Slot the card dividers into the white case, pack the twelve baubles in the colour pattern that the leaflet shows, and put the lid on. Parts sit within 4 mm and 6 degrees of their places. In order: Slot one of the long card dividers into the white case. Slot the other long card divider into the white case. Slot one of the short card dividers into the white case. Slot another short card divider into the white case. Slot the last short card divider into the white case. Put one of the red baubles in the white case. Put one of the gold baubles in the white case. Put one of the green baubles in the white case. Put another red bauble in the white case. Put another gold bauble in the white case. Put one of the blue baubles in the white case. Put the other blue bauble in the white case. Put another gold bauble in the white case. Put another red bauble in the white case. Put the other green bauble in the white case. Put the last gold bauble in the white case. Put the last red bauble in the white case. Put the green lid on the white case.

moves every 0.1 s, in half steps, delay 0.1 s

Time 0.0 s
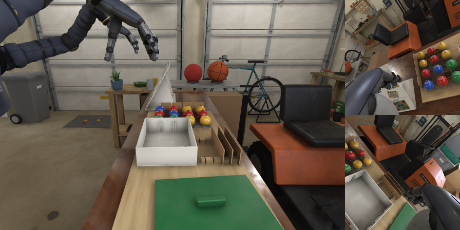C520 R472508382500600500595500533096t515488623i521606624m504606625r487607622l472604602e422502310 L441508489500600500405500467096t515512623i521394624m504394625r487393622l472396602e360498523

hold
B504500496
R500500500 B515500486
B529499473
R512506498 L513506500 B542499462
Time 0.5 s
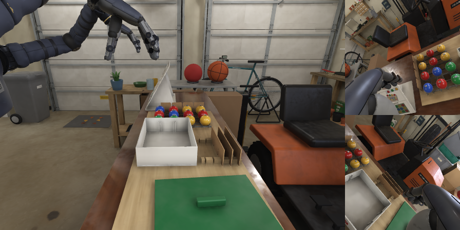C520 R473507379501600500595499530096t515488623i521606624m504606625r487607622l472604602e423502309 L446507487501600500405501470096t515512623i521394624m504394625r487393622l472396602e365498523

L518508498 B552498454
B557497449
B557497448
L496496495 B552498454
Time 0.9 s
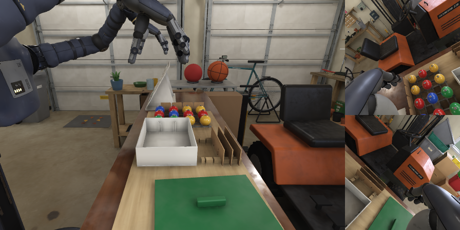C520 R493508362500600500599500516096t515488623i521606624m504606625r487607622l472604602e430502301 L482508473500600500401500484096t515512623i521394624m504394625r487393622l472396602e402498521

L490494497 B544498461
B533499470
B520500483
R493496505 L491496505
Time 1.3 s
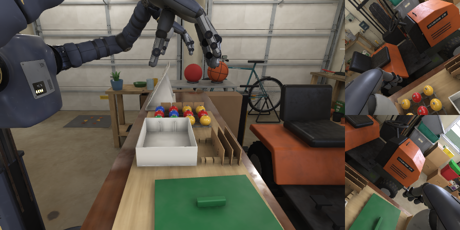C520 R506508347499600500600500505096t515488623i521606624m504606625r487607622l472604602e437502293 L506508459499600500400499495096t515512623i521394624m504394625r487393622l472396602e437497514

hold
hold
hold
hold
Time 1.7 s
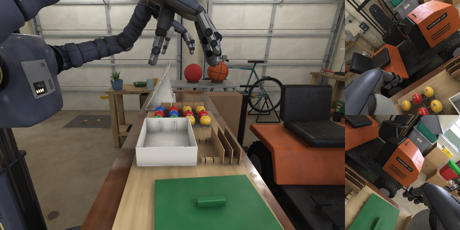C520 R504507348500600500600500505096t515488623i521606624m504606625r487607622l472604602e437502293 L504507460500600500400500495096t515512623i521394624m504394625r487393622l472396602e437497515

hold
hold
hold
hold
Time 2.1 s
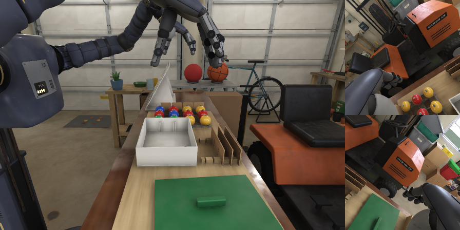C520 R505508348500600500600500505096t515488623i521606624m504606625r487607622l472604602e437502293 L506508459500600500400500495096t515512623i521394624m504394625r487393622l472396602e437498515

hold
hold
Li501500500r500507501l500501500
Li502500500m501500500r500533498l502518507
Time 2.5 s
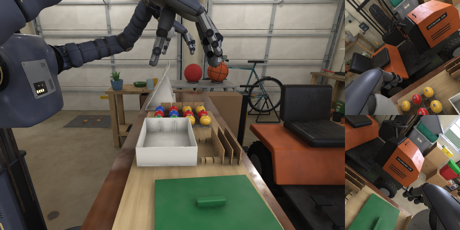C520 R505508348500600500600500505096t515488623i521606624m504606625r487607622l472604602e437502293 L505508459500600500400500495096t515512623i521394624m504394625r487393622l472396602e437498515

Lm502500500r501561474l505549500
Li502500500r502554453l507562474
Lr500528451l504542454
Lr501506471l502515462
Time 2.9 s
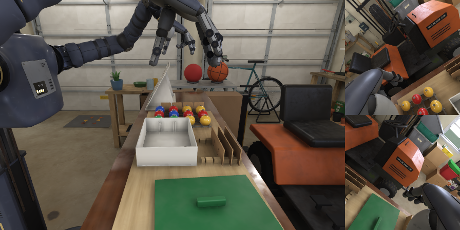C520 R505508348500600500600500505096t515488623i521606624m504606625r487607622l472604602e437502293 L505508459500600500400500495096t515512623i524395624m506394625r488458585l478457590e437498515

Ll500499483
Ll500499494
Lr500500498l500499497
Ri501500500r500494501l500499500 Lr500500499
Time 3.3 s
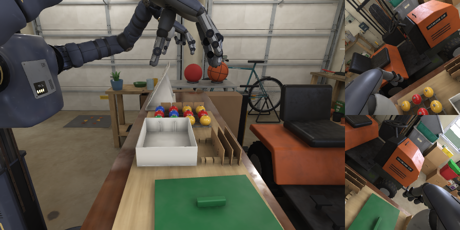C520 R505508348500600500600500505096t515488623i521606624m504606625r487607622l472604602e437502293 L505508459500600500400500495096t515512623i524395624m506394625r490460567l478461561e437498515

Ri502500500m501500500r500467498l502482507 Ll501500499
Rm502500500r502439474l505451500
Ri502500500m502500500r502446453l507438474
Rr504471452l505458454
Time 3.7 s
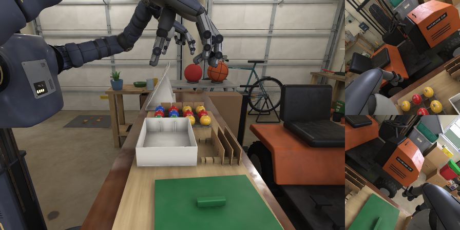C520 R505508348500600500600500505096t515488623i523605624m505606625r487554607l474567608e437502293 L505508459500600500400500495096t515512623i524395624m506394625r490460566l479461560e437498515

Rr502494474l503487462
Rr500499492l501500483
Rr500500495l501500494
Rt500507501i500490501m500492500l500500496 L501502502t500493501i500510501m500508500
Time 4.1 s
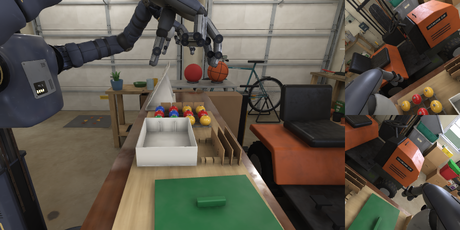C520 R505508348500600500600500505096t515488623i524605624m506606625r490540570l479539563e437502293 L505508459500600500400500495096t515512623i524395624m506394625r490460566l479461560e437498515

R499502503t500512501i500485501m500488500 L499504504500496500500t500488501i500515501m500512500
R499506509t500512501i500487500m500488500l500500499 L499510509499492498500t500488501i500513500m500512500
R498512513502500499500t500512500i500489500m500488500 L499518515497486497500t500488500i500511500m500512500
R498516518t500513500i500488500m500488500 L500526523497480497500t500487500i500512500m500512500
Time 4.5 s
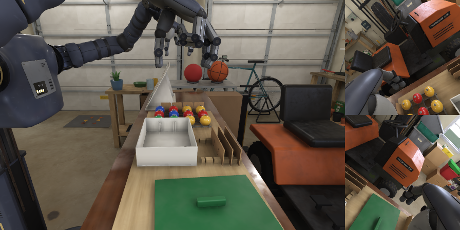C520 R505509349500600500600500505077t515500624i524590625m506594625r490540566l479539560e437502293 L505509460501600499400501491076t515500624i524410625m506406625r490460566l479461560e437498515

R498520524503500501500t500513500i500488500m500488500 L500532530496476495500t500487500i500512500m500512500
R500524530504500501500t500512500i500488500m500488500 L501536534494472494500t500488500i500512500m500512500
R499528532504502501500t500511500i500488500m500488500 L502540535494470494500t500489500i500512500m500512500
R497530535504502501500t500510500i500488500m500488500 L500540536496468495500t500490500i500512500m500512500
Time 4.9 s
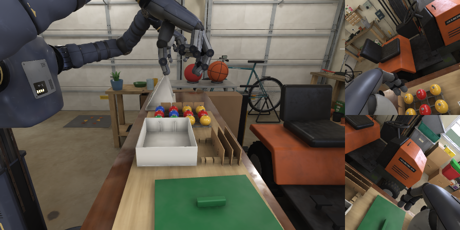C520 R504513354500600503600500505046t515516624i524575625m506578625r490540566l479539560e439504294 L505516467505600496404504472045t515484624i524425625m506422625r490460566l479461560e434502519

R496530536504500501500t500509500i500494500m500488500 L499540534496468495500t500491500i500511500m500512500
R496530536506500500500t500509500i500496500m500495500 L501540534494470496500t500490500i500506500m500511500
R497530535t500503500m500496500 L499542534494470496500t500491500i500504500m500505500
R497530535504500499500t500504500 L500540536495468493500t500496500m500503500
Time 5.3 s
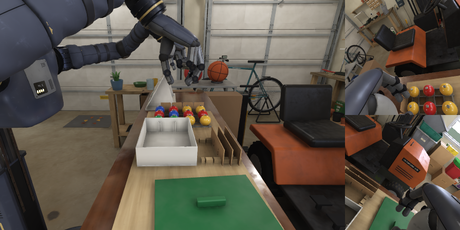C520 R503521363500600507600500504023t515527625i524565626m506566626r490540566l479539560e441507296 L506526475511599494415506448018t515471625i524438626m506437626r490460566l479461560e431508524

R498530537504500501500t500503499i499497499m500496499r500501499 L500540536495468493500t500500499e488514513
R497532535504502501500t500502500i500499500m500499500r500501500 L500540536494470496500t500496499i499503499m500504499r500500499l500500499e486510514
R497530535506502500500 L501540534494470496500t500498500i499500500m500501500r501500500e491518510
R496532536i500501500 L501540534496468495500i500499500r500499500e494518506
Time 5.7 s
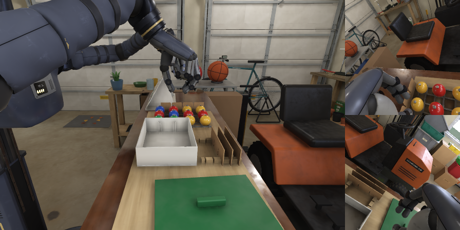C520 R503527370500600509600500503019t515530624i524563625m506563625r490540566l479539560e443509298 L506534482516598493428507431013t515468624i523440625m506440625r490460566l479461560e428510526

R497530535504500501500 L501540534495468493500r500500501e494518506
R497530535504500501500 L499540534495470493500
R497530535506500500500 L499540534494470496500
R496532536 L500542536494468496500
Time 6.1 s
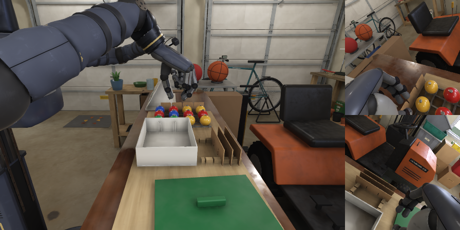C520 R502533378499599513600500503020t515529625i523564625m506564625r490541566l479539560e446512301 L506543490522597494446507416014t515468624i524438625m506439625r490460566l479461559e427515528

R496532536504502499500 L499540534496468495500
R499530532504502499500 L499540534495468493500
R499528526504500501500 L501540534494470494500
R497526520 L501542534494470496500
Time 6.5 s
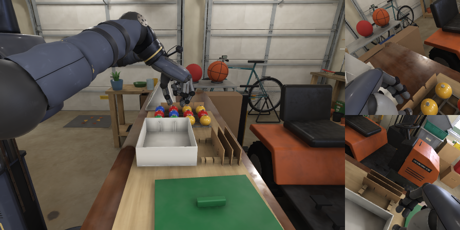C520 R502540385500599516600500502020t515529625i523564625m506564625r490541566l479539560e448516304 L506552497528596495468505405014t515468624i524438625m506439625r490460567l479461559e426519528

R498524511502500499500 L501540534496468495500
R499520504 L501540532496470495500
R500514500 L501540532496470495500e496512501
R500506500 L500538530496474495500
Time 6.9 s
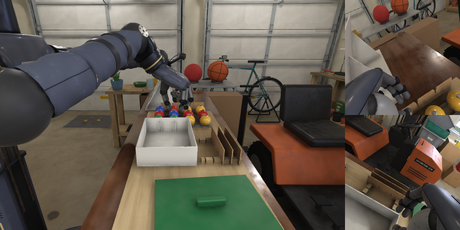C520 R502545387500599517600500503020t515529625i523564625m506564625r490541566l479539560e449518305 L507561505532595499490502400014t515468624i524438625m506439625r490460567l479461559e425524528

R500502500 L500534523497484497500
L500528517497492499500
L500520511499496498500
L499510504
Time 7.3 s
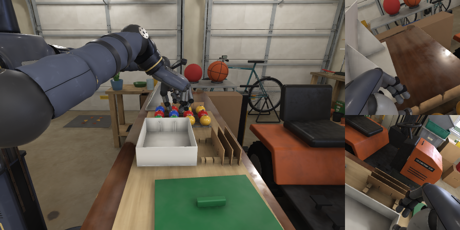C520 R502546388500599517600500503020t515529625i523564625m506564625r490541566l479539560e449519305 L507568510534594500502500400014t515468624i524438625m506439625r490460567l479461559e424527529

hold
hold
L493514498
L485530499
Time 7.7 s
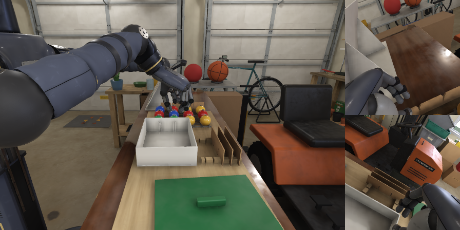C520 R502545387500599517600500503020t515529625i523564625m506564625r490541566l479539560e449519305 L507569510535594500502500400014t515468624i524438625m506439625r490460567l479461559e424527529

L481540500
L481540500t500496500i500504500m500504500
L487536498t500495500i500505500m500505500
L496528499t500495500i500505500m500506500
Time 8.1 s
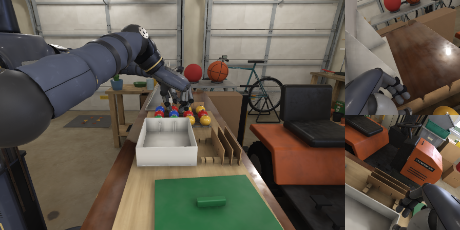C520 R502545387500599517600500503020t515529625i523564625m506564625r490541566l479539560e449519305 L503577510535594501502500400010t515466624i524440626m506441626r490460567l479461559e422530530

L500514500t500495500i500506500m500506500
L500504500t500496500i500505500m500505500
Li500505500m500501500
Lt500496498i499501499m500502498r500500499
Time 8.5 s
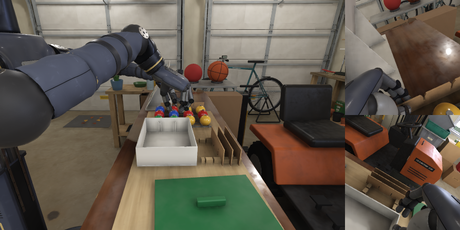C520 R502545387500599517600500503020t515529625i523564625m506564625r490541566l479539560e449519305 L503580510535594501502500400001t515462625i524447626m506447626r490460567l479461559e421531530

Lt501491497i499503498m500504497r500500497l500500498
Lt501488495i499504497m500506496l501500497
L500498500t501489496i499505498m500505497r500500497
L500486500r500500497l501499498
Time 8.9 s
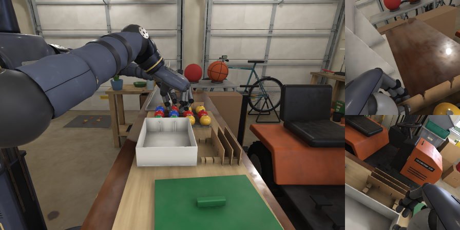C520 R502545387500599517600500503020t515529625i523564625m506564625r490541566l479539560e449519305 L503580510534594501502500400000t515460624i524446625m506447625r490460564l479461557e421531530

L504468501m499506498r500500497l500500498e504484501
L521446499r500500497l500500498e517472494
L538428499
L548416498r500500497l500499498
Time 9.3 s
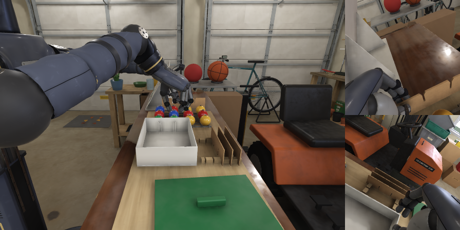C520 R501545387500599517600500503020t515529625i523564625m506564625r490541566l479539560e449519305 L507569510535594500502500400000t515460624i524446625m506447625r490460560l479460554e424527528

L549412495500502500500
L538422476500514500500
L520436455500526500500r500499498l500499498
L498466435502536499500
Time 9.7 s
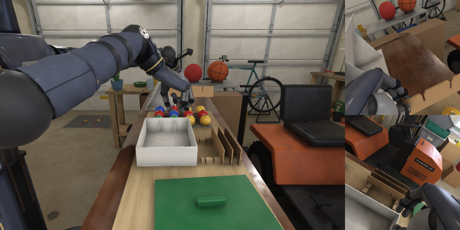C520 R502546387500599517600500502020t515529625i523564625m506564625r490541566l479539560e449519305 L515554506534594498495500400000t515460624i524446625m506447625r490460558l479459553e430522525

L483490423502544499500e494494506
L476506419500546500500r499498499e489498510
L478506419498546501500
L479506416498546501500
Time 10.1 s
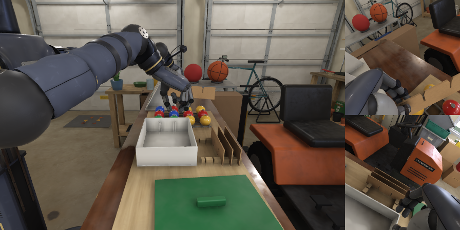C520 R502545387500599517600500503020t515529625i523564625m506564625r490541566l479539560e449519305 L511552487531594487460500409000t515460624i524446625m506447625r490458556l478458551e429521526

L480506414500548500500
L482506413500548500500
L482504413498546501500e505500496
L484504412498546501500e511498490
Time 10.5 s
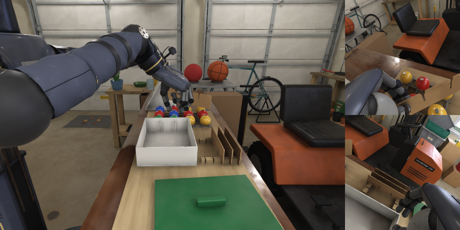C520 R502545387500599517600500503020t515529625i523564625m506564625r490541566l479539560e449519305 L508553470525594478434500425000t515460624i524446625m506447625r490458556l478458551e429522525

L486506412500546500500e514504486
L486506412499546498500e516506484
L487504409497546499500
L488506407498546501500
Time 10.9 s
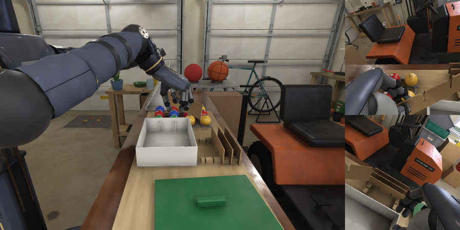C520 R502545387500599517600500503020t515529625i523564625m506564625r490541566l479539560e449519305 L504554451517594470412501452000t515460624i524446625m506447625r490458556l478458551e432522522

L488506407500546500500
L488506407500546500500
L490504412500542500500e528502465
L493502432498532501500e522498471
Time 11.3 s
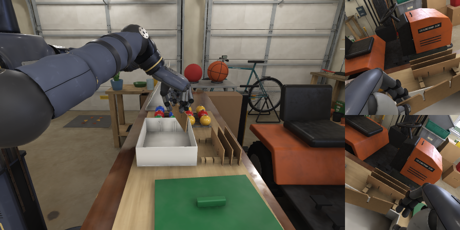C520 R502546387500599517600500503020t515529625i523564625m506564625r490541566l479539560e449519305 L502556428504594467401500488000t515460624i524446625m506447625r490458556l478458551e440524513

L495500457498520501500
L497502480500510500500
hold
hold
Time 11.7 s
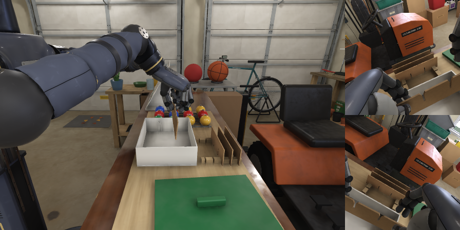C520 R502545387500599517600500503020t515529625i523564625m506564625r490541566l479539560e449519305 L501556422500594467400500498000t515460624i524446625m506447625r490458556l478458551e442524510

hold
R502510499499500504500 L500500500497500499500
R504524499500498506500 L500504500496500495500
R504534501498498507500 L501508502495502493500
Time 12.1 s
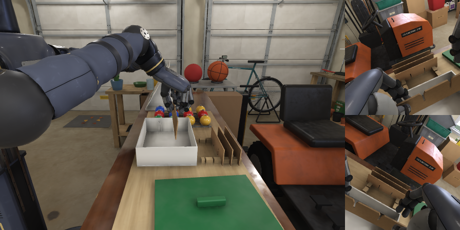C520 R502547387498599517600502503020t515529625i523564625m506564625r490541566l479539560e449519305 L501556422501594465400501498000t515460624i524446625m506447625r490458556l478458551e442524511

R504536501t500505500i500497500m500495500 L501512504495502491500
R501534502497500499500t500506500i500496500 L501512502497502491500
R496532501495502493500t500506500i500496500m500494500 L499512503497502491500
R496528501495502493500t500505500i500496500m500494500 L498508501495502493500
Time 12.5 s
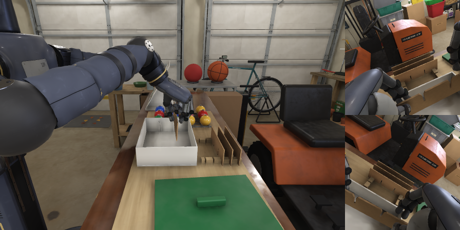C520 R502555387496599515600503503012t515534625i523561625m506559626r490541566l479539560e449522305 L501559422507593463400507500000t515460624i524446625m506447625r490458556l478458551e440527513

R498522501t500505500i500496500m500494500 L498508501496502495500
R498512501499500498500t500505500i500496501m500494500
Rt500505499i500495500
Rt500500499i500494500m500499499
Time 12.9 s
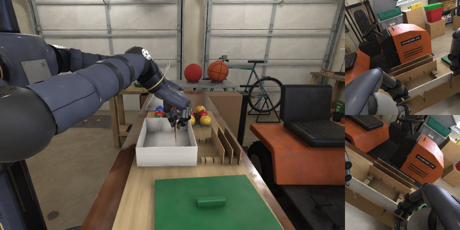C520 R502558387499599514600500502002t515538625i524557626m506554626r490541566l479539560e448524305 L501560422509592461401510501000t515460624i524446625m506447625r490458556l478458551e438529514

Rt500505499i500498499m500497498 Lt500491497i499506498r500499500
Rt501510497i499498498m500495497r500500498l500500499
R500500500499500498500t501514496i499497498m500493497r500500497l501500497 L500500500499498498500
R502500499499500496500t501514495i499496498 L500500500499498496500
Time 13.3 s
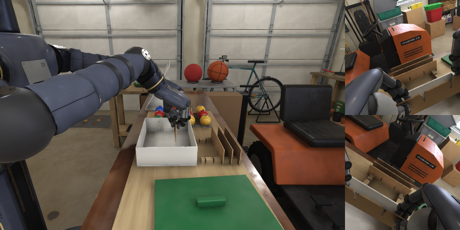C520 R502558387500599514600500502000t515539625i523554625m507553626r490541565l479539559e448524305 L501560422509591461401510500000t515461624i524447625m506448625r490457556l478458551e438529514

R502502499499498496500t501513496r500500497l501501497 L500504500
R500506500499498496500r500500497 L500508500499500496500
R501510502r500500497l500500498 L499512503
R501512504m498492496r500500497l500500498 L499514503
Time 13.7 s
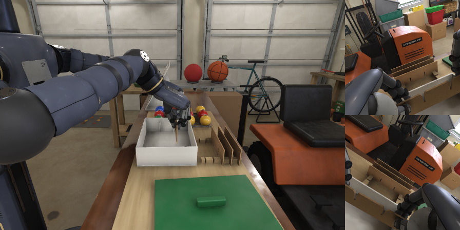C520 R502560387502599512600497503000t515540625i524554625m507553626r490540561l479540556e448524305 L502561422512591460401513500000t515461624i524447625m506448625r490457556l478458551e438531515

R501514504 L499514503502500499500
R499516503502500499500m499492496r500501497l500501498 L499516503
R499518498 L500516500502500499500
R499518496504500499500 L499514498
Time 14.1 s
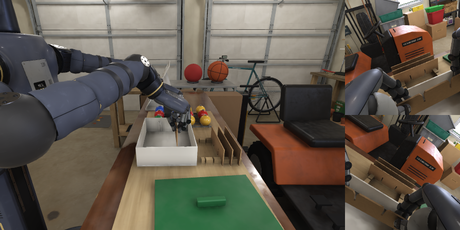C520 R502563388502599513600497503000t515540625i524554625m506553626r490541558l479540553e448526305 L501564423512591461401513500000t515461624i524447625m506448625r490457556l478458551e437532515

R499518496r499501498l500501498 L499514496504500501500
R499518496504500501500 L499514498
R499516498 L501510497
R501512497 L499508498502500499500
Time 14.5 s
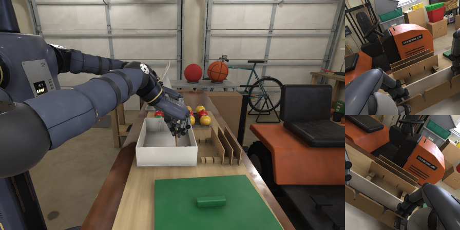C520 R502567387502599516600497503000t515540625i524554625m507553626r490542556l478541551e447528304 L501568422512592463401513500000t515461624i524447625m506448625r490457556l478458551e437534514

hold
hold
L500500500
hold
R500500500 L500502500
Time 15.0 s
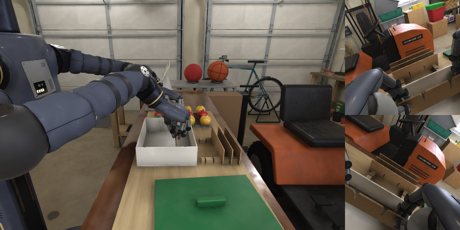C520 R502568387502599516600497504000t515540625i524554625m507553626r490542556l478542551e446529303 L502568422513592464401513500000t515461624i524446625m506448625r490457556l478458551e437534514

R500508500502500499500 L500508500
R498518501 L498518501e500500500
R498528501 L498528501
R500534500 L500532500
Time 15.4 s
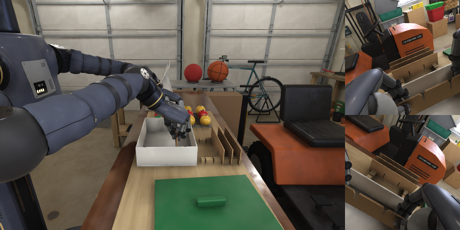C520 R502570387503599517600497503000t515540625i524554625m507553626r490542556l478542551e445531303 L501571422512592464401513500000t515461624i524447625m506448625r490457556l478458551e437535514

R500532500 L500532500
R500530500 L500528500
R500522500 L500522500
R500514500 L500514500
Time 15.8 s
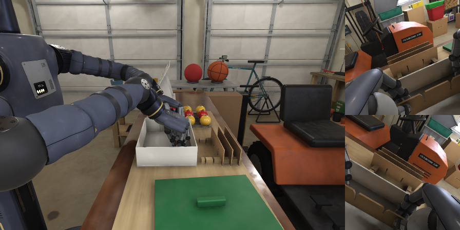C520 R502577387503599517600497504000t515540625i524554625m507553626r490542556l478542551e445533303 L502577422512592464401513500000t515461624i524447625m506448625r490457556l478458551e437538513

hold
R500502500
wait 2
Rt500506498i500498500m499496498 Lt500495499i499503499m500502499
Rt500499500i500499500m500499500 Lt500499500i500501500m500501500
Rt500498500i500501500m500501500 Lt500501500i500498500m500498500
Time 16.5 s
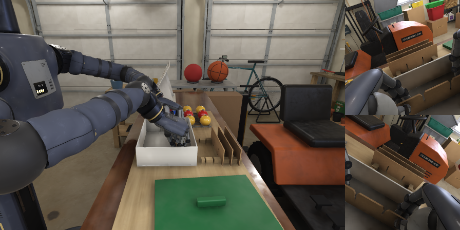C520 R502578387503599517600497504000t515539625i524554625m506554626r490542556l478542551e445534303 L502579422512592464401513500000t515462624i524446626m506447626r490457556l478458551e436539513

Rt500498500i500503500m500503500 Lt500503500i500497500m500497500
Rt500497500i500505500m500504500 L500502500t500504500i500496500m500496500
Rt500494500i500507500m500508500r500499502l500499501 Lt500506500i500494500m500493500r500501502l500501501
Ri500504500m500506499r500499506l501497503 Lt500503500r500500504l501503503
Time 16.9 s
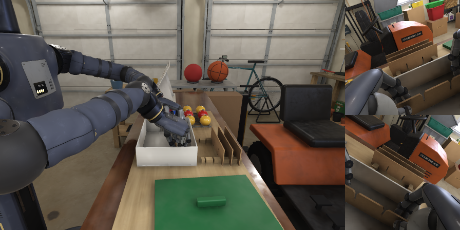C520 R502579387503599517600497503009t515535625i524559625m507558626r490542556l478541551e445534303 L502579422512592464401513500009t515466624i524442626m506442626r490457557l478459551e436539513

Rm500503499r500499505l501498505 Lr500501504l501502505
Lr500503504
Rr500500502l500500502 Li499500500r500502504l500500502
Rr500500502l500500504 Lr500501505l500500502
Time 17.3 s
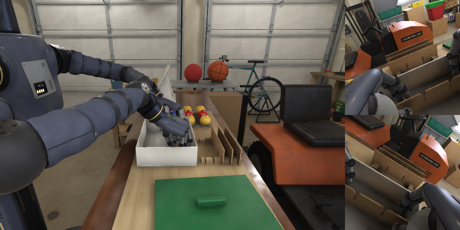C520 R502579387503599517600497503015t515532625i524561625m506562625r490541562l479539556e445534303 L502579422512592464401513500013t515467624i524439626m506439626r490460562l479461556e436539513

Rt500500499r500500502l500501503 Lt500501500
Rr500500502l501500502 Ll500500502
Rr500500502l501500501
R500490500r500500502 L500490500l501500502
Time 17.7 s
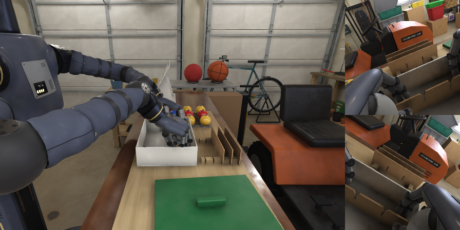C520 R502579387503599517600497503014t515532624i524561625m506562625r490541564l479539559e445534303 L502579422512592464401513500014t515468624i523439626m506439626r490460566l478461558e436539513

R500474500 L500474500
R500452494500504500500 L496450501502500499500t500503500i500497500m501497500
R502430480500510500500 L493422505503500501500
R504436452501524497500 L480410516508498506500t500502500e508438512
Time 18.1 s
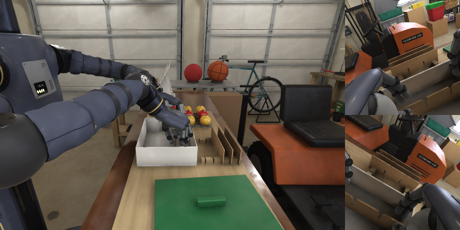C520 R503571386503599517600497501015t515532624i524561625m507562625r490540566l479539559e445532303 L501571422512593464401513500017t515470624i523437626m506437625r490460566l479461560e437536514

R507468419505542496500 L459414534514498510500m500499500
R509492395507554495500 L446424545520496514500
R511500388507558495500 L442428546521496516500
R514502389505558496500 L451440541517498513500
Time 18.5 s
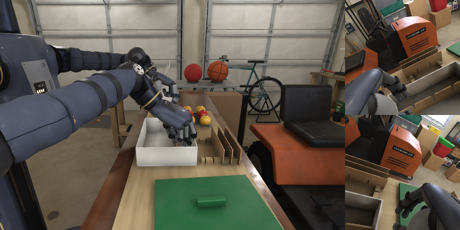C520 R505564368512598518595494469015t515532624i524561625m507562625r490540566l479539559e440528296 L492554430506597475400506499020t515471624i523436626m507436626r490460566l479461560e437523517

R514502391505556496500 L466458529514498510500
R514500391505556496500 L481478519
R513502392506558498500 L494492506503500503500
R513500392505558496500
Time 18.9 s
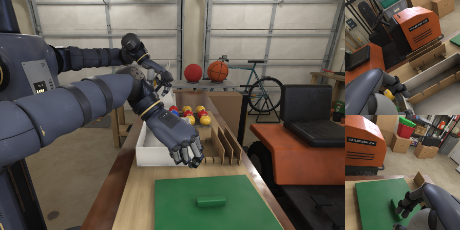C520 R509565344522596516573495432015t515532624i524561625m507562625r490540566l479539559e433528289 L485546436501598482400501497020t515471624i523436626m507436626r490460566l479461560e435516519

R514500391505558496500
R513500392505558496500 L500500500
R513500393505556496500
R513500393505556496500
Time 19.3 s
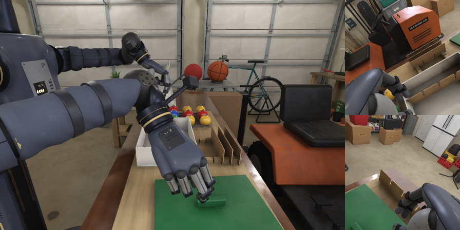C520 R513565317531595508533497406015t515532624i524561625m507562625r490540566l479539559e428528285 L485546436500598483400500498020t515471624i523436626m507436626r490460566l479461560e436516519

R512502396505556496500
R511510418503544497500
R507522453501526497500
R502522482
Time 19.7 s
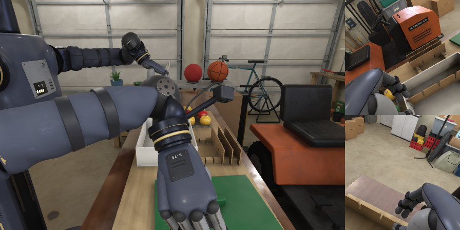C520 R515566300534594501503500400015t515532624i524561625m507562625r490540566l479539559e428528285 L485546436500598483400500498020t515471624i523436626m507436626r490460566l479461560e436516519

R501510496500504500500
hold
hold
hold
R500514500
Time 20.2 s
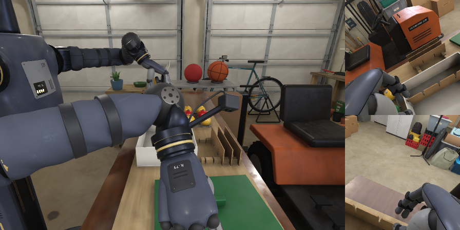C520 R515568299534594500499500400015t515532624i524561625m507562625r490540566l479539559e429529286 L485546436500598483400500498020t515471624i523436626m507436626r490460566l479461560e436516519

R500530500
R498540501
R497542499t500503500i500496500m500496500
R497536499t500504500m500495500
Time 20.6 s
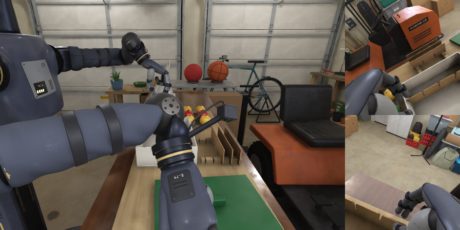C520 R515574299534594500500500400015t515532624i524561625m507562625r490540566l479539559e428531286 L485546436500598483400500498020t515471624i523436626m507436626r490460566l479461560e436516519

R498526501i500495500m500495500
R500512500t500503500i500495500m500495500
R500504500t500503500i500495500m500495500
Rt500503500i500495500m500495500
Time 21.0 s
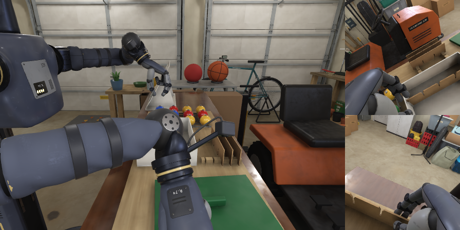C520 R515580299534594500500500400005t515536624i524556625m507556625r490540566l479539559e428532286 L485546436500598483400500498020t515471624i523436626m507436626r490460566l479461560e436516519

Rt500504500
Rt500503499i499499499m500499499
Rt500508497i499498498m499497497r500500498l500500498
R500498500t501511496i498496498m499495497r500500497
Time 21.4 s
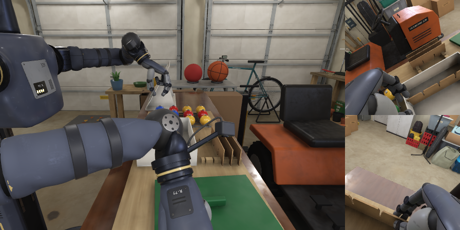C520 R515580299534594500500500400000t515537625i524552626m507553626r490540566l479539559e428532286 L485546436500598483400500498020t515471624i523436626m507436626r490460566l479461560e436516519

R500486500l501500497
R500466500i499494498r500500497
R500438500r500500497l501501497
R498414501
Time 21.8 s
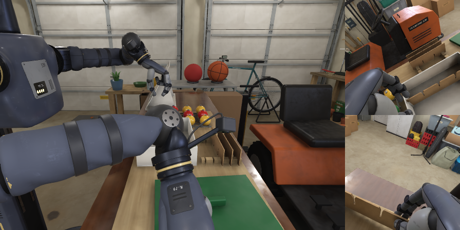C520 R515576299534594500500500400000t515539624i523553625m506552625r490540562l479539557e428531286 L485546436500598483400500498020t515471624i523436626m507436626r490460566l479461560e436516519

R498402505500498500500r500500497l500500498
R495402515500494500500l500500498
R486426539500482500500
R476458564500468500500r500501498l500501498
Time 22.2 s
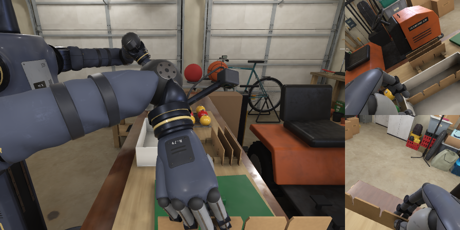C520 R514557300534594501502500400000t515539624i524552625m506552625r490540559l479540554e429525285 L485546436500598483400500498020t515471624i523436626m507436626r490460566l479461560e436516519

R470484578500462500500
R470498583500460500500
R471504585500458500500r500501499l500501499
R471506585500458500500
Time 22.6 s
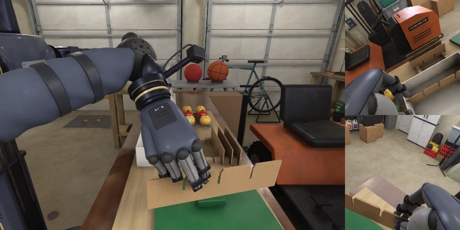C520 R508551316533594509528500404000t515539624i524552625m506552625r490541557l478541552e427524283 L485546436500598483400500498020t515471624i523436626m507436626r490460566l479461560e436516519

R473506586501458502500
R474506588501460502500r499501499
R476504587502460499500
R476504587502458499500
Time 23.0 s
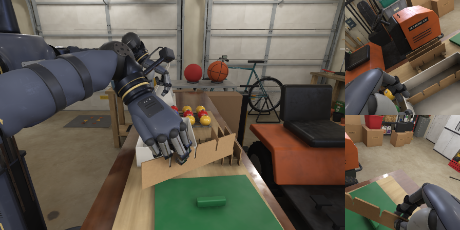C520 R502552335528594518555499417000t515539624i524552625m506552625r490542556l478542551e427524284 L485546436500598483400500498020t515471624i523436626m507436626r490460566l479461560e436516519

R478504588501458502500
R479506590501458502500e523500517
R479504590500458500500
R480504592502460499500
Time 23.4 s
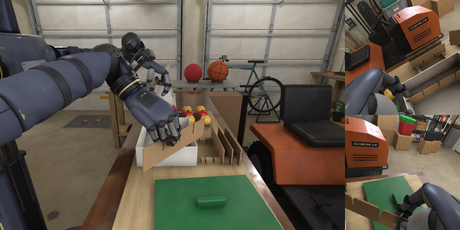C520 R497554354521594526578500438000t515539624i524552625m506552625r490542556l478542551e431525287 L485546436500598483400500498020t515471624i523436626m507436626r490460566l479461560e436516519

R480504592502460499500
R480504594500458500500
R481504596500458500500
R483504595502460499500
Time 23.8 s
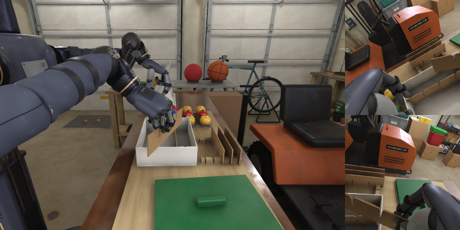C520 R492555375512594531594500465000t515539624i524552625m506552625r490542556l478542551e438527293 L485546436500598483400500498020t515471624i523436626m507436626r490460566l479461560e436516519

R482506593502460499500
R483506589500462500500
R488502568500472500500
R493500545500482500500
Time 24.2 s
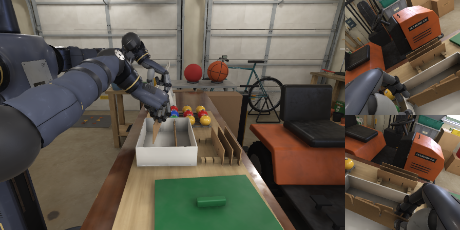C520 R487556395502594534600500494000t515539624i524552625m506552625r490542556l478542551e446529302 L485546436500598483400500498020t515471624i523436626m507436626r490460566l479461560e436516519

R497500522
R498500505502498499500
hold
hold
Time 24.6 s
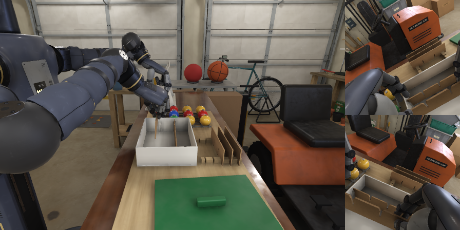C520 R486556401499594534600500502000t515539624i524552625m506552625r490542556l478542551e448529306 L485546436500598483400500498020t515471624i523436626m507436626r490460566l479461560e436516519

R500502500 L498512501499500503500
R501504502499500498500 L499528503497500503500
R501506502499500496500 L499538503497500503500
R500508500499500496500 L499540503497500503500t500496500i500505500m500505500
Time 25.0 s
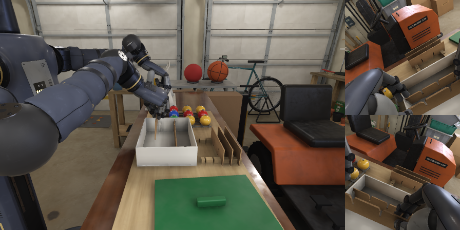C520 R486556401500594534600499502000t515539624i524552625m506552625r490542556l478542551e448530306 L485548436499598481400499498020t515471624i523436626m507436626r490460566l479461560e435517520

R499510498499500496500 L500540500496500499500t500495500i500506500e491518505
R501510497498500494500 L500538500t500495500i500506500m500506500e492512507
R500508500 L500532500499500496500t500495500i500506500m500506500e493516505
R500506500499502498500 L500526500499500496500t500496500i500506500m500506500e495514504
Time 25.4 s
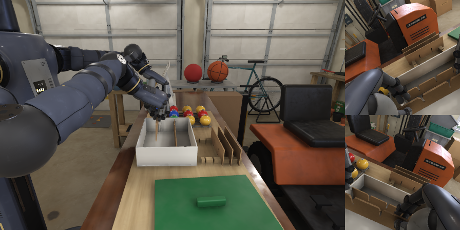C520 R486559401504594533600495502000t515539624i524552625m506552625r490542556l478542551e447531306 L485558436499598479400498498009t515466624i523442626m507442626r490460566l479461560e433523521

Lt500495500i500506500m500506500e498504501
L499504498t500495500i500505500m500505500
Lt500499499i500503499m500501499
Lt501494498i499504498m499502498r500500499l500500499
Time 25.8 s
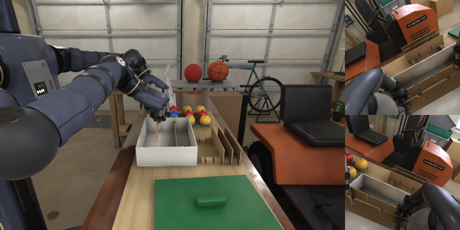C520 R487559401505594533600495501000t515539624i524552625m506552625r490542556l478542551e448531306 L485560436500598479400500498001t515463625i524447626m507447626r490460566l479461560e433523522

L500500500t501489496i499504498m499504497r500500497l500500497
R498502501501500497500 L501500502501502497500t502485495i499503498m499505498
R498504501501502496500 L503500501503504497500t502486495m500503498r500500497l501500497
R498508501 L500508500i499503498r500500497l501499498
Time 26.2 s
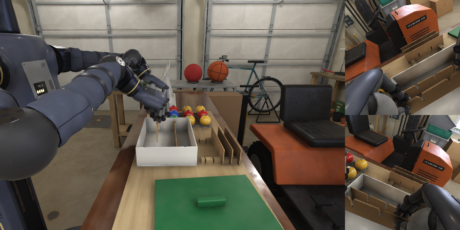C520 R486559401506594533600494501000t515538624i524552625m506552625r490542556l478542551e447532306 L486560436501598479400501499000t515463625i523450626m506449624r490460563l479461557e433523522

R500514500501502497500 L500514500t502488496i499503498l501499498
R499518503 L501516502499500498500i499503498r500500497l500500498
R499516504 L499516504
R499516504503500501500 L499516503502500499500r500499497l500500498
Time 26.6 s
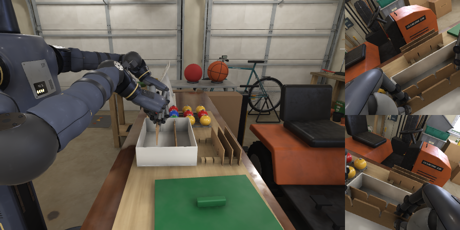C520 R486562401508594533600492500000t515538624i524552625m506552625r490542556l478542551e447533306 L486563436502598480400502499000t515463624i523450626m506449624r490460561l479460554e432524522

R500518500 L500514500504500501500
R501520496504500501500 L501514496
R501520496 L501514496504500501500r500499498l500499499
R499516498504500499500 L499512498
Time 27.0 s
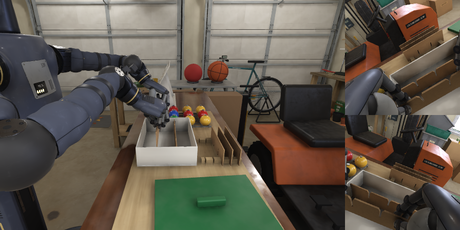C520 R486567401507593536600493500000t515538624i524552625m506552625r490542556l478542551e445536305 L486567436502598482400502499000t515463624i523450626m506449624r490459558l479460552e433526521

R499510498 L499508498502500499500
R500506500 Lr499499499l500499499
hold
L500500500
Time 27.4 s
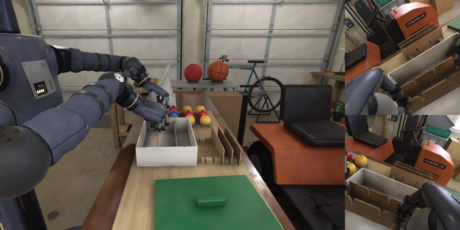C520 R486569401507593537600492500000t515538624i524552625m506552625r490542556l478542551e444537304 L486568436502599483400502499000t515463624i523449626m506449624r490458556l478459551e433527521

hold
R500500500 L498502501
R500512500 L498514501
R500526500499500503500 L500528500499502503500
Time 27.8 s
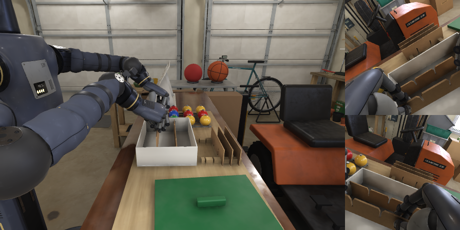C520 R486569401507593537600492500000t515538624i524552625m506552625r490542556l478542551e444537304 L486568436502599483400502499000t515463624i523449626m506449624r490458556l478458551e433527521

R500538500 L500540500
R501542502 L500544500500500500500
R500534500 L500534500
R500520500 L498522501
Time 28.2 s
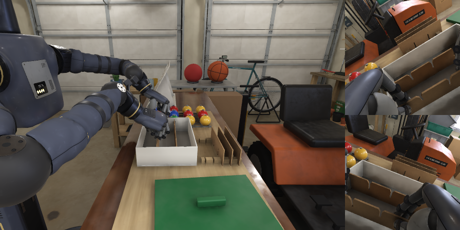C520 R487577401506593536600494500000t515538624i524552625m506552625r490542556l478542551e443540304 L486577436501599483400501500000t515463624i523449626m506449624r490458556l478458551e432531521

R500508500 L497510499
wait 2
R498500501
Rt500508498i499496499m500497499 Lt501490497i500502499m500502499r500499500
R500500500t500503499i500499499m500499499 Lt500497499i500501500m500501500
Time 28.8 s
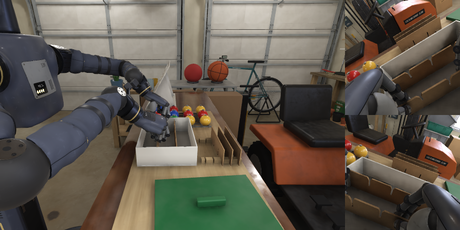C520 R486579401506593536600493500000t515538624i524552625m506552625r490542556l478542551e443542304 L486579436501599483400501499000t515463624i523449626m506449624r490458556l478458551e432532521

Rt500499500i500501500m500501500 Lt500501500i500499500m500499500r500501500
R500500500t500498500i500502500m500502500 Lt500502500i500498501m500498500r500501500
Rt500497500i500503500m500503500 Lt500503500i500495501m500497500
Rt500496500i500505500m500505500 Lt500504500m500496500
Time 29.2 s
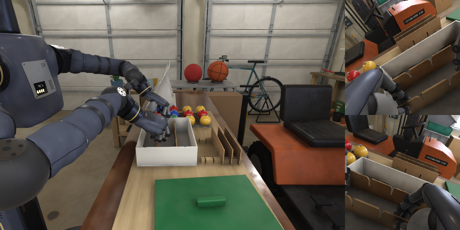C520 R487579401506593536600493500003t515536624i524554625m506554625r490542556l478542551e443542304 L486579436501599483400501500002t515465625i523448626m506447624r490458556l478458551e432532521

Rt500495500i500507500m500507500r500500503l500498504 Lt500505500i500487501m500493501r500500503l500501504
Rt500498500r500499504l500499503 Lt500502500i500487499r500501503l500501503
Rr500498507l501498506 Li500491498m500496501r500501507l501502506
Rr500500504l501499504 Li501499498m500498500l501501503
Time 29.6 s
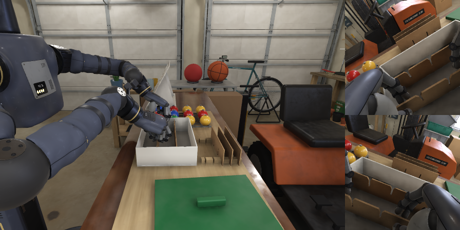C520 R486579401506593536600493500014t515532624i524560625m506561625r490542559l478540554e443542304 L486579436501599483400501500015t514469624i523437626m506440625r490459559l478460554e432532520

Rr500500504l501499504 Li501502500l500500503
Lr500500502l500500502
Rr500500502l500500502 Lr500500502
Rr500500501 Li500501500r500500502
R500496500r500499501 L500496500l501500501
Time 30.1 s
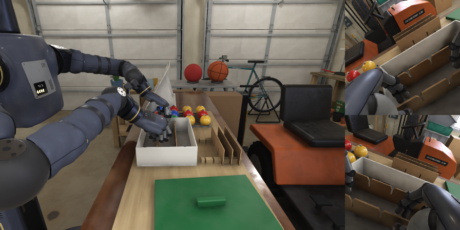C520 R486579401506593536600493500014t515532624i524561625m506561625r490541565l478539559e443542304 L486579436501599483400501500015t515468624i524438626m506439625r490459565l478461558e432532521

R500482500 L500484500
R502464499r500499501 L501466502e503476503
R513440502498500501500t501505499i499498499m500498499r501500500l501500499 L497440510500496500500
R532428501494500500500t500499500i500501500m500501500l501500500 L493424524501492502500
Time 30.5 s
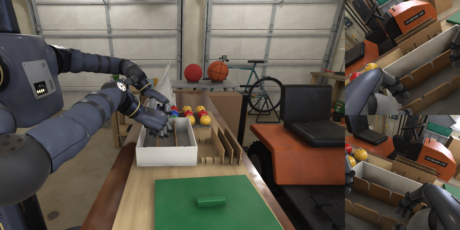C520 R487573401506593536600493500014t515533624i524561625m506561625r490540566l478539560e443540304 L486574436501599483400501499014t515468624i524439626m506439625r490459566l479461559e432530521

R565448503488500502500t500503500i500499500m500498500l501500499 L486444556505480502500
R598480506484500503500t501506498i500497499m500497499r499500498l500500498 L478474586508468504500
R613496507482500504500t501510497i499495499m500495498r499500497l500500497 L475490602508462504500
R615500506482500502500t500497501i500501501m500501501r500500501l500500501 L475490604508460504500e446480547
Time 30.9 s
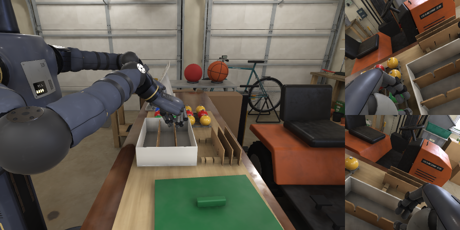C520 R503565402504596527600495500006t516538623i524558624m506558624r490540564l479539558e450532310 L482563450503599487402500482014t515468624i524439626m506439625r490459566l479461559e428524526

R614500504482500502500r500500502 L473490605508460506500
R613498502482500502500 L473490603508462506500
R613498502482500502500m500501500r500500501 L474490600508462506500
R612500505483500500500 L474490600508462506500
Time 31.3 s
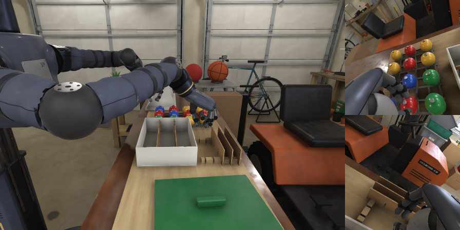C520 R528565402501599514600499501012t515534624i524560626m506560626r490540566l479539559e458526325 L476561473502600493411499454014t515468624i524439626m506439625r490459566l479461559e416520535

R601502504483500500500 L478490593508466504500
R591500504485500501500 L480492581508470504500
R573506502489500500500 L483494565505474502500
R544520499493500498500 L488496549505480502500
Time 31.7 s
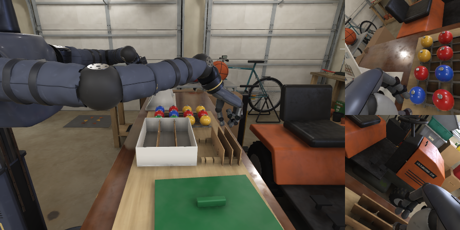C520 R548564403499600503600501502012t515533625i524560626m506560625r490540566l479539560e462521346 L471559492501600498425499434014t515468624i524439626m506439625r490459566l479461559e405519540

R522526496495500498500 L492496531503488503500
R509516497 L496496512503494501500
hold
hold
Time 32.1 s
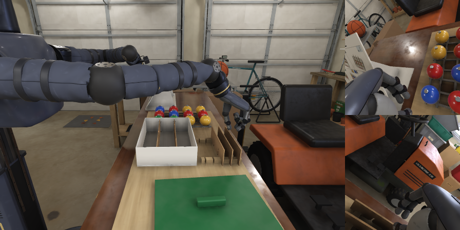C520 R553568403500600500600500502012t515533625i524560626m506560625r490540566l479539560e463521355 L470559498500600500431500428014t515468624i524439626m506439625r490459566l479461559e401518542

hold
R498516501
R500530500
R500542500
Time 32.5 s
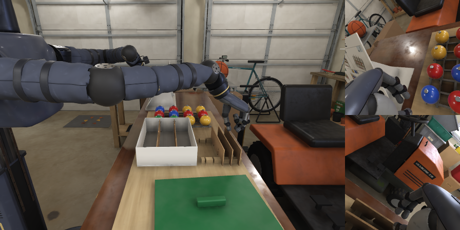C520 R553570403500600500600500502012t515533625i524560626m506560625r490540566l479539560e462522355 L469559498500600500431500428014t515468624i524439626m506439625r490459566l479461559e401518542

R500542500t500505500i500495500m500496500
R500538500t500506500i500494500m500495500 L500500500
R500526500t500506500i500494500m500495500
R500512500t500505500i500494500m500495500
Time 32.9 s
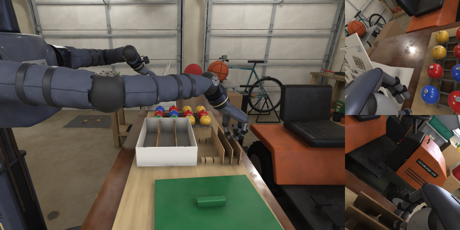C520 R553579403500600500600500502003t515538625i524556626m506556625r490540566l479539560e462526356 L470559498500600500431500428014t515468624i524439626m506439625r490459566l479461559e401518542

Ri500496500m500495500
Rt500504498i499497498m500499499
Rt501509497i498496498m500498498r500500498l500500499
Rt501513495i498494497m499497497r500500497l501500497
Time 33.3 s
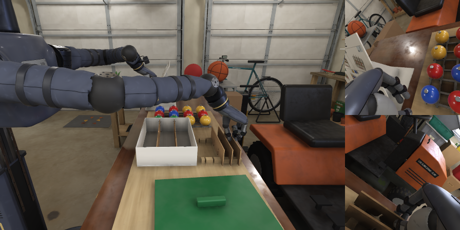C520 R553579403500600500600500502000t515539625i524553626m506554625r490540566l479539559e462527356 L470559498500600500431500428014t515468624i524439626m506439625r490459566l479461559e401518542

Rm499495498
R500492500i499493497r500500497l501501497
R500478500r500500497
R500454500r500500497l500500498
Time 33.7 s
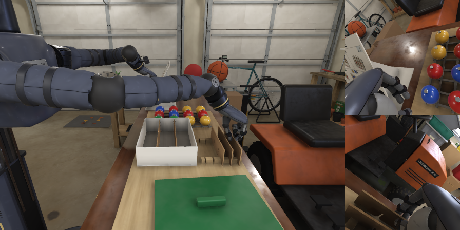C520 R553579403500600500600500502000t515540624i524553626m506554625r490540562l479540556e462526356 L470559498500600500431500428014t515468624i524439626m506439625r490459566l479461559e401518542

R499426498r500500497l500500498
R496406501500502500500
R489400506500508500500m500495497r500501497l500501498
R471418513499520503500
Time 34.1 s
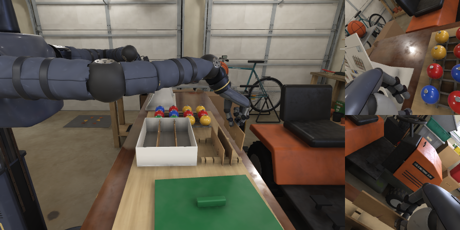C520 R553562403500600500600500500000t515540624i524553625m506554625r490540559l479540554e463519355 L470559498500600500431500428014t515468624i524439626m506439625r490459566l479461559e401518542

R447452523499538503500e500478500 L500500500
R434482530498552501500r499501499l500501499e500492511
R428500532498556501500e500500523
R427506532499556503500
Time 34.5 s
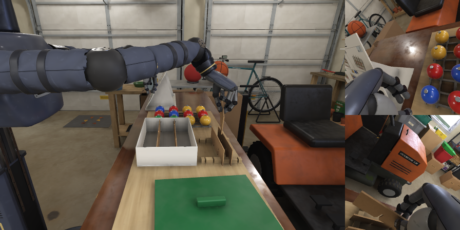C520 R541553408500600500596500471000t515540624i524553625m506554625r490541557l478541552e463513355 L470559498500600500431500428014t515468624i524439626m506439625r490459566l479461559e401518542

R427510532497556503500r500501499l500501499
R427510532497556503500e494488549 Le501500502
R425510533497556503500e491480552
R426508530497556503500e488474555
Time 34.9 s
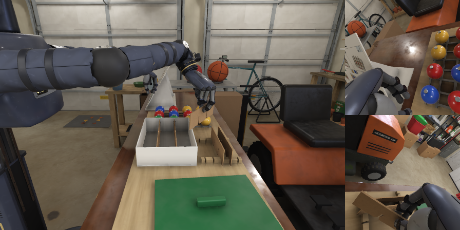C520 R525555414498600499576501435000t515540624i524553625m506554625r490542556l478542551e462512363 L470559498500600500431500428014t515468624i524439626m506439625r490459566l479461559e401518542

R426506530499556503500e488478557
R426508530499556503500e486488556
R427508532499556504500e482480557
R428510532499556504500e478468557
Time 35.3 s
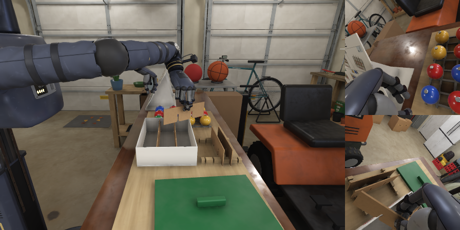C520 R507556422496600499538501408000t515540624i524553625m506554625r490542556l478542551e458507377 L470559498500600500431500428014t515468624i524439626m506439625r490459566l479461559e401518542

R430506531499554503500e476460557
R438506524497546503500e475466549
R457504517499534503500e480478535
R476502511501520502500e490490519
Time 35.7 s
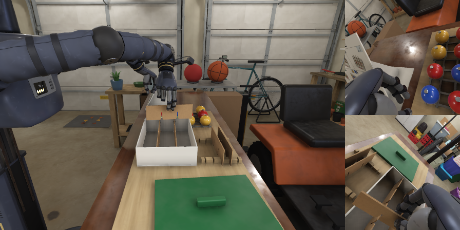C520 R496557427495600499509500400000t515540624i524553625m506554625r490542556l478542551e455501385 L470559498500600500431500428014t515468624i524439626m506439625r490459566l479461559e401518542

R491502503501508502500
hold
hold
hold
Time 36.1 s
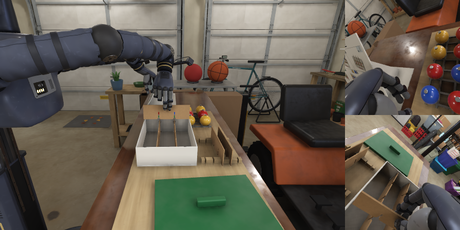C520 R494558427495600500503500400000t515540624i524553625m506554625r490542556l478542551e453500387 L470559497500600500431500428014t515468624i524439626m506439625r490459566l479461559e401517542

R498502501498502501500
R500502500
R502502499
hold
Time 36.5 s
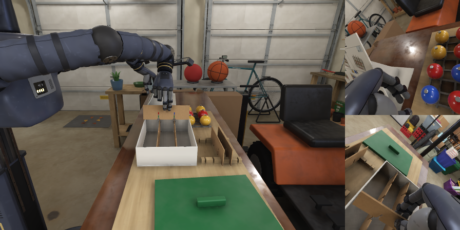C520 R494558428494600499502499400000t515540624i524553625m506554625r490542556l478542551e453500388 L470559498500600500431500428014t515468624i524439626m506439625r490459566l479461559e401517542

hold
Re498494505
R498500501
R500500500498500501500
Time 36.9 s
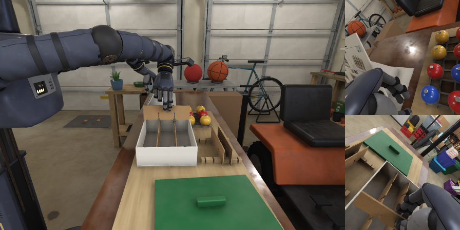C520 R494558428495600499502499400000t515540624i524553625m506554625r490542556l478542551e453500388 L470559498500600500431500428014t515468624i524439626m506439625r490459566l479461559e401518542

hold
R499500498
hold
Rt502512496i498493498r500501500
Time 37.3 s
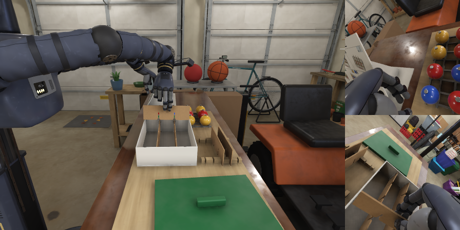C520 R494558428494600498502498400000t515540624i524553625m506554625r490542556l478542551e452500389 L470559498500600500431500428014t515468624i524439626m506439625r490459566l479461559e401518542

hold
R500500500
hold
hold
hold
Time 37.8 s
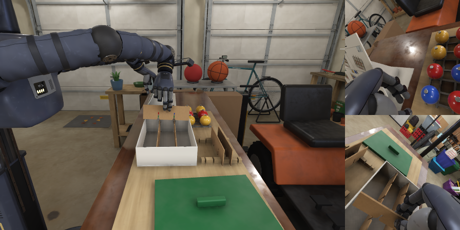C520 R494558428494600498502498400000t515540624i524553626m506554625r490543556l478542551e452500389 L470559498500600500431500428014t515468624i524439626m506439625r490459566l479461559e401518542

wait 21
R499500498501502497500
R497502499500502494500
R497502499497502492500
R498502501497502492500e503508497
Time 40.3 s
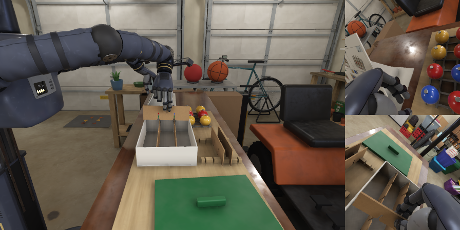C520 R494559427497600498501498400000t515540624i524553626m506554625r490543556l478542551e453500388 L470559498500600500431500428014t515468624i524439626m506439625r490459566l479461559e401518542

R498502501497502492500
R499504498498502494500
R499502498498502494500t503512496i498492497m500495498
R497504499498502494500
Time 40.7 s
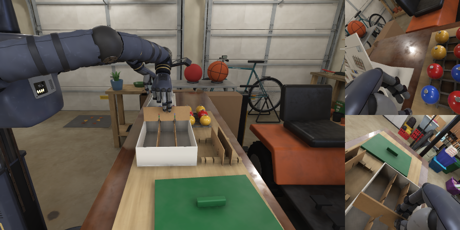C520 R494559427502600496499496400000t515540624i524553626m506554625r490543556l478542551e453500387 L470559498500600500431500428014t515468624i524439626m506439625r490459566l479461559e401518542

R498506501500502494500
R498510501499500496500e503512497
R497512499
R497512499501500502500
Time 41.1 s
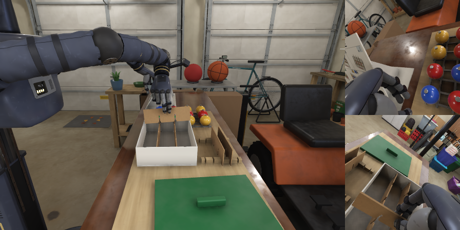C520 R493561427505600495498495400000t516540624i524553626m507554625r490543556l478542551e453501387 L470559498500600500431500428014t515468624i524439626m506439625r490459566l479461559e401518542

R498510501501500504500
R500510500500500506500
R502512499500500506500
R504510501499500504500
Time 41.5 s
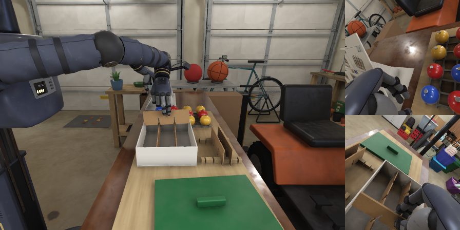C520 R493563427502600496498496400000t516540624i524553626m507554625r490543556l478542551e454504387 L470559498500600500431500428014t515468624i524439626m506439625r490459566l479461559e401518542

R504508501
R502506499
hold
hold
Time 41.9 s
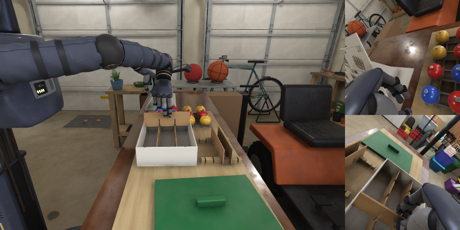C520 R494565427500600495498495400000t516540624i524553626m507554625r490543556l478542551e453505389 L470559498500600500431500428014t515468624i524439626m506439625r490459566l479461559e401518542

hold
R500510500501500502500
R500524500501500504500
R500534500
R502538499e503536503
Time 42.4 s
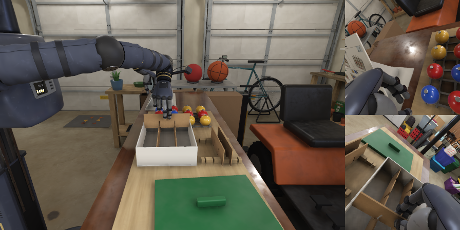C520 R494568427499600496498496400000t516540624i524553626m507554625r490543556l478542551e453507389 L470559498500600500431500428014t515468624i524439626m506439625r490459566l479461559e401518542

R500540500498500501500e501544502
R499538498e503538501
R500528500e499524503
R498520501e498518501
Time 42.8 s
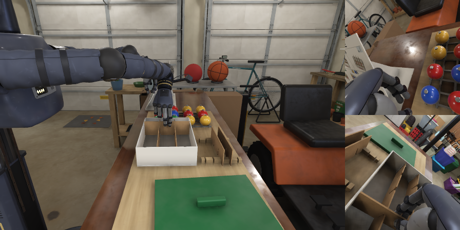C520 R494577427498600495498495400000t516540624i524553626m507554625r490543556l478542551e453516390 L470559498500600500431500428014t515468624i524439626m506439625r490459566l479461559e401518542

R498508501
hold
hold
hold
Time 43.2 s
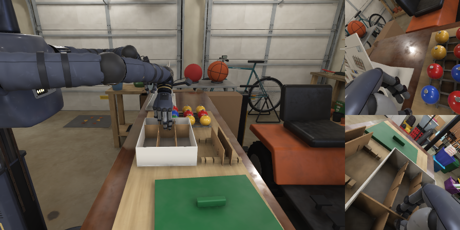C520 R494579427498600495498495400000t516540624i524553626m507554625r490543556l478542551e453517390 L470559498500600500431500428014t515468624i524439626m506439625r490459566l479461559e401518542

Rt501506498i499496498m500498499
Rt500501500i500499500m500499500
Rt500499500i500502500m500502500
Rt500497500i500503500m500503500
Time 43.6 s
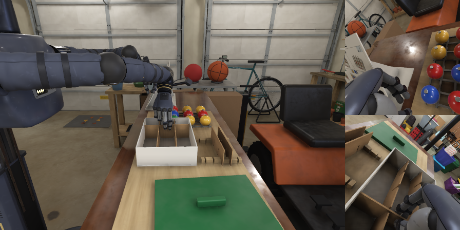C520 R494579427499600495498495400001t515538625i524554626m507555626r490543556l478542551e453517390 L470559498500600500431500428014t515468624i524439626m506439625r490459566l479461559e401518542

Rt500496500i500504500m500504500
Rt500495500i500506500m500505500r500499502l500499501
Rt500497500m500503500r500500504l501498505
Rr500499504l500499503
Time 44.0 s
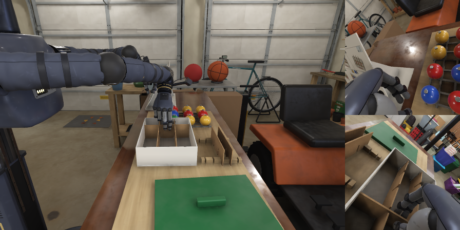C520 R494579427499600495498495400010t515534625i524559626m507560625r490542557l478542552e453517390 L470559498500600500431500428014t515468624i524439626m506439625r490459566l479461559e401518542

Rl501498505
Rr500497504l500499504
Rr500498504
Rr500499505l500500502
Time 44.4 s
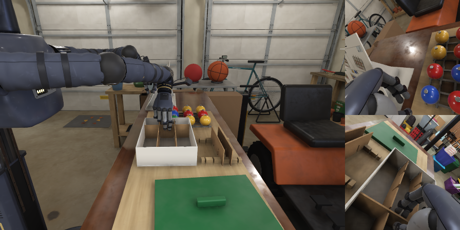C520 R494579427499600495498495400012t515534625i524561626m507560625r490540562l478539558e453517390 L470559498500600500431500428014t515468624i524439626m506439625r490459566l479461559e401518542

Rr500500502
Rr500500502l501500501
R500490500
R500474500e501478497
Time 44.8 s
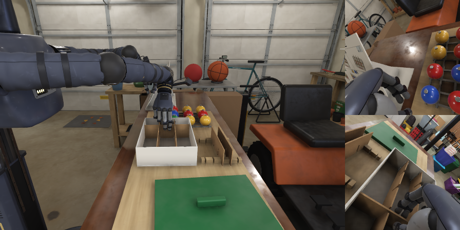C520 R494578427499600495498495400012t515534625i524561626m507560625r490540566l479539559e453517390 L470559498500600500431500428014t515468624i524439626m506439625r490459566l479461559e401518542

R503452497500498500500e501458497
R510430492500492500500e502444487
R526436484503476501500
R548466474503458501500e518476460
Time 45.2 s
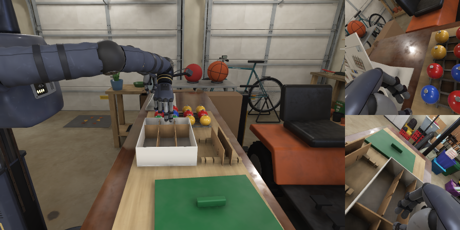C520 R496567427499600495503495400012t515534625i524561626m507560625r490540566l479539559e454509389 L470559498500600500431500428014t515468624i524439626m506439625r490459566l479461559e401518542

R561494468501446502500e522508443
R565502467503442501500e527518438
R567502468503442501500e522512435
R565500468502442499500e519512434
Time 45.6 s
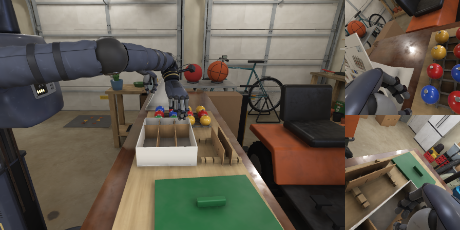C520 R509565420499600496542497409012t515534625i524561626m507560625r490540566l479539559e458508378 L470559498500600500431500428014t515468624i524439626m506439625r490459566l479461559e401518542

R563498467502442499500e516508431
R563500467504442499500e513502430
R565498467504442499500e510498433
R566500466502442499500
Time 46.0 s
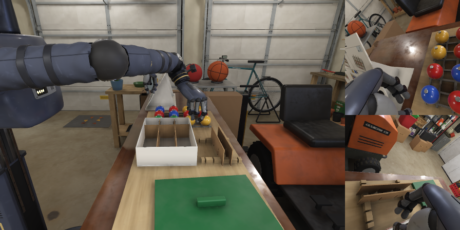C520 R524564413500600498580499439012t515534625i524561626m507560625r490540566l479539559e462509360 L470559498500600500431500428014t515468624i524439626m506439625r490459566l479461559e401518542

R566500466502442499500
R565500468504442501500
R563500467504444501500
R561502468503444501500
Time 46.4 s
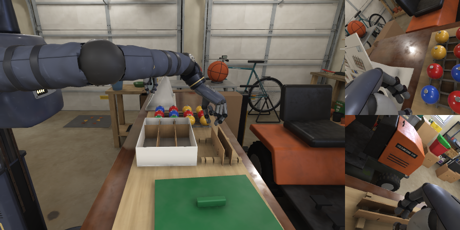C520 R538564406500600499598500478012t515534625i524561626m507560625r490540566l479539559e463510349 L470559498500600500431500428014t515468624i524439626m506439625r490459566l479461559e401518542

R550510474502454499500
R531522485504474499500
R513524495504488499500
hold
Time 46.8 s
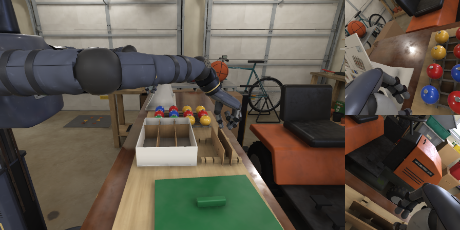C520 R546567402500600500600500501012t515534625i524561626m507560625r490540566l479539559e463513346 L470559497500600500431500428014t515468624i524439626m506439625r490459566l479461559e401518542

hold
hold
R502514499
R503530501
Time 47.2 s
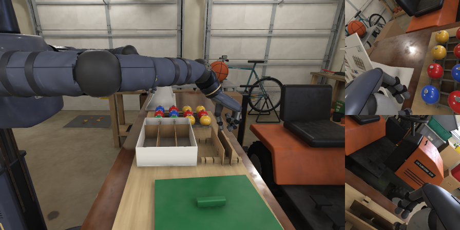C520 R546569402500600501600500502012t515534625i524561626m507560625r490540566l479539559e463515346 L470559498500600500431500428014t515468624i524439626m506439625r490459566l479461559e401518542

R501540502
R501542502t500505500i499494500m499496500
R500536500i499493500m499495500
R500526500t500506500i500493499m500495500
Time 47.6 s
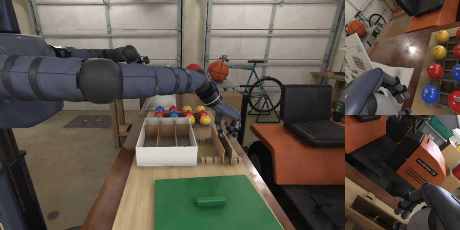C520 R546577403500600501600500502007t515536625i524558626m506558625r490540566l479539559e463518347 L470559498500600500431500428014t515468624i524439626m506439625r490459566l479461559e401518542

R499514498t500505500i500494499m500495500
Rt499500500i500498500m500495500
Rt500505498i499497499m500499499r500500499
R500502500t501510496i499496498m500498498r500500497l500500498
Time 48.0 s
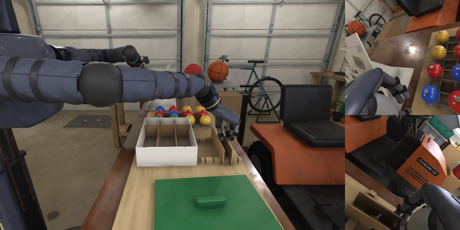C520 R546579402500600501600500502001t515538625i524553626m506553626r490540566l479539559e463520347 L470559498500600500431500428014t515468624i524439626m506439625r490459566l479461559e401518542

Rt501514495i499495497m500497497
Rt501512496i498494498r500500497l501500497
R498492501i498493498m499495498r500500497
R498478501r500500497l501500498
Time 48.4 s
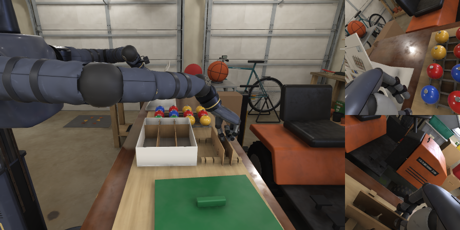C520 R546579402500600501600500502000t515540624i524554626m507554625r490540563l479540557e463520347 L470559498500600500431500428014t515468624i524439626m506439625r490459566l479461559e401518542

R500452500r500500497l500500498
R500426500
R497408499500504500500m500496498r500500497l500500498
R491400499500508500500
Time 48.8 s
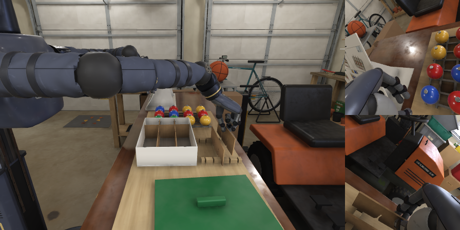C520 R546567403500600501600500501000t515540624i524553626m506554625r491540560l479540554e463515346 L470559498500600500431500428014t515468624i524439626m506439625r490459566l479461559e401518542

R476416504500520500500r500501498l500501498
R454452508500538500500
R438484511500552500500
R434500511500556500500r499501499l500501499
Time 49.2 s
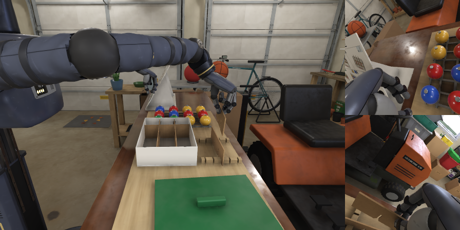C520 R539553403501600501598499480000t515540624i524553626m506554625r491540558l479541552e462505345 L470559498500600500431500428014t515468624i524439626m506439625r490459566l479461559e401518542

R434506513502556499500
R436508512502556499500
R434508513500556500500r500502499
R434508513500556500500
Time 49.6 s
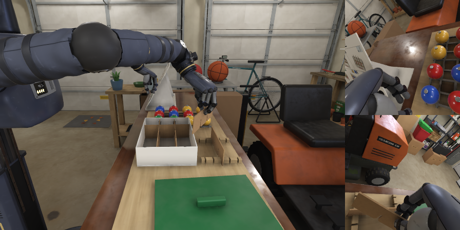C520 R525554406503600502582499442000t515540624i524553626m506554625r490541557l478541551e462502349 L470559498500600500431500428014t515468624i524439626m506439625r490459566l479461559e401518542

R434508513500556500500
R434510513501556502500
R433510513501556502500e496492537
R433510513500556500500e492476537
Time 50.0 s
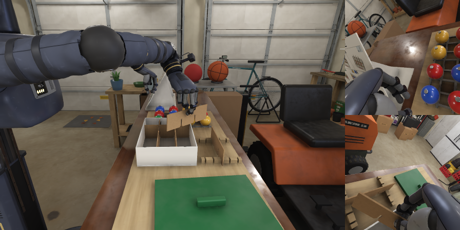C520 R511555408504600502551499414000t515540624i524553626m506554625r490543556l478541551e462503356 L470559498500600500431500428014t515468624i524439626m506439625r490459566l479461559e401518542

R434508513502554499500e494480536
R436508512503554501500e496494531
R446506510501546502500e496496525
R462504507501534502500e496492518
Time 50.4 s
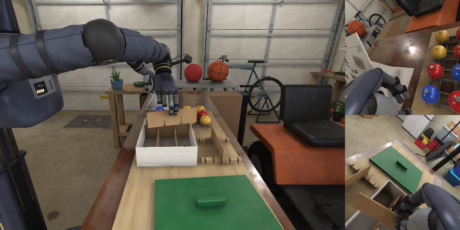C520 R497557411505600501511500401000t515540624i524553626m506554625r490543556l478541551e460499364 L470559498500600500431500428014t515468624i524439626m506439625r490459566l479461559e401517542

R478504504501520502500e497494510
hold
hold
R500500500500500500500
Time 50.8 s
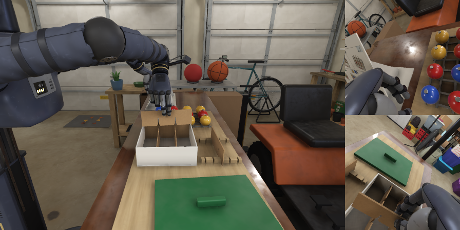C520 R494557411505600500502500400000t515540624i524553626m506554625r490543556l478541551e460498365 L470559498500600500431500428014t515468624i524439626m506439625r490459566l479461559e401517542

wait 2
R498502501
R499504503497502499500
R499506503495504498500
R499506503494504496500e496494518
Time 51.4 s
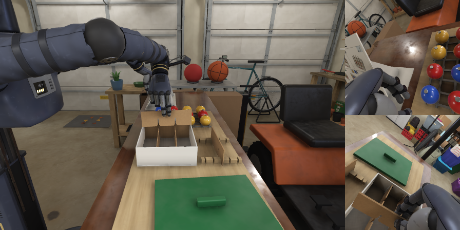C520 R494558412506600499501499400000t515540624i524553626m506554625r490543556l478541551e460499366 L470559497500600500431500428014t515468624i524439626m506439625r490459566l479461559e401517542

R499508503494504496500
R499508503495502498500
R498512501496502499500
R499514498
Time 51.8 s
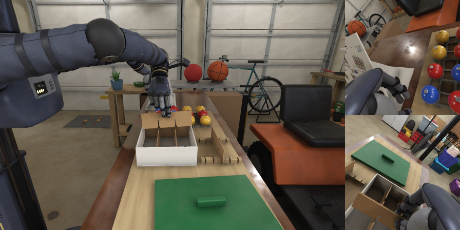C520 R493560412508600495499495400000t515540624i524553626m506554625r490543556l478541551e459498369 L470559498500600500431500428014t515468624i524439626m506439625r490459566l479461559e401518542

R497514499
R497512499499500504500
R500510500500500506500
R503510501500500506500
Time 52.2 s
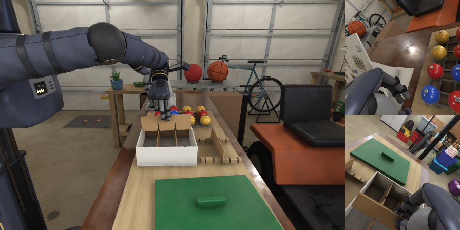C520 R493563412506600494498494400000t515540624i524553626m506554625r490543556l478541551e459500370 L470559498500600500431500428014t515468624i524439626m506439625r490459566l479461559e401518542

R504512501
R504510499501500502500
R502506499501500502500
hold
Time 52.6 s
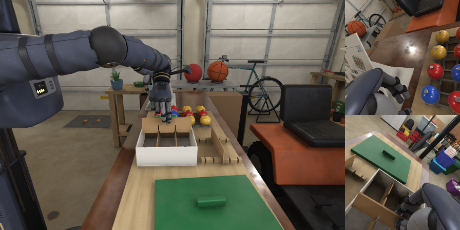C520 R494565412503600494498494400000t515540624i524553626m506554625r490543556l478541551e459502371 L470559498500600500431500428014t515468624i524439626m506439625r490459566l479461559e401518542

hold
hold
R500510500
R500522500
R500534500t502511496i498493497e505532502
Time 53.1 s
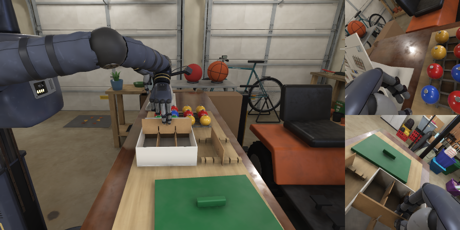C520 R494567412503600494498494400000t515540624i524553626m506554625r490543556l478541551e460503371 L470559498500600500431500428014t515468624i524439626m506439625r490459566l479461559e401518542

R500540500e506542498
R499540498e504538501
R499536498e503530503
R500528500e503528501
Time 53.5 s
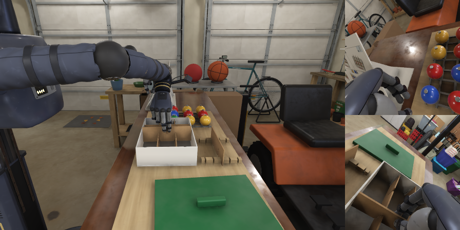C520 R494576412503600494498494400000t515540624i523553625m506554625r490543556l478541551e460512371 L470559498500600500431500428014t515468624i524439626m506439625r490459566l479461559e401518542

R498518501e502522499
hold
R500502500
hold
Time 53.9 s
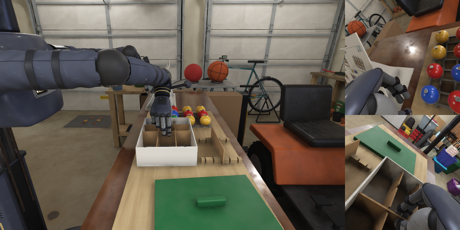C520 R494578412503600494498494400000t515540624i523553625m506554625r490543556l478541551e461515371 L470559498500600500431500428014t515468624i524439626m506439625r490459566l479461559e401517542

hold
Rt502509497i499495498m500497498
Rt501503499i500498499m500499499
Rt500499500i500501500m500501500
Rt500498500i500502500m500502500
Rt500497500i500503500m500503500
Rt500496500i500504500m500504500
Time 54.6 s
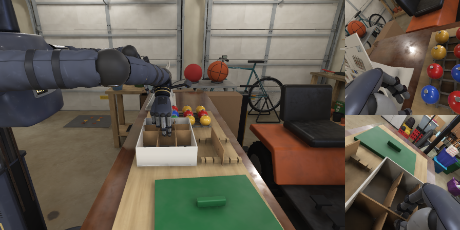C520 R494578412503600494498494400003t515538624i524555626m506556625r490543556l478541551e461514371 L470559498500600500431500428014t515468624i524439626m506439625r490459566l479461559e401517542

Rt500496500i500505500m500504500r500500503l500499502
Rr500499504l500498505
Rr500498507l500499504
Rr500499504
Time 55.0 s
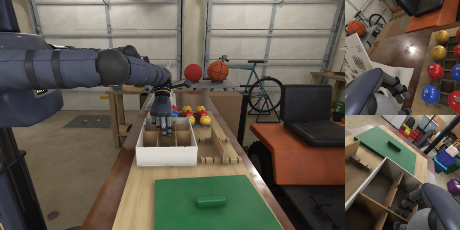C520 R494578412503600494498494400011t515534624i524559625m506560625r490542559l478540554e461514371 L470559498500600500431500428014t515468624i524439626m506439625r490459566l479461559e401517542

Rr500501503l501500502
Rr500500502
Rl500500502
Rl500500502
R499496498r500499501
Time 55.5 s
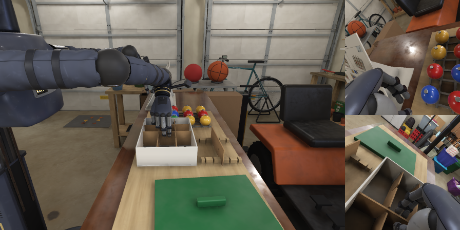C520 R494578412503600494498494400012t515534624i524560626m506560625r490541564l479540557e461514371 L470559498500600500431500428014t515468624i524439626m506439625r490459566l479461559e401517542

R499484498r500499501
R500466500498498501500r500500501l500499501e497470499
R506442500498492501500r500500501e496448499
R516428497500484500500e496440495
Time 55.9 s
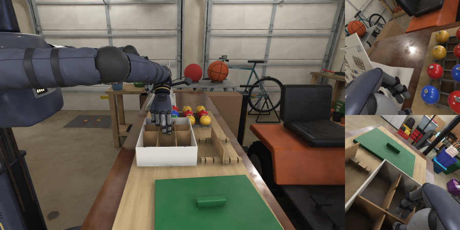C520 R494573412503600493499493400012t515534624i524560626m506560625r490540565l478539559e460508371 L470559497500600500431500428014t515468624i524439626m506439625r490459566l479461559e401517542

R533450491501466502500e502468480
R548482487501450504500l501500500e507504466
R556500484501444504500e509514459
R559502486503444501500e504486464
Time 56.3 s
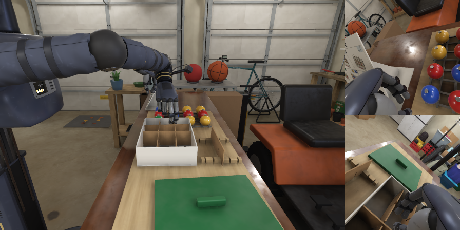C520 R500564411503600495522494403012t515534624i524560626m506560625r490540566l478539560e461505367 L469559498500600500431500428014t515468624i524439626m506439625r490459566l479461559e401518542

R557502486503442501500
R555498487501442502500
R555498487501442502500
R557500486503442501500e503504450
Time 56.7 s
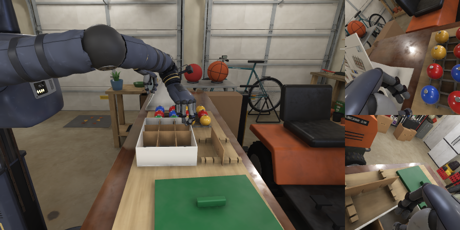C520 R513565408502600497561496421012t515534624i524560626m506560625r490540566l479539560e462502358 L470559498500600500431500428014t515468624i524439626m506439625r490459566l479461559e401518542

R559500486503442501500
R557500486503444501500
R557500486503444501500
R555500487503442501500
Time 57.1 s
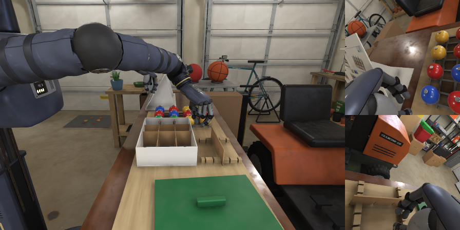C520 R525564405501600498588498453012t515534624i524560626m506560625r490540566l479539560e462502348 L470559497500600500431500428014t515468624i524439626m506439625r490459566l479461559e401517542

R555500487503444501500
R553504488503448501500
R537516491503464501500
R518526496502482499500
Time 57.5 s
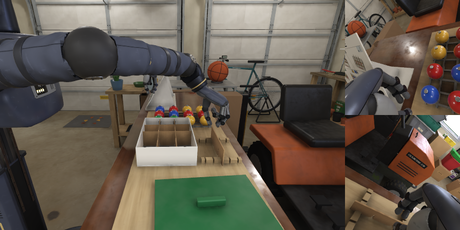C520 R538565402500600499600500496012t515534624i524560626m506560625r490540566l479539560e462506341 L470559497500600500431500428014t515468624i524439626m506439625r490459566l479461559e401517542

R506520500502492499500
R502506499502498499500
hold
hold
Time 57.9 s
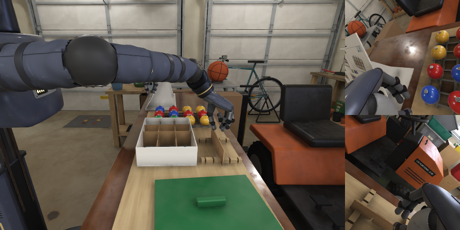C520 R539568402500600500600500502012t515534624i524560626m506560625r490540566l479539560e462508341 L470559498500600500431500428014t515468624i524439626m506439625r490459566l479461559e401517542

R500514500
R501530502
R501542502
R500542500t500504500i500495500m500496500
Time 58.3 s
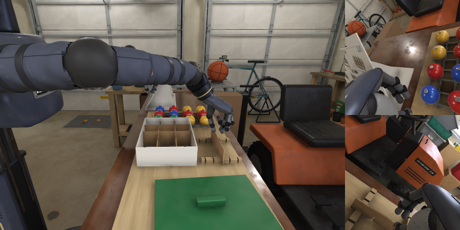C520 R539571402500600501600500501012t515534624i524560626m506560625r490540566l479539560e462510341 L470559497500600500431500428014t515468624i524439626m506439625r490459566l479461559e401517542

R500538500t500505500
R500526500i500494500m500495500
R498514501t500504500i500494500m500495500
Rt500504500m500495500
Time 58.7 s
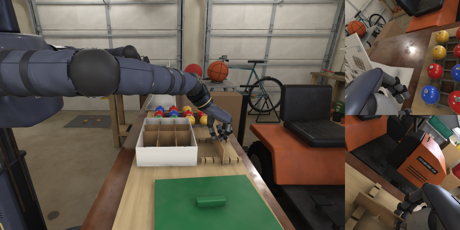C520 R540579402500600500600500501003t515538624i524555626m506556625r490540566l479539560e462514342 L470559498500600500431500428014t515468624i524439626m506439625r490459566l479461559e401517542

Rt500501500i500498499m500500499
R500500500t501506498i499497498m500499499r500500499l500500499
Rt501510496i498495498m500497498r500500497l500500497
Rt501512495i498494497m499496498l501500497
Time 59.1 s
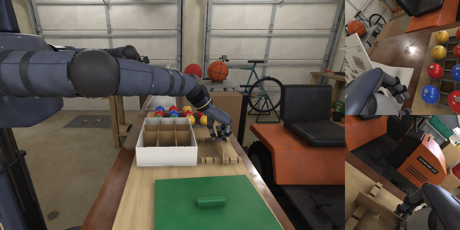C520 R539580402500600500600500501000t515539625i524553626m506554625r490540565l479539559e462514342 L470559498500600500431500428014t515468624i524439626m506439625r490459566l479461559e401517542

R500496500t501510496i498493497r500500497
R500484500t501511497m499495498r500500497l501501497
R500466500i499493498m500495498
R499440498r500500497l500500498
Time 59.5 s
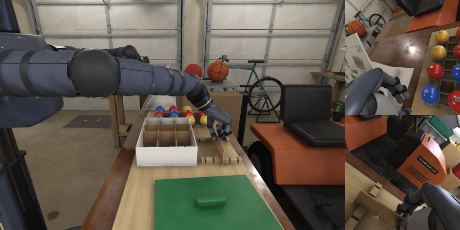C520 R540577403500600501600500501000t515540624i524553625m506554625r490540561l479540555e462512342 L470559498500600500431500428014t515468624i524439626m506439625r490459566l479461559e401517542

R497418499r500500497l500500498
R493402498500504500500
R486402496500514500500
R471432495500530500500t502511496r499501498l500501498
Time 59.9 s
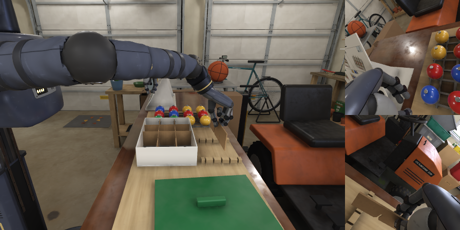C520 R539562402500600501600500500000t515540624i524553626m506554625r491540559l479540553e462505340 L470559498500600500431500428014t515468624i524439626m506439625r490459566l479461559e401517542

R453470493500546500500
R447494493502554499500
R444504492502556499500r500502499l500501499
R444510492500556500500
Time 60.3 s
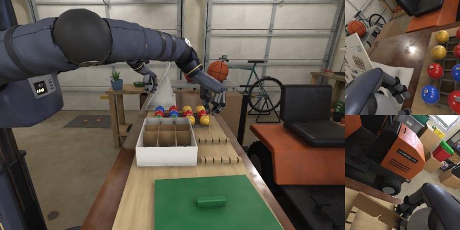C520 R530553401501600502595499470000t515540624i524553626m506554625r490541557l479541551e460498340 L470559498500600500431500428014t515468624i524439626m506439625r490459566l479461559e401517542

R444508492500556500500
R442508493500556500500
R442508493500556500500
R444508492500556500500
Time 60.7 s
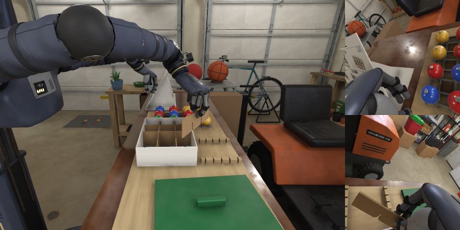C520 R517555399503600502572499430000t515540624i524553626m506554625r490542556l478542551e460496345 L470559498500600500431500428014t515468624i524439626m506439625r490459566l479461559e401517542

R443510495500556500500
R443510495502556499500e498488524
R443508495502556499500e494474525
R444506492501554502500e492468524
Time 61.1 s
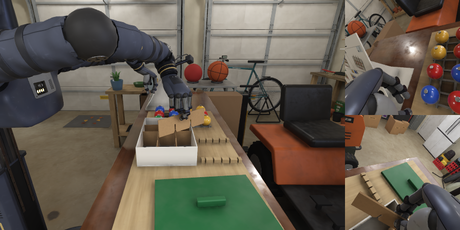C520 R506556398505600501542499409000t515540624i524553626m506554625r490542556l478542551e460496348 L470559497500600500431500428014t515468624i524439626m506439625r490459566l479461559e401518542

R447506493501550502500e493470522
R460506495500540500500e491472518
R475506496500526500500e493478515
R489504498501514502500e494486508
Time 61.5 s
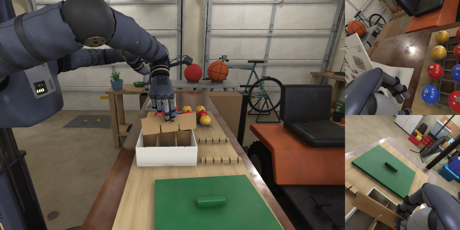C520 R496557396506600500508500400000t515540624i524553626m506554625r490542556l478542551e459489352 L470559498500600500431500428014t515468624i524439626m506439625r490459566l479461559e401517542

hold
hold
hold
R498502501
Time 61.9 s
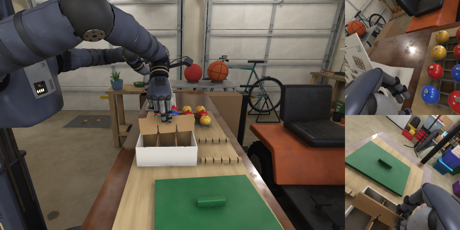C520 R494558396505600500502500400000t515540624i524553626m506554625r490542556l478542551e458487353 L470559498500600500431500428014t515468624i524439626m506439625r490459566l479461559e401517542

R498504501498502501500
R500506500498504501500
R501508502496506501500
R501510502
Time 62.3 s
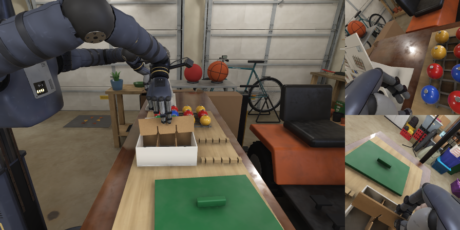C520 R494559396505600499500499400000t515540624i524553626m506554625r490542556l478542551e458488354 L470559498500600500431500428014t515468624i524439626m506439625r490459566l479461559e401517542

R498512501498504501500
R497512499
R496512499
R497512499501500502500
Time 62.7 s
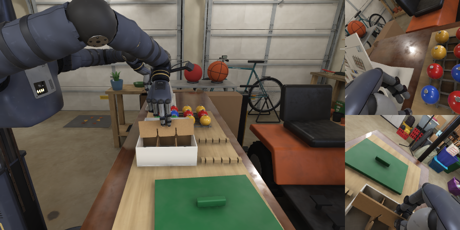C520 R494561396504600497497497400000t515540624i524553626m506554625r490542556l478542551e459490356 L470559498500600500431500428014t515468624i524439626m506439625r490459566l479461559e401517542

R500510500499500504500
R503510501500500506500
R504512501500498506500
R504510499499500504500
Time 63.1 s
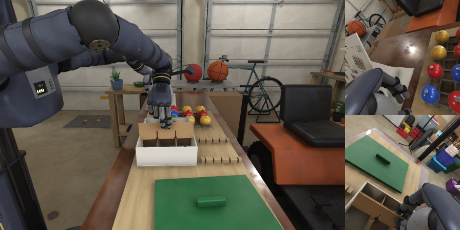C520 R494564396500600497497497400000t515540624i524553626m506554625r490542556l478542551e459491356 L470559498500600500431500428014t515468624i524439626m506439625r490459566l479461559e401517542

R502508499
hold
hold
hold
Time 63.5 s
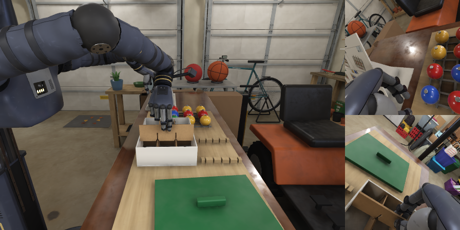C520 R494565396499600497497497400000t515540624i524553626m506554625r490542556l478542551e460493357 L470559498500600500431500428014t515468624i524439626m506439625r490459566l479461559e401517542

R500512500
R500524500t502511496i498493497r500501500
R500534500
R500540500
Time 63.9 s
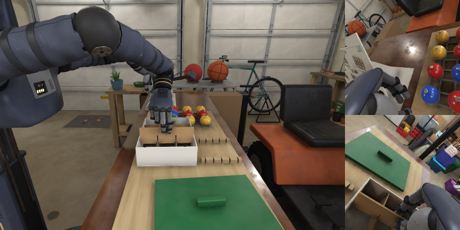C520 R494568396499600497497497400000t515540624i524552626m506554625r490543556l478542551e460494357 L470559498500600500431500428014t515468624i524439626m506439625r490459566l479461559e401517542

R500542500
R500538500
R500528500
R499518498
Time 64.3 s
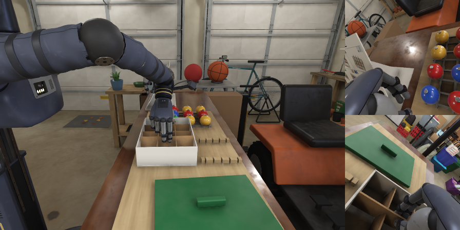C520 R494577396499600497497497400000t515540624i524552626m506554625r490543556l478542551e461499359 L470559498500600500431500428014t515468624i524439626m506439625r490459566l479461559e401517542

R499508498
hold
R500500500
hold
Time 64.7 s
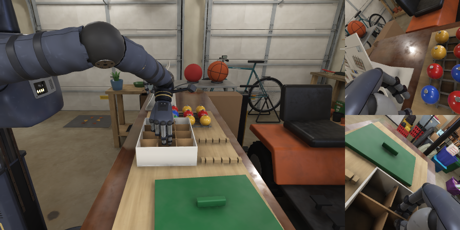C520 R494579396499600497497497400000t515540624i524552625m506554625r490543556l478542551e461501359 L470559498500600500431500428014t515468624i524439626m506439625r490459566l479461559e401517542

hold
Lt500504501i500493502m500503498
Lt500517503i498479503m499514486
Lt500532501i497466501m499518468
Lt500537497i494466496m500511459
Lt500527496i494477495m501502468
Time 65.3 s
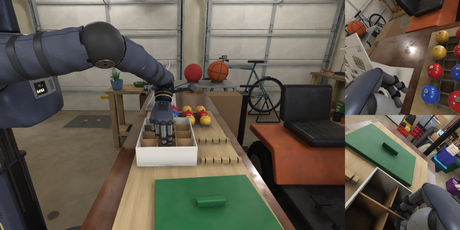C520 R494579396499600497497497400000t515540624i524552625m506554625r490543556l478542551e461501359 L470559498500600500431500428035t514485627i522417629m505453608r490459566l479461559e401517542

Lt501514497i495489497m501499483
Lm500500493
hold
Rt502509497i498495498m500497498 L500500500500502500500t500497501i499503501
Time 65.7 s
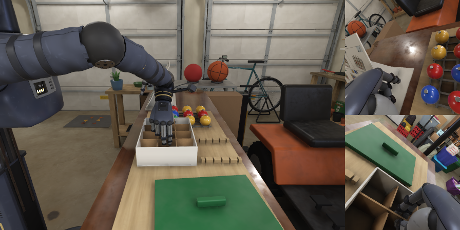C520 R494579396499600497497497400000t515540624i524552625m506554625r490543556l478542551e461501359 L470559498500600500431500428071t515512623i516396624m506456575r490459566l479461559e401517542

Rt501503499i499498499m500499499 L501502497500508500500t499489501i499511501
Rt500499500i500501500m500501500 L504504492500518500500t500489501i500512501
Rt500498500i500502500m500502500 L509506484499534498500t500488500i500511500
Rt500497500i500503500m500503500 L512506479499548498500t500490500i500510500
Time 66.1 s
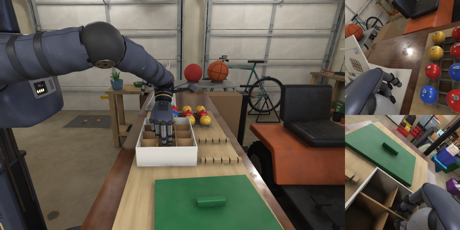C520 R494579396499600497497497400000t515539624i524553626m506555625r490543556l478542551e461501359 L470559497500600500426500433056t515502625i515406626m506456574r490459566l479461559e400518542

Rt500496500i500504500m500504500 L514508478500554500500t500488500i500510500
R500496500i500506500m500504500r500498503l500499503 L515508478500556500500t500496500i500503500
R500484500i500504500r500499503 L515510478497558499500t500499500i500501500
R499466498501498502500t500499500r500498507l501498506 L515510476497558499500t500500499i500501500
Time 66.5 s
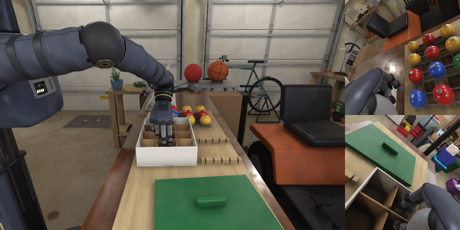C520 R494578396499600497497497400010t515534624i524559626m506559625r490542558l478541552e461500359 L474561492500600500404500471039t515491625i515417626m506456574r490459566l479461559e394518544

R499438490501494502500r500500504l500499503 L513508476499558498500t500495500i500507500m500500499r500500499l500500499
R498424475500488500500r500500504 L513508476499558498500t499500500i500501500m500501500r500501500l500500501
R493442443500470500500r500500502l500500502 L515508476499556498500t500495500i500505499m500500499l500501500
R489472410500452500500 L515508476499556498500t500499500i500498500m500500501r500500501l500500501
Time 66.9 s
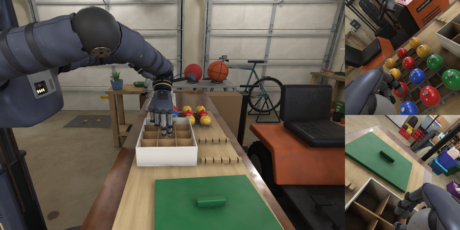C520 R494567394499600497502497400011t515534624i524560626m506560625r490541563l478539556e460493354 L476563487501600500400501509035t515488624i515421626m506456574r490460565l479461559e392518544

R488486394503444501500r500500502 L516510473500558500500e513498500
R487488392503444501500r500499502l500500502e457464373 L516510473500558500500
R488488394501444502500e444468373 L515514478499556498500
R487488397500442500500l501500501 L512524481499550498500
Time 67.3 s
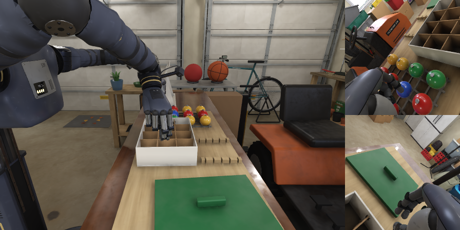C520 R492562373500600498540499408011t515534624i524560626m506560625r490541565l478539558e454484329 L480565482501600500413501549034t515487624i515419626m506456575r490460566l478461560e396518543

R485488399500444500500 L507532489500532500500
R485488399501444502500e408526361 L502534495500514500500
R487488397501444502500e393554360 L499522498
R486488395502444499500e377578368
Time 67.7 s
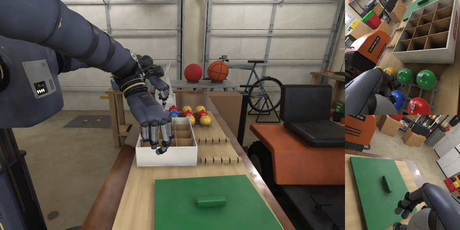C520 R489559348499600499578500437011t515534624i524560626m506560625r490540566l479539559e431488292 L482572479501600499428501569034t515487624i515419626m506456575r490460566l478461560e400521542

R485488393502444499500e366580391 L499500498
R486488395500444500500
R487488398500444500500
R489490404500448500500
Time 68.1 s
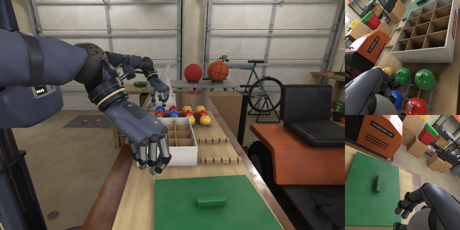C520 R487557326500600500597500475011t515534624i524560626m506560625r490540566l479539559e403505272 L482572479501600499428501569034t515487624i515419626m506456575r490460566l478461560e400521542

R491492427500460500500
R496494453500474500500
R499498479500486500500 L501500502
hold
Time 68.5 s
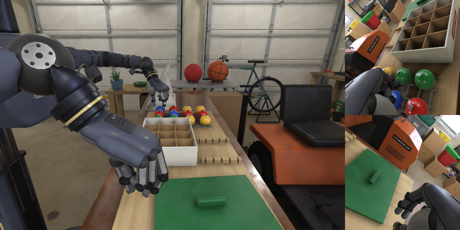C520 R485555312500600501600500499011t515534624i524560626m506560625r490540566l479539559e392512270 L482572479501600499428501569034t515487624i515419626m506456575r490460566l478461560e400521542

R500500500
hold
L500502500
L499512498
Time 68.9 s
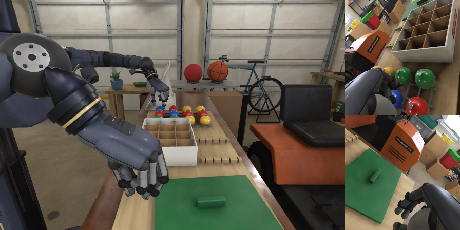C520 R485555312500600501600500502011t515534624i524560626m506560625r490540566l479539559e392513269 L482572479501600499428501569034t515487624i515419626m506456575r490460566l478461560e400521542

L500526500
L500536500
L498540501
L498534501
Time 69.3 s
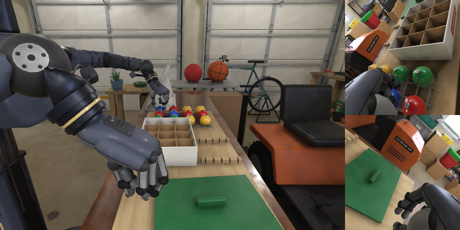C520 R485555311500600501600500501011t515534624i524560626m506560625r490540566l479539559e392513269 L482577479501600499428501569034t515487624i515419626m506456575r490460566l478461560e400522542

L500524500
L500512500
hold
hold
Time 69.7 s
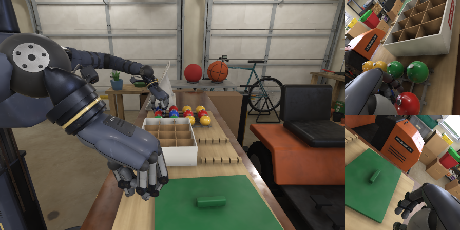C520 R485555311500600501600500501011t515534624i524560626m506560625r490540566l479539559e392513269 L482583479501600499428501569034t515487624i515419626m506456575r490460566l478461560e400524542

Lt500496500i500504500
Lt500488500i500512500
Lt500496500i500504500m500500499r500500499l500500499
Lt501493499i501507499m500500497r500500497l500500497
Lt501491498i501509498l501500497
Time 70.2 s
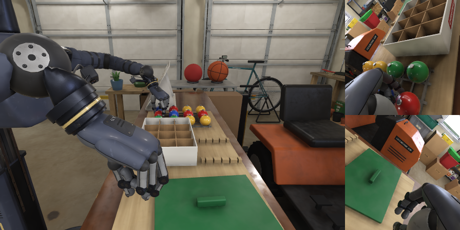C520 R485555311500600501600500501011t515534624i524560626m506560625r490540566l479539559e392513269 L482583479501600499428501569029t515484625i515422626m506456574r490460566l478461560e400524542

Lm500500497r500500497
Lt500489498i500511498m500500497r500500497l501499498
Lm500500497l501499498
Lt500489499i501510499m500500497r500500497l500500498
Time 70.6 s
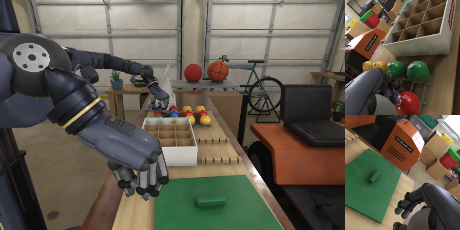C520 R485555311500600501600500501011t515534624i524560626m506560625r490540566l479539559e392513269 L482583479501600499428501569029t515484624i515423625m506456570r490460562l479460556e400524542

L500498500m500500497r500500497l500500498
L500484500
L500464500m500500497r500499497l500499498
L500434500
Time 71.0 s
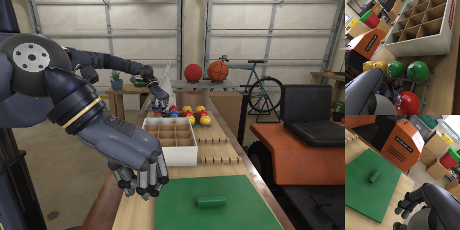C520 R485555311500600501600500501011t515534624i524560626m506560625r490540566l479539559e392513269 L482580479501600499428501569029t515483624i515423625m506456566r490460559l479460554e400523542

L499410496m500500497l500499498
L496402478
L494414453502500499500m500499498r500499499l500499499
R500500500 L492450422504500499500e545484484
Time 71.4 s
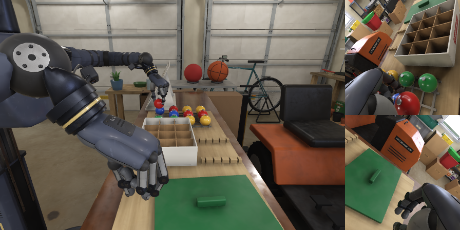C520 R485555311500600501600500501011t515534624i524560626m506560625r490540566l479539559e392513269 L482564477501600499428502569029t515483624i515423625m506456563r490459557l478459552e400520542

L489484398504500499500
L488502388504500499500r499498499
L487508386504500499500
L486512388503500497500
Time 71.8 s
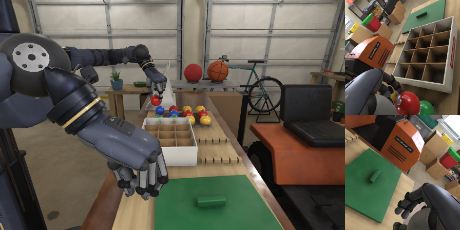C520 R485555311500600501600500501011t515534624i524560626m506560625r490540566l479539559e392513269 L480558457502600502428500569029t515483624i515423625m506455562r490458556l478458551e413518537

L487518398503500497500
L491536427e551514459
L494554460e525520476
L497556486
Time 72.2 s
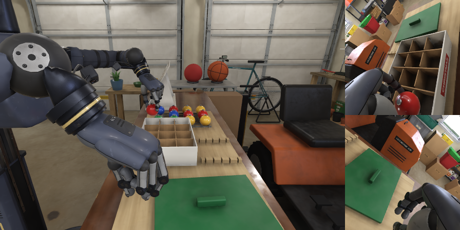C520 R485555311500600501600500501011t515534624i524560626m506560625r490540566l479539559e392512269 L478563437504600504428500569029t515483624i515423625m506455562r490457556l478458551e428520526

L497546499
L498524501499500498500
hold
L500500500
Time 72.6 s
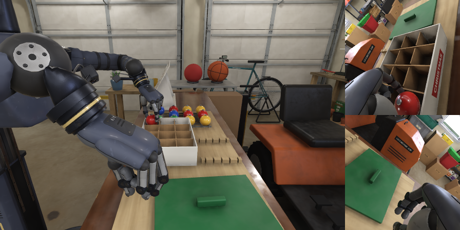C520 R485555312500600501600500501011t515534624i524560626m506560625r490540566l479539559e392513269 L477572435504600504428500569029t515483624i515423625m506455562r490457556l478458551e429525525

hold
Lt501492499i501508499
Lt500497500i500503500
Lt500501500i500499500
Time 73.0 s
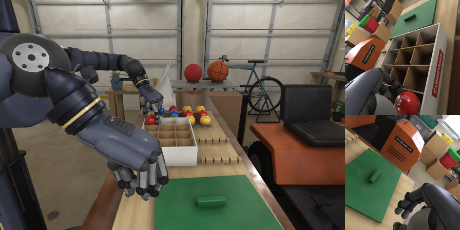C520 R485555311500600501600500501011t515534624i524560626m506560625r490540566l479539559e392513269 L477572435504600504428500569029t515483624i515422625m506455562r490457556l478458551e429525525

Lt500502500i500498500
Lt500503500i500497500
Lt500502500
L500498500i500499500m500501504r500501502l500501501
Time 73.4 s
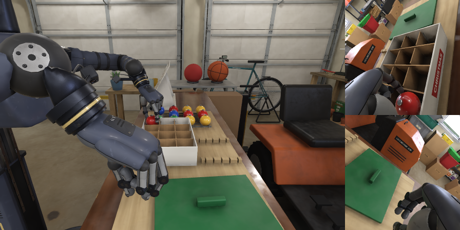C520 R485555311500600501600500501011t515534624i524560626m506560625r490540566l479539559e392513269 L477572435504600504428500569033t515486624i515420626m506455562r490457556l478458551e429525525

L500486500m500501505l500500503
L505474502t500502500m500500506r501503503l501502504
L528468518m500500506r501503504l500501503
L554468532498500501500t500501500m500500505r500501506l501502504
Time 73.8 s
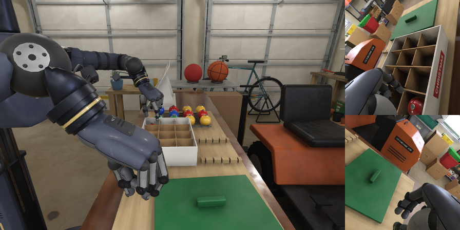C520 R485555311500600501600500501011t515534624i524560626m506560625r490540566l479539559e392513269 L478569435504600504428500569035t515487624i515419626m506456568r490459559l478459554e429523525

L573480544497500503500m500501504r500500505
L582496552497500503500m500500503l501501503
L587502554496500501500r500500502
L586502552r500500502l500500502e508500493
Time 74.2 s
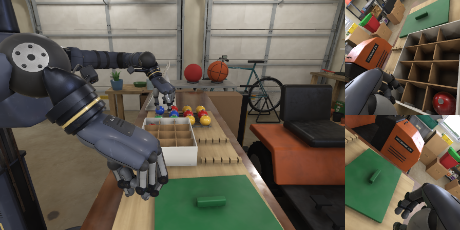C520 R485555311500600501600500501011t515534624i524560626m506560625r490540566l479539559e392513269 L492565444503600502428500569035t515488624i515419626m506457573r490460564l479461558e429522526

L586502550498500501500e516496486
L584504551496500501500
L579512548
L568522542498500501500
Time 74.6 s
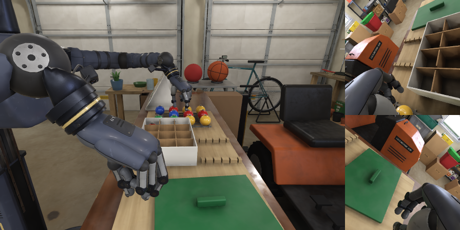C520 R485555311500600501600500501011t515534624i524560626m506560625r490540566l479539559e392513269 L512566456501600499428501569035t515488624i515419626m506456574r490460566l478461560e433523521

L541530526
L516530509
L503518501
hold
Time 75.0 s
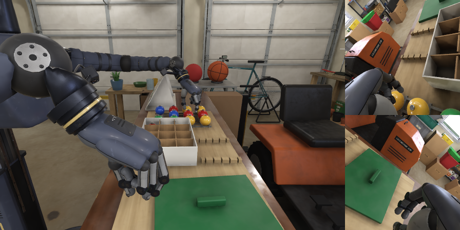C520 R485555312500600501600500501011t515534624i524560626m506560625r490540566l479539559e392513269 L520572461500600499428501569035t515488624i515419626m506456574r490460566l478461560e435525519

L498500501
hold
L500502500
L500514500
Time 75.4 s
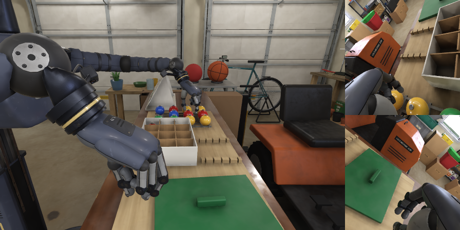C520 R485555311500600501600500501011t515534624i524560626m506560625r490540566l479539559e392513269 L520572461501600499428501569035t515488624i515419626m506456574r490460566l478461560e435526519

L498526501
L498536501
L498540501
L498536501
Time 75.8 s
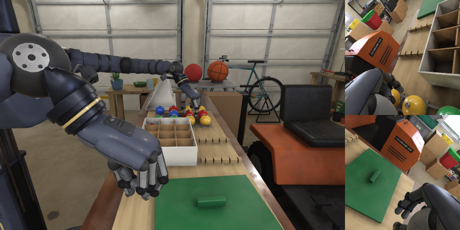C520 R485555311500600501600500501011t515534624i524560626m506560625r490540566l479539559e392513269 L520577461501600499428501569035t515488624i515419626m506456574r490460566l478461560e435528519

L500524500
L500512500
hold
hold
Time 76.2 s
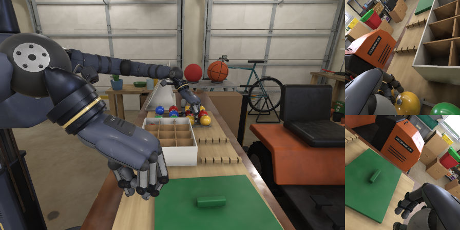C520 R485555312500600501600500501011t515534624i524560626m506560625r490540566l479539559e392513269 L520583461501600499428501569035t515488624i515419626m506456574r490460566l478461560e434531518

Lt500496500i500504500
Lt500488500i500512500
Lt500496500i500504500l500500499
Lt501493499i501507499m500500497r500500497l500500498
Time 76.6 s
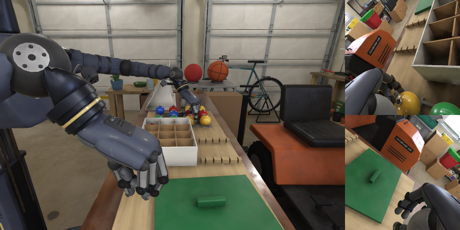C520 R485555311500600501600500501011t515534624i524560626m506560625r490540566l479539559e392513269 L520583461501600499428501569030t515484625i515422626m506456574r490460566l478461560e434531518

L500500500t501491498i501509498l501500497
Lm500500497r500500497
Lt501489499i501511499m500500497r500500497l501499497
Li501511499m500500497
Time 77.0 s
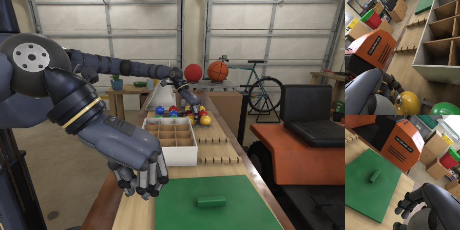C520 R485555311500600501600500501011t515534624i524560626m506560625r490540566l479539559e392513269 L520583461501600499428501569029t515484624i515423625m506456571r490460563l479461557e434531518

Lt500489499m500500497r500500497l500500498
L500498500m500500497r500500497l500500498e502494499
L500486500e501486502
L500468500m500500497r499499498l500499498
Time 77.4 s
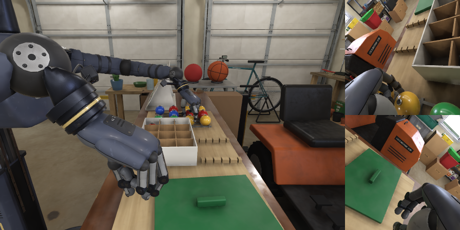C520 R485555311500600501600500501011t515534624i524560626m506560625r490540566l479539559e392513269 L520582461501600499428501569029t515484624i515423626m506456567r491460559l479460554e434530518

L498444501
L497420499m500500497r500499498l500499498
L491408493
L481410481
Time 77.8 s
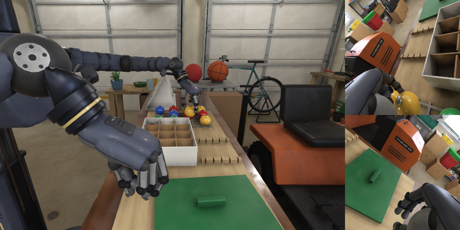C520 R485555312500600501600500501011t515534624i524560626m506560625r490540566l479539559e392513269 L519569461501600499428502569029t515484624i515423626m506456563r490459557l478459552e435525519

L458438460m500499499r499498499l500499499e496470508
L438470439e494480508
L428492430e496488506
L428502428499500503500e500492500
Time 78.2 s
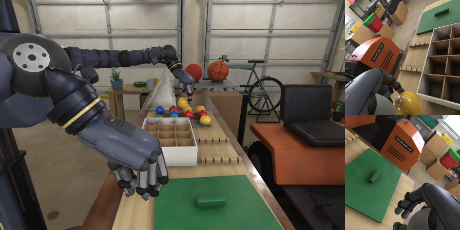C520 R485555311500600501600500501011t515534624i524560626m506560625r490540566l479539559e392513269 L509558451501600499428501569030t515484624i515423626m506455562r490457556l478458551e434519521

L428504428
L425506427
L425506427501500502500
L428504428
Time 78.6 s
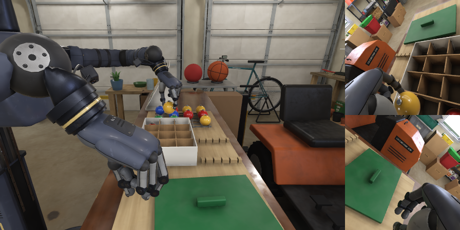C520 R485555312500600501600500501011t515534624i524560626m506560625r490540566l479539559e392512269 L492559433500600499428501569030t515484624i515423626m506455562r490457556l478458551e435518520

L431510431
L438520439e520504478
L456540460e514514480
L478552480499500503500e506524492
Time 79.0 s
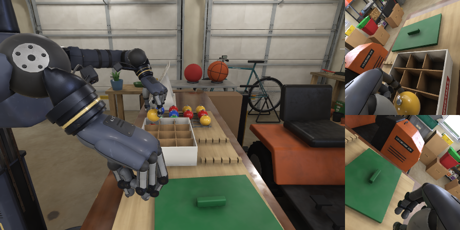C520 R485555311500600501600500501011t515534624i524560626m506560625r490540566l479539559e392513269 L479564420500600499428500569030t515484624i515423626m506455562r490457556l478458551e439520515

L491552493
L498542501
L501520502
L500506500
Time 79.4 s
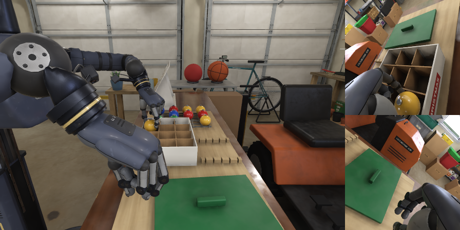C520 R485555312500600501600500501011t515534624i524560626m506560625r490540566l479539559e392513269 L478572419499600499428500569030t515484624i515423626m506455562r490457556l478458551e439524515

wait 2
Lt501492499i501508499
Lt500497500i500503500
Lt500501500i500499500
Lt500502500i500498500
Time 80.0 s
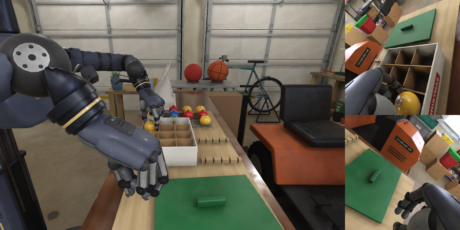C520 R485555312500600501600500501011t515534624i524560626m506560625r490540566l479539559e392513269 L478572419499600499428500569031t515485625i515422626m506455562r490457556l478458551e439524515

Lt500503500i500497500
Lt500502500
L500498500t500501500i500499500m500501503r500501502l500501502
L501486502m500502507r500501504l500501503
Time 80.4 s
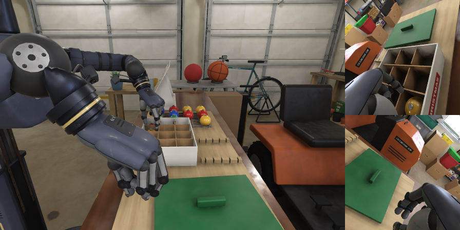C520 R485555311500600501600500501011t515534624i524560626m506560625r490540566l479539559e392513269 L478572419499600499428500569035t515487625i515419626m506455562r490457556l478458551e439524515

L500472506i500499500m500501509r501503505l501502506
L502466535r500501506l501501503
L506470566501500497500m500500505r500500504
L511482590m500500503r500499503l500500502
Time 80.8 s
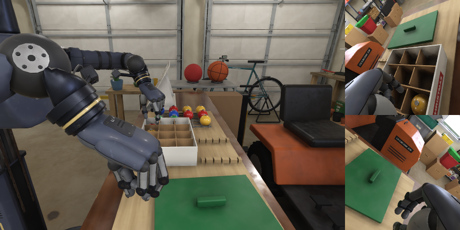C520 R485555311500600501600500501011t515534624i524560626m506560625r490540566l479539559e392513269 L479567424499600499428500569035t515487624i515419626m506457572r490460562l478460556e437522517

L510496600r500500502
L511504604r500500502e428492561
L513506602l500500502e431490552
L512512593499502498500r500500501
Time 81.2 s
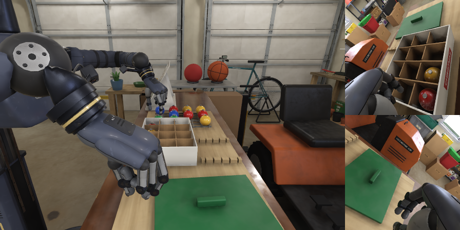C520 R485555312500600501600500501011t515534624i524560626m506560625r490540566l479539559e392513269 L481566446500600499428501569035t514487624i515419626m506457574r490459565l478460558e423520530

L508522582
L506528553l501501501
L502530523
L501520504
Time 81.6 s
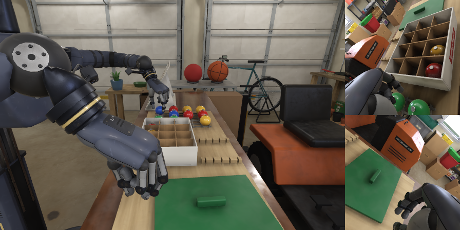C520 R485555312500600501600500501011t515534624i524560626m506560625r490540566l479539559e392513269 L482571460501600498428502570035t514487624i515419626m506457574r490459566l479461560e411521537

hold
hold
hold
L498512501
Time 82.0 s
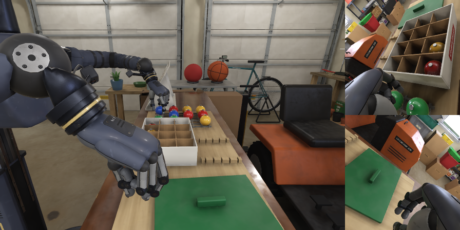C520 R485555311500600501600500501011t515534624i524560626m506560625r490540566l479539559e392513269 L482572460501600499428502570035t514487624i515419626m506457574r490459566l479461560e411522537

L498528501
L498538501
L500540500
L500534500
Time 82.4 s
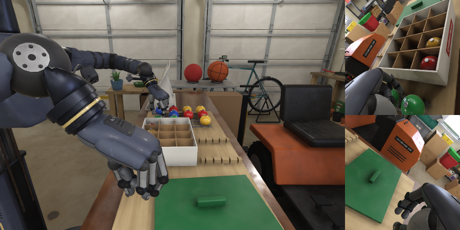C520 R485555311500600501600500501011t515534624i524560626m506560625r490540566l479539559e392513269 L482578460501600499428502570035t514487624i515419626m506457574r490459566l479461560e411523537

L498524501
L500512500
hold
hold
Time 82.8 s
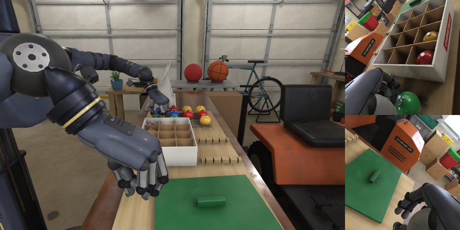C520 R485555312500600501600500501011t515534624i524560626m506560625r490540566l479539559e392513269 L482583460501600499428502570035t514487624i515419626m506457574r490459566l479461560e411525537

Lt500496500i500504500
Lt500488500i500512500
Lt500499500i500502500
Lt501495499i501504499m500500499r500500499l500500499
Lt501491498i501509498m500500497r500500497l500500497
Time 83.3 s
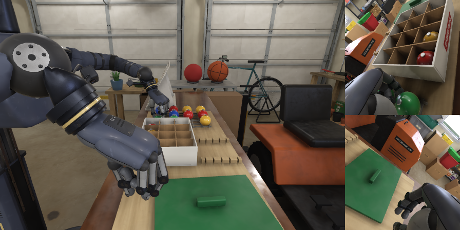C520 R485555311500600501600500501011t515534624i524560626m506560625r490540566l479539559e392513269 L482583460501600499428502570030t514484625i514422626m506457574r490459566l479461560e411525537

Lt501490499l501500497
Lt501489499i501511499m500500497r500500497
Lm500500497r500500497l501499498
Lm500500497l500500498
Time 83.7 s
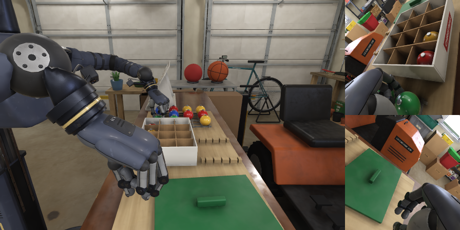C520 R485555311500600501600500501011t515534624i524560626m506560625r490540566l479539559e392513269 L482583460501600499428502570028t515483624i515423625m506457570r490460562l479461556e411525537

Lm500500497r500500497l500500498
Lm500500497l500500498
L500498500m500500497r500499497l500499498
L500486500
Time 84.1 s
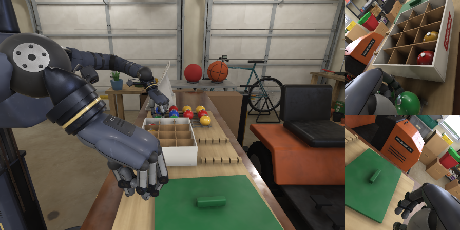C520 R485555311500600501600500501011t515534624i524560626m506560625r490540566l479539559e392513269 L482583460501600499428502570028t515483624i515423626m506456566r490460559l479460554e411525537

L500470500m500499497r500499498l500499498
L500444500
L499422498r499499498l500499499e503470501
L499408490e506466500
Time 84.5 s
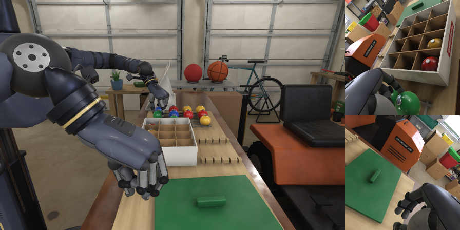C520 R485555312500600501600500501011t515534624i524560626m506560625r490540566l479539559e392513269 L482574460501600499428502570029t515483624i515423626m506456563r490459557l478459552e411523537

L496412476e518470491
L496438446e541480477
L494470417501500502500e563486461
L494490400
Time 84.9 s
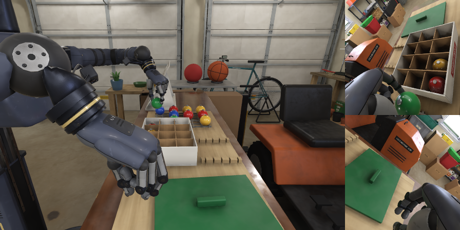C520 R485555312500600501600500501011t515534624i524560626m506560625r490540566l479539559e392513269 L481558449501600499428501570029t515483624i515423626m506455563r490458556l478459551e419517533

L493500396
L491504397502498499500
L490504400
L492504399e566492428
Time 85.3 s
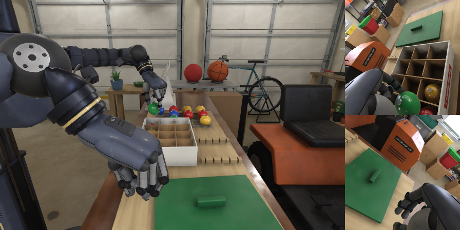C520 R485555311500600501600500501011t515534624i524560626m506560625r490540566l479539559e392513269 L480558427501600500428500569029t515483624i515423626m506455563r490458556l478459551e435517520

L492506401
L492512405500500500500
L493522415
L495540444
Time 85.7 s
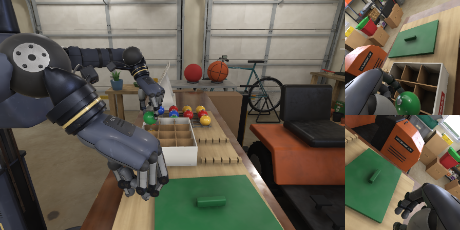C520 R485555311500600501600500501011t515534624i524560626m506560625r490540566l479539559e392513269 L479560409500600500428500569029t515483624i515423626m506455563r490458556l478459551e445516507

L498556475
L498552494
L498538501
L499520503
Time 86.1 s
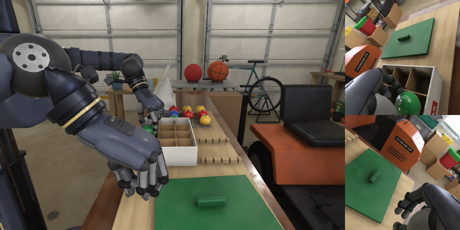C520 R485555312500600501600500501011t515534624i524560626m506560625r490540566l479539559e392513269 L478571403500600500428500569029t515483624i515423626m506455563r490458556l478459551e448522500

L500506500
hold
hold
Lt500492499i501508499r500499500
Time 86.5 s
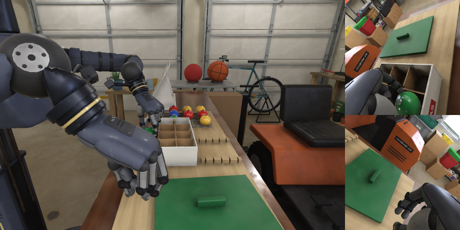C520 R485555311500600501600500501011t515534624i524560626m506560625r490540566l479539559e392513269 L478572403500600500428500569029t515483624i515423626m506455563r490458556l478459551e448524500

Lt500497500i500503500
Lt500501500i500499500r500501500
Lt500502500i500498500r500501500
Lt500503500i500497500
hold
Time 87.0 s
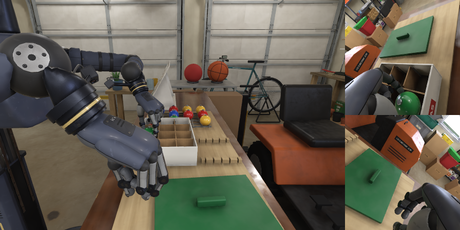C520 R485555311500600501600500501011t515534624i524560626m506560625r490540566l479539559e392513269 L478572403500600500428500569032t515485625i515421626m506455563r490458556l478459551e448524500

L501498502i500499500m500501504r500501502l500501502
L501486502m500500506r500501506l500501503
L502472506t500501500i500499500m500500506l501503504
L515466531m500500506l501501505e488474527
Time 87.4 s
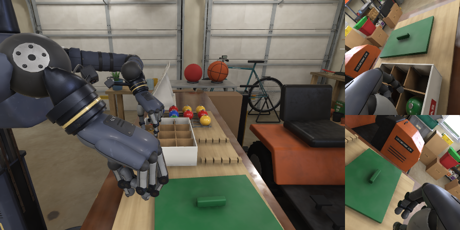C520 R485555311500600501600500501011t515534624i524560626m506560625r490540566l479539559e392513269 L478571404500600500428500569034t515487625i515419626m506456566r490459559l478459553e448523501

L531468559m500501505r500500502
L543480580r500500502l500499503
L548494589m500500502r500500502l500500502
L552502592r500500502
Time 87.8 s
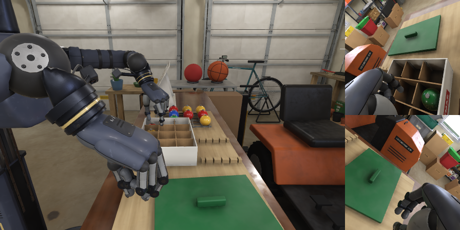C520 R485555311500600501600500501011t515534624i524560626m506560625r490540566l479539559e392513269 L485565417501600500428500569035t515488625i515419626m506457573r490460564l478460558e441519512

L551504590r500500502
L548502589e464500542
L549500591e467498537
L550500593e469500532
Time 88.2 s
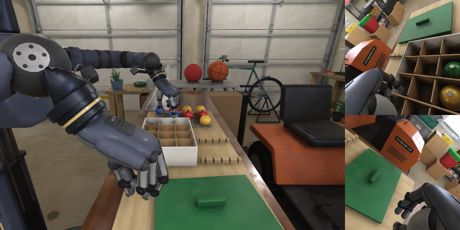C520 R485555311500600501600500501011t515534624i524560626m506560625r490540566l479539559e392513269 L495565434500600500428500569035t515488625i515419626m506457574r490460566l478461559e435520519

L552502592e473502526
L551502590499500498500e479500520
L549502591
L549502591500502500500
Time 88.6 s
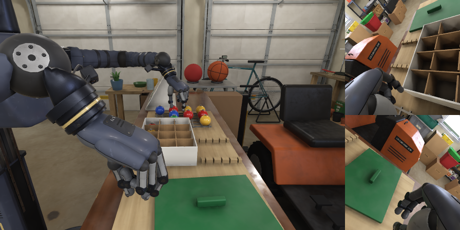C520 R485555312500600501600500501011t515534624i524560626m506560625r490540566l479539559e392513269 L506566454501600500428501569035t515488625i515419626m506457574r490460566l478461559e430520525

L548504589
L547510585500500500500
L541518575
L525528546
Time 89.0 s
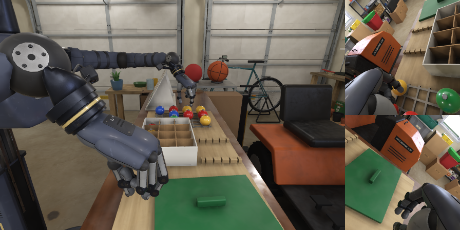C520 R485555312500600501600500501011t515534624i524560626m506560625r490540566l479539559e392513269 L516567473501600499428501570035t515488625i515419626m506457574r490460566l478461559e428522526

L510530518
L503520503
hold
hold
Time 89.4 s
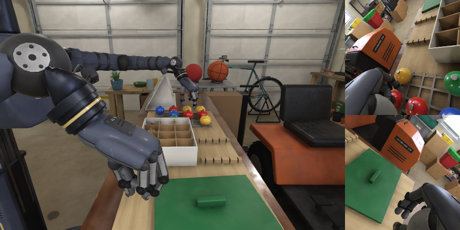C520 R485555312500600501600500501011t515534624i524560626m506560625r490540566l479539559e392513269 L520572480501600499428501570035t515488625i515419626m506457574r490460566l478461559e429525525

hold
L498512501
L497526499
L499538498e499508498
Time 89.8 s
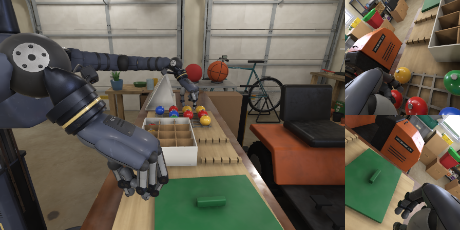C520 R485555311500600501600500501011t515534624i524560626m506560625r490540566l479539559e392513269 L519574480501600499428501570035t515488625i515419626m506457574r490460566l478461559e429525525

L500540500
L500534500
L498526501
L500512500
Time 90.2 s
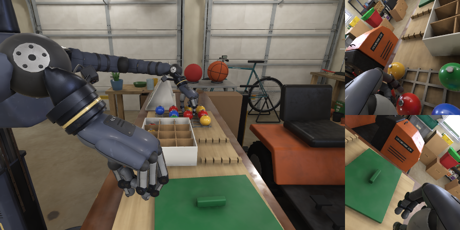C520 R485555312500600501600500501011t515534624i524560626m506560625r490540566l479539559e392513269 L519582480501600499428501570035t515488625i515419626m506457574r490460566l478461559e429527524

hold
hold
Lt500496500i500504500
Lt500488500i500512500
Lt500496500i500505500
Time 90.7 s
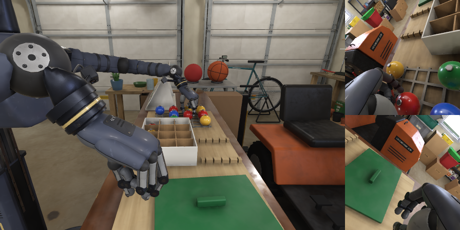C520 R485555311500600501600500501011t515534624i524560626m506560625r490540566l479539559e392513269 L519583480501600499428501570030t515485625i515422626m506457574r490460566l478461559e429528524

Lt501496499i501504499m500500499r500500499
Lt501492498i501508498m500500497r500500497l501500497
Lt501490498i501509498
Lt501489499i501510499m500500497r500500497
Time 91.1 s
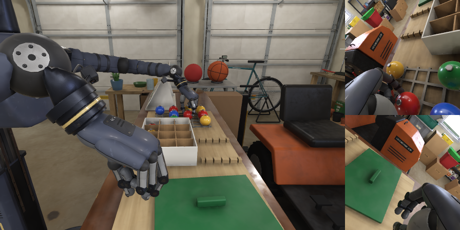C520 R485555311500600501600500501011t515534624i524560626m506560625r490540566l479539559e392513269 L519583480501600499428501570029t515484624i515423625m506456572r490460564l479461558e429528524

Lt500489499m500500497r500500497l501500498
Lm500500497l501499498
Lm500500497r500500497l500500498
Lm500500497l500500498
L500496500m500500497r500499497l500500498
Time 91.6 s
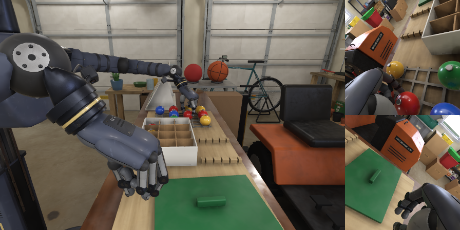C520 R485555311500600501600500501011t515534624i524560626m506560625r490540566l479539559e392513269 L519583480501600499428501570029t515483624i515423625m506456568r490460560l479460555e429528524

L500484500
L500466500t501490499m500499497r500499498l500499498
L500436500
L497412497
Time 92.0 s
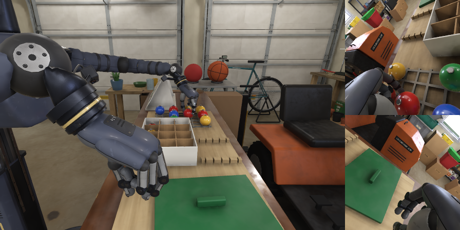C520 R485555312500600501600500501011t515534624i524560626m506560625r490540566l479539559e392513269 L519578480501600499428501570029t515483624i515423625m506456564r490459557l479460552e429525525

L492404484r499499499l500499499e503458503
L484412466e503460501
L471444436e499470503
L460478412502500499500
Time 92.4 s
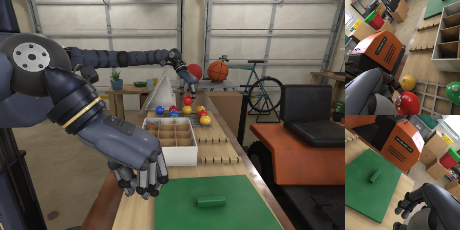C520 R485555312500600501600500501011t515534624i524560626m506560625r490540566l479539559e392513269 L518560476501600499428501570029t515483624i515423625m506455563r490458556l478459551e429519526

L455498402502500499500
L456498399
L454504400502500499500
L455502402
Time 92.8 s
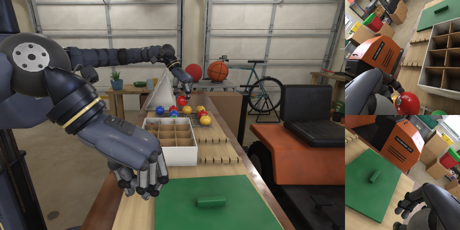C520 R485555311500600501600500501011t515534624i524560626m506560625r490540566l479539559e392513269 L509557456502600500428501569029t515483624i515423625m506455563r490458556l478458551e431516524

L454502400
L454502400502500499500e533488463
L455502402e537486455
L455502402501500497500e538490451
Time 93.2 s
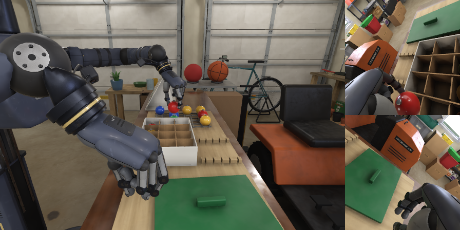C520 R485555312500600501600500501011t515534624i524560626m506560625r490540566l479539559e392513269 L498558431503600502428500569029t515483624i515423625m506455563r490458556l478458551e439514515

L452504400
L454502400
L455502402502500499500
L455504402
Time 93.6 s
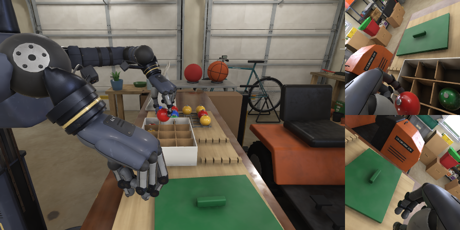C520 R485555312500600501600500501011t515534624i524560626m506560625r490540566l479539559e392513269 L489559412504600503428501569029t515483624i515423625m506455563r490458556l478458551e446514505

L455508403501500497500e534492416
L458516411
L470536439
L484554467500500500500
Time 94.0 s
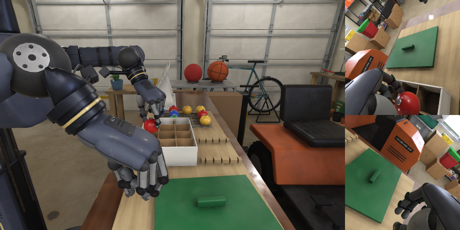C520 R485555311500600501600500501011t515534624i524560626m506560625r490540566l479539559e392513269 L479562390505600504428500569029t515483624i515423625m506455563r490458556l478458551e454514485

L497554491
L500542500
L499524503
L498508501
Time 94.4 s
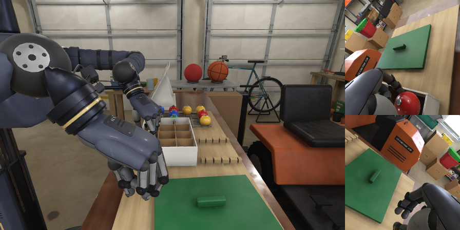C520 R485555312500600501600500501011t515534624i524560626m506560625r490540566l479539559e392513269 L478572387504600504428500569029t515483624i515423625m506455563r490458556l478458551e455520483

hold
hold
Lt501492499i500508499r500499500
Lt500497500i500503500
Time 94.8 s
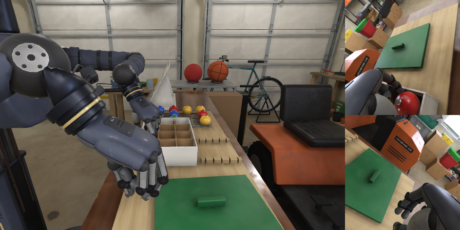C520 R485555311500600501600500501011t515534624i524560626m506560625r490540566l479539559e392513269 L478572387505600504428500569029t515483624i515423625m506455563r490458556l478458551e455520483

Lt500501500i500499500r500501500
Lt500502500i501498500r500501500
Lt500503500i500497500
Lt500502500
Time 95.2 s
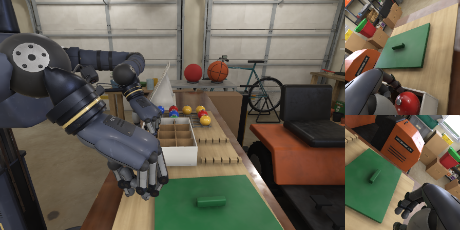C520 R485555311500600501600500501011t515534624i524560626m506560625r490540566l479539559e392513269 L478572387505600504428500569032t515486625i516420626m506455563r490458556l478459551e455520483

L500496500t500502500i500499500m500500502r500500501l500501501
L501482502
L505468507t500502500m500501503r500501502l501501502
L527466533t500501500m500501505l501502503e494474530
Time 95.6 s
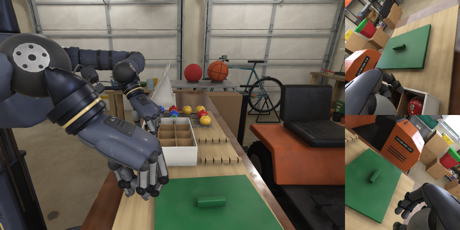C520 R485555311500600501600500501011t515534624i524560626m506560625r490540566l479539559e392513269 L479570388505600504428500569035t515487625i515419626m506455565r490458557l478459552e455519484

L551472560m500501507r500501506l501501505
L567484580499500503500m500500506
L571496587m500500504r500500503l500500502
L571502587496500501500m500500502r500500502l500500502
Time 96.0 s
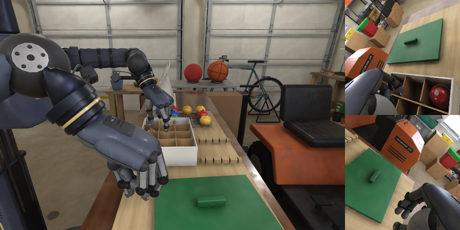C520 R485555311500600501600500501011t515534624i524560626m506560625r490540566l479539559e392513269 L490565401504600504428500569035t515488625i516419626m506457572r490460563l479461557e452516493

L571502585m500500502r500500502
L571502585498500501500r500500502e477500544
L571502585r500500502l501500502
L573500587498500501500
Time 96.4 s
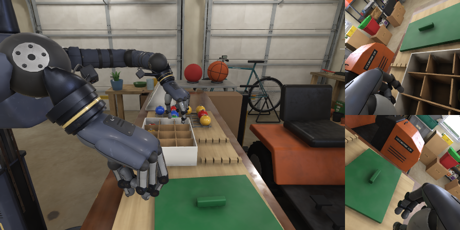C520 R485555311500600501600500501011t515534624i524560626m506560625r490540566l479539559e392513269 L505565420503600502428501569035t515488625i516419626m506457574r490460565l478461558e446517504

L573502587
L571502587498500501500
L571502585498500501500
L571502587498500501500
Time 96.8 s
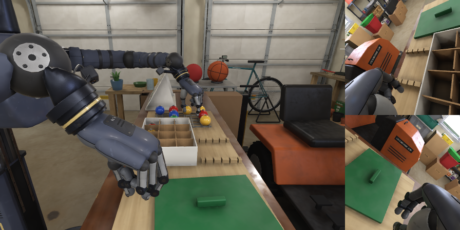C520 R485555312500600501600500501011t515534624i524560626m506560625r490540566l479539559e392513269 L520566439502600501428501570035t515488625i516419626m506457574r490460566l479461560e444519509

L571502585498500501500
L569508582e517506475
L562516573500500500500e520506467
L540526547500500500500e512512474
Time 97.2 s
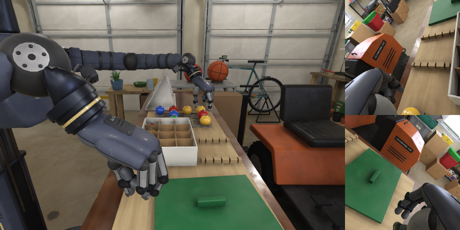C520 R485555312500600501600500501011t515534624i524560626m506560625r490540566l479539559e392513269 L535567457501600499428501570035t515488625i516419626m506457574r490460566l479461560e445522506

L516532520e506516487
L504522505e502512495
Le500502500
hold
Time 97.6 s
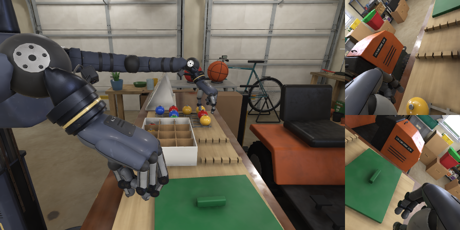C520 R485555311500600501600500501011t515534624i524560626m506560625r490540566l479539559e392513269 L539572461501600499428501570035t515488625i516419626m506457574r490460566l479461560e447524502

hold
L500514500
L500528500
L498538501
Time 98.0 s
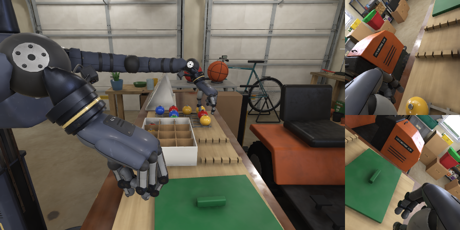C520 R485555311500600501600500501011t515534624i524560626m506560625r490540566l479539559e392513269 L539574461501600499428501570035t515488625i516419626m506457574r490460566l479461560e447524502

L498540501
L500534500
L500524500
L500512500
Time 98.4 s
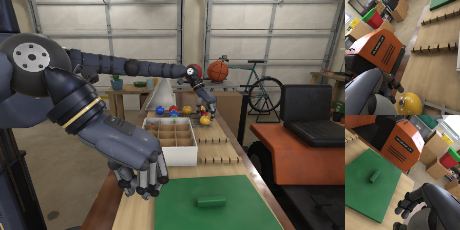C520 R485555311500600501600500501011t515534624i524560626m506560625r490540566l479539559e392513269 L539582461501600499428501570035t515488625i516419626m506457574r490460566l479461560e447529501

L500504500
hold
Lt500496500i499504500
Lt500488500i499511500
Lt500498500i500502500
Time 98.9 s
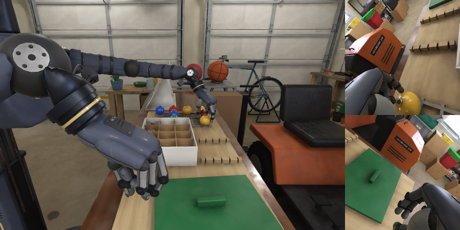C520 R485555311500600501600500501011t515534624i524560626m506560625r490540566l479539559e392513269 L539583461501600499428501570030t515485625i515422626m506457574r490460566l479461560e447530501

Lt501495499i501505499m500500498r500500499l500500499
Lt501491498i502509498m500500497r500500497l500500497
Lm500500497l501500497
Lt500489499i500510499m500500497r500500497
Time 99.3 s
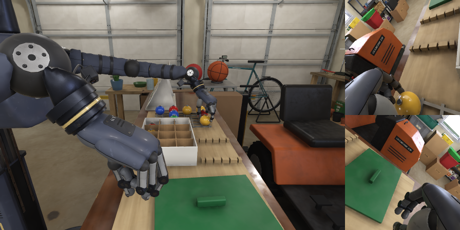C520 R485555311500600501600500501011t515534624i524560626m506560625r490540566l479539559e392513269 L539583461501600499428501570029t515484624i516423625m506457572r490460564l479461557e447530501

Li500510499m500500497r500500497l501499497
Lm500500497
Lm500500497r500500497l500500498
Lm500500497r500499497l500500498
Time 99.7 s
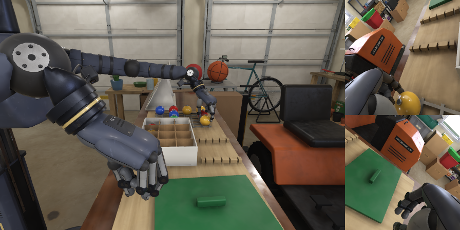C520 R485555311500600501600500501011t515534624i524560626m506560625r490540566l479539559e392513269 L539583461501600499428501570029t515484624i515423625m506456568r490460561l479460555e447530501

L500498500
L500484500m500500497r500499497l500499498
L500466500
L498438501
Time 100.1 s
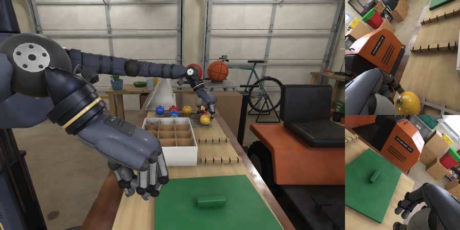C520 R485555311500600501600500501011t515534624i524560626m506560625r490540566l479539559e392513269 L539581461501600499428501570029t515484624i515423625m506456565r490459558l479460552e447529501

L496414499m500499498r500499499l500499499e501456510
L485404493e498450518
L468410482e490454527
L442444468499500503500m500499500r499499499e475472543
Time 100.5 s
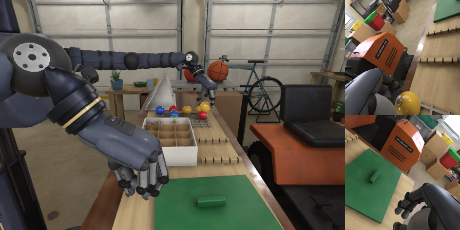C520 R485555311500600501600500501011t515534624i524560626m506560625r490540566l479539559e392513269 L536563460501600499428501570029t515484624i515423625m506455563r490458556l478459551e446521504

L418476455e466488553
L406500451499500503500e465494551
L405502449499500503500e470494540
L407506446498500505500e473494533
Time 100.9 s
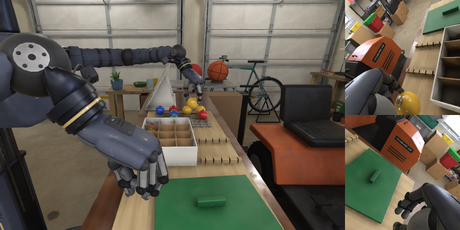C520 R485555312500600501600500501011t515534624i524560626m506560625r490540566l479539559e392513269 L517558449500600499428501569030t515484624i515423625m506455563r490457556l478458551e438516516

L407508446
L410512449
L418518455499500503500
L442538468
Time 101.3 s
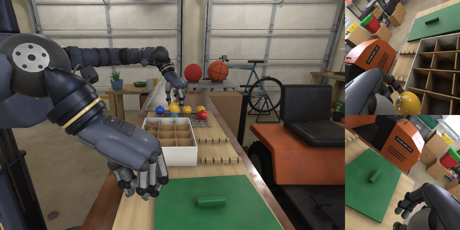C520 R485555311500600501600500501011t515534624i524560626m506560625r490540566l479539559e392513269 L500560439499600498428501569030t515484624i515423625m506455563r490457556l478458551e435516520

L469556484499500503500
L489556493
L500542500
L500522500
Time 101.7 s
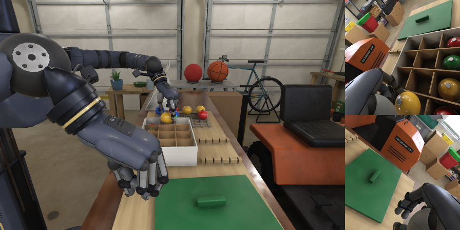C520 R485555312500600501600500501011t515534624i524560626m506560625r490540566l479539559e392513269 L493570435498600497428500569030t515484624i515423625m506455563r490457556l478458551e434520521

L498508501
hold
hold
Lt500492499i501508499
Lt500497500i500503500
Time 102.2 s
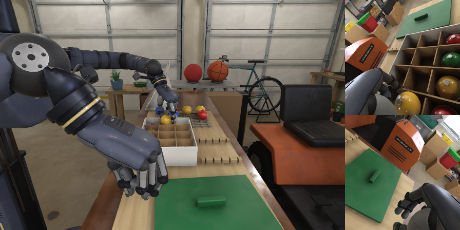C520 R485555311500600501600500501011t515534624i524560626m506560625r490540566l479539559e392513269 L493572435498600497428500569030t515484624i515423625m506455563r490457556l478458551e434522521

Lt500501500i500499500
Lt500502500i500498500
Lt500503500i500497500
Lt500502500
L500498500i500499500
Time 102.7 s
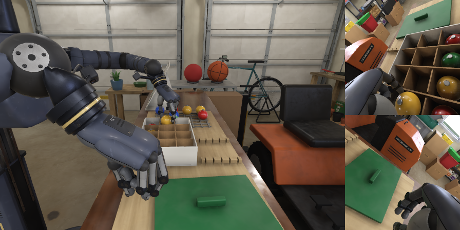C520 R485555311500600501600500501011t515534624i524560626m506560625r490540566l479539559e392513269 L493572435498600497428500569033t515486625i515421625m506455563r490457556l478458551e434522521

L501484502
L501470508t500503500i500499500e499480503
L507466538t500501500m500501504r500502502l500501502
L513472572502500499500m500501506r500502506l501503503
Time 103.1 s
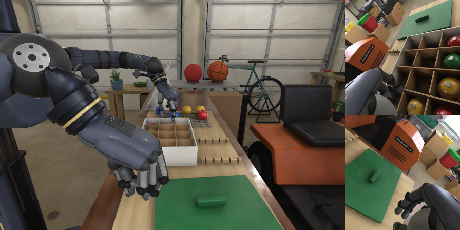C520 R485555311500600501600500501011t515534624i524560626m506560625r490540566l479539559e392513269 L494568437498600497428500569036t515488625i515419626m506455563r490458556l478459551e432519523

L517484596501500497500m500500506r500500505l501502505
L518496606m500500506r500500503
L517504608501500497500m500501505r500500502l500500502
L518504606m500501504r500500502l500500502e454496533
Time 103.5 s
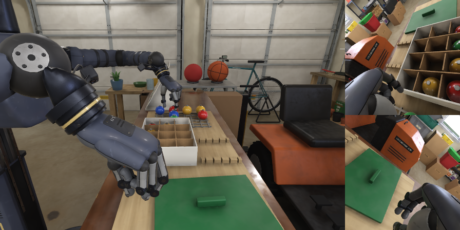C520 R485555312500600501600500501011t515534624i524560626m506560625r490540566l479539559e392513269 L497565455499600498428501569036t515488625i515419626m506455570r490459561l479461556e424519529

L518510600r500500502
L517518590501502497500r500500502l501500502
L510528558r500500502
L503532527r500500502l500500502
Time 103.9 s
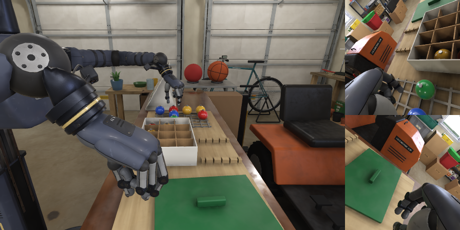C520 R485555311500600501600500501011t515534624i524560626m506560625r490540566l479539559e392513269 L500568476501600499428502570035t515488625i515419626m506456574r490459564l479461558e416520535

L500522506l500500501
Lr500501501
hold
hold
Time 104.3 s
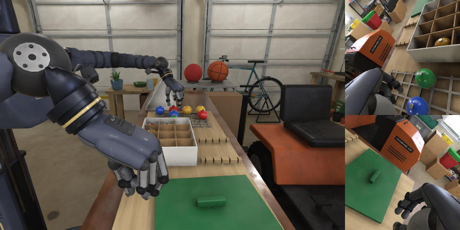C520 R485555311500600501600500501011t515534624i524560626m506560625r490540566l479539559e392513269 L501572480501600499428502570035t515488625i515419626m506456574r490460566l479461559e415521536

L499512498
L501526497
L499538498
L500540500
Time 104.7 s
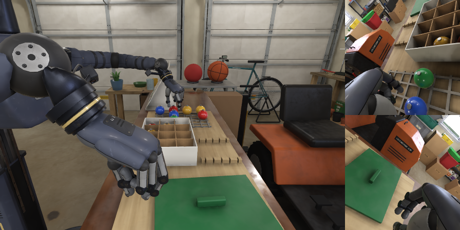C520 R485555312500600501600500501011t515534624i524560626m506560625r490540566l479539559e392513269 L501575479501600499428502570035t515488625i515419626m506456574r490460566l479461559e415522535

L500534500
L500524500
L498512501
hold
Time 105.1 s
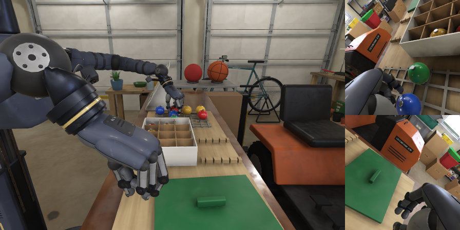C520 R485555312500600501600500501011t515534624i524560626m506560625r490540566l479539559e392513269 L501582479501600499428502570035t515488625i515419626m506456574r490460566l479461559e415525535

L500500500
Lt500496500i500504500
Lt500488500i500512500
hold
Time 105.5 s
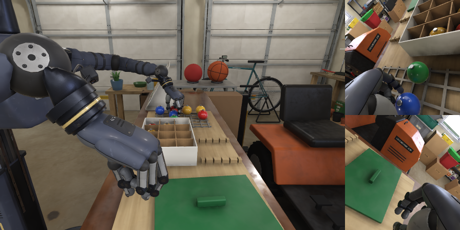C520 R485555311500600501600500501011t515534624i524560626m506560625r490540566l479539559e392513269 L501583479501600499428502570032t515486625i514421626m506456574r490460566l479461559e415525535

Lt501498499i501502499
Lt501494499i502506499m500500498r500500497l500499498
Lt501491498i502509498m500500497l501500497
Lt500491499m500500497r500500497l501499497
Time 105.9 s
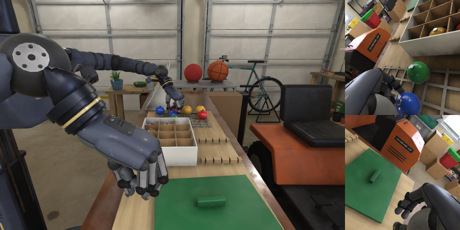C520 R485555311500600501600500501011t515534624i524560626m506560625r490540566l479539559e392513269 L501583479501600499428502570029t515484624i515423625m506456572r490460564l479461558e415525535

Lt500489499i500511499m500500497r500500497l501499498
Lm500500497r500500497l501500498
Li501510499m500500497r500500497l500500498
hold
L500498500m500500497r500499497l500500498
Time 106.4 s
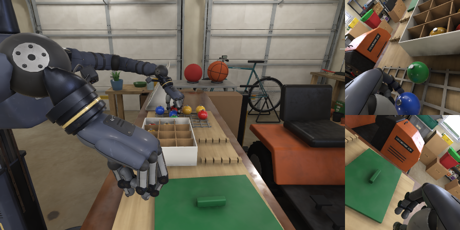C520 R485555311500600501600500501011t515534624i524560626m506560625r490540566l479539559e392513269 L501582479501600499428502570029t515484624i515424626m506456568r490460560l479460555e415525535

L500486500
L500468500m500500497r500499498l500499498
L500440500e501474502
L499418498
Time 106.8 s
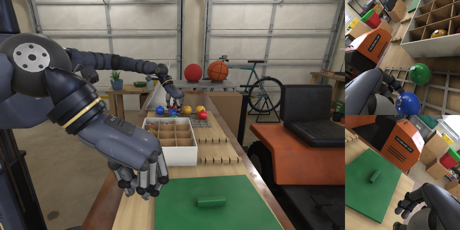C520 R485555312500600501600500501011t515534624i524560626m506560625r490540566l479539559e392513269 L501579479501600499428501570029t515484624i515424626m506456565r490459558l479460552e415524535

L497406486t501489498m500499499r500499499l500499499
L494412470
L493440439502500499500
L490474412m500499499r499499499e537480478
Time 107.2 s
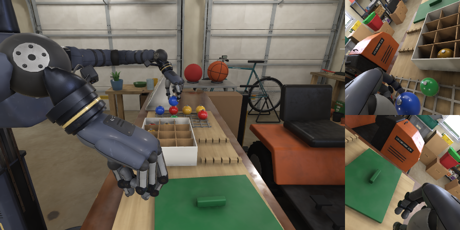C520 R485555312500600501600500501011t515534624i524560626m506560625r490540566l479539559e392513269 L500561476501600499428502570029t515484624i515424626m506456563r490458557l478458551e416518535

L487494397502500499500
L486500395502498499500
L486504395502498499500
L487504397502500499500
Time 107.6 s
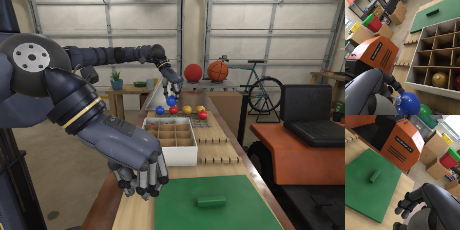C520 R485555311500600501600500501011t515534624i524560626m506560625r490540566l479539559e392513269 L498558453502600501428501569030t515484624i515424626m506455562r489458556l478458551e428515527

L485504397501500497500
L484506395501500497500e555490440
L486512401504500499500
L488520411
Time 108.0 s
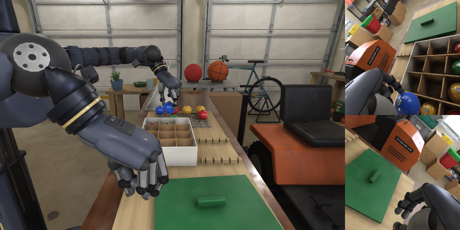C520 R485555312500600501600500501011t515534624i524560626m506560625r490540566l479539559e392512269 L495559430503600503428500569030t515484624i515424626m506455562r489458556l478458551e439513515

L492540441t502490499r500499500
L496556472499500498500
L499554492
L498540501
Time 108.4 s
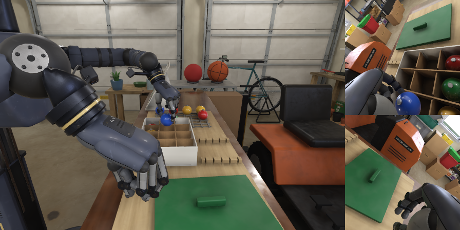C520 R485555311500600501600500501011t515534624i524560626m506560625r490540566l479539559e392512269 L494567419503600504428500569030t516484624i515424626m506455562r490457556l478458551e443517509

L499520503
L500506500
hold
hold
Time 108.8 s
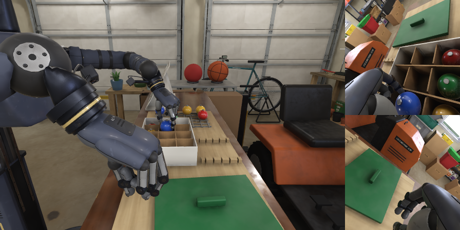C520 R485555312500600501600500501011t515534624i524560626m506560625r490540566l479539559e392512269 L494572419504600503428500569030t516484624i515424626m506455562r490457556l478458551e443520509

Lt500492499i500508499
Lt500497500i500503500
Lt500501500i500499500
Lt500502500i500498500
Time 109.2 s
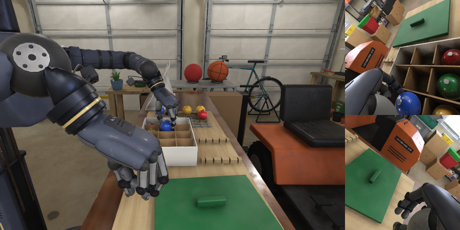C520 R485555312500600501600500501011t515534624i524560626m506560625r490540566l479539559e392512269 L494572419504600503428500569031t516485624i515423626m506455562r490457556l478458551e443520509

Lt500503500i500497500
hold
Lt500501500m500501504r500501502l500501501
Lm500501506r500502506l500500503
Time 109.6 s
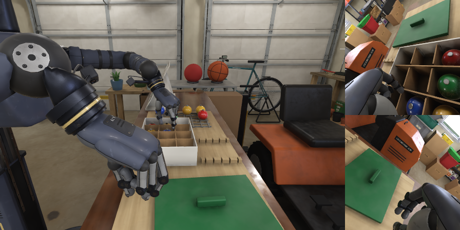C520 R485555311500600501600500501011t515534624i524560626m506560625r490540566l479539559e392512269 L494572419504600503428500569035t516487624i515420626m506455563r490457556l478458551e443520509

L498498501t499499500m500500506r500501504l500501504
L498484501m500500506r501503504l501502506
L499470509t499500500i500499500m500501505r500502504
L495466540t500501500m500501504e480474533
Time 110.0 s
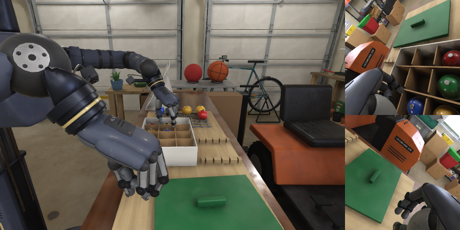C520 R485555311500600501600500501011t515534624i524560626m506560625r490540566l479539559e392512269 L494570419504600503428500569034t515487624i515420626m506456571r490460562l478460557e443520509

L489470572498500501500r500500502l500500502
L485482596m500500501r500499502
L485494607499500503500m500500501
L486502609499500503500
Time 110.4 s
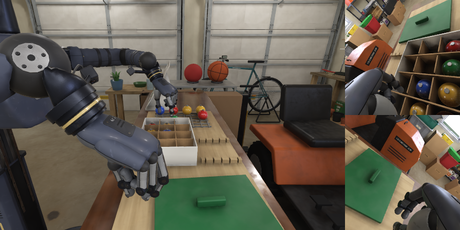C520 R485555311500600501600500501011t515534624i524560626m506560625r490540566l479539559e392513269 L491565436504600503428501569035t515488624i515419626m506456574r490460565l478461559e435516520

L485502607l501500500
L484504605499502503500e423494557
L484502605
L485500607498500501500
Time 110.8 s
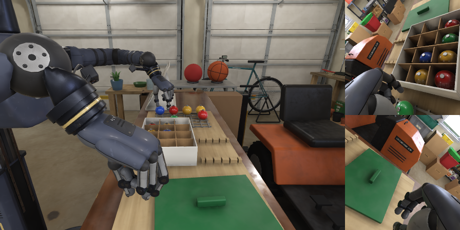C520 R485555311500600501600500501011t515534624i524560626m506560625r490540566l479539559e392513269 L488565459502600501428501570035t515488624i515419626m506456574r490460566l479461560e418517534

L485502607
L486502609499500503500
L485504607499500503500
L487510600498500501500
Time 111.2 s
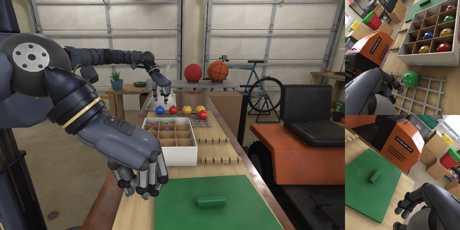C520 R485555312500600501600500501011t515534624i524560626m506560625r490540566l479539559e392513269 L484566482502600500428501569035t515488624i515419626m506456574r490460566l479461559e402517542

L487518589499500503500
L493526558
L498532524
L500522506
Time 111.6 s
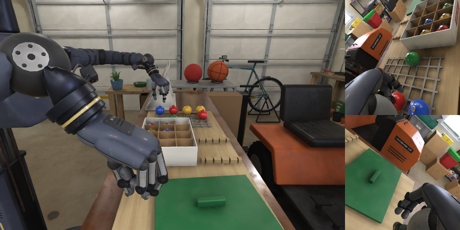C520 R485555312500600501600500501011t515534624i524560626m506560625r490540566l479539559e392513269 L482570498501600499428501569035t515488624i515419626m506456574r490460566l479461559e392518544

L500508500
hold
hold
L500512500
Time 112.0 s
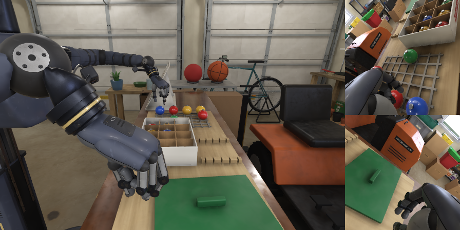C520 R485555311500600501600500501011t515534624i524560626m506560625r490540566l479539559e392513269 L481572498501600499428501569035t515488624i515419626m506456574r490460566l479461559e392518544

L502526499
L502538499
L499540498
L499534498
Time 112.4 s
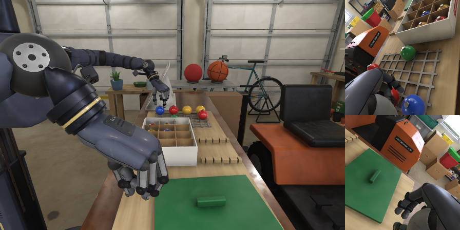C520 R485555311500600501600500501011t515534624i524560626m506560625r490540566l479539559e392513269 L482578498500600499428501569035t515488624i515419626m506456574r490460566l479461559e392519544

L498524501
L500512500
hold
hold
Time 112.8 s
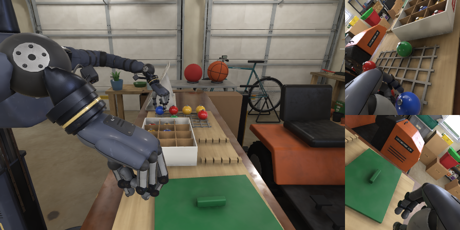C520 R485555312500600501600500501011t515534624i524560626m506560625r490540566l479539559e392513269 L482583498501600499428501569035t515488624i515419626m506456574r490460566l479461559e393520544

Lt500496500i500504500
Lt500488500i500512500
Lt500495500i500504499m500500499
Lt500492499i501508499m500500497r500500497l500500498
Lt500490498i501509498
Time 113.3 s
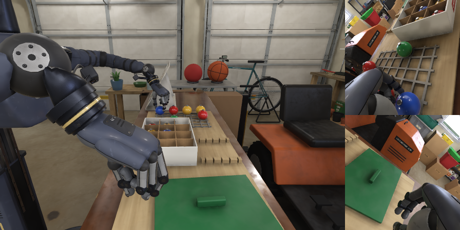C520 R485555312500600501600500501011t515534624i524560626m506560625r490540566l479539559e392513269 L482582498501600499428501569029t515484625i515423626m506456574r490460566l479461559e393520544

Lt500489498i501511498m500500497r500500497l501500497
Li501511498m500500497r500500497
Lt501489499m500500497l501499498
Lm500500497r500500497l500500498
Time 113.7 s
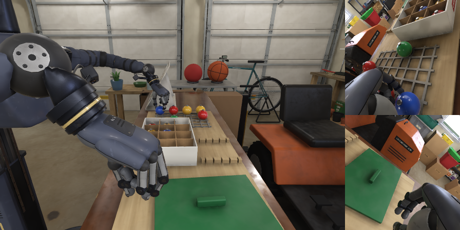C520 R485555311500600501600500501011t515534624i524560626m506560625r490540566l479539559e392513269 L482583498501600499428501569029t515484624i515423625m506456569r490460562l479461556e393520544

L500498500
L500486500m500500497r500499497l500500498
L500468500
L500440500m500500497r500499498l500499498e495480504
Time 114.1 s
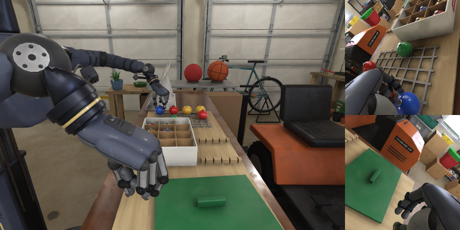C520 R485555312500600501600500501011t515534624i524560626m506560625r490540566l479539559e392513269 L482581498501600499428501569029t515484624i515424625m506456567r490460559l479460554e393520544

L499418498
L502406487m500499498r500499498l500499498
L502410470
L508438440
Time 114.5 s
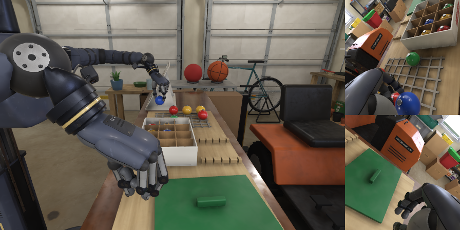C520 R485555312500600501600500501011t515534624i524560626m506560625r490540566l479539559e392513269 L482566497501600499428501569029t515484624i515424625m506456564r490459557l478459552e392516544

L511472411i501510499r499498499l500499499
L513494398
L514500395
L514502395e569494473
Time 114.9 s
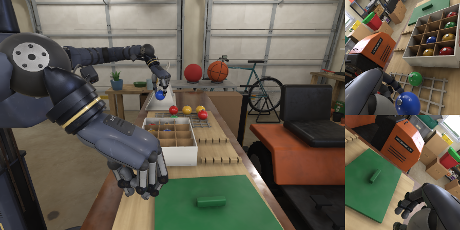C520 R485555312500600501600500501011t515534624i524560626m506560625r490540566l479539559e392513269 L484557480500600499428501569029t515483624i515423625m506455563r490457555l478458551e402515542

L511504394e570492465
L512504396e573492459
L511502394502500499500
L511502394
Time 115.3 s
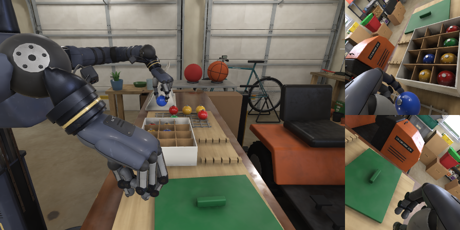C520 R485555312500600501600500501011t515534624i524560626m506560625r490540566l479539559e392513269 L487558457500600499428501569029t515483625i515423625m506455563r490457555l478458550e417514534

L512502396
L513502398
L512502396e568492427
L512502396e564492422
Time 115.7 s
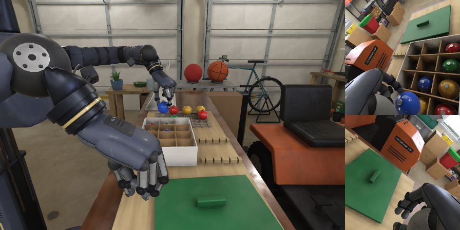C520 R485555311500600501600500501011t515534624i524560626m506560625r490540566l479539559e392513269 L491559432500600500428500569029t515483625i515423625m506455563r490457555l478458550e437513517

L512502396e558492418
L510510401
L509518412501500497500
L506538440
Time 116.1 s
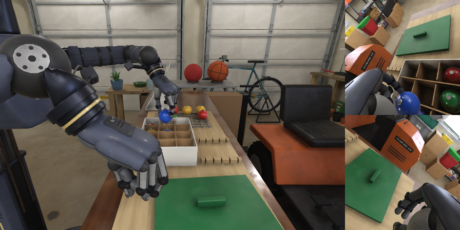C520 R485555311500600501600500501011t515534624i524560626m506560625r490540566l479539559e392514269 L493560412500600501428500569029t515483625i515423625m506455563r490457555l478458550e446512504

L503556471
L501554491
L500540500
L501522502
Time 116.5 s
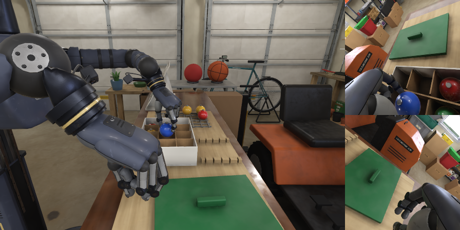C520 R485555311500600501600500501011t515534624i524560626m506560625r490540566l479539559e392514269 L494569403501600501428500569029t515483625i515423625m506455563r490457555l478458550e450518496

hold
hold
hold
Lt500492499i501508499
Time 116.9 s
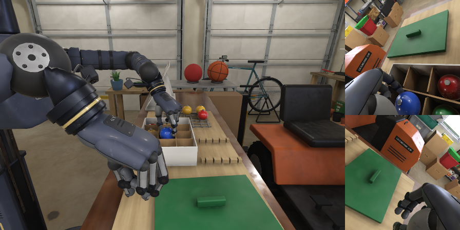C520 R485555311500600501600500501011t515534624i524560626m506560625r490540566l479539559e392514269 L494572404501600501428500569029t515483625i515423625m506455563r490457555l478458550e450519497

Lt500497500i500503500
Lt500501500i500499500
Lt500502500i500498500
Lt500503500i500497500
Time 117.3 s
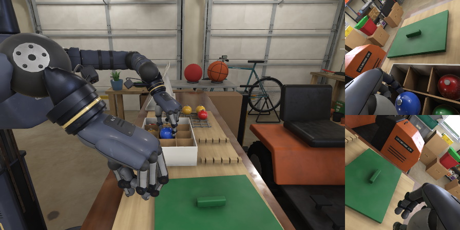C520 R485555311500600501600500501011t515534624i524560626m506560625r490540566l479539559e392514269 L494572404501600501428500569031t515485625i515422626m506455563r490457555l478458550e450519497

hold
L498498501i500499500m500501504r500501502l500501501
L499482503500498500500m500500506r500502506l501502505
L501466510500494500500t500501500i500499500m500500506r500502504l500502504
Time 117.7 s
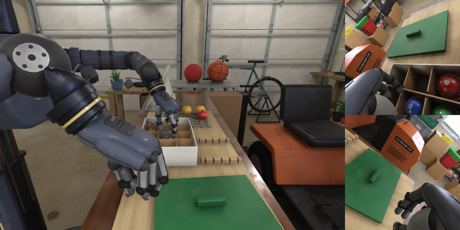C520 R485555311500600501600500501011t515534624i524560626m506560625r490540566l479539559e392514269 L494572404501600501428500569034t515487625i515419626m506456565r490457557l478459551e450519497

L513464542500480500500m500500506r501503504l501501505e488472527
L521472577500464500500m500501505r500502504
L525486601500454500500l500499503
L529498611498448501500m500500502r500500502l500500502
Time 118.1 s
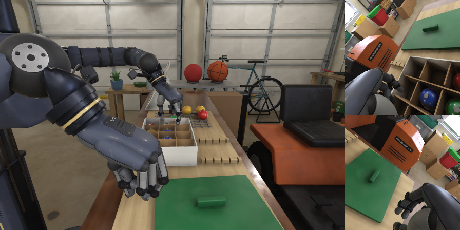C520 R485555311500600501600500501011t515534624i524560626m506560625r490540566l479539559e392513269 L498565418501600501414500550035t515488625i515419626m506457573r490461563l478460557e446515505

L531502612500446500500r500500502
L530502608500448500500e469496545
L530500608500448500500r500499501l501501501e470492540
L531500610502448499500r500499501e472496535
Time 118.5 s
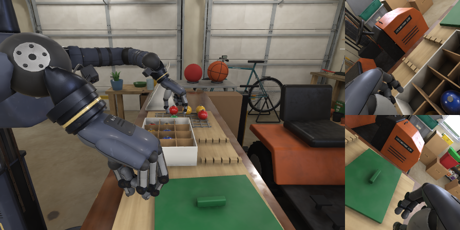C520 R485555312500600501600500501011t515534624i524560626m506560625r490540566l479539559e392513269 L503565439501600500402501518035t515488625i515419626m506456574r490461565l478460559e440515514

L531502610502448499500e475498530
L531502610500448500500e479502524
L531502610500448500500e480502522
L530502608502448499500e484498516
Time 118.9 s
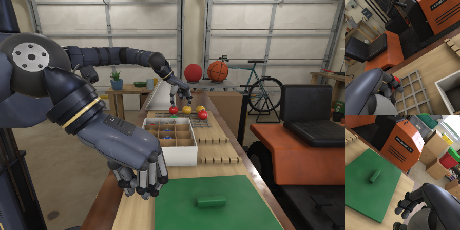C520 R485555312500600501600500501011t515534624i524560626m506560625r490540566l479539559e392513269 L510565463501600500402501478035t515488625i515419626m506456574r490460566l479461559e434515520

L528502609502448499500e488500513
L530502608500448500500e492500507
L529508606500448500500e497502503
L526514597502454499500
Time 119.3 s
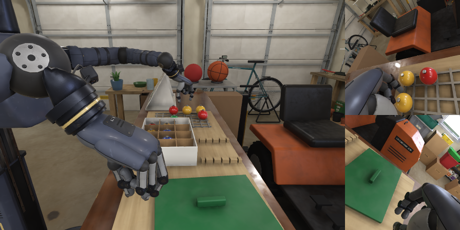C520 R485555311500600501600500501011t515534624i524560626m506560625r490540566l479539559e392513269 L516566487500600500418501443035t515488625i515419626m506456574r490460566l479461559e432515523

L518526562502470499500
L507532527
L502522506502496499500
hold
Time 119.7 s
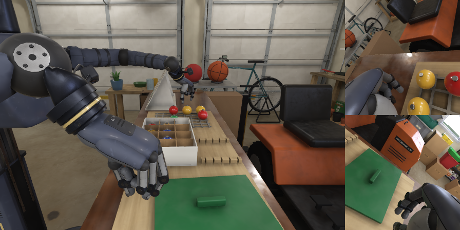C520 R485555312500600501600500501011t515534624i524560626m506560625r490540566l479539559e392513269 L519572499500600501431501428035t515488625i515419626m506456574r490460566l479461559e432517523

L499500498499500498500
hold
hold
L500514500
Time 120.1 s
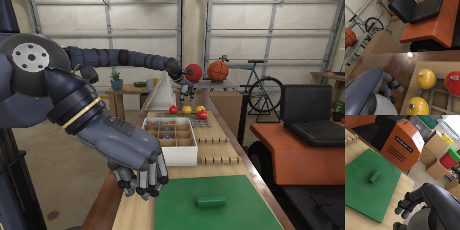C520 R485555311500600501600500501011t515534624i524560626m506560625r490540566l479539559e392513269 L519572499501600501431501428035t515488625i515419626m506456574r490460566l479461559e432517523

L501528497
L501538497
L500540500
L499534503
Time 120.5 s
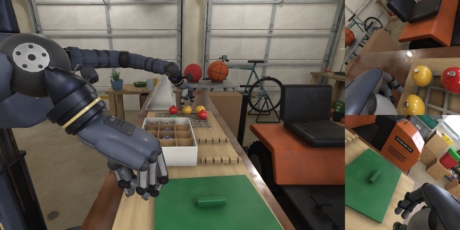C520 R485555311500600501600500501011t515534624i524560626m506560625r490540566l479539559e392513269 L519578498501600501431501428035t515488625i515419626m506456574r490460566l479461559e432520523

L498526501
L500514500
hold
hold
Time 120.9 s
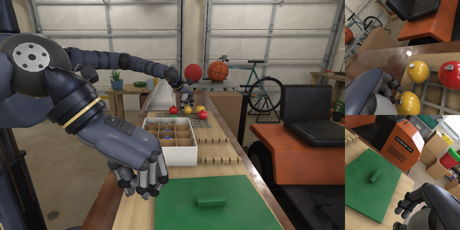C520 R485555312500600501600500501011t515534624i524560626m506560625r490540566l479539559e392513269 L519583499501600501431501428035t515488625i515419626m506456574r490460566l479461559e432522522

Lt500496500i500504500
Lt500488500i500512500
Lt500492500i500508500
Lt500496499i501504499m500500499
Lt501492498i502508498m500500497r500500497l500500498
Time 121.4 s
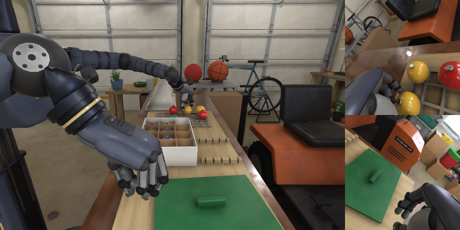C520 R485555311500600501600500501011t515534624i524560626m506560625r490540566l479539559e392513269 L519583498501600501431501428029t515484625i514422626m506456574r490460566l479461559e432522522

Lt501491498i502509498l501500497
Lt501489499i501511499m500500497r500500497
Lm500500497r500500497l501499497
Lm500500497r500500497
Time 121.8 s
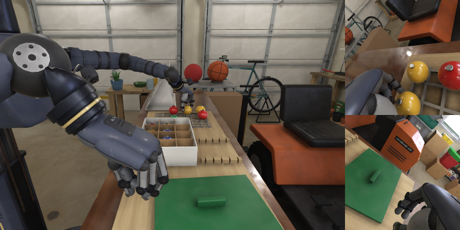C520 R485555311500600501600500501011t515534624i524560626m506560625r490540566l479539559e392513269 L519583499501600501431501428029t515484624i515423625m506456570r490460563l479461557e432522522

Lm500500497r500500497l500500498
Lm500500497r500500497l500500498
L500498500
L500484500m500500497r500499498l500499498e499484503
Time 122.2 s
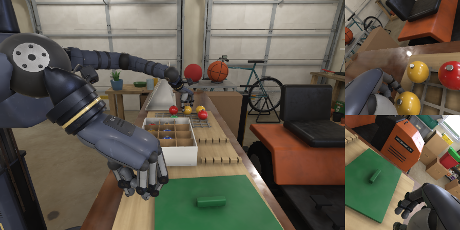C520 R485555311500600501600500501011t515534624i524560626m506560625r490540566l479539559e392513269 L519583499501600501431501428029t515484625i515423625m506456566r490460559l479460554e432522522

L500464500
L500434500
L497412499501502502500m500499498r499499499l500499499
L494404483500508500500
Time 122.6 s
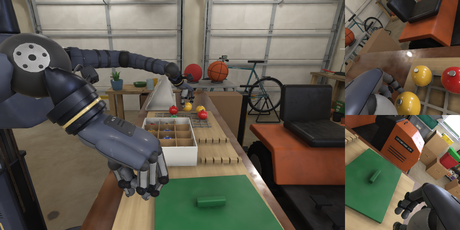C520 R485555311500600501600500501011t515534624i524560626m506560625r490540566l479539559e392513269 L519575499501600501431502428029t515484625i515423625m506456564r490459558l479459552e432518523

L491412463500514500500
L484442431501526502500r500499499e504470494
L479476406501538502500
L475496394500544500500
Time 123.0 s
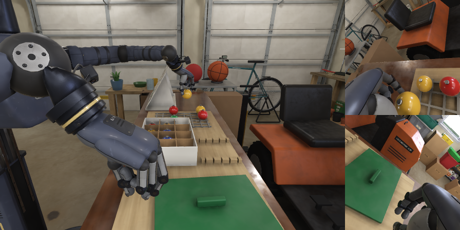C520 R485555312500600501600500501011t515534624i524560626m506560625r490540566l479539559e392513269 L517557488501600501420501439029t515484625i515423626m506455563r490458556l478459551e433511522

L475504394498544501500
L475504394498544501500e516498484
L475502394500544500500
L475502392500544500500
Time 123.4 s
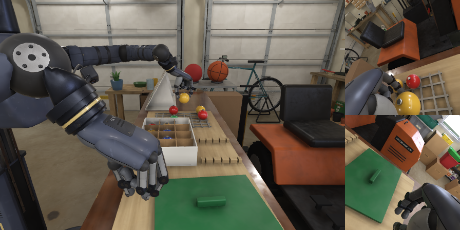C520 R485555312500600501600500501011t515534624i524560626m506560625r490540566l479539559e392513269 L512558467501600501406501465029t515484625i515423626m506455563r490458556l478459551e435511520

L475504392499544503500
L475502392499544503500e525498468
L475502394500542500500e528496460
L475502394500542500500e528498458
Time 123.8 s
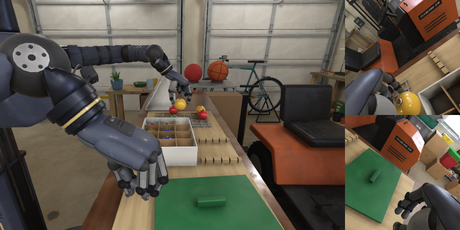C520 R485555311500600501600500501011t515534624i524560626m506560625r490540566l479539559e392513269 L507558444500600501400500497029t515484625i515423626m506455563r490458556l478459551e440511513

Re500496500 L475500394498544501500
L473502395498544501500
L475502394498544501500
L475506394500544500500
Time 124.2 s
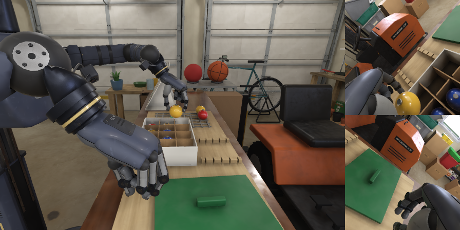C520 R485555311500600501600500501011t515534624i524560626m506560625r490540566l479539559e392513269 L502558421501600501404500529029t515484625i515423626m506455563r490458556l478459551e447510503

L475502394500542500500
L474506397498542501500
L477514404498540501500
L485536433498528501500
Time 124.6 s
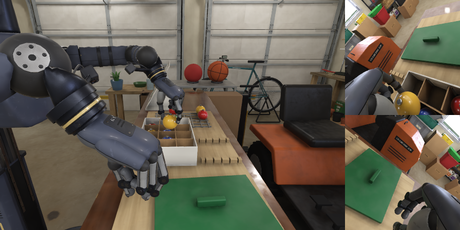C520 R485555311500600501600500501011t515534624i524560626m506560625r490540566l479539559e392513269 L497560398500600501419500558029t515484625i515423626m506455563r490458556l478459551e453513490

L492554465500514500500
L497556491e501526491
L498544501e499516503
L499524503497500499500
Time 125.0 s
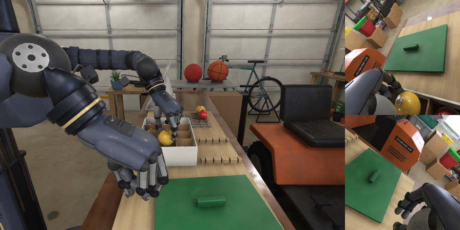C520 R485555311500600501600500501011t515534624i524560626m506560625r490540566l479539559e392513269 L494570388500600501428499569029t515484625i515423626m506455563r490458556l478459551e455519482

hold
hold
hold
L501500502t501492499i500508499r500499500
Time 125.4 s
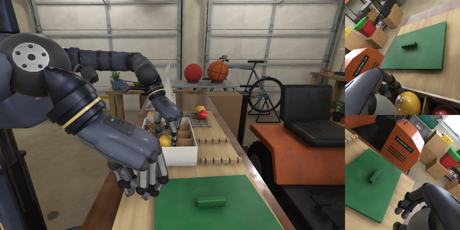C520 R485555311500600501600500501011t515534624i524560626m506560625r490540566l479539559e392513269 L494572388500600500428500569029t515484625i515423626m506455563r490458556l478459551e455520483

Lt500497500i500503500
Lt500501500i500499500r500501500
Lt500502500i501498500r500501500
Lt500503500i500497500
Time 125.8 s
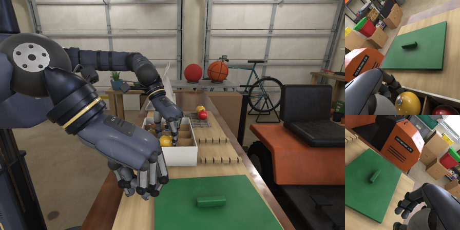C520 R485555311500600501600500501011t515534624i524560626m506560625r490540566l479539559e392513269 L494572388500600500428500569032t515485625i515421626m506455563r490458556l478459551e455520483

Li500498500
L500496500m500501503r500501502l500501501
L501484502m500501506r500501504l501503503
L503470508i500499500l500502505
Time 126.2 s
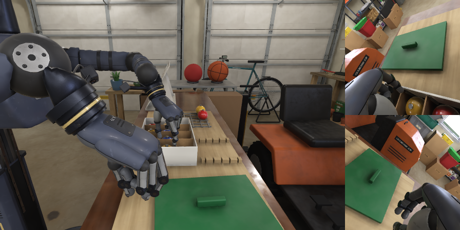C520 R485555311500600501600500501011t515534624i524560626m506560625r490540566l479539559e392513269 L494572388500600500428500569035t515487625i515419626m506456564r490459558l478459552e455520483

L516466534m500500506r500500506
L531470563m500500506l500500502
L541482587r500500504l501500502
L547494596
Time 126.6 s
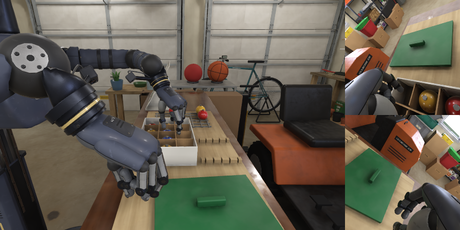C520 R485555311500600501600500501011t515534624i524560626m506560625r490540566l479539559e392513269 L500565400500600500428500569035t515488625i515419626m506456573r490459564l478461557e452517492

L547502598m500500501r500500502l500500502e478500557
L547502596l500500502e476498553
L546500594
L547500596
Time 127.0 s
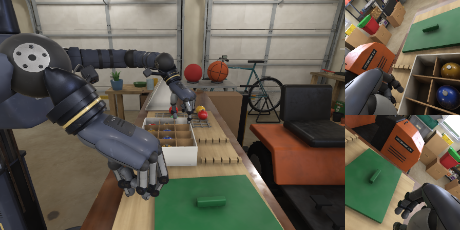C520 R485555311500600501600500501011t515534624i524560626m506560625r490540566l479539559e392514269 L510565421500600500428500569035t515488625i515419626m506456574r490459566l479461559e447518504

L547502598
L547502598
L547502596e482506526
L547502596e484504521
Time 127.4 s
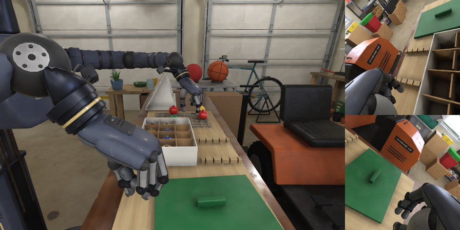C520 R485555312500600501600500501011t515534624i524560626m506560625r490540566l479539559e392513269 L520566442500600500428500569035t515488625i515419626m506456574r490459566l479461559e442520510

L547500596499500498500e490504514
L547502596e494506508
L549502595e501506497
L549502595e507504489
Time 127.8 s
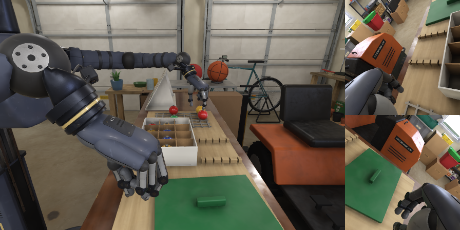C520 R485555311500600501600500501011t515534624i524560626m506560625r490540566l479539559e392513269 L530566463501600499428501569035t515488625i515419626m506456574r490459566l479461559e441521512

L545508590
L539518580
L524528551
L509530520
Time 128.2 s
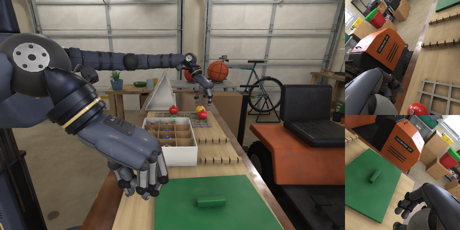C520 R485555312500600501600500501011t515534624i524560626m506560625r490540566l479539559e392513269 L538568479501600499428501569035t515488625i515419626m506456574r490459566l479461559e444522508

L501520504
hold
hold
hold
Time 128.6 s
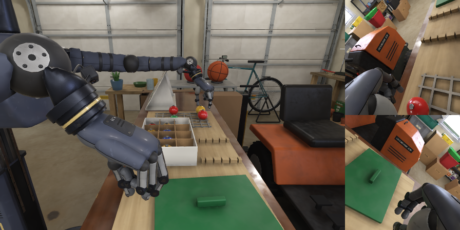C520 R485555311500600501600500501011t515534624i524560626m506560625r490540566l479539559e392513269 L538572480501600499428501569035t515488625i515419626m506456574r490459566l479461559e444524507

hold
L500514500
L500528500
L500538500
L500540500
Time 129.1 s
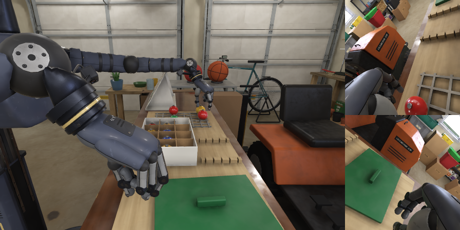C520 R485555311500600501600500501011t515534624i524560626m506560625r490540566l479539559e392513269 L538575480501600499428501569035t515488625i515419626m506456574r490459566l479461559e444526507

L498534501
L498524501
L500512500
L500506500500502500500
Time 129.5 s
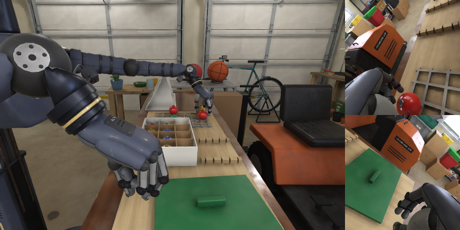C520 R485555311500600501600500501011t515534624i524560626m506560625r490540566l479539559e392513269 L538582480501600499428501569035t515488625i515419626m506456574r490459566l479461559e444529506

hold
Lt500496500i500504500
Lt500488500i500512500
Lt500496500i500505500
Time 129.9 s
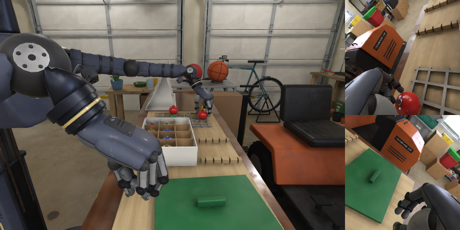C520 R485555311500600501600500501011t515534624i524560626m506560625r490540566l479539559e392513269 L538583480501600499428501570034t515487625i515419626m506456574r490459566l479461559e444530505

Lt500496499i500504499m500500499r500500499l500500499
Lt500492498i501508498m500500497r500500497l501500497
Lt501490498i502509498
Lt501488499i502510499m500500497r500500497l501499497
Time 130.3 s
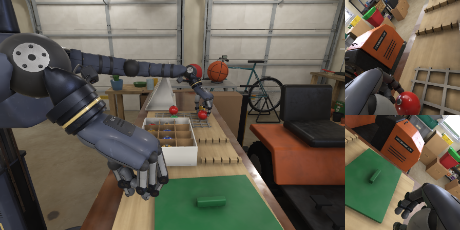C520 R485555311500600501600500501011t515534624i524560626m506560625r490540566l479539559e392513269 L538583480501600499428501570030t515484624i515423625m506456572r490459564l479461557e444530505

Lt501489499i501510499m500500497r500500497l501500498
Lm500500497r500500497l500500498
Lm500500497r500500497l500500498
hold
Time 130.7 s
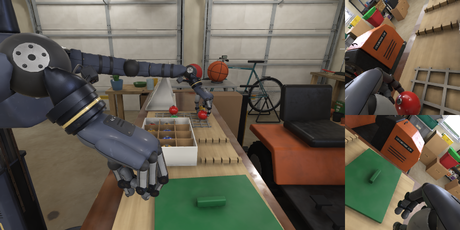C520 R485555311500600501600500501011t515534624i524560626m506560625r490540566l479539559e392513269 L538583480501600499428501570029t515484624i515423625m506456567r490460560l479461554e444530505

L500496500m500500497r500499497l500499498
L500484500
L500466500m500500497r500499498l500499498
L500436500e499466509
L497412499m500499498r499499498l500499499e498452513
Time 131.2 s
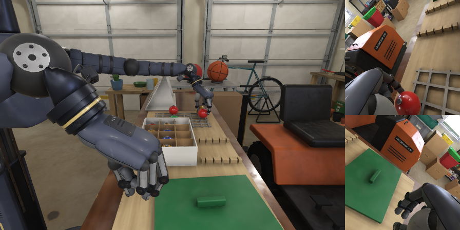C520 R485555312500600501600500501011t515534624i524560626m506560625r490540566l479539559e392513269 L538579480501600499428501570029t515484624i515423625m506456565r491459558l479460552e444528506

L489404487
L479412469499500503500
L463444443
L447480423497500503500
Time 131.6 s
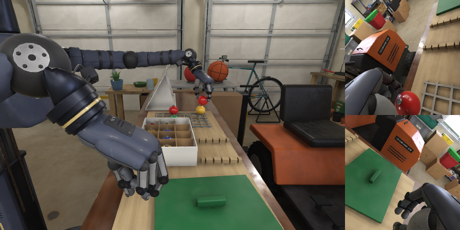C520 R485555311500600501600500501011t515534624i524560626m506560625r490540566l479539559e392513269 L536560477501600499428501570029t515484624i515423625m506455563r490458556l478459551e443519509

L440500413497500503500e480496528
L439504411497498503500
L438504409498500505500
L441504411498500505500
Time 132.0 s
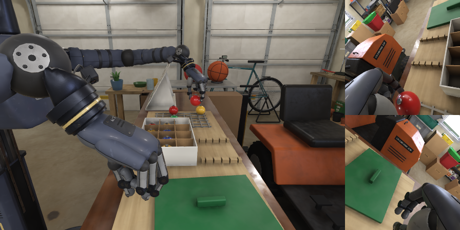C520 R485555312500600501600500501011t515534624i524560626m506560625r490540566l479539559e392514269 L524558459499600498428501569029t515484624i515423625m506455563r490458556l478459551e439518515

L443510412497500503500
L447518421497500503500
L462538446e502510495
L479556471e502518495
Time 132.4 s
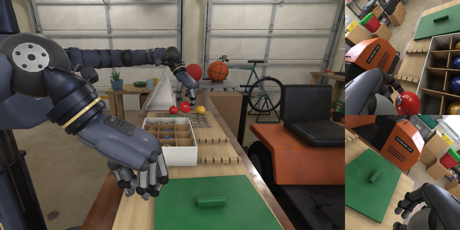C520 R485555311500600501600500501011t515534624i524560626m506560625r490540566l479539559e392514269 L512560440496600496428500569029t515484624i515423625m506455563r490458556l478459551e440518514

L492556488e499522498
L497544497e501518497
L502522499
hold
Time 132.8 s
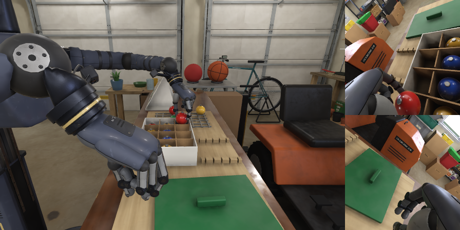C520 R485555312500600501600500501011t515534624i524560626m506560625r490540566l479539559e392513269 L509571436496600496428500569029t515484624i515423625m506455563r490458556l478459551e440522514

L500498500
hold
Lt501492499i501508499r500499500
Lt500497500i500503500
Lt500501500i500499500r500501500
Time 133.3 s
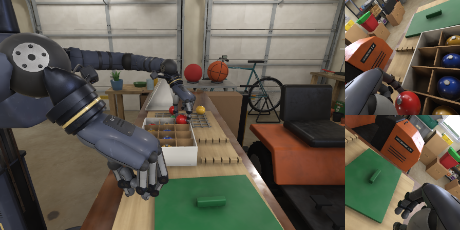C520 R485555311500600501600500501011t515534624i524560626m506560625r490540566l479539559e392513269 L509572436496600496428500569030t515484624i515423625m506455563r490458556l478459551e440522514

Lt500502500i500498500r500501500
Lt500502500i500498500
hold
L500498500m500501503r500501502l500501501
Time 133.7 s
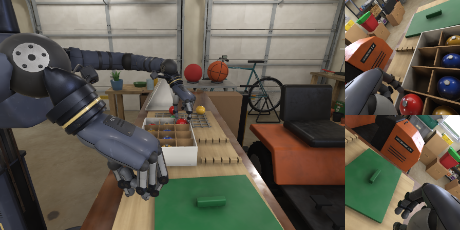C520 R485555311500600501600500501011t515534624i524560626m506560625r490540566l479539559e392513269 L509572436496600496428500569033t515486625i515420625m506455563r490458556l478459551e440522514

L501488502t500501500m500501504
L498474505t500502500i500499500l500500501
L490466527m500500504r500500503l501502503
L481470553501500497500m500500506r500500503l501501505
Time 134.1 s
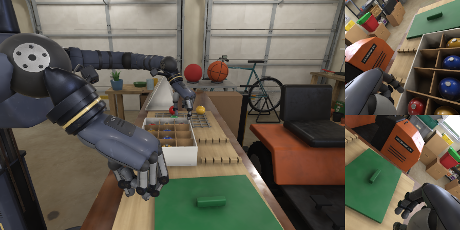C520 R485555311500600501600500501011t515534624i524560626m506560625r490540566l479539559e392513269 L509568437496600496428500569034t515487625i515419625m506456567r490459558l478459552e440521514

L474482577502500495500m500500506l501501504
L471498587504500494500m500500504r500500502
L472516582503500497500m500500502r500500502l500500502
L476526570503502497500r500500502e453504540
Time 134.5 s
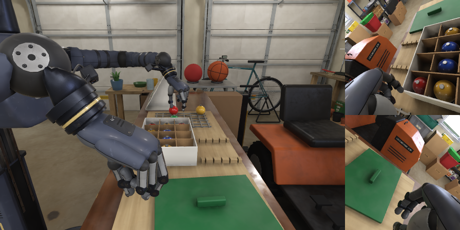C520 R485555312500600501600500501011t515534624i524560626m506560625r490540566l479539559e392513269 L504566453500600498428501569035t515488625i515419625m506457573r490459562l479461557e430520524

L486530543m500500501r500500502l500500502
L495528517r500500502
L500518500r500500502
Lr500500502l500500501
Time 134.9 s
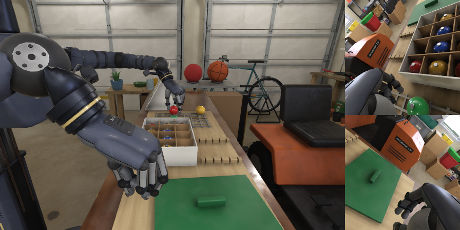C520 R485555312500600501600500501011t515534624i524560626m506560625r490540566l479539559e392513269 L501572461501600499428501570035t515488625i515419625m506457574r490459564l478461559e423521530

L500500500
hold
hold
hold
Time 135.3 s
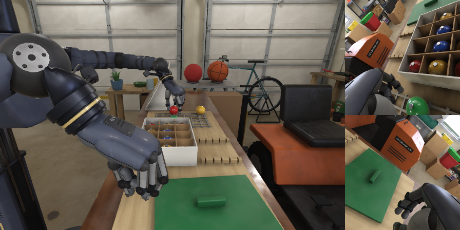C520 R485555312500600501600500501011t515534624i524560626m506560625r490540566l479539559e392513269 L501572461501600499428501570035t515488625i515419625m506457574r490459566l478461560e423522530

L500512500
L499526498
L499538498
L499540498
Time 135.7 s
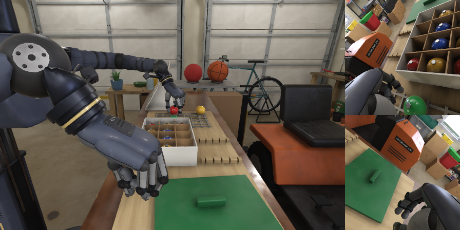C520 R485555311500600501600500501011t515534624i524560626m506560625r490540566l479539559e392513269 L501576461501600499428501570035t515488625i515419625m506457574r490459566l478461560e423523530

L500534500
L500524500
L500512500
hold
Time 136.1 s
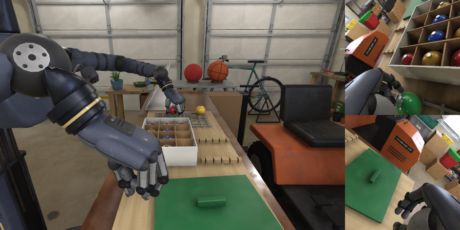C520 R485555312500600501600500501011t515534624i524560626m506560625r490540566l479539559e392513269 L501582461501600499428501570035t515488625i515419625m506457574r490459566l478461560e423526529

hold
L498500501t500496500i500504500
Lt500488500i500512500
Lt500498500i500502500
L500500500t500495499i501505499m500500499r500500499l501500499
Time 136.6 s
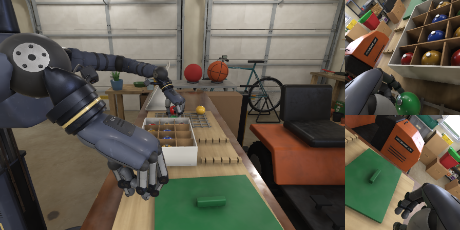C520 R485555311500600501600500501011t515534624i524560626m506560625r490540566l479539559e392513269 L501582461501600499428501570029t515484625i515423626m506457574r490459566l478461560e423526529

Lt500491498i501509498m500500497r500500497l501500497
hold
Lt501489499i501510499m500500497r500500497l501500497
Lm500500497r500500497l501499497
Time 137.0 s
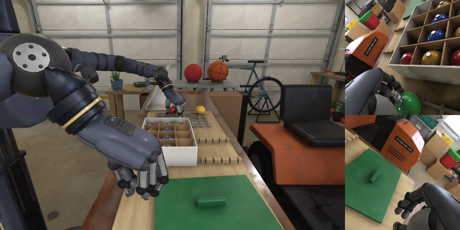C520 R485555311500600501600500501011t515534624i524560626m506560625r490540566l479539559e392513269 L501583461501600499428501570029t515484624i515423625m506456571r490460563l479461557e423526529

Lm500500497
Lm500500497r500500497l500500498
Li501511499m500500497l500500498
L500498500m500500497r500499497l500500498
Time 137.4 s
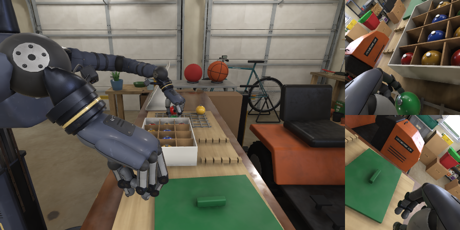C520 R485555312500600501600500501011t515534624i524560626m506560625r490540566l479539559e392513269 L501582461501600499428501570028t515483624i515423625m506456568r490460560l479460554e423526529

L500484500
L500466500m500500497r500499498l500499499
L500436500e499470504
L501412497
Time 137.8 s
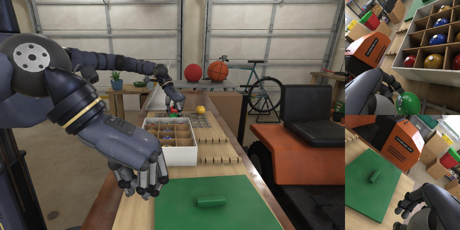C520 R485555312500600501600500501011t515534624i524560626m506560625r490540566l479539559e392513269 L501578461501600499428501570028t515484625i515424626m506456564r490459557l479460552e423525530

L502404482502500499500m500499499r499499499l500499499
L505412460
L513444430502500499500
L519480404504498499500e561482444
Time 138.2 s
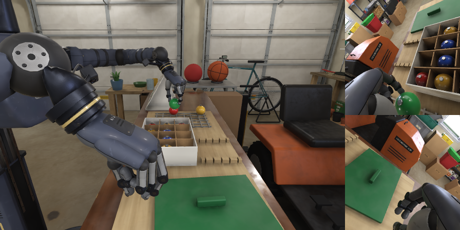C520 R485555312500600501600500501011t515534624i524560626m506560625r490540566l479539559e392513269 L502558455502600500428501570029t515484625i515424626m506455563r490458556l478458551e426517528

L523502390505498496500e567488432
L523506390505500496500e563494427
L518512396503500497500e556494425
L515520405503500497500
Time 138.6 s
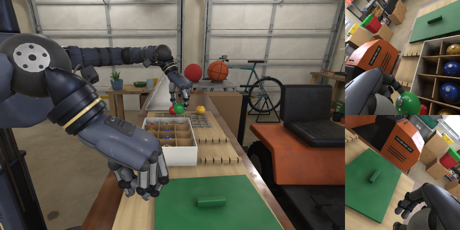C520 R485555311500600501600500501011t515534624i524560626m506560625r490540566l479539559e392513269 L508559429503600503428500569029t515484625i515424626m506455563r490458556l478458551e443514510

L511540435
L505556466
L502556489
L500544500
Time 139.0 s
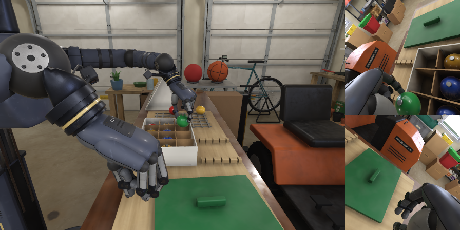C520 R485555311500600501600500501011t515534624i524560626m506560625r490540566l479539559e392513269 L509568420504600505428499569029t515484625i515424626m506455563r490458556l478458551e447517503

L499524503
hold
hold
hold
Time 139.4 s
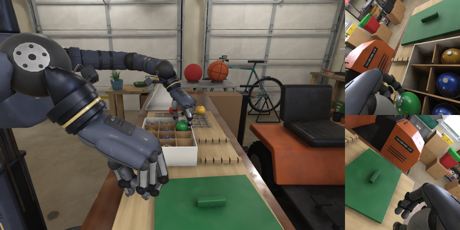C520 R485555311500600501600500501011t515534624i524560626m506560625r490540566l479539559e392513269 L509572420504600504428500569029t515484625i515424626m506455563r490458556l478458551e447521503

Lt501492499i501508499
Lt500497500i500503500
Lt500501500i500499500
Lt500502500i500498500
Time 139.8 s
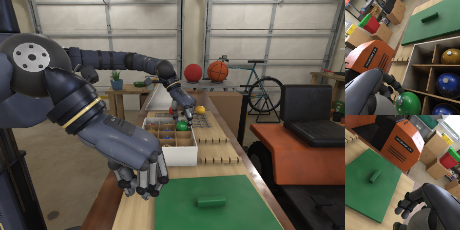C520 R485555312500600501600500501011t515534624i524560626m506560625r490540566l479539559e392513269 L509572420504600504428500569030t515484625i515423626m506455563r490458556l478458551e447521503

Lt500503500i500497500
hold
L500500500m500501504r500501502l500501501
Lm500501506r500501504l500501503
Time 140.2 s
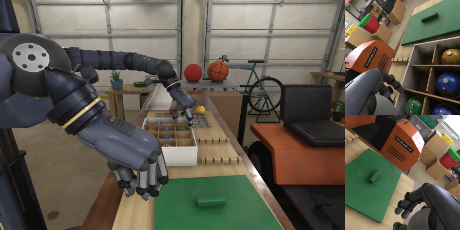C520 R485555311500600501600500501011t515534624i524560626m506560625r490540566l479539559e392513269 L509572420504600504428500569034t515487625i515420626m506456563r490458557l478459551e447521503

L500498500m500500506l500501503
L501482502500498500500m500500506r500501506l501501505
L503466509500494500500i500499500m500500506
L515464541500476500500r500501505l500500503
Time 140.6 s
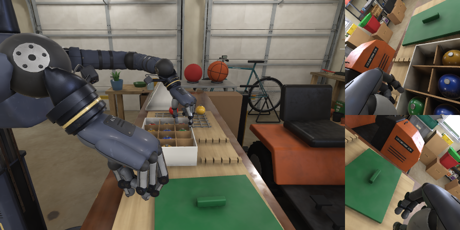C520 R485555311500600501600500501011t515534624i524560626m506560625r490540566l479539559e392513269 L510570420504600504427500568034t515487625i515420626m506456571r490460562l478460556e447520503

L527474575499458498500r500500502l500500502e484480531
L537486597497446499500r500500502e479484535
L539496605497442499500e477494536
L540502607497440499500l501500501e479498531
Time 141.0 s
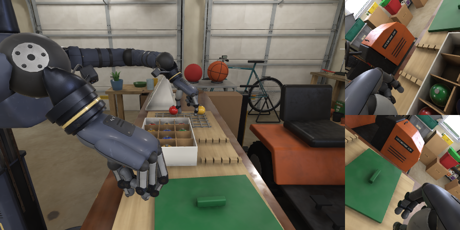C520 R485555311500600501600500501011t515534624i524560626m506560625r490540566l479539559e392513269 L515565437503600504409501542035t515487625i515419626m506456574r490460566l478460559e444516509

L539504603498440501500e485496522
L539500603498440501500l500501501
L539500605499440498500
L539502605499440498500
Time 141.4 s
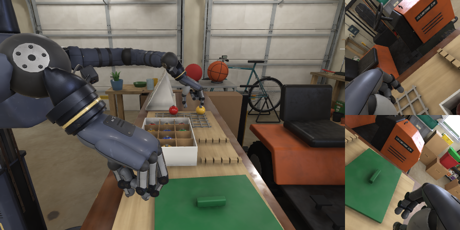C520 R485555311500600501600500501011t515534624i524560626m506560625r490540566l479539559e392513269 L524565460501600503400502498035t515487625i515419626m506456574r490460566l479461560e440516514

L539502605497440499500
L539502605497440499500e504496494
L539504603500442500500
L537506599500442500500
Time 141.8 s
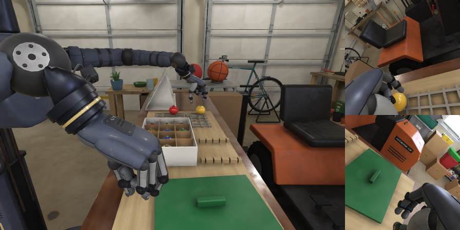C520 R485555312500600501600500501011t515534624i524560626m506560625r490540566l479539559e392513269 L532566483501600501411502454035t515487625i515419626m506456574r490460566l478461560e440516514

L534514590497448499500
L523528560499466498500
L509536526502486499500
L502524506502496499500
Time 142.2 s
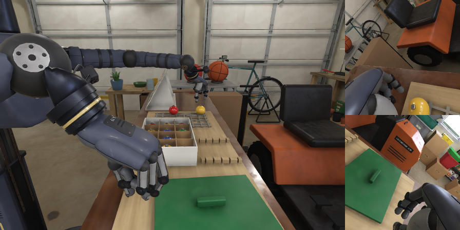C520 R485555312500600501600500501011t515534624i524560626m506560625r490540566l479539559e392513269 L538570499501600501430501429035t515487625i515419626m506456574r490460566l478461560e443518509

hold
hold
hold
L500514500
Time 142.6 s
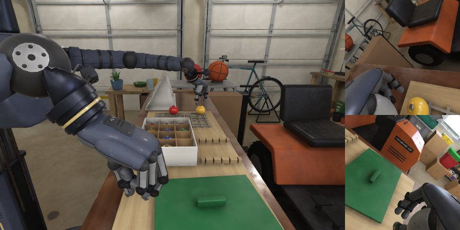C520 R485555311500600501600500501011t515534624i524560626m506560625r490540566l479539559e392513269 L538572499501600501431502428035t515487625i515419626m506456574r490460566l478461560e444519509

L500528500
L500538500
L500538500e504512494
L499534498e504510494
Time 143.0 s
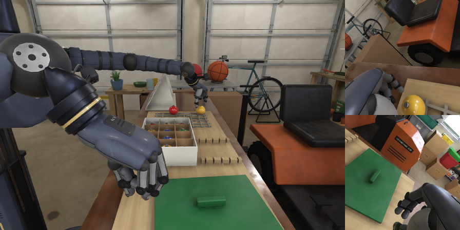C520 R485555312500600501600500501011t515534624i524560626m506560625r490540566l479539559e392513269 L538578499501600501431502428035t515487625i515419626m506456574r490460566l478461560e444522508

L499524498e501508497
L500514500
hold
hold
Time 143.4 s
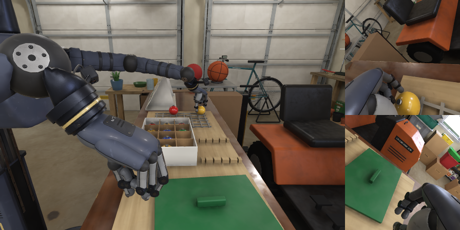C520 R485555311500600501600500501011t515534624i524560626m506560625r490540566l479539559e392513269 L538583499501600501431502428035t515487625i515419626m506456574r490460566l478461560e444524508

Lt500496500i500504500
Lt500488500i500512500
Lt500496499i500504499r500500499l501500499
Lt500493499i501507499m500500497r500500497l501499498
L498500501t500490498i501509498l501499497
Lm500500497r500500497
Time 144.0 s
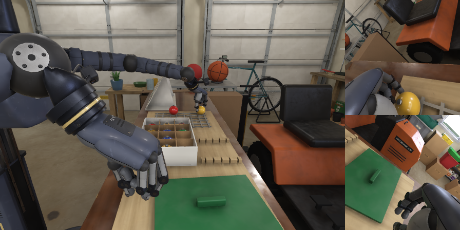C520 R485555311500600501600500501011t515534624i524560626m506560625r490540566l479539559e392513269 L538583499501600501431502428030t515484624i515422625m506456573r490460565l479461559e444524508

Lt501489499i501511499m500500497r500500497l501500498
Lm500500497r500500497l500500498
Lm500500497r500500497l500500498
L500498500
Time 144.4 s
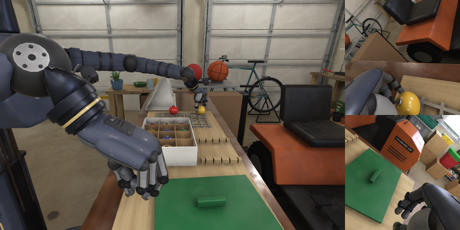C520 R485555311500600501600500501011t515534624i524560626m506560625r490540566l479539559e392513269 L538583499501600501431502428029t515483624i515423626m506456569r490460562l479460556e444524508

L500484500m500500497r500499497l500499498
L500466500
L500438500m500500497r500499497l500499498
L499414498500502500500
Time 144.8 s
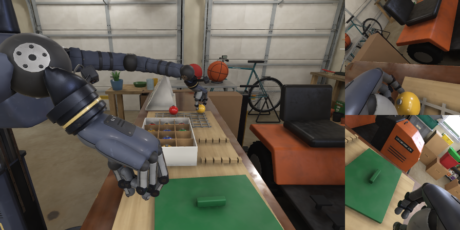C520 R485555312500600501600500501011t515534624i524560626m506560625r490540566l479539559e392513269 L538579499501600501431502428029t515484625i515423626m506456566r490459558l478459553e444522508

L495404485500508500500
Re500498500 L489410468501516502500m500499499r500499499l500499499e494454508
L480442437501530502500
L472474410503542501500
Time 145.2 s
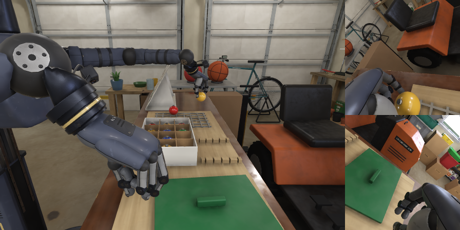C520 R485555312500600501600500501011t515534624i524560626m506560625r490540566l479539559e392513269 L537560495501600501426502432029t515484625i515423626m506456564r490459557l478459552e443514510

L468496399503548501500r499498499
L468502397501548502500e499500503
L468504397501548502500e501498497
L468502397500550500500e504498494
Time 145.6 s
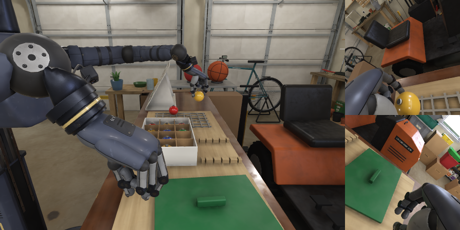C520 R485555311500600501600500501011t515534624i524560626m506560625r490540566l479539559e392513269 L531557475501600503408502460029t515483625i515423626m506455563r490457556l478458551e442513512

L467502395500550500500
L467502395501550502500
L468504397501548502500
L468502399500548500500
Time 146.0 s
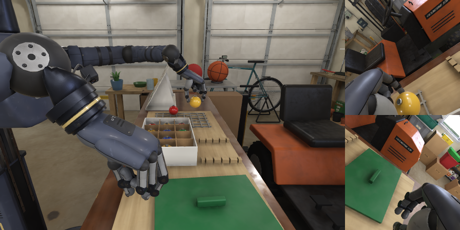C520 R485555311500600501600500501011t515534624i524560626m506560625r490540566l479539559e392513269 L524558452502600504400502497029t515483625i515423626m506455563r489457556l478458551e443513509

L468502399502550499500e517498471
L468502397503550501500e521498463
Re500498500 L468502397501548502500e521500458
L468504399501548502500
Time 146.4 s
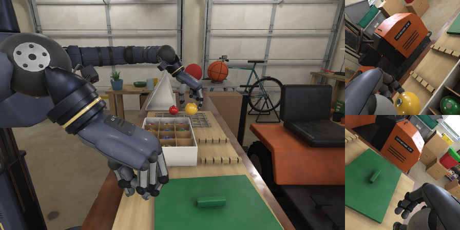C520 R485555312500600501600500501011t515534624i524560626m506560625r490540566l479539559e392512269 L517558430503600505406501533029t515483625i515423626m506455563r489457556l478458551e447513503

L470508403500548500500
L472518408500544500500
L480538437500530500500
L489554468500516500500
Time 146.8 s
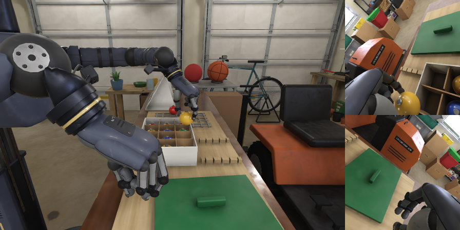C520 R485555311500600501600500501011t515534624i524560626m506560625r490540566l479539559e392513269 L511561408504600504423500564029t515483625i515423626m506455563r489457556l478458551e452515492

L494554489e502522493
L500542500
L501522504
hold
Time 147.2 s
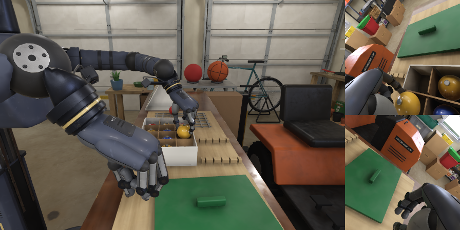C520 R485555311500600501600500501011t515534624i524560626m506560625r490540566l479539559e392513269 L510571404504600504428500569029t515483625i515423626m506455563r489457556l478458551e453520490

hold
Lt501492499i501508499
Lt500497500i500503500
Lt500501500i500499500
L500500500t500502500i500498500
Lt500503500i500497500
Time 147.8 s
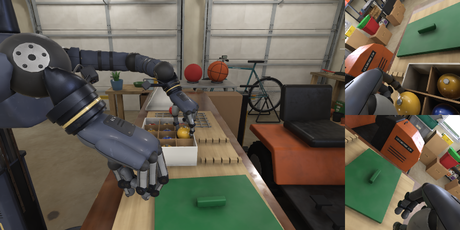C520 R485555311500600501600500501011t515534624i524560626m506560625r490540566l479539559e392513269 L510572404504600504428500569031t515485625i515421626m506455563r489457556l478458551e453521490

hold
L498498501m500501503r500502502l500501502
L499484503m500501507r500501504l500501503
L500468511500496500500m500502507r500502507l501502505
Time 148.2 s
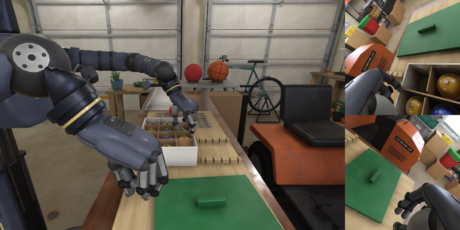C520 R485555311500600501600500501011t515534624i524560626m506560625r490540566l479539559e392513269 L509572404504600504428500569034t515487625i515419626m506456565r490458557l478459552e453521490

L498464541500480500500m500500506l501501503
L493472577498464501500m500500504r500500504
L491484601497452499500m500499503r500500502l500500502
L490496610497448499500r500500502e463490575
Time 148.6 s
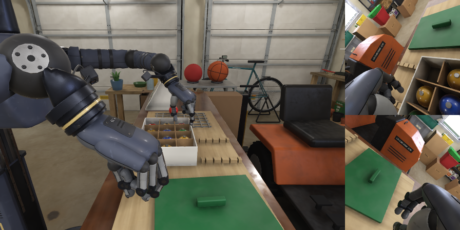C520 R485555311500600501600500501011t515534624i524560626m506560625r490540566l479539559e392513269 L508565418503600504413501550034t515487625i515419626m506457573r490459564l478460556e448518501

L489502612498448501500
L491502612500448500500r500500502l501500501
L490502610500448500500
L490502610498446501500r500501501l501500501e459500553
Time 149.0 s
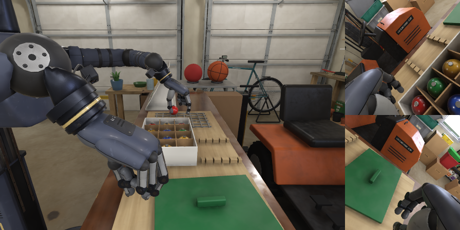C520 R485555312500600501600500501011t515534624i524560626m506560625r490540566l479539559e392513269 L506565439503600503402502518035t515487625i515419626m506456574r490459565l478460558e442517512

L490502610498446501500l500501501e463492545
L491502612500448500500
L491502612500448500500
L490500610498448501500
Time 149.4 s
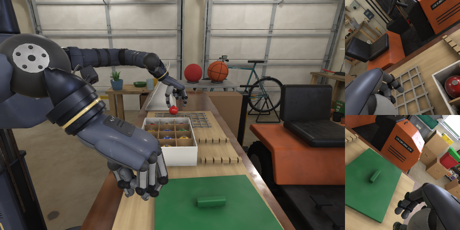C520 R485555312500600501600500501011t515534624i524560626m506560625r490540566l479539559e392513269 L504565463502600502402503478035t515487625i515419626m506456574r490460566l478461559e433517522

L490502610498448501500
L490504610498448501500e467496527
L491510607500450500500
L492516596500454500500
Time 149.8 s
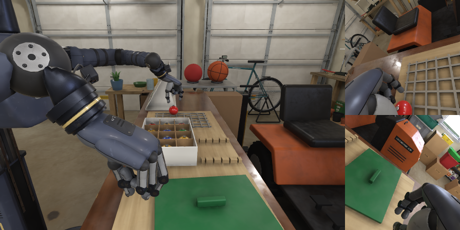C520 R485555312500600501600500501011t515534624i524560626m506560625r490540566l479539559e392513269 L501566487501600501418502442035t515487625i515419626m506456574r490460566l478461559e424517530

L494528561500470500500
L499530526500488500500
L499522504
hold
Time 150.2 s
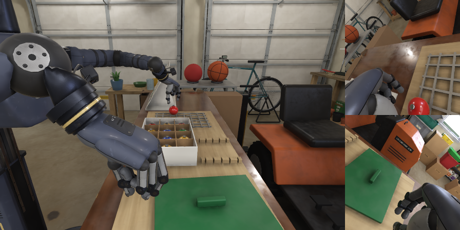C520 R485555312500600501600500501011t515534624i524560626m506560625r490540566l479539559e392513269 L500572498501600501430501428035t515487625i515419626m506456574r490460566l478461559e420519532

hold
hold
L500514500500498500500
L501528502
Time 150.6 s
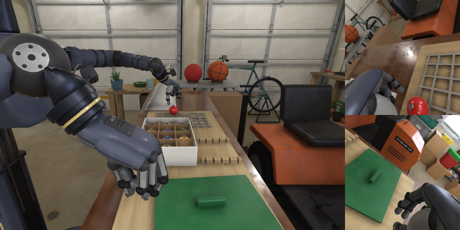C520 R485555311500600501600500501011t515534624i524560626m506560625r490540566l479539559e392513269 L500572498501600501430502428035t515487625i515419626m506456574r490460566l478461559e420519532

L501538502
L501540502
L500536500
L500524500e500502500
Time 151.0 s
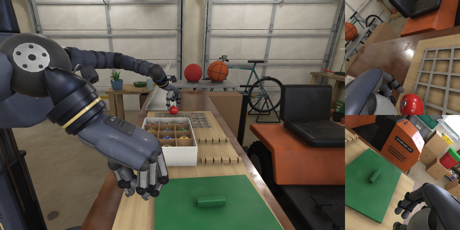C520 R485555311500600501600500501011t515534624i524560626m506560625r490540566l479539559e392513269 L500580499501600501431501428035t515487625i515419626m506456574r490460566l478461559e420522532

L499512498
hold
hold
Lt500496500i500504500
Lt500488500i500512500
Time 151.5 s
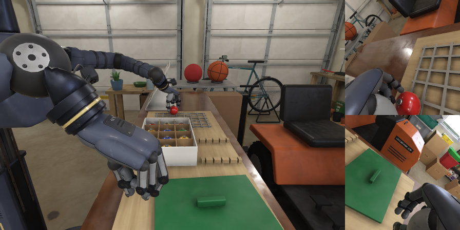C520 R485555311500600501600500501011t515534624i524560626m506560625r490540566l479539559e392513269 L500583498501600501431501428034t515487625i515420626m506456574r490460566l478461559e421523532

Lt500495499i500504499r500500499
Lt500492499i501508499m500500497r500500497l501499498
Lt500490498i501510498
Lt500489498i501511498m500500497r500500497l501499497
Lm500500497r500500497
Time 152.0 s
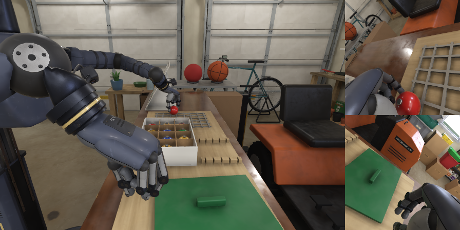C520 R485555311500600501600500501011t515534624i524560626m506560625r490540566l479539559e392513269 L500583498501600501431501428029t515484624i515423626m506456571r490460564l479460557e421523532

Lm500500497l500500498
Lt501489499m500500497r500500497l500500498
L500498500
L500484500m500500497r500499497l500499498
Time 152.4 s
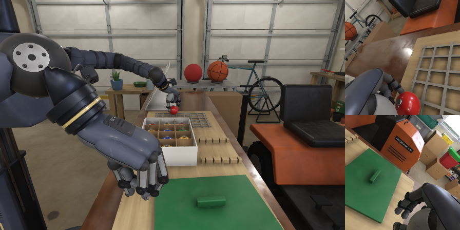C520 R485555311500600501600500501011t515534624i524560626m506560625r490540566l479539559e392513269 L500583498501600501431501428029t515484624i515423625m506456568r490460560l479460555e421523532

L500466500
L500438500m500500497r500499498l500499498
L499414498500502500500
L501404485500506500500
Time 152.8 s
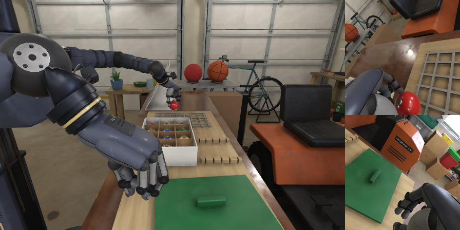C520 R485555312500600501600500501011t515534624i524560626m506560625r490540566l479539559e392513269 L500570498501600501430502428029t515484624i515423625m506456564r490459558l478459552e420519532

Re500502500 L501410468501514502500m500499499r500499499l500499499e511464494
L504440435501528502500e524474483
L508474408500538500500e530484477
L509496395500542500500r500499499
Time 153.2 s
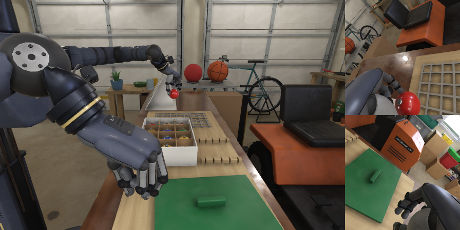C520 R485555312500600501600500501011t515534624i524560626m506560625r490540566l479539559e392513269 L501557488501600501421501439030t515484624i515423625m506455563r490458557l478458551e423514531

L511502392500544500500
L508504391498544501500
L509502393498544501500
L509500393500544500500e542498456
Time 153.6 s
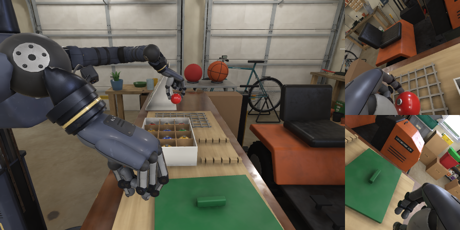C520 R485555311500600501600500501011t515534624i524560626m506560625r490540566l479539559e392513269 L503558465501600501405501468030t515484624i515423625m506455563r490458556l478458551e431514524

L509502393500544500500e541496454
L507502394498544501500e540500450
L507502394498544501500e536502451
L507504394498544501500e536506447
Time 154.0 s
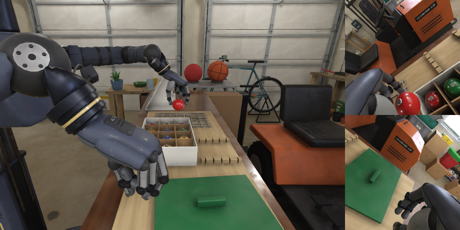C520 R485555311500600501600500501011t515534624i524560626m506560625r490540566l479539559e392512269 L505558441500600501400500501030t515484624i515423625m506455563r490458556l478458551e440514514

L509502393500544500500e536506440
L509502393499544498500e532504440
L507504394497544499500e532506436
L509502393498544501500e530506430
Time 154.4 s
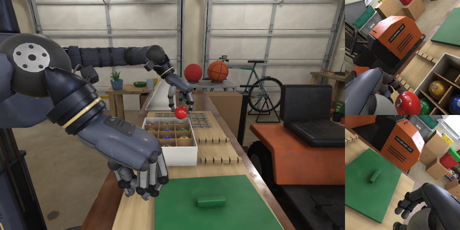C520 R485555311500600501600500501011t515534624i524560626m506560625r490540566l479539559e392513269 L508559418500600501406500533030t515484624i515423625m506455563r490458556l478458551e448514501

L509502395498544501500e528506424
L508508397500542500500
L507516406499538498500
L504536435497526499500
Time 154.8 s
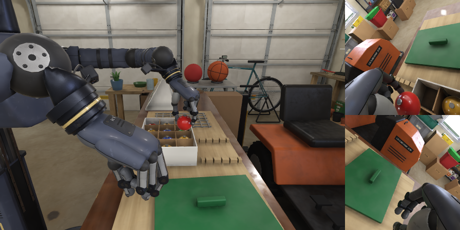C520 R485555311500600501600500501011t515534624i524560626m506560625r490540566l479539559e392513269 L510560395500600501421499562030t515484624i515423625m506455563r490458556l478458551e454516485

L503554467498514501500
L501554491
L500542500
L499524503
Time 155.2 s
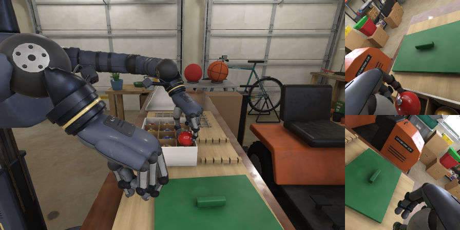C520 R485555311500600501600500501011t515534624i524560626m506560625r490540566l479539559e392513269 L510570388499600500428499569030t515484624i515423625m506455563r490458556l478458551e456522476

L498508501499500498500
hold
hold
R506502506500508500500t500496500i500504500m500504500 L501500502t501491499i501508499
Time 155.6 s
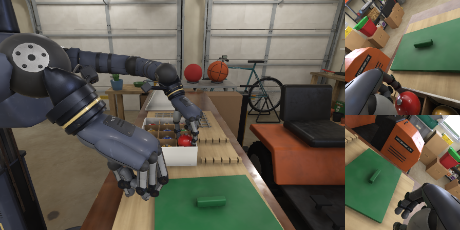C520 R485555311500600501600500501011t515534624i524560626m506560625r490540566l479539559e392513269 L510572388500600500428500569030t515484624i515423625m506455563r490458556l478458551e456524477

R515504512500518500500t500490500i500509500m500509500 Lt500497500i500503500
R528508520498532501500t500491500 Lt500501500i500499500
R539512526498546501500 Lt500502500i500498500
R546514533500554500500 Lt500502500i500498500
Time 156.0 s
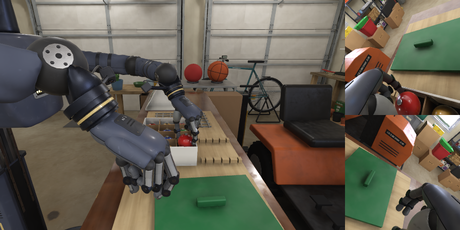C520 R489556314500600500599500484028t515525624i524568626m506568625r490540566l479539559e397509271 L510572388500600500428500569032t515485625i515422625m506455563r490458556l478458551e456524477

R548514534500556500500 L501498502
R548514534500556500500 L501484502m500501503r500501502l500501502
R547514532500556500500 L496470508500496500500m500500506r500501504e501478508
R546514533499556498500 L487462534500486500500m500500506r500503505l501502505e496472536
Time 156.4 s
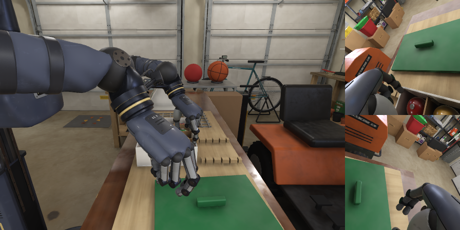C520 R501560322499600501581501441030t515524624i524569626m506569625r490540566l479539559e422498282 L510569389500600500427500568033t515487625i515420625m506456566r490459558l478459553e456522478

R546512533499556498500 L477464566500474500500m500500506r500501506l501501503e489474563
R546512535500556500500 L468476590500464500500m500501505l501502504e480480581
R546512535498556501500 L465488599500460500500m500501504r500499503l501502503
R546514535500556500500 L464494602501460502500r500500502
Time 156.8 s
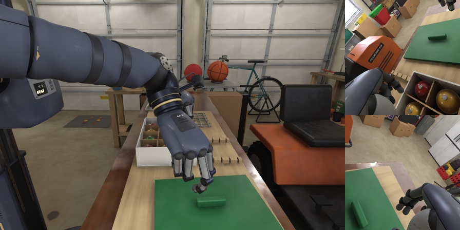C520 R511563329500600500549500413030t515524624i524569626m506569625r490540566l479539559e440496298 L504564406501600500413501549033t515487625i515420625m506456573r490460564l479461558e452518493

R547516532500556500500 L463494600501460502500r500500502l500500502
R544528527500552500500 L465494599501458502500
R537540525500544500500 L465494599501458502500e461490565
R522544515500526500500 L463496600501458502500e458486566
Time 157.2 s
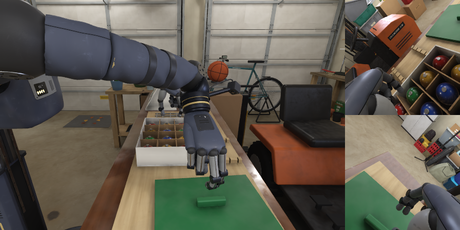C520 R519568335499600501516501401030t515524624i524569626m506569625r490540566l479539559e451499312 L497563425500600499403501524033t515487625i515420625m506457574r490460566l479461559e446517506

R509536507499510498500 L463496600503458501500
R500522500 L461494601503460501500
L463490598503460501500
L463494600501458502500
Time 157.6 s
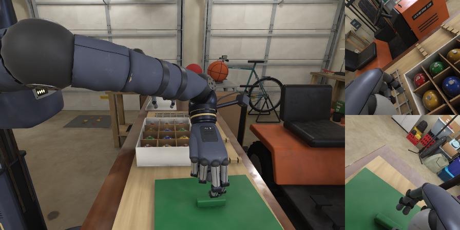C520 R522574337500600501508501400030t515524624i524569626m506569625r490540566l479539559e455504318 L489561447500600500400500493033t515487625i515420625m506457574r490460566l479461559e435516519

L464496602501458502500
L464496602501458502500e440494551
L466494601501458502500e438492545
L465494599503460501500e436494542
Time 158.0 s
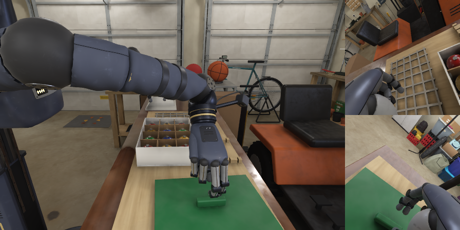C520 R522574337500600501508501400030t515524624i524569626m506569625r490540566l479539559e455504318 L481560468500600499407500463033t515487625i515420625m506457574r490460566l479461559e423516531

L463494600503460501500e433496539
L465494597500460500500e433494532
L468496590500462500500
L475496568501472502500
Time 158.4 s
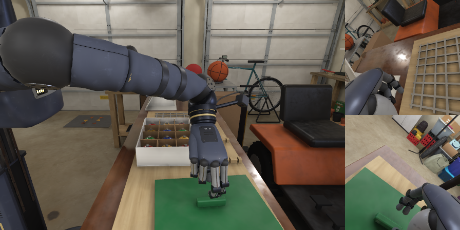C520 R522574337500600501508501400030t515524624i524569626m506569625r490540566l479539559e455504318 L472559492501600499425500434033t515487625i515420625m506457574r490460566l479461559e404514541

L484498544501482502500
L492500520
L499500504
L502498499502500499500
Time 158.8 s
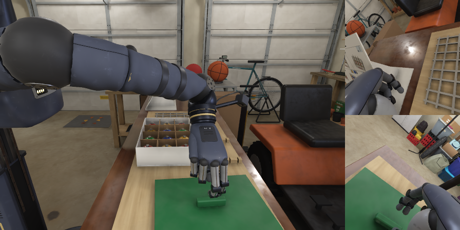C520 R522574337500600501508501400030t515524624i524569626m506569625r490540566l479539559e455504318 L470559498500600499430499428033t515487625i515420625m506457574r490460566l479461559e400514542

hold
hold
R500512500
R500528500t500505500i500495500m500497500
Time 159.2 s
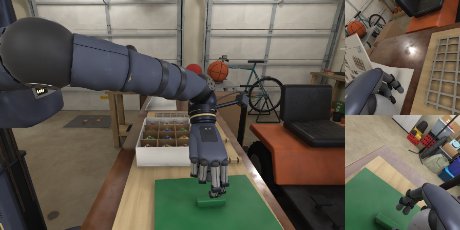C520 R522574337500600501508501400030t515524624i524569626m506569625r490540566l479539559e455504318 L470558498500600500430500428033t515487625i515420625m506457574r490460566l479461559e400514542

R500540500i500494500m500496500
R500542500t500505500i500494500m500496500
R500536500t500504500i500494500m500496500
R500526500t500504500i500494500m500496500
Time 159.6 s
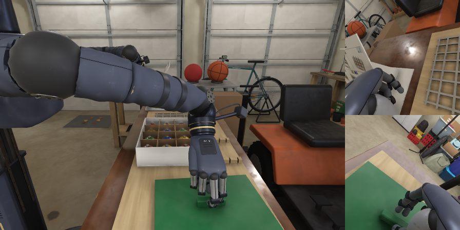C520 R522583337500600500508500400020t515529624i524563626m506565625r490540566l479539559e456508319 L470558498500600500430500428033t515487625i515420625m506457574r490460566l479461559e400514542

Rt500504500i500494500m500496500
R498502501t500499500i499499499m500496500
Rt500499500i499499499m500496500
Rm500495500
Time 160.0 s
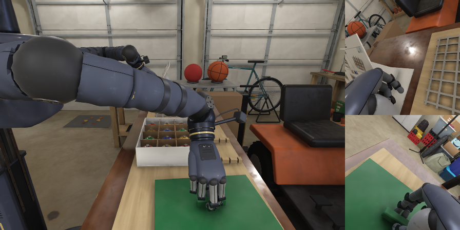C520 R522585337500600500508500400015t515531625i524560626m506560625r490540566l479539559e456509320 L470558498500600500430500428033t515487625i515420625m506457574r490460566l479461559e400514542

Rt500506499i499496499m500499499
R501500502t501512497i499493498m499497498r500500498l500500498
R501498502t502518494i499491497m499494496r500500497
R500486500i499490497m499492497l500500497
R500468500i498490497r500500497
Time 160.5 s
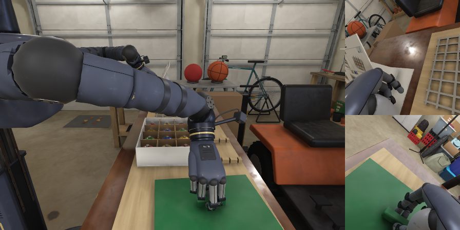C520 R522585337500600501508501400011t515533624i524559625m506559625r490540564l479539558e456509320 L470558498500600500430500428033t515487625i515420625m506457574r490460566l479461559e400514542

R500440500r500500497l501501498
R498416501r500500497l501501498
R496402506500496500500r500500497l500501498
R491404518498490501500 L498500501
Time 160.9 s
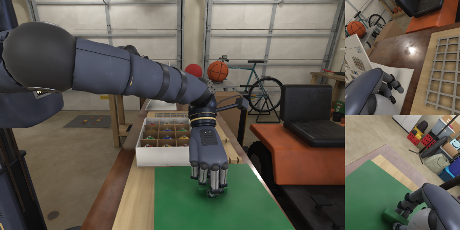C520 R522571337500600501509501400011t515533624i524558626m506559625r491540561l479540555e454501318 L470558498500600500430500428033t515487625i515420625m506457574r490460566l479461559e400514542

R481432549498474501500r500501497l500500498
R472464578498456501500
R467488592497448499500t501516495l500501498
R464498596497446499500r499501499
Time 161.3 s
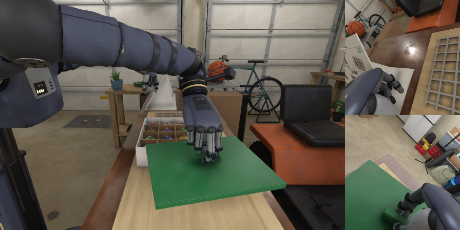C520 R518559346500600500527500404011t515533624i524558626m506559625r491541558l479540553e453495317 L470558498500600500430500428033t515487625i515420625m506457574r490460566l479461559e400514542

R463502598498446501500e502480518
R464502596498446501500e505486521
R464502596497446499500r500501499l500500499e506488523
R464504596497446499500
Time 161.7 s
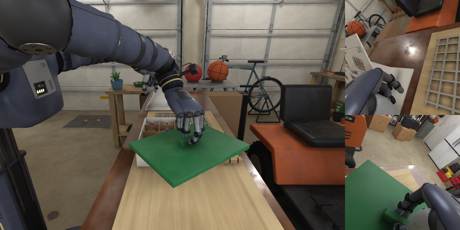C520 R510559367501600497563497423011t514532624i523558626m506559625r490542557l478542552e453492321 L470558498500600500430500428033t515487625i515420625m506457574r490460566l479461559e400514542

R464504596498446501500
R462504596498448501500
R461502594500448500500
R463502594500446500500
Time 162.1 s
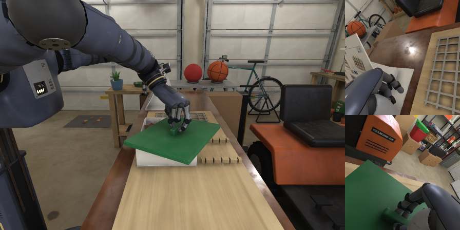C520 R502560388503600496588495454011t514532624i523558626m506559625r490542556l478542551e455490327 L470559498500600500430500428033t515487625i515420625m506457574r490460566l479461559e400514542

R464502591497446499500
R467502586497450499500
R475502566500464500500
R483500542500476500500
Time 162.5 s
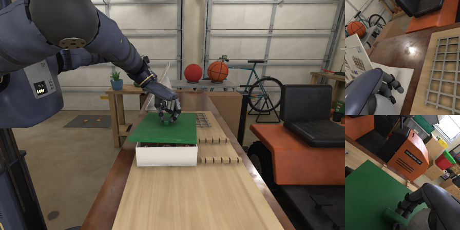C520 R494561407505600495599494491011t514532624i523558626m506559625r490542556l478542551e457490335 L470558498500600500430500428033t515487625i515420625m506457574r490460566l479461559e400514542

R491500518
hold
R501498497502500499500
hold
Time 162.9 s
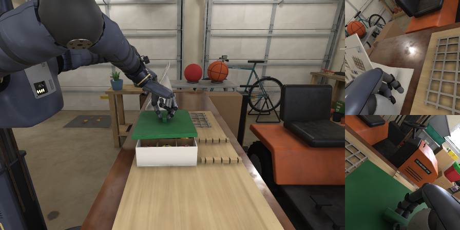C520 R492562413506600496600495502011t514532624i523558626m506559625r490542556l478542551e458490337 L470559498500600500430500428033t515487625i515420625m506457574r490460566l479461559e400514542

hold
R502500499501502497500
R504502499502502493500
R501508497i498490496m500494497r500501500
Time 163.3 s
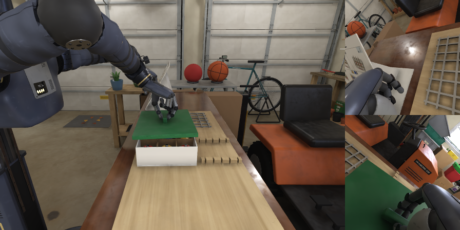C520 R493562413507600497600493502011t514532624i523558626m506559625r490542556l478542551e458491337 L470559498500600500430500428033t515487625i515420625m506457574r490460566l479461559e400514542

R499512498499502498500
R500514500
R500512500
R500508500
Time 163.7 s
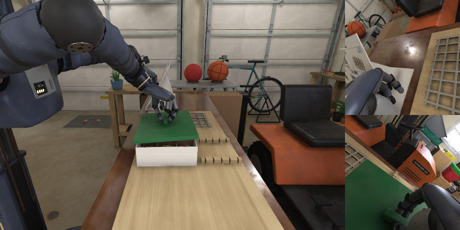C520 R493565413509600497600491500011t514532624i523558625m506559625r490543556l478542551e459492338 L470559498500600500430500428033t515487625i515420625m506457574r490460566l479461559e400514542

R501506497
R504502494
R507500491
R506502492503500501500
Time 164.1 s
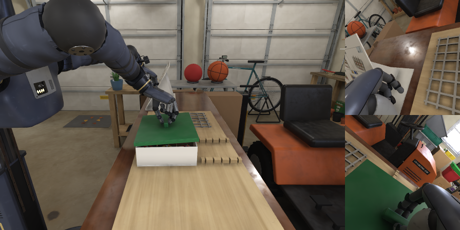C520 R493566412509600497600491500011t514532624i523558625m506559625r490543556l478542551e459493337 L470559498500600500430500428033t515487625i515420625m506457574r490460566l479461559e400514542

R502506495503500503500
R503506497504500505500
R504508499504500505500
R502510499504500505500
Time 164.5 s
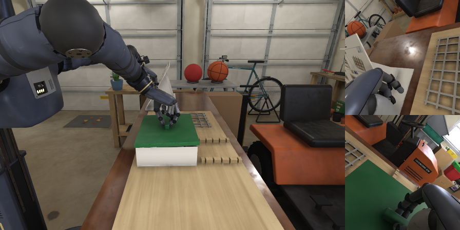C520 R494567411506600499600494500011t514532624i523558625m506559625r490543556l478542551e459495335 L470559498500600500430500428033t515487625i515420625m506457574r490460566l479461559e400514542

R501512497504500505500
R500510500
R498510501
R497506503
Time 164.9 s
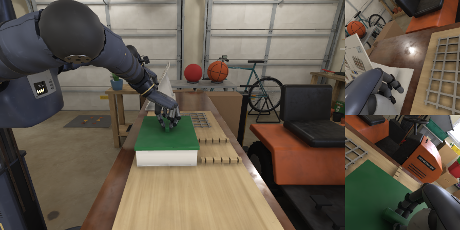C520 R495570411503600501600497500011t514532624i523558625m506559625r490543556l478542551e459496334 L470559498500600500430500428033t515487625i515420625m506457574r490460566l479461559e400514542

hold
R498502501
hold
R500498500
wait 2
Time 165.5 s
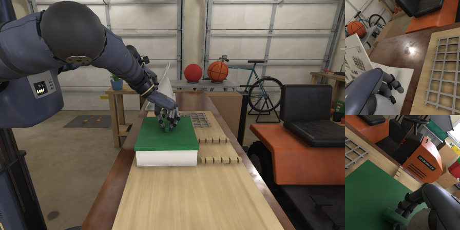C520 R494570412504600501600496500012t514532624i524558626m506559625r490543556l478542551e459496335 L470558498500600500430500428033t515487625i515420625m506457574r490460566l479461559e400514542

hold
R500500500t502514496i499491497m500495498
R500502500t501506499i500496499m500498499
Rt500499500i500501500m500501500
Rt500498500i499502500m500502500
Rt500497500i499503500m500503500
R500502500t500496500i500504500m500504500
Rt500495500i500507500m500506500r500498503l500499503
Rt501498500i501506500r500497504
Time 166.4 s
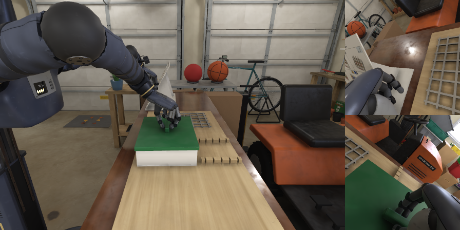C520 R494570412503600501600497500019t514528624i523562626m506562625r490543556l478542551e459497335 L470559498500600500430500428033t515487625i515420625m506457574r490460566l479461559e400514542

Rr500498507l501498506
Rl501499504
Rr500500504l500500503
Rr500500502l500500502
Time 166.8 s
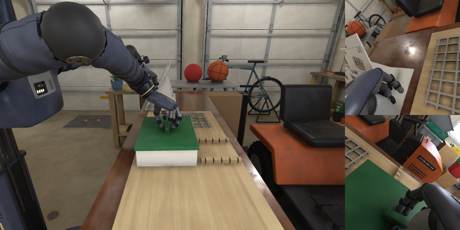C520 R494570412503600501600497500026t515526624i524567626m506567625r490540563l479539556e459497335 L470558498500600500430500428033t515487625i515420625m506457574r490460566l479461559e400514542

Rr500500502
hold
Rl501500501
R499486498
R499466498t500498500i500502500m500503500l500500501
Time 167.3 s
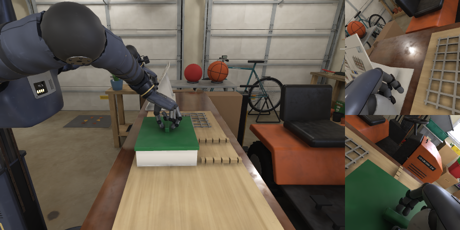C520 R494570412503600501600497500026t515526624i524567626m506567625r490540566l479539559e459497335 L470559498500600500430500428033t515487625i515420625m506457574r490460566l479461559e400514542

R492444490t500489500i500510500m500511500
R482430479t500486500i500514500m500514500
R465430455
R449436435
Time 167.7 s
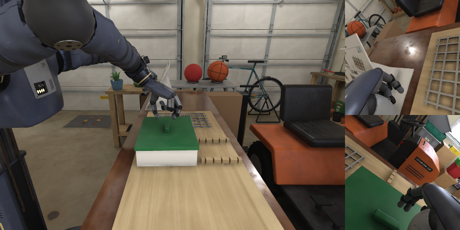C520 R492558408504600501600496500049t515515625i524579626m506579625r490540566l478539559e457491331 L470559498500600500430500428033t515487625i515420625m506457574r490460566l479461559e400514542

R443444423
R443448423
R453458440
R469470460
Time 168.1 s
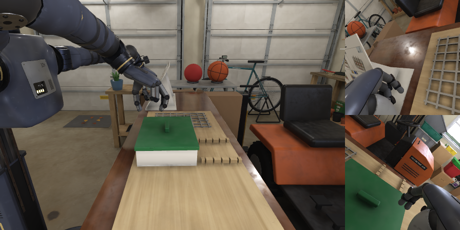C520 R480546393504600502600496500054t515512624i524582626m506582625r490540566l478539559e447484314 L470558498500600500430500428033t515487625i515420625m506457574r490460566l479461559e400514542

R484486480
hold
R500500500
hold
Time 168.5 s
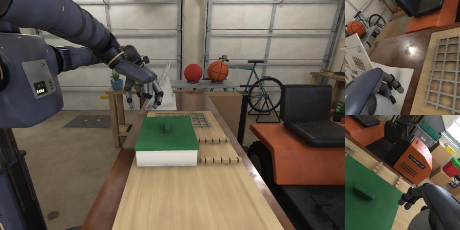C520 R477543389504600501600496500055t515512624i524582626m506582625r490540566l478539559e443483308 L470559498500600500430500428033t515487625i515420625m506457574r490460566l479461559e400514542

hold
hold
hold
hold
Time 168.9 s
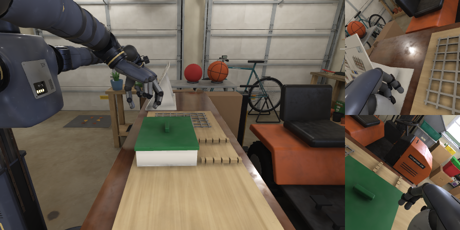C520 R477543389503600501600497500055t515512624i524582626m506582625r490540566l478539559e443483308 L470558498500600500430500428033t515487625i515420625m506457574r490460566l479461560e400514542

hold
hold
hold
hold
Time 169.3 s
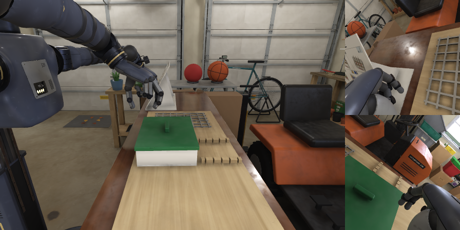C520 R477543389503600501600497500055t515512624i524582626m506582625r490540566l478539559e443483308 L470559498500600500430500428033t515487625i515420625m506457574r490460566l479461559e400514542

done
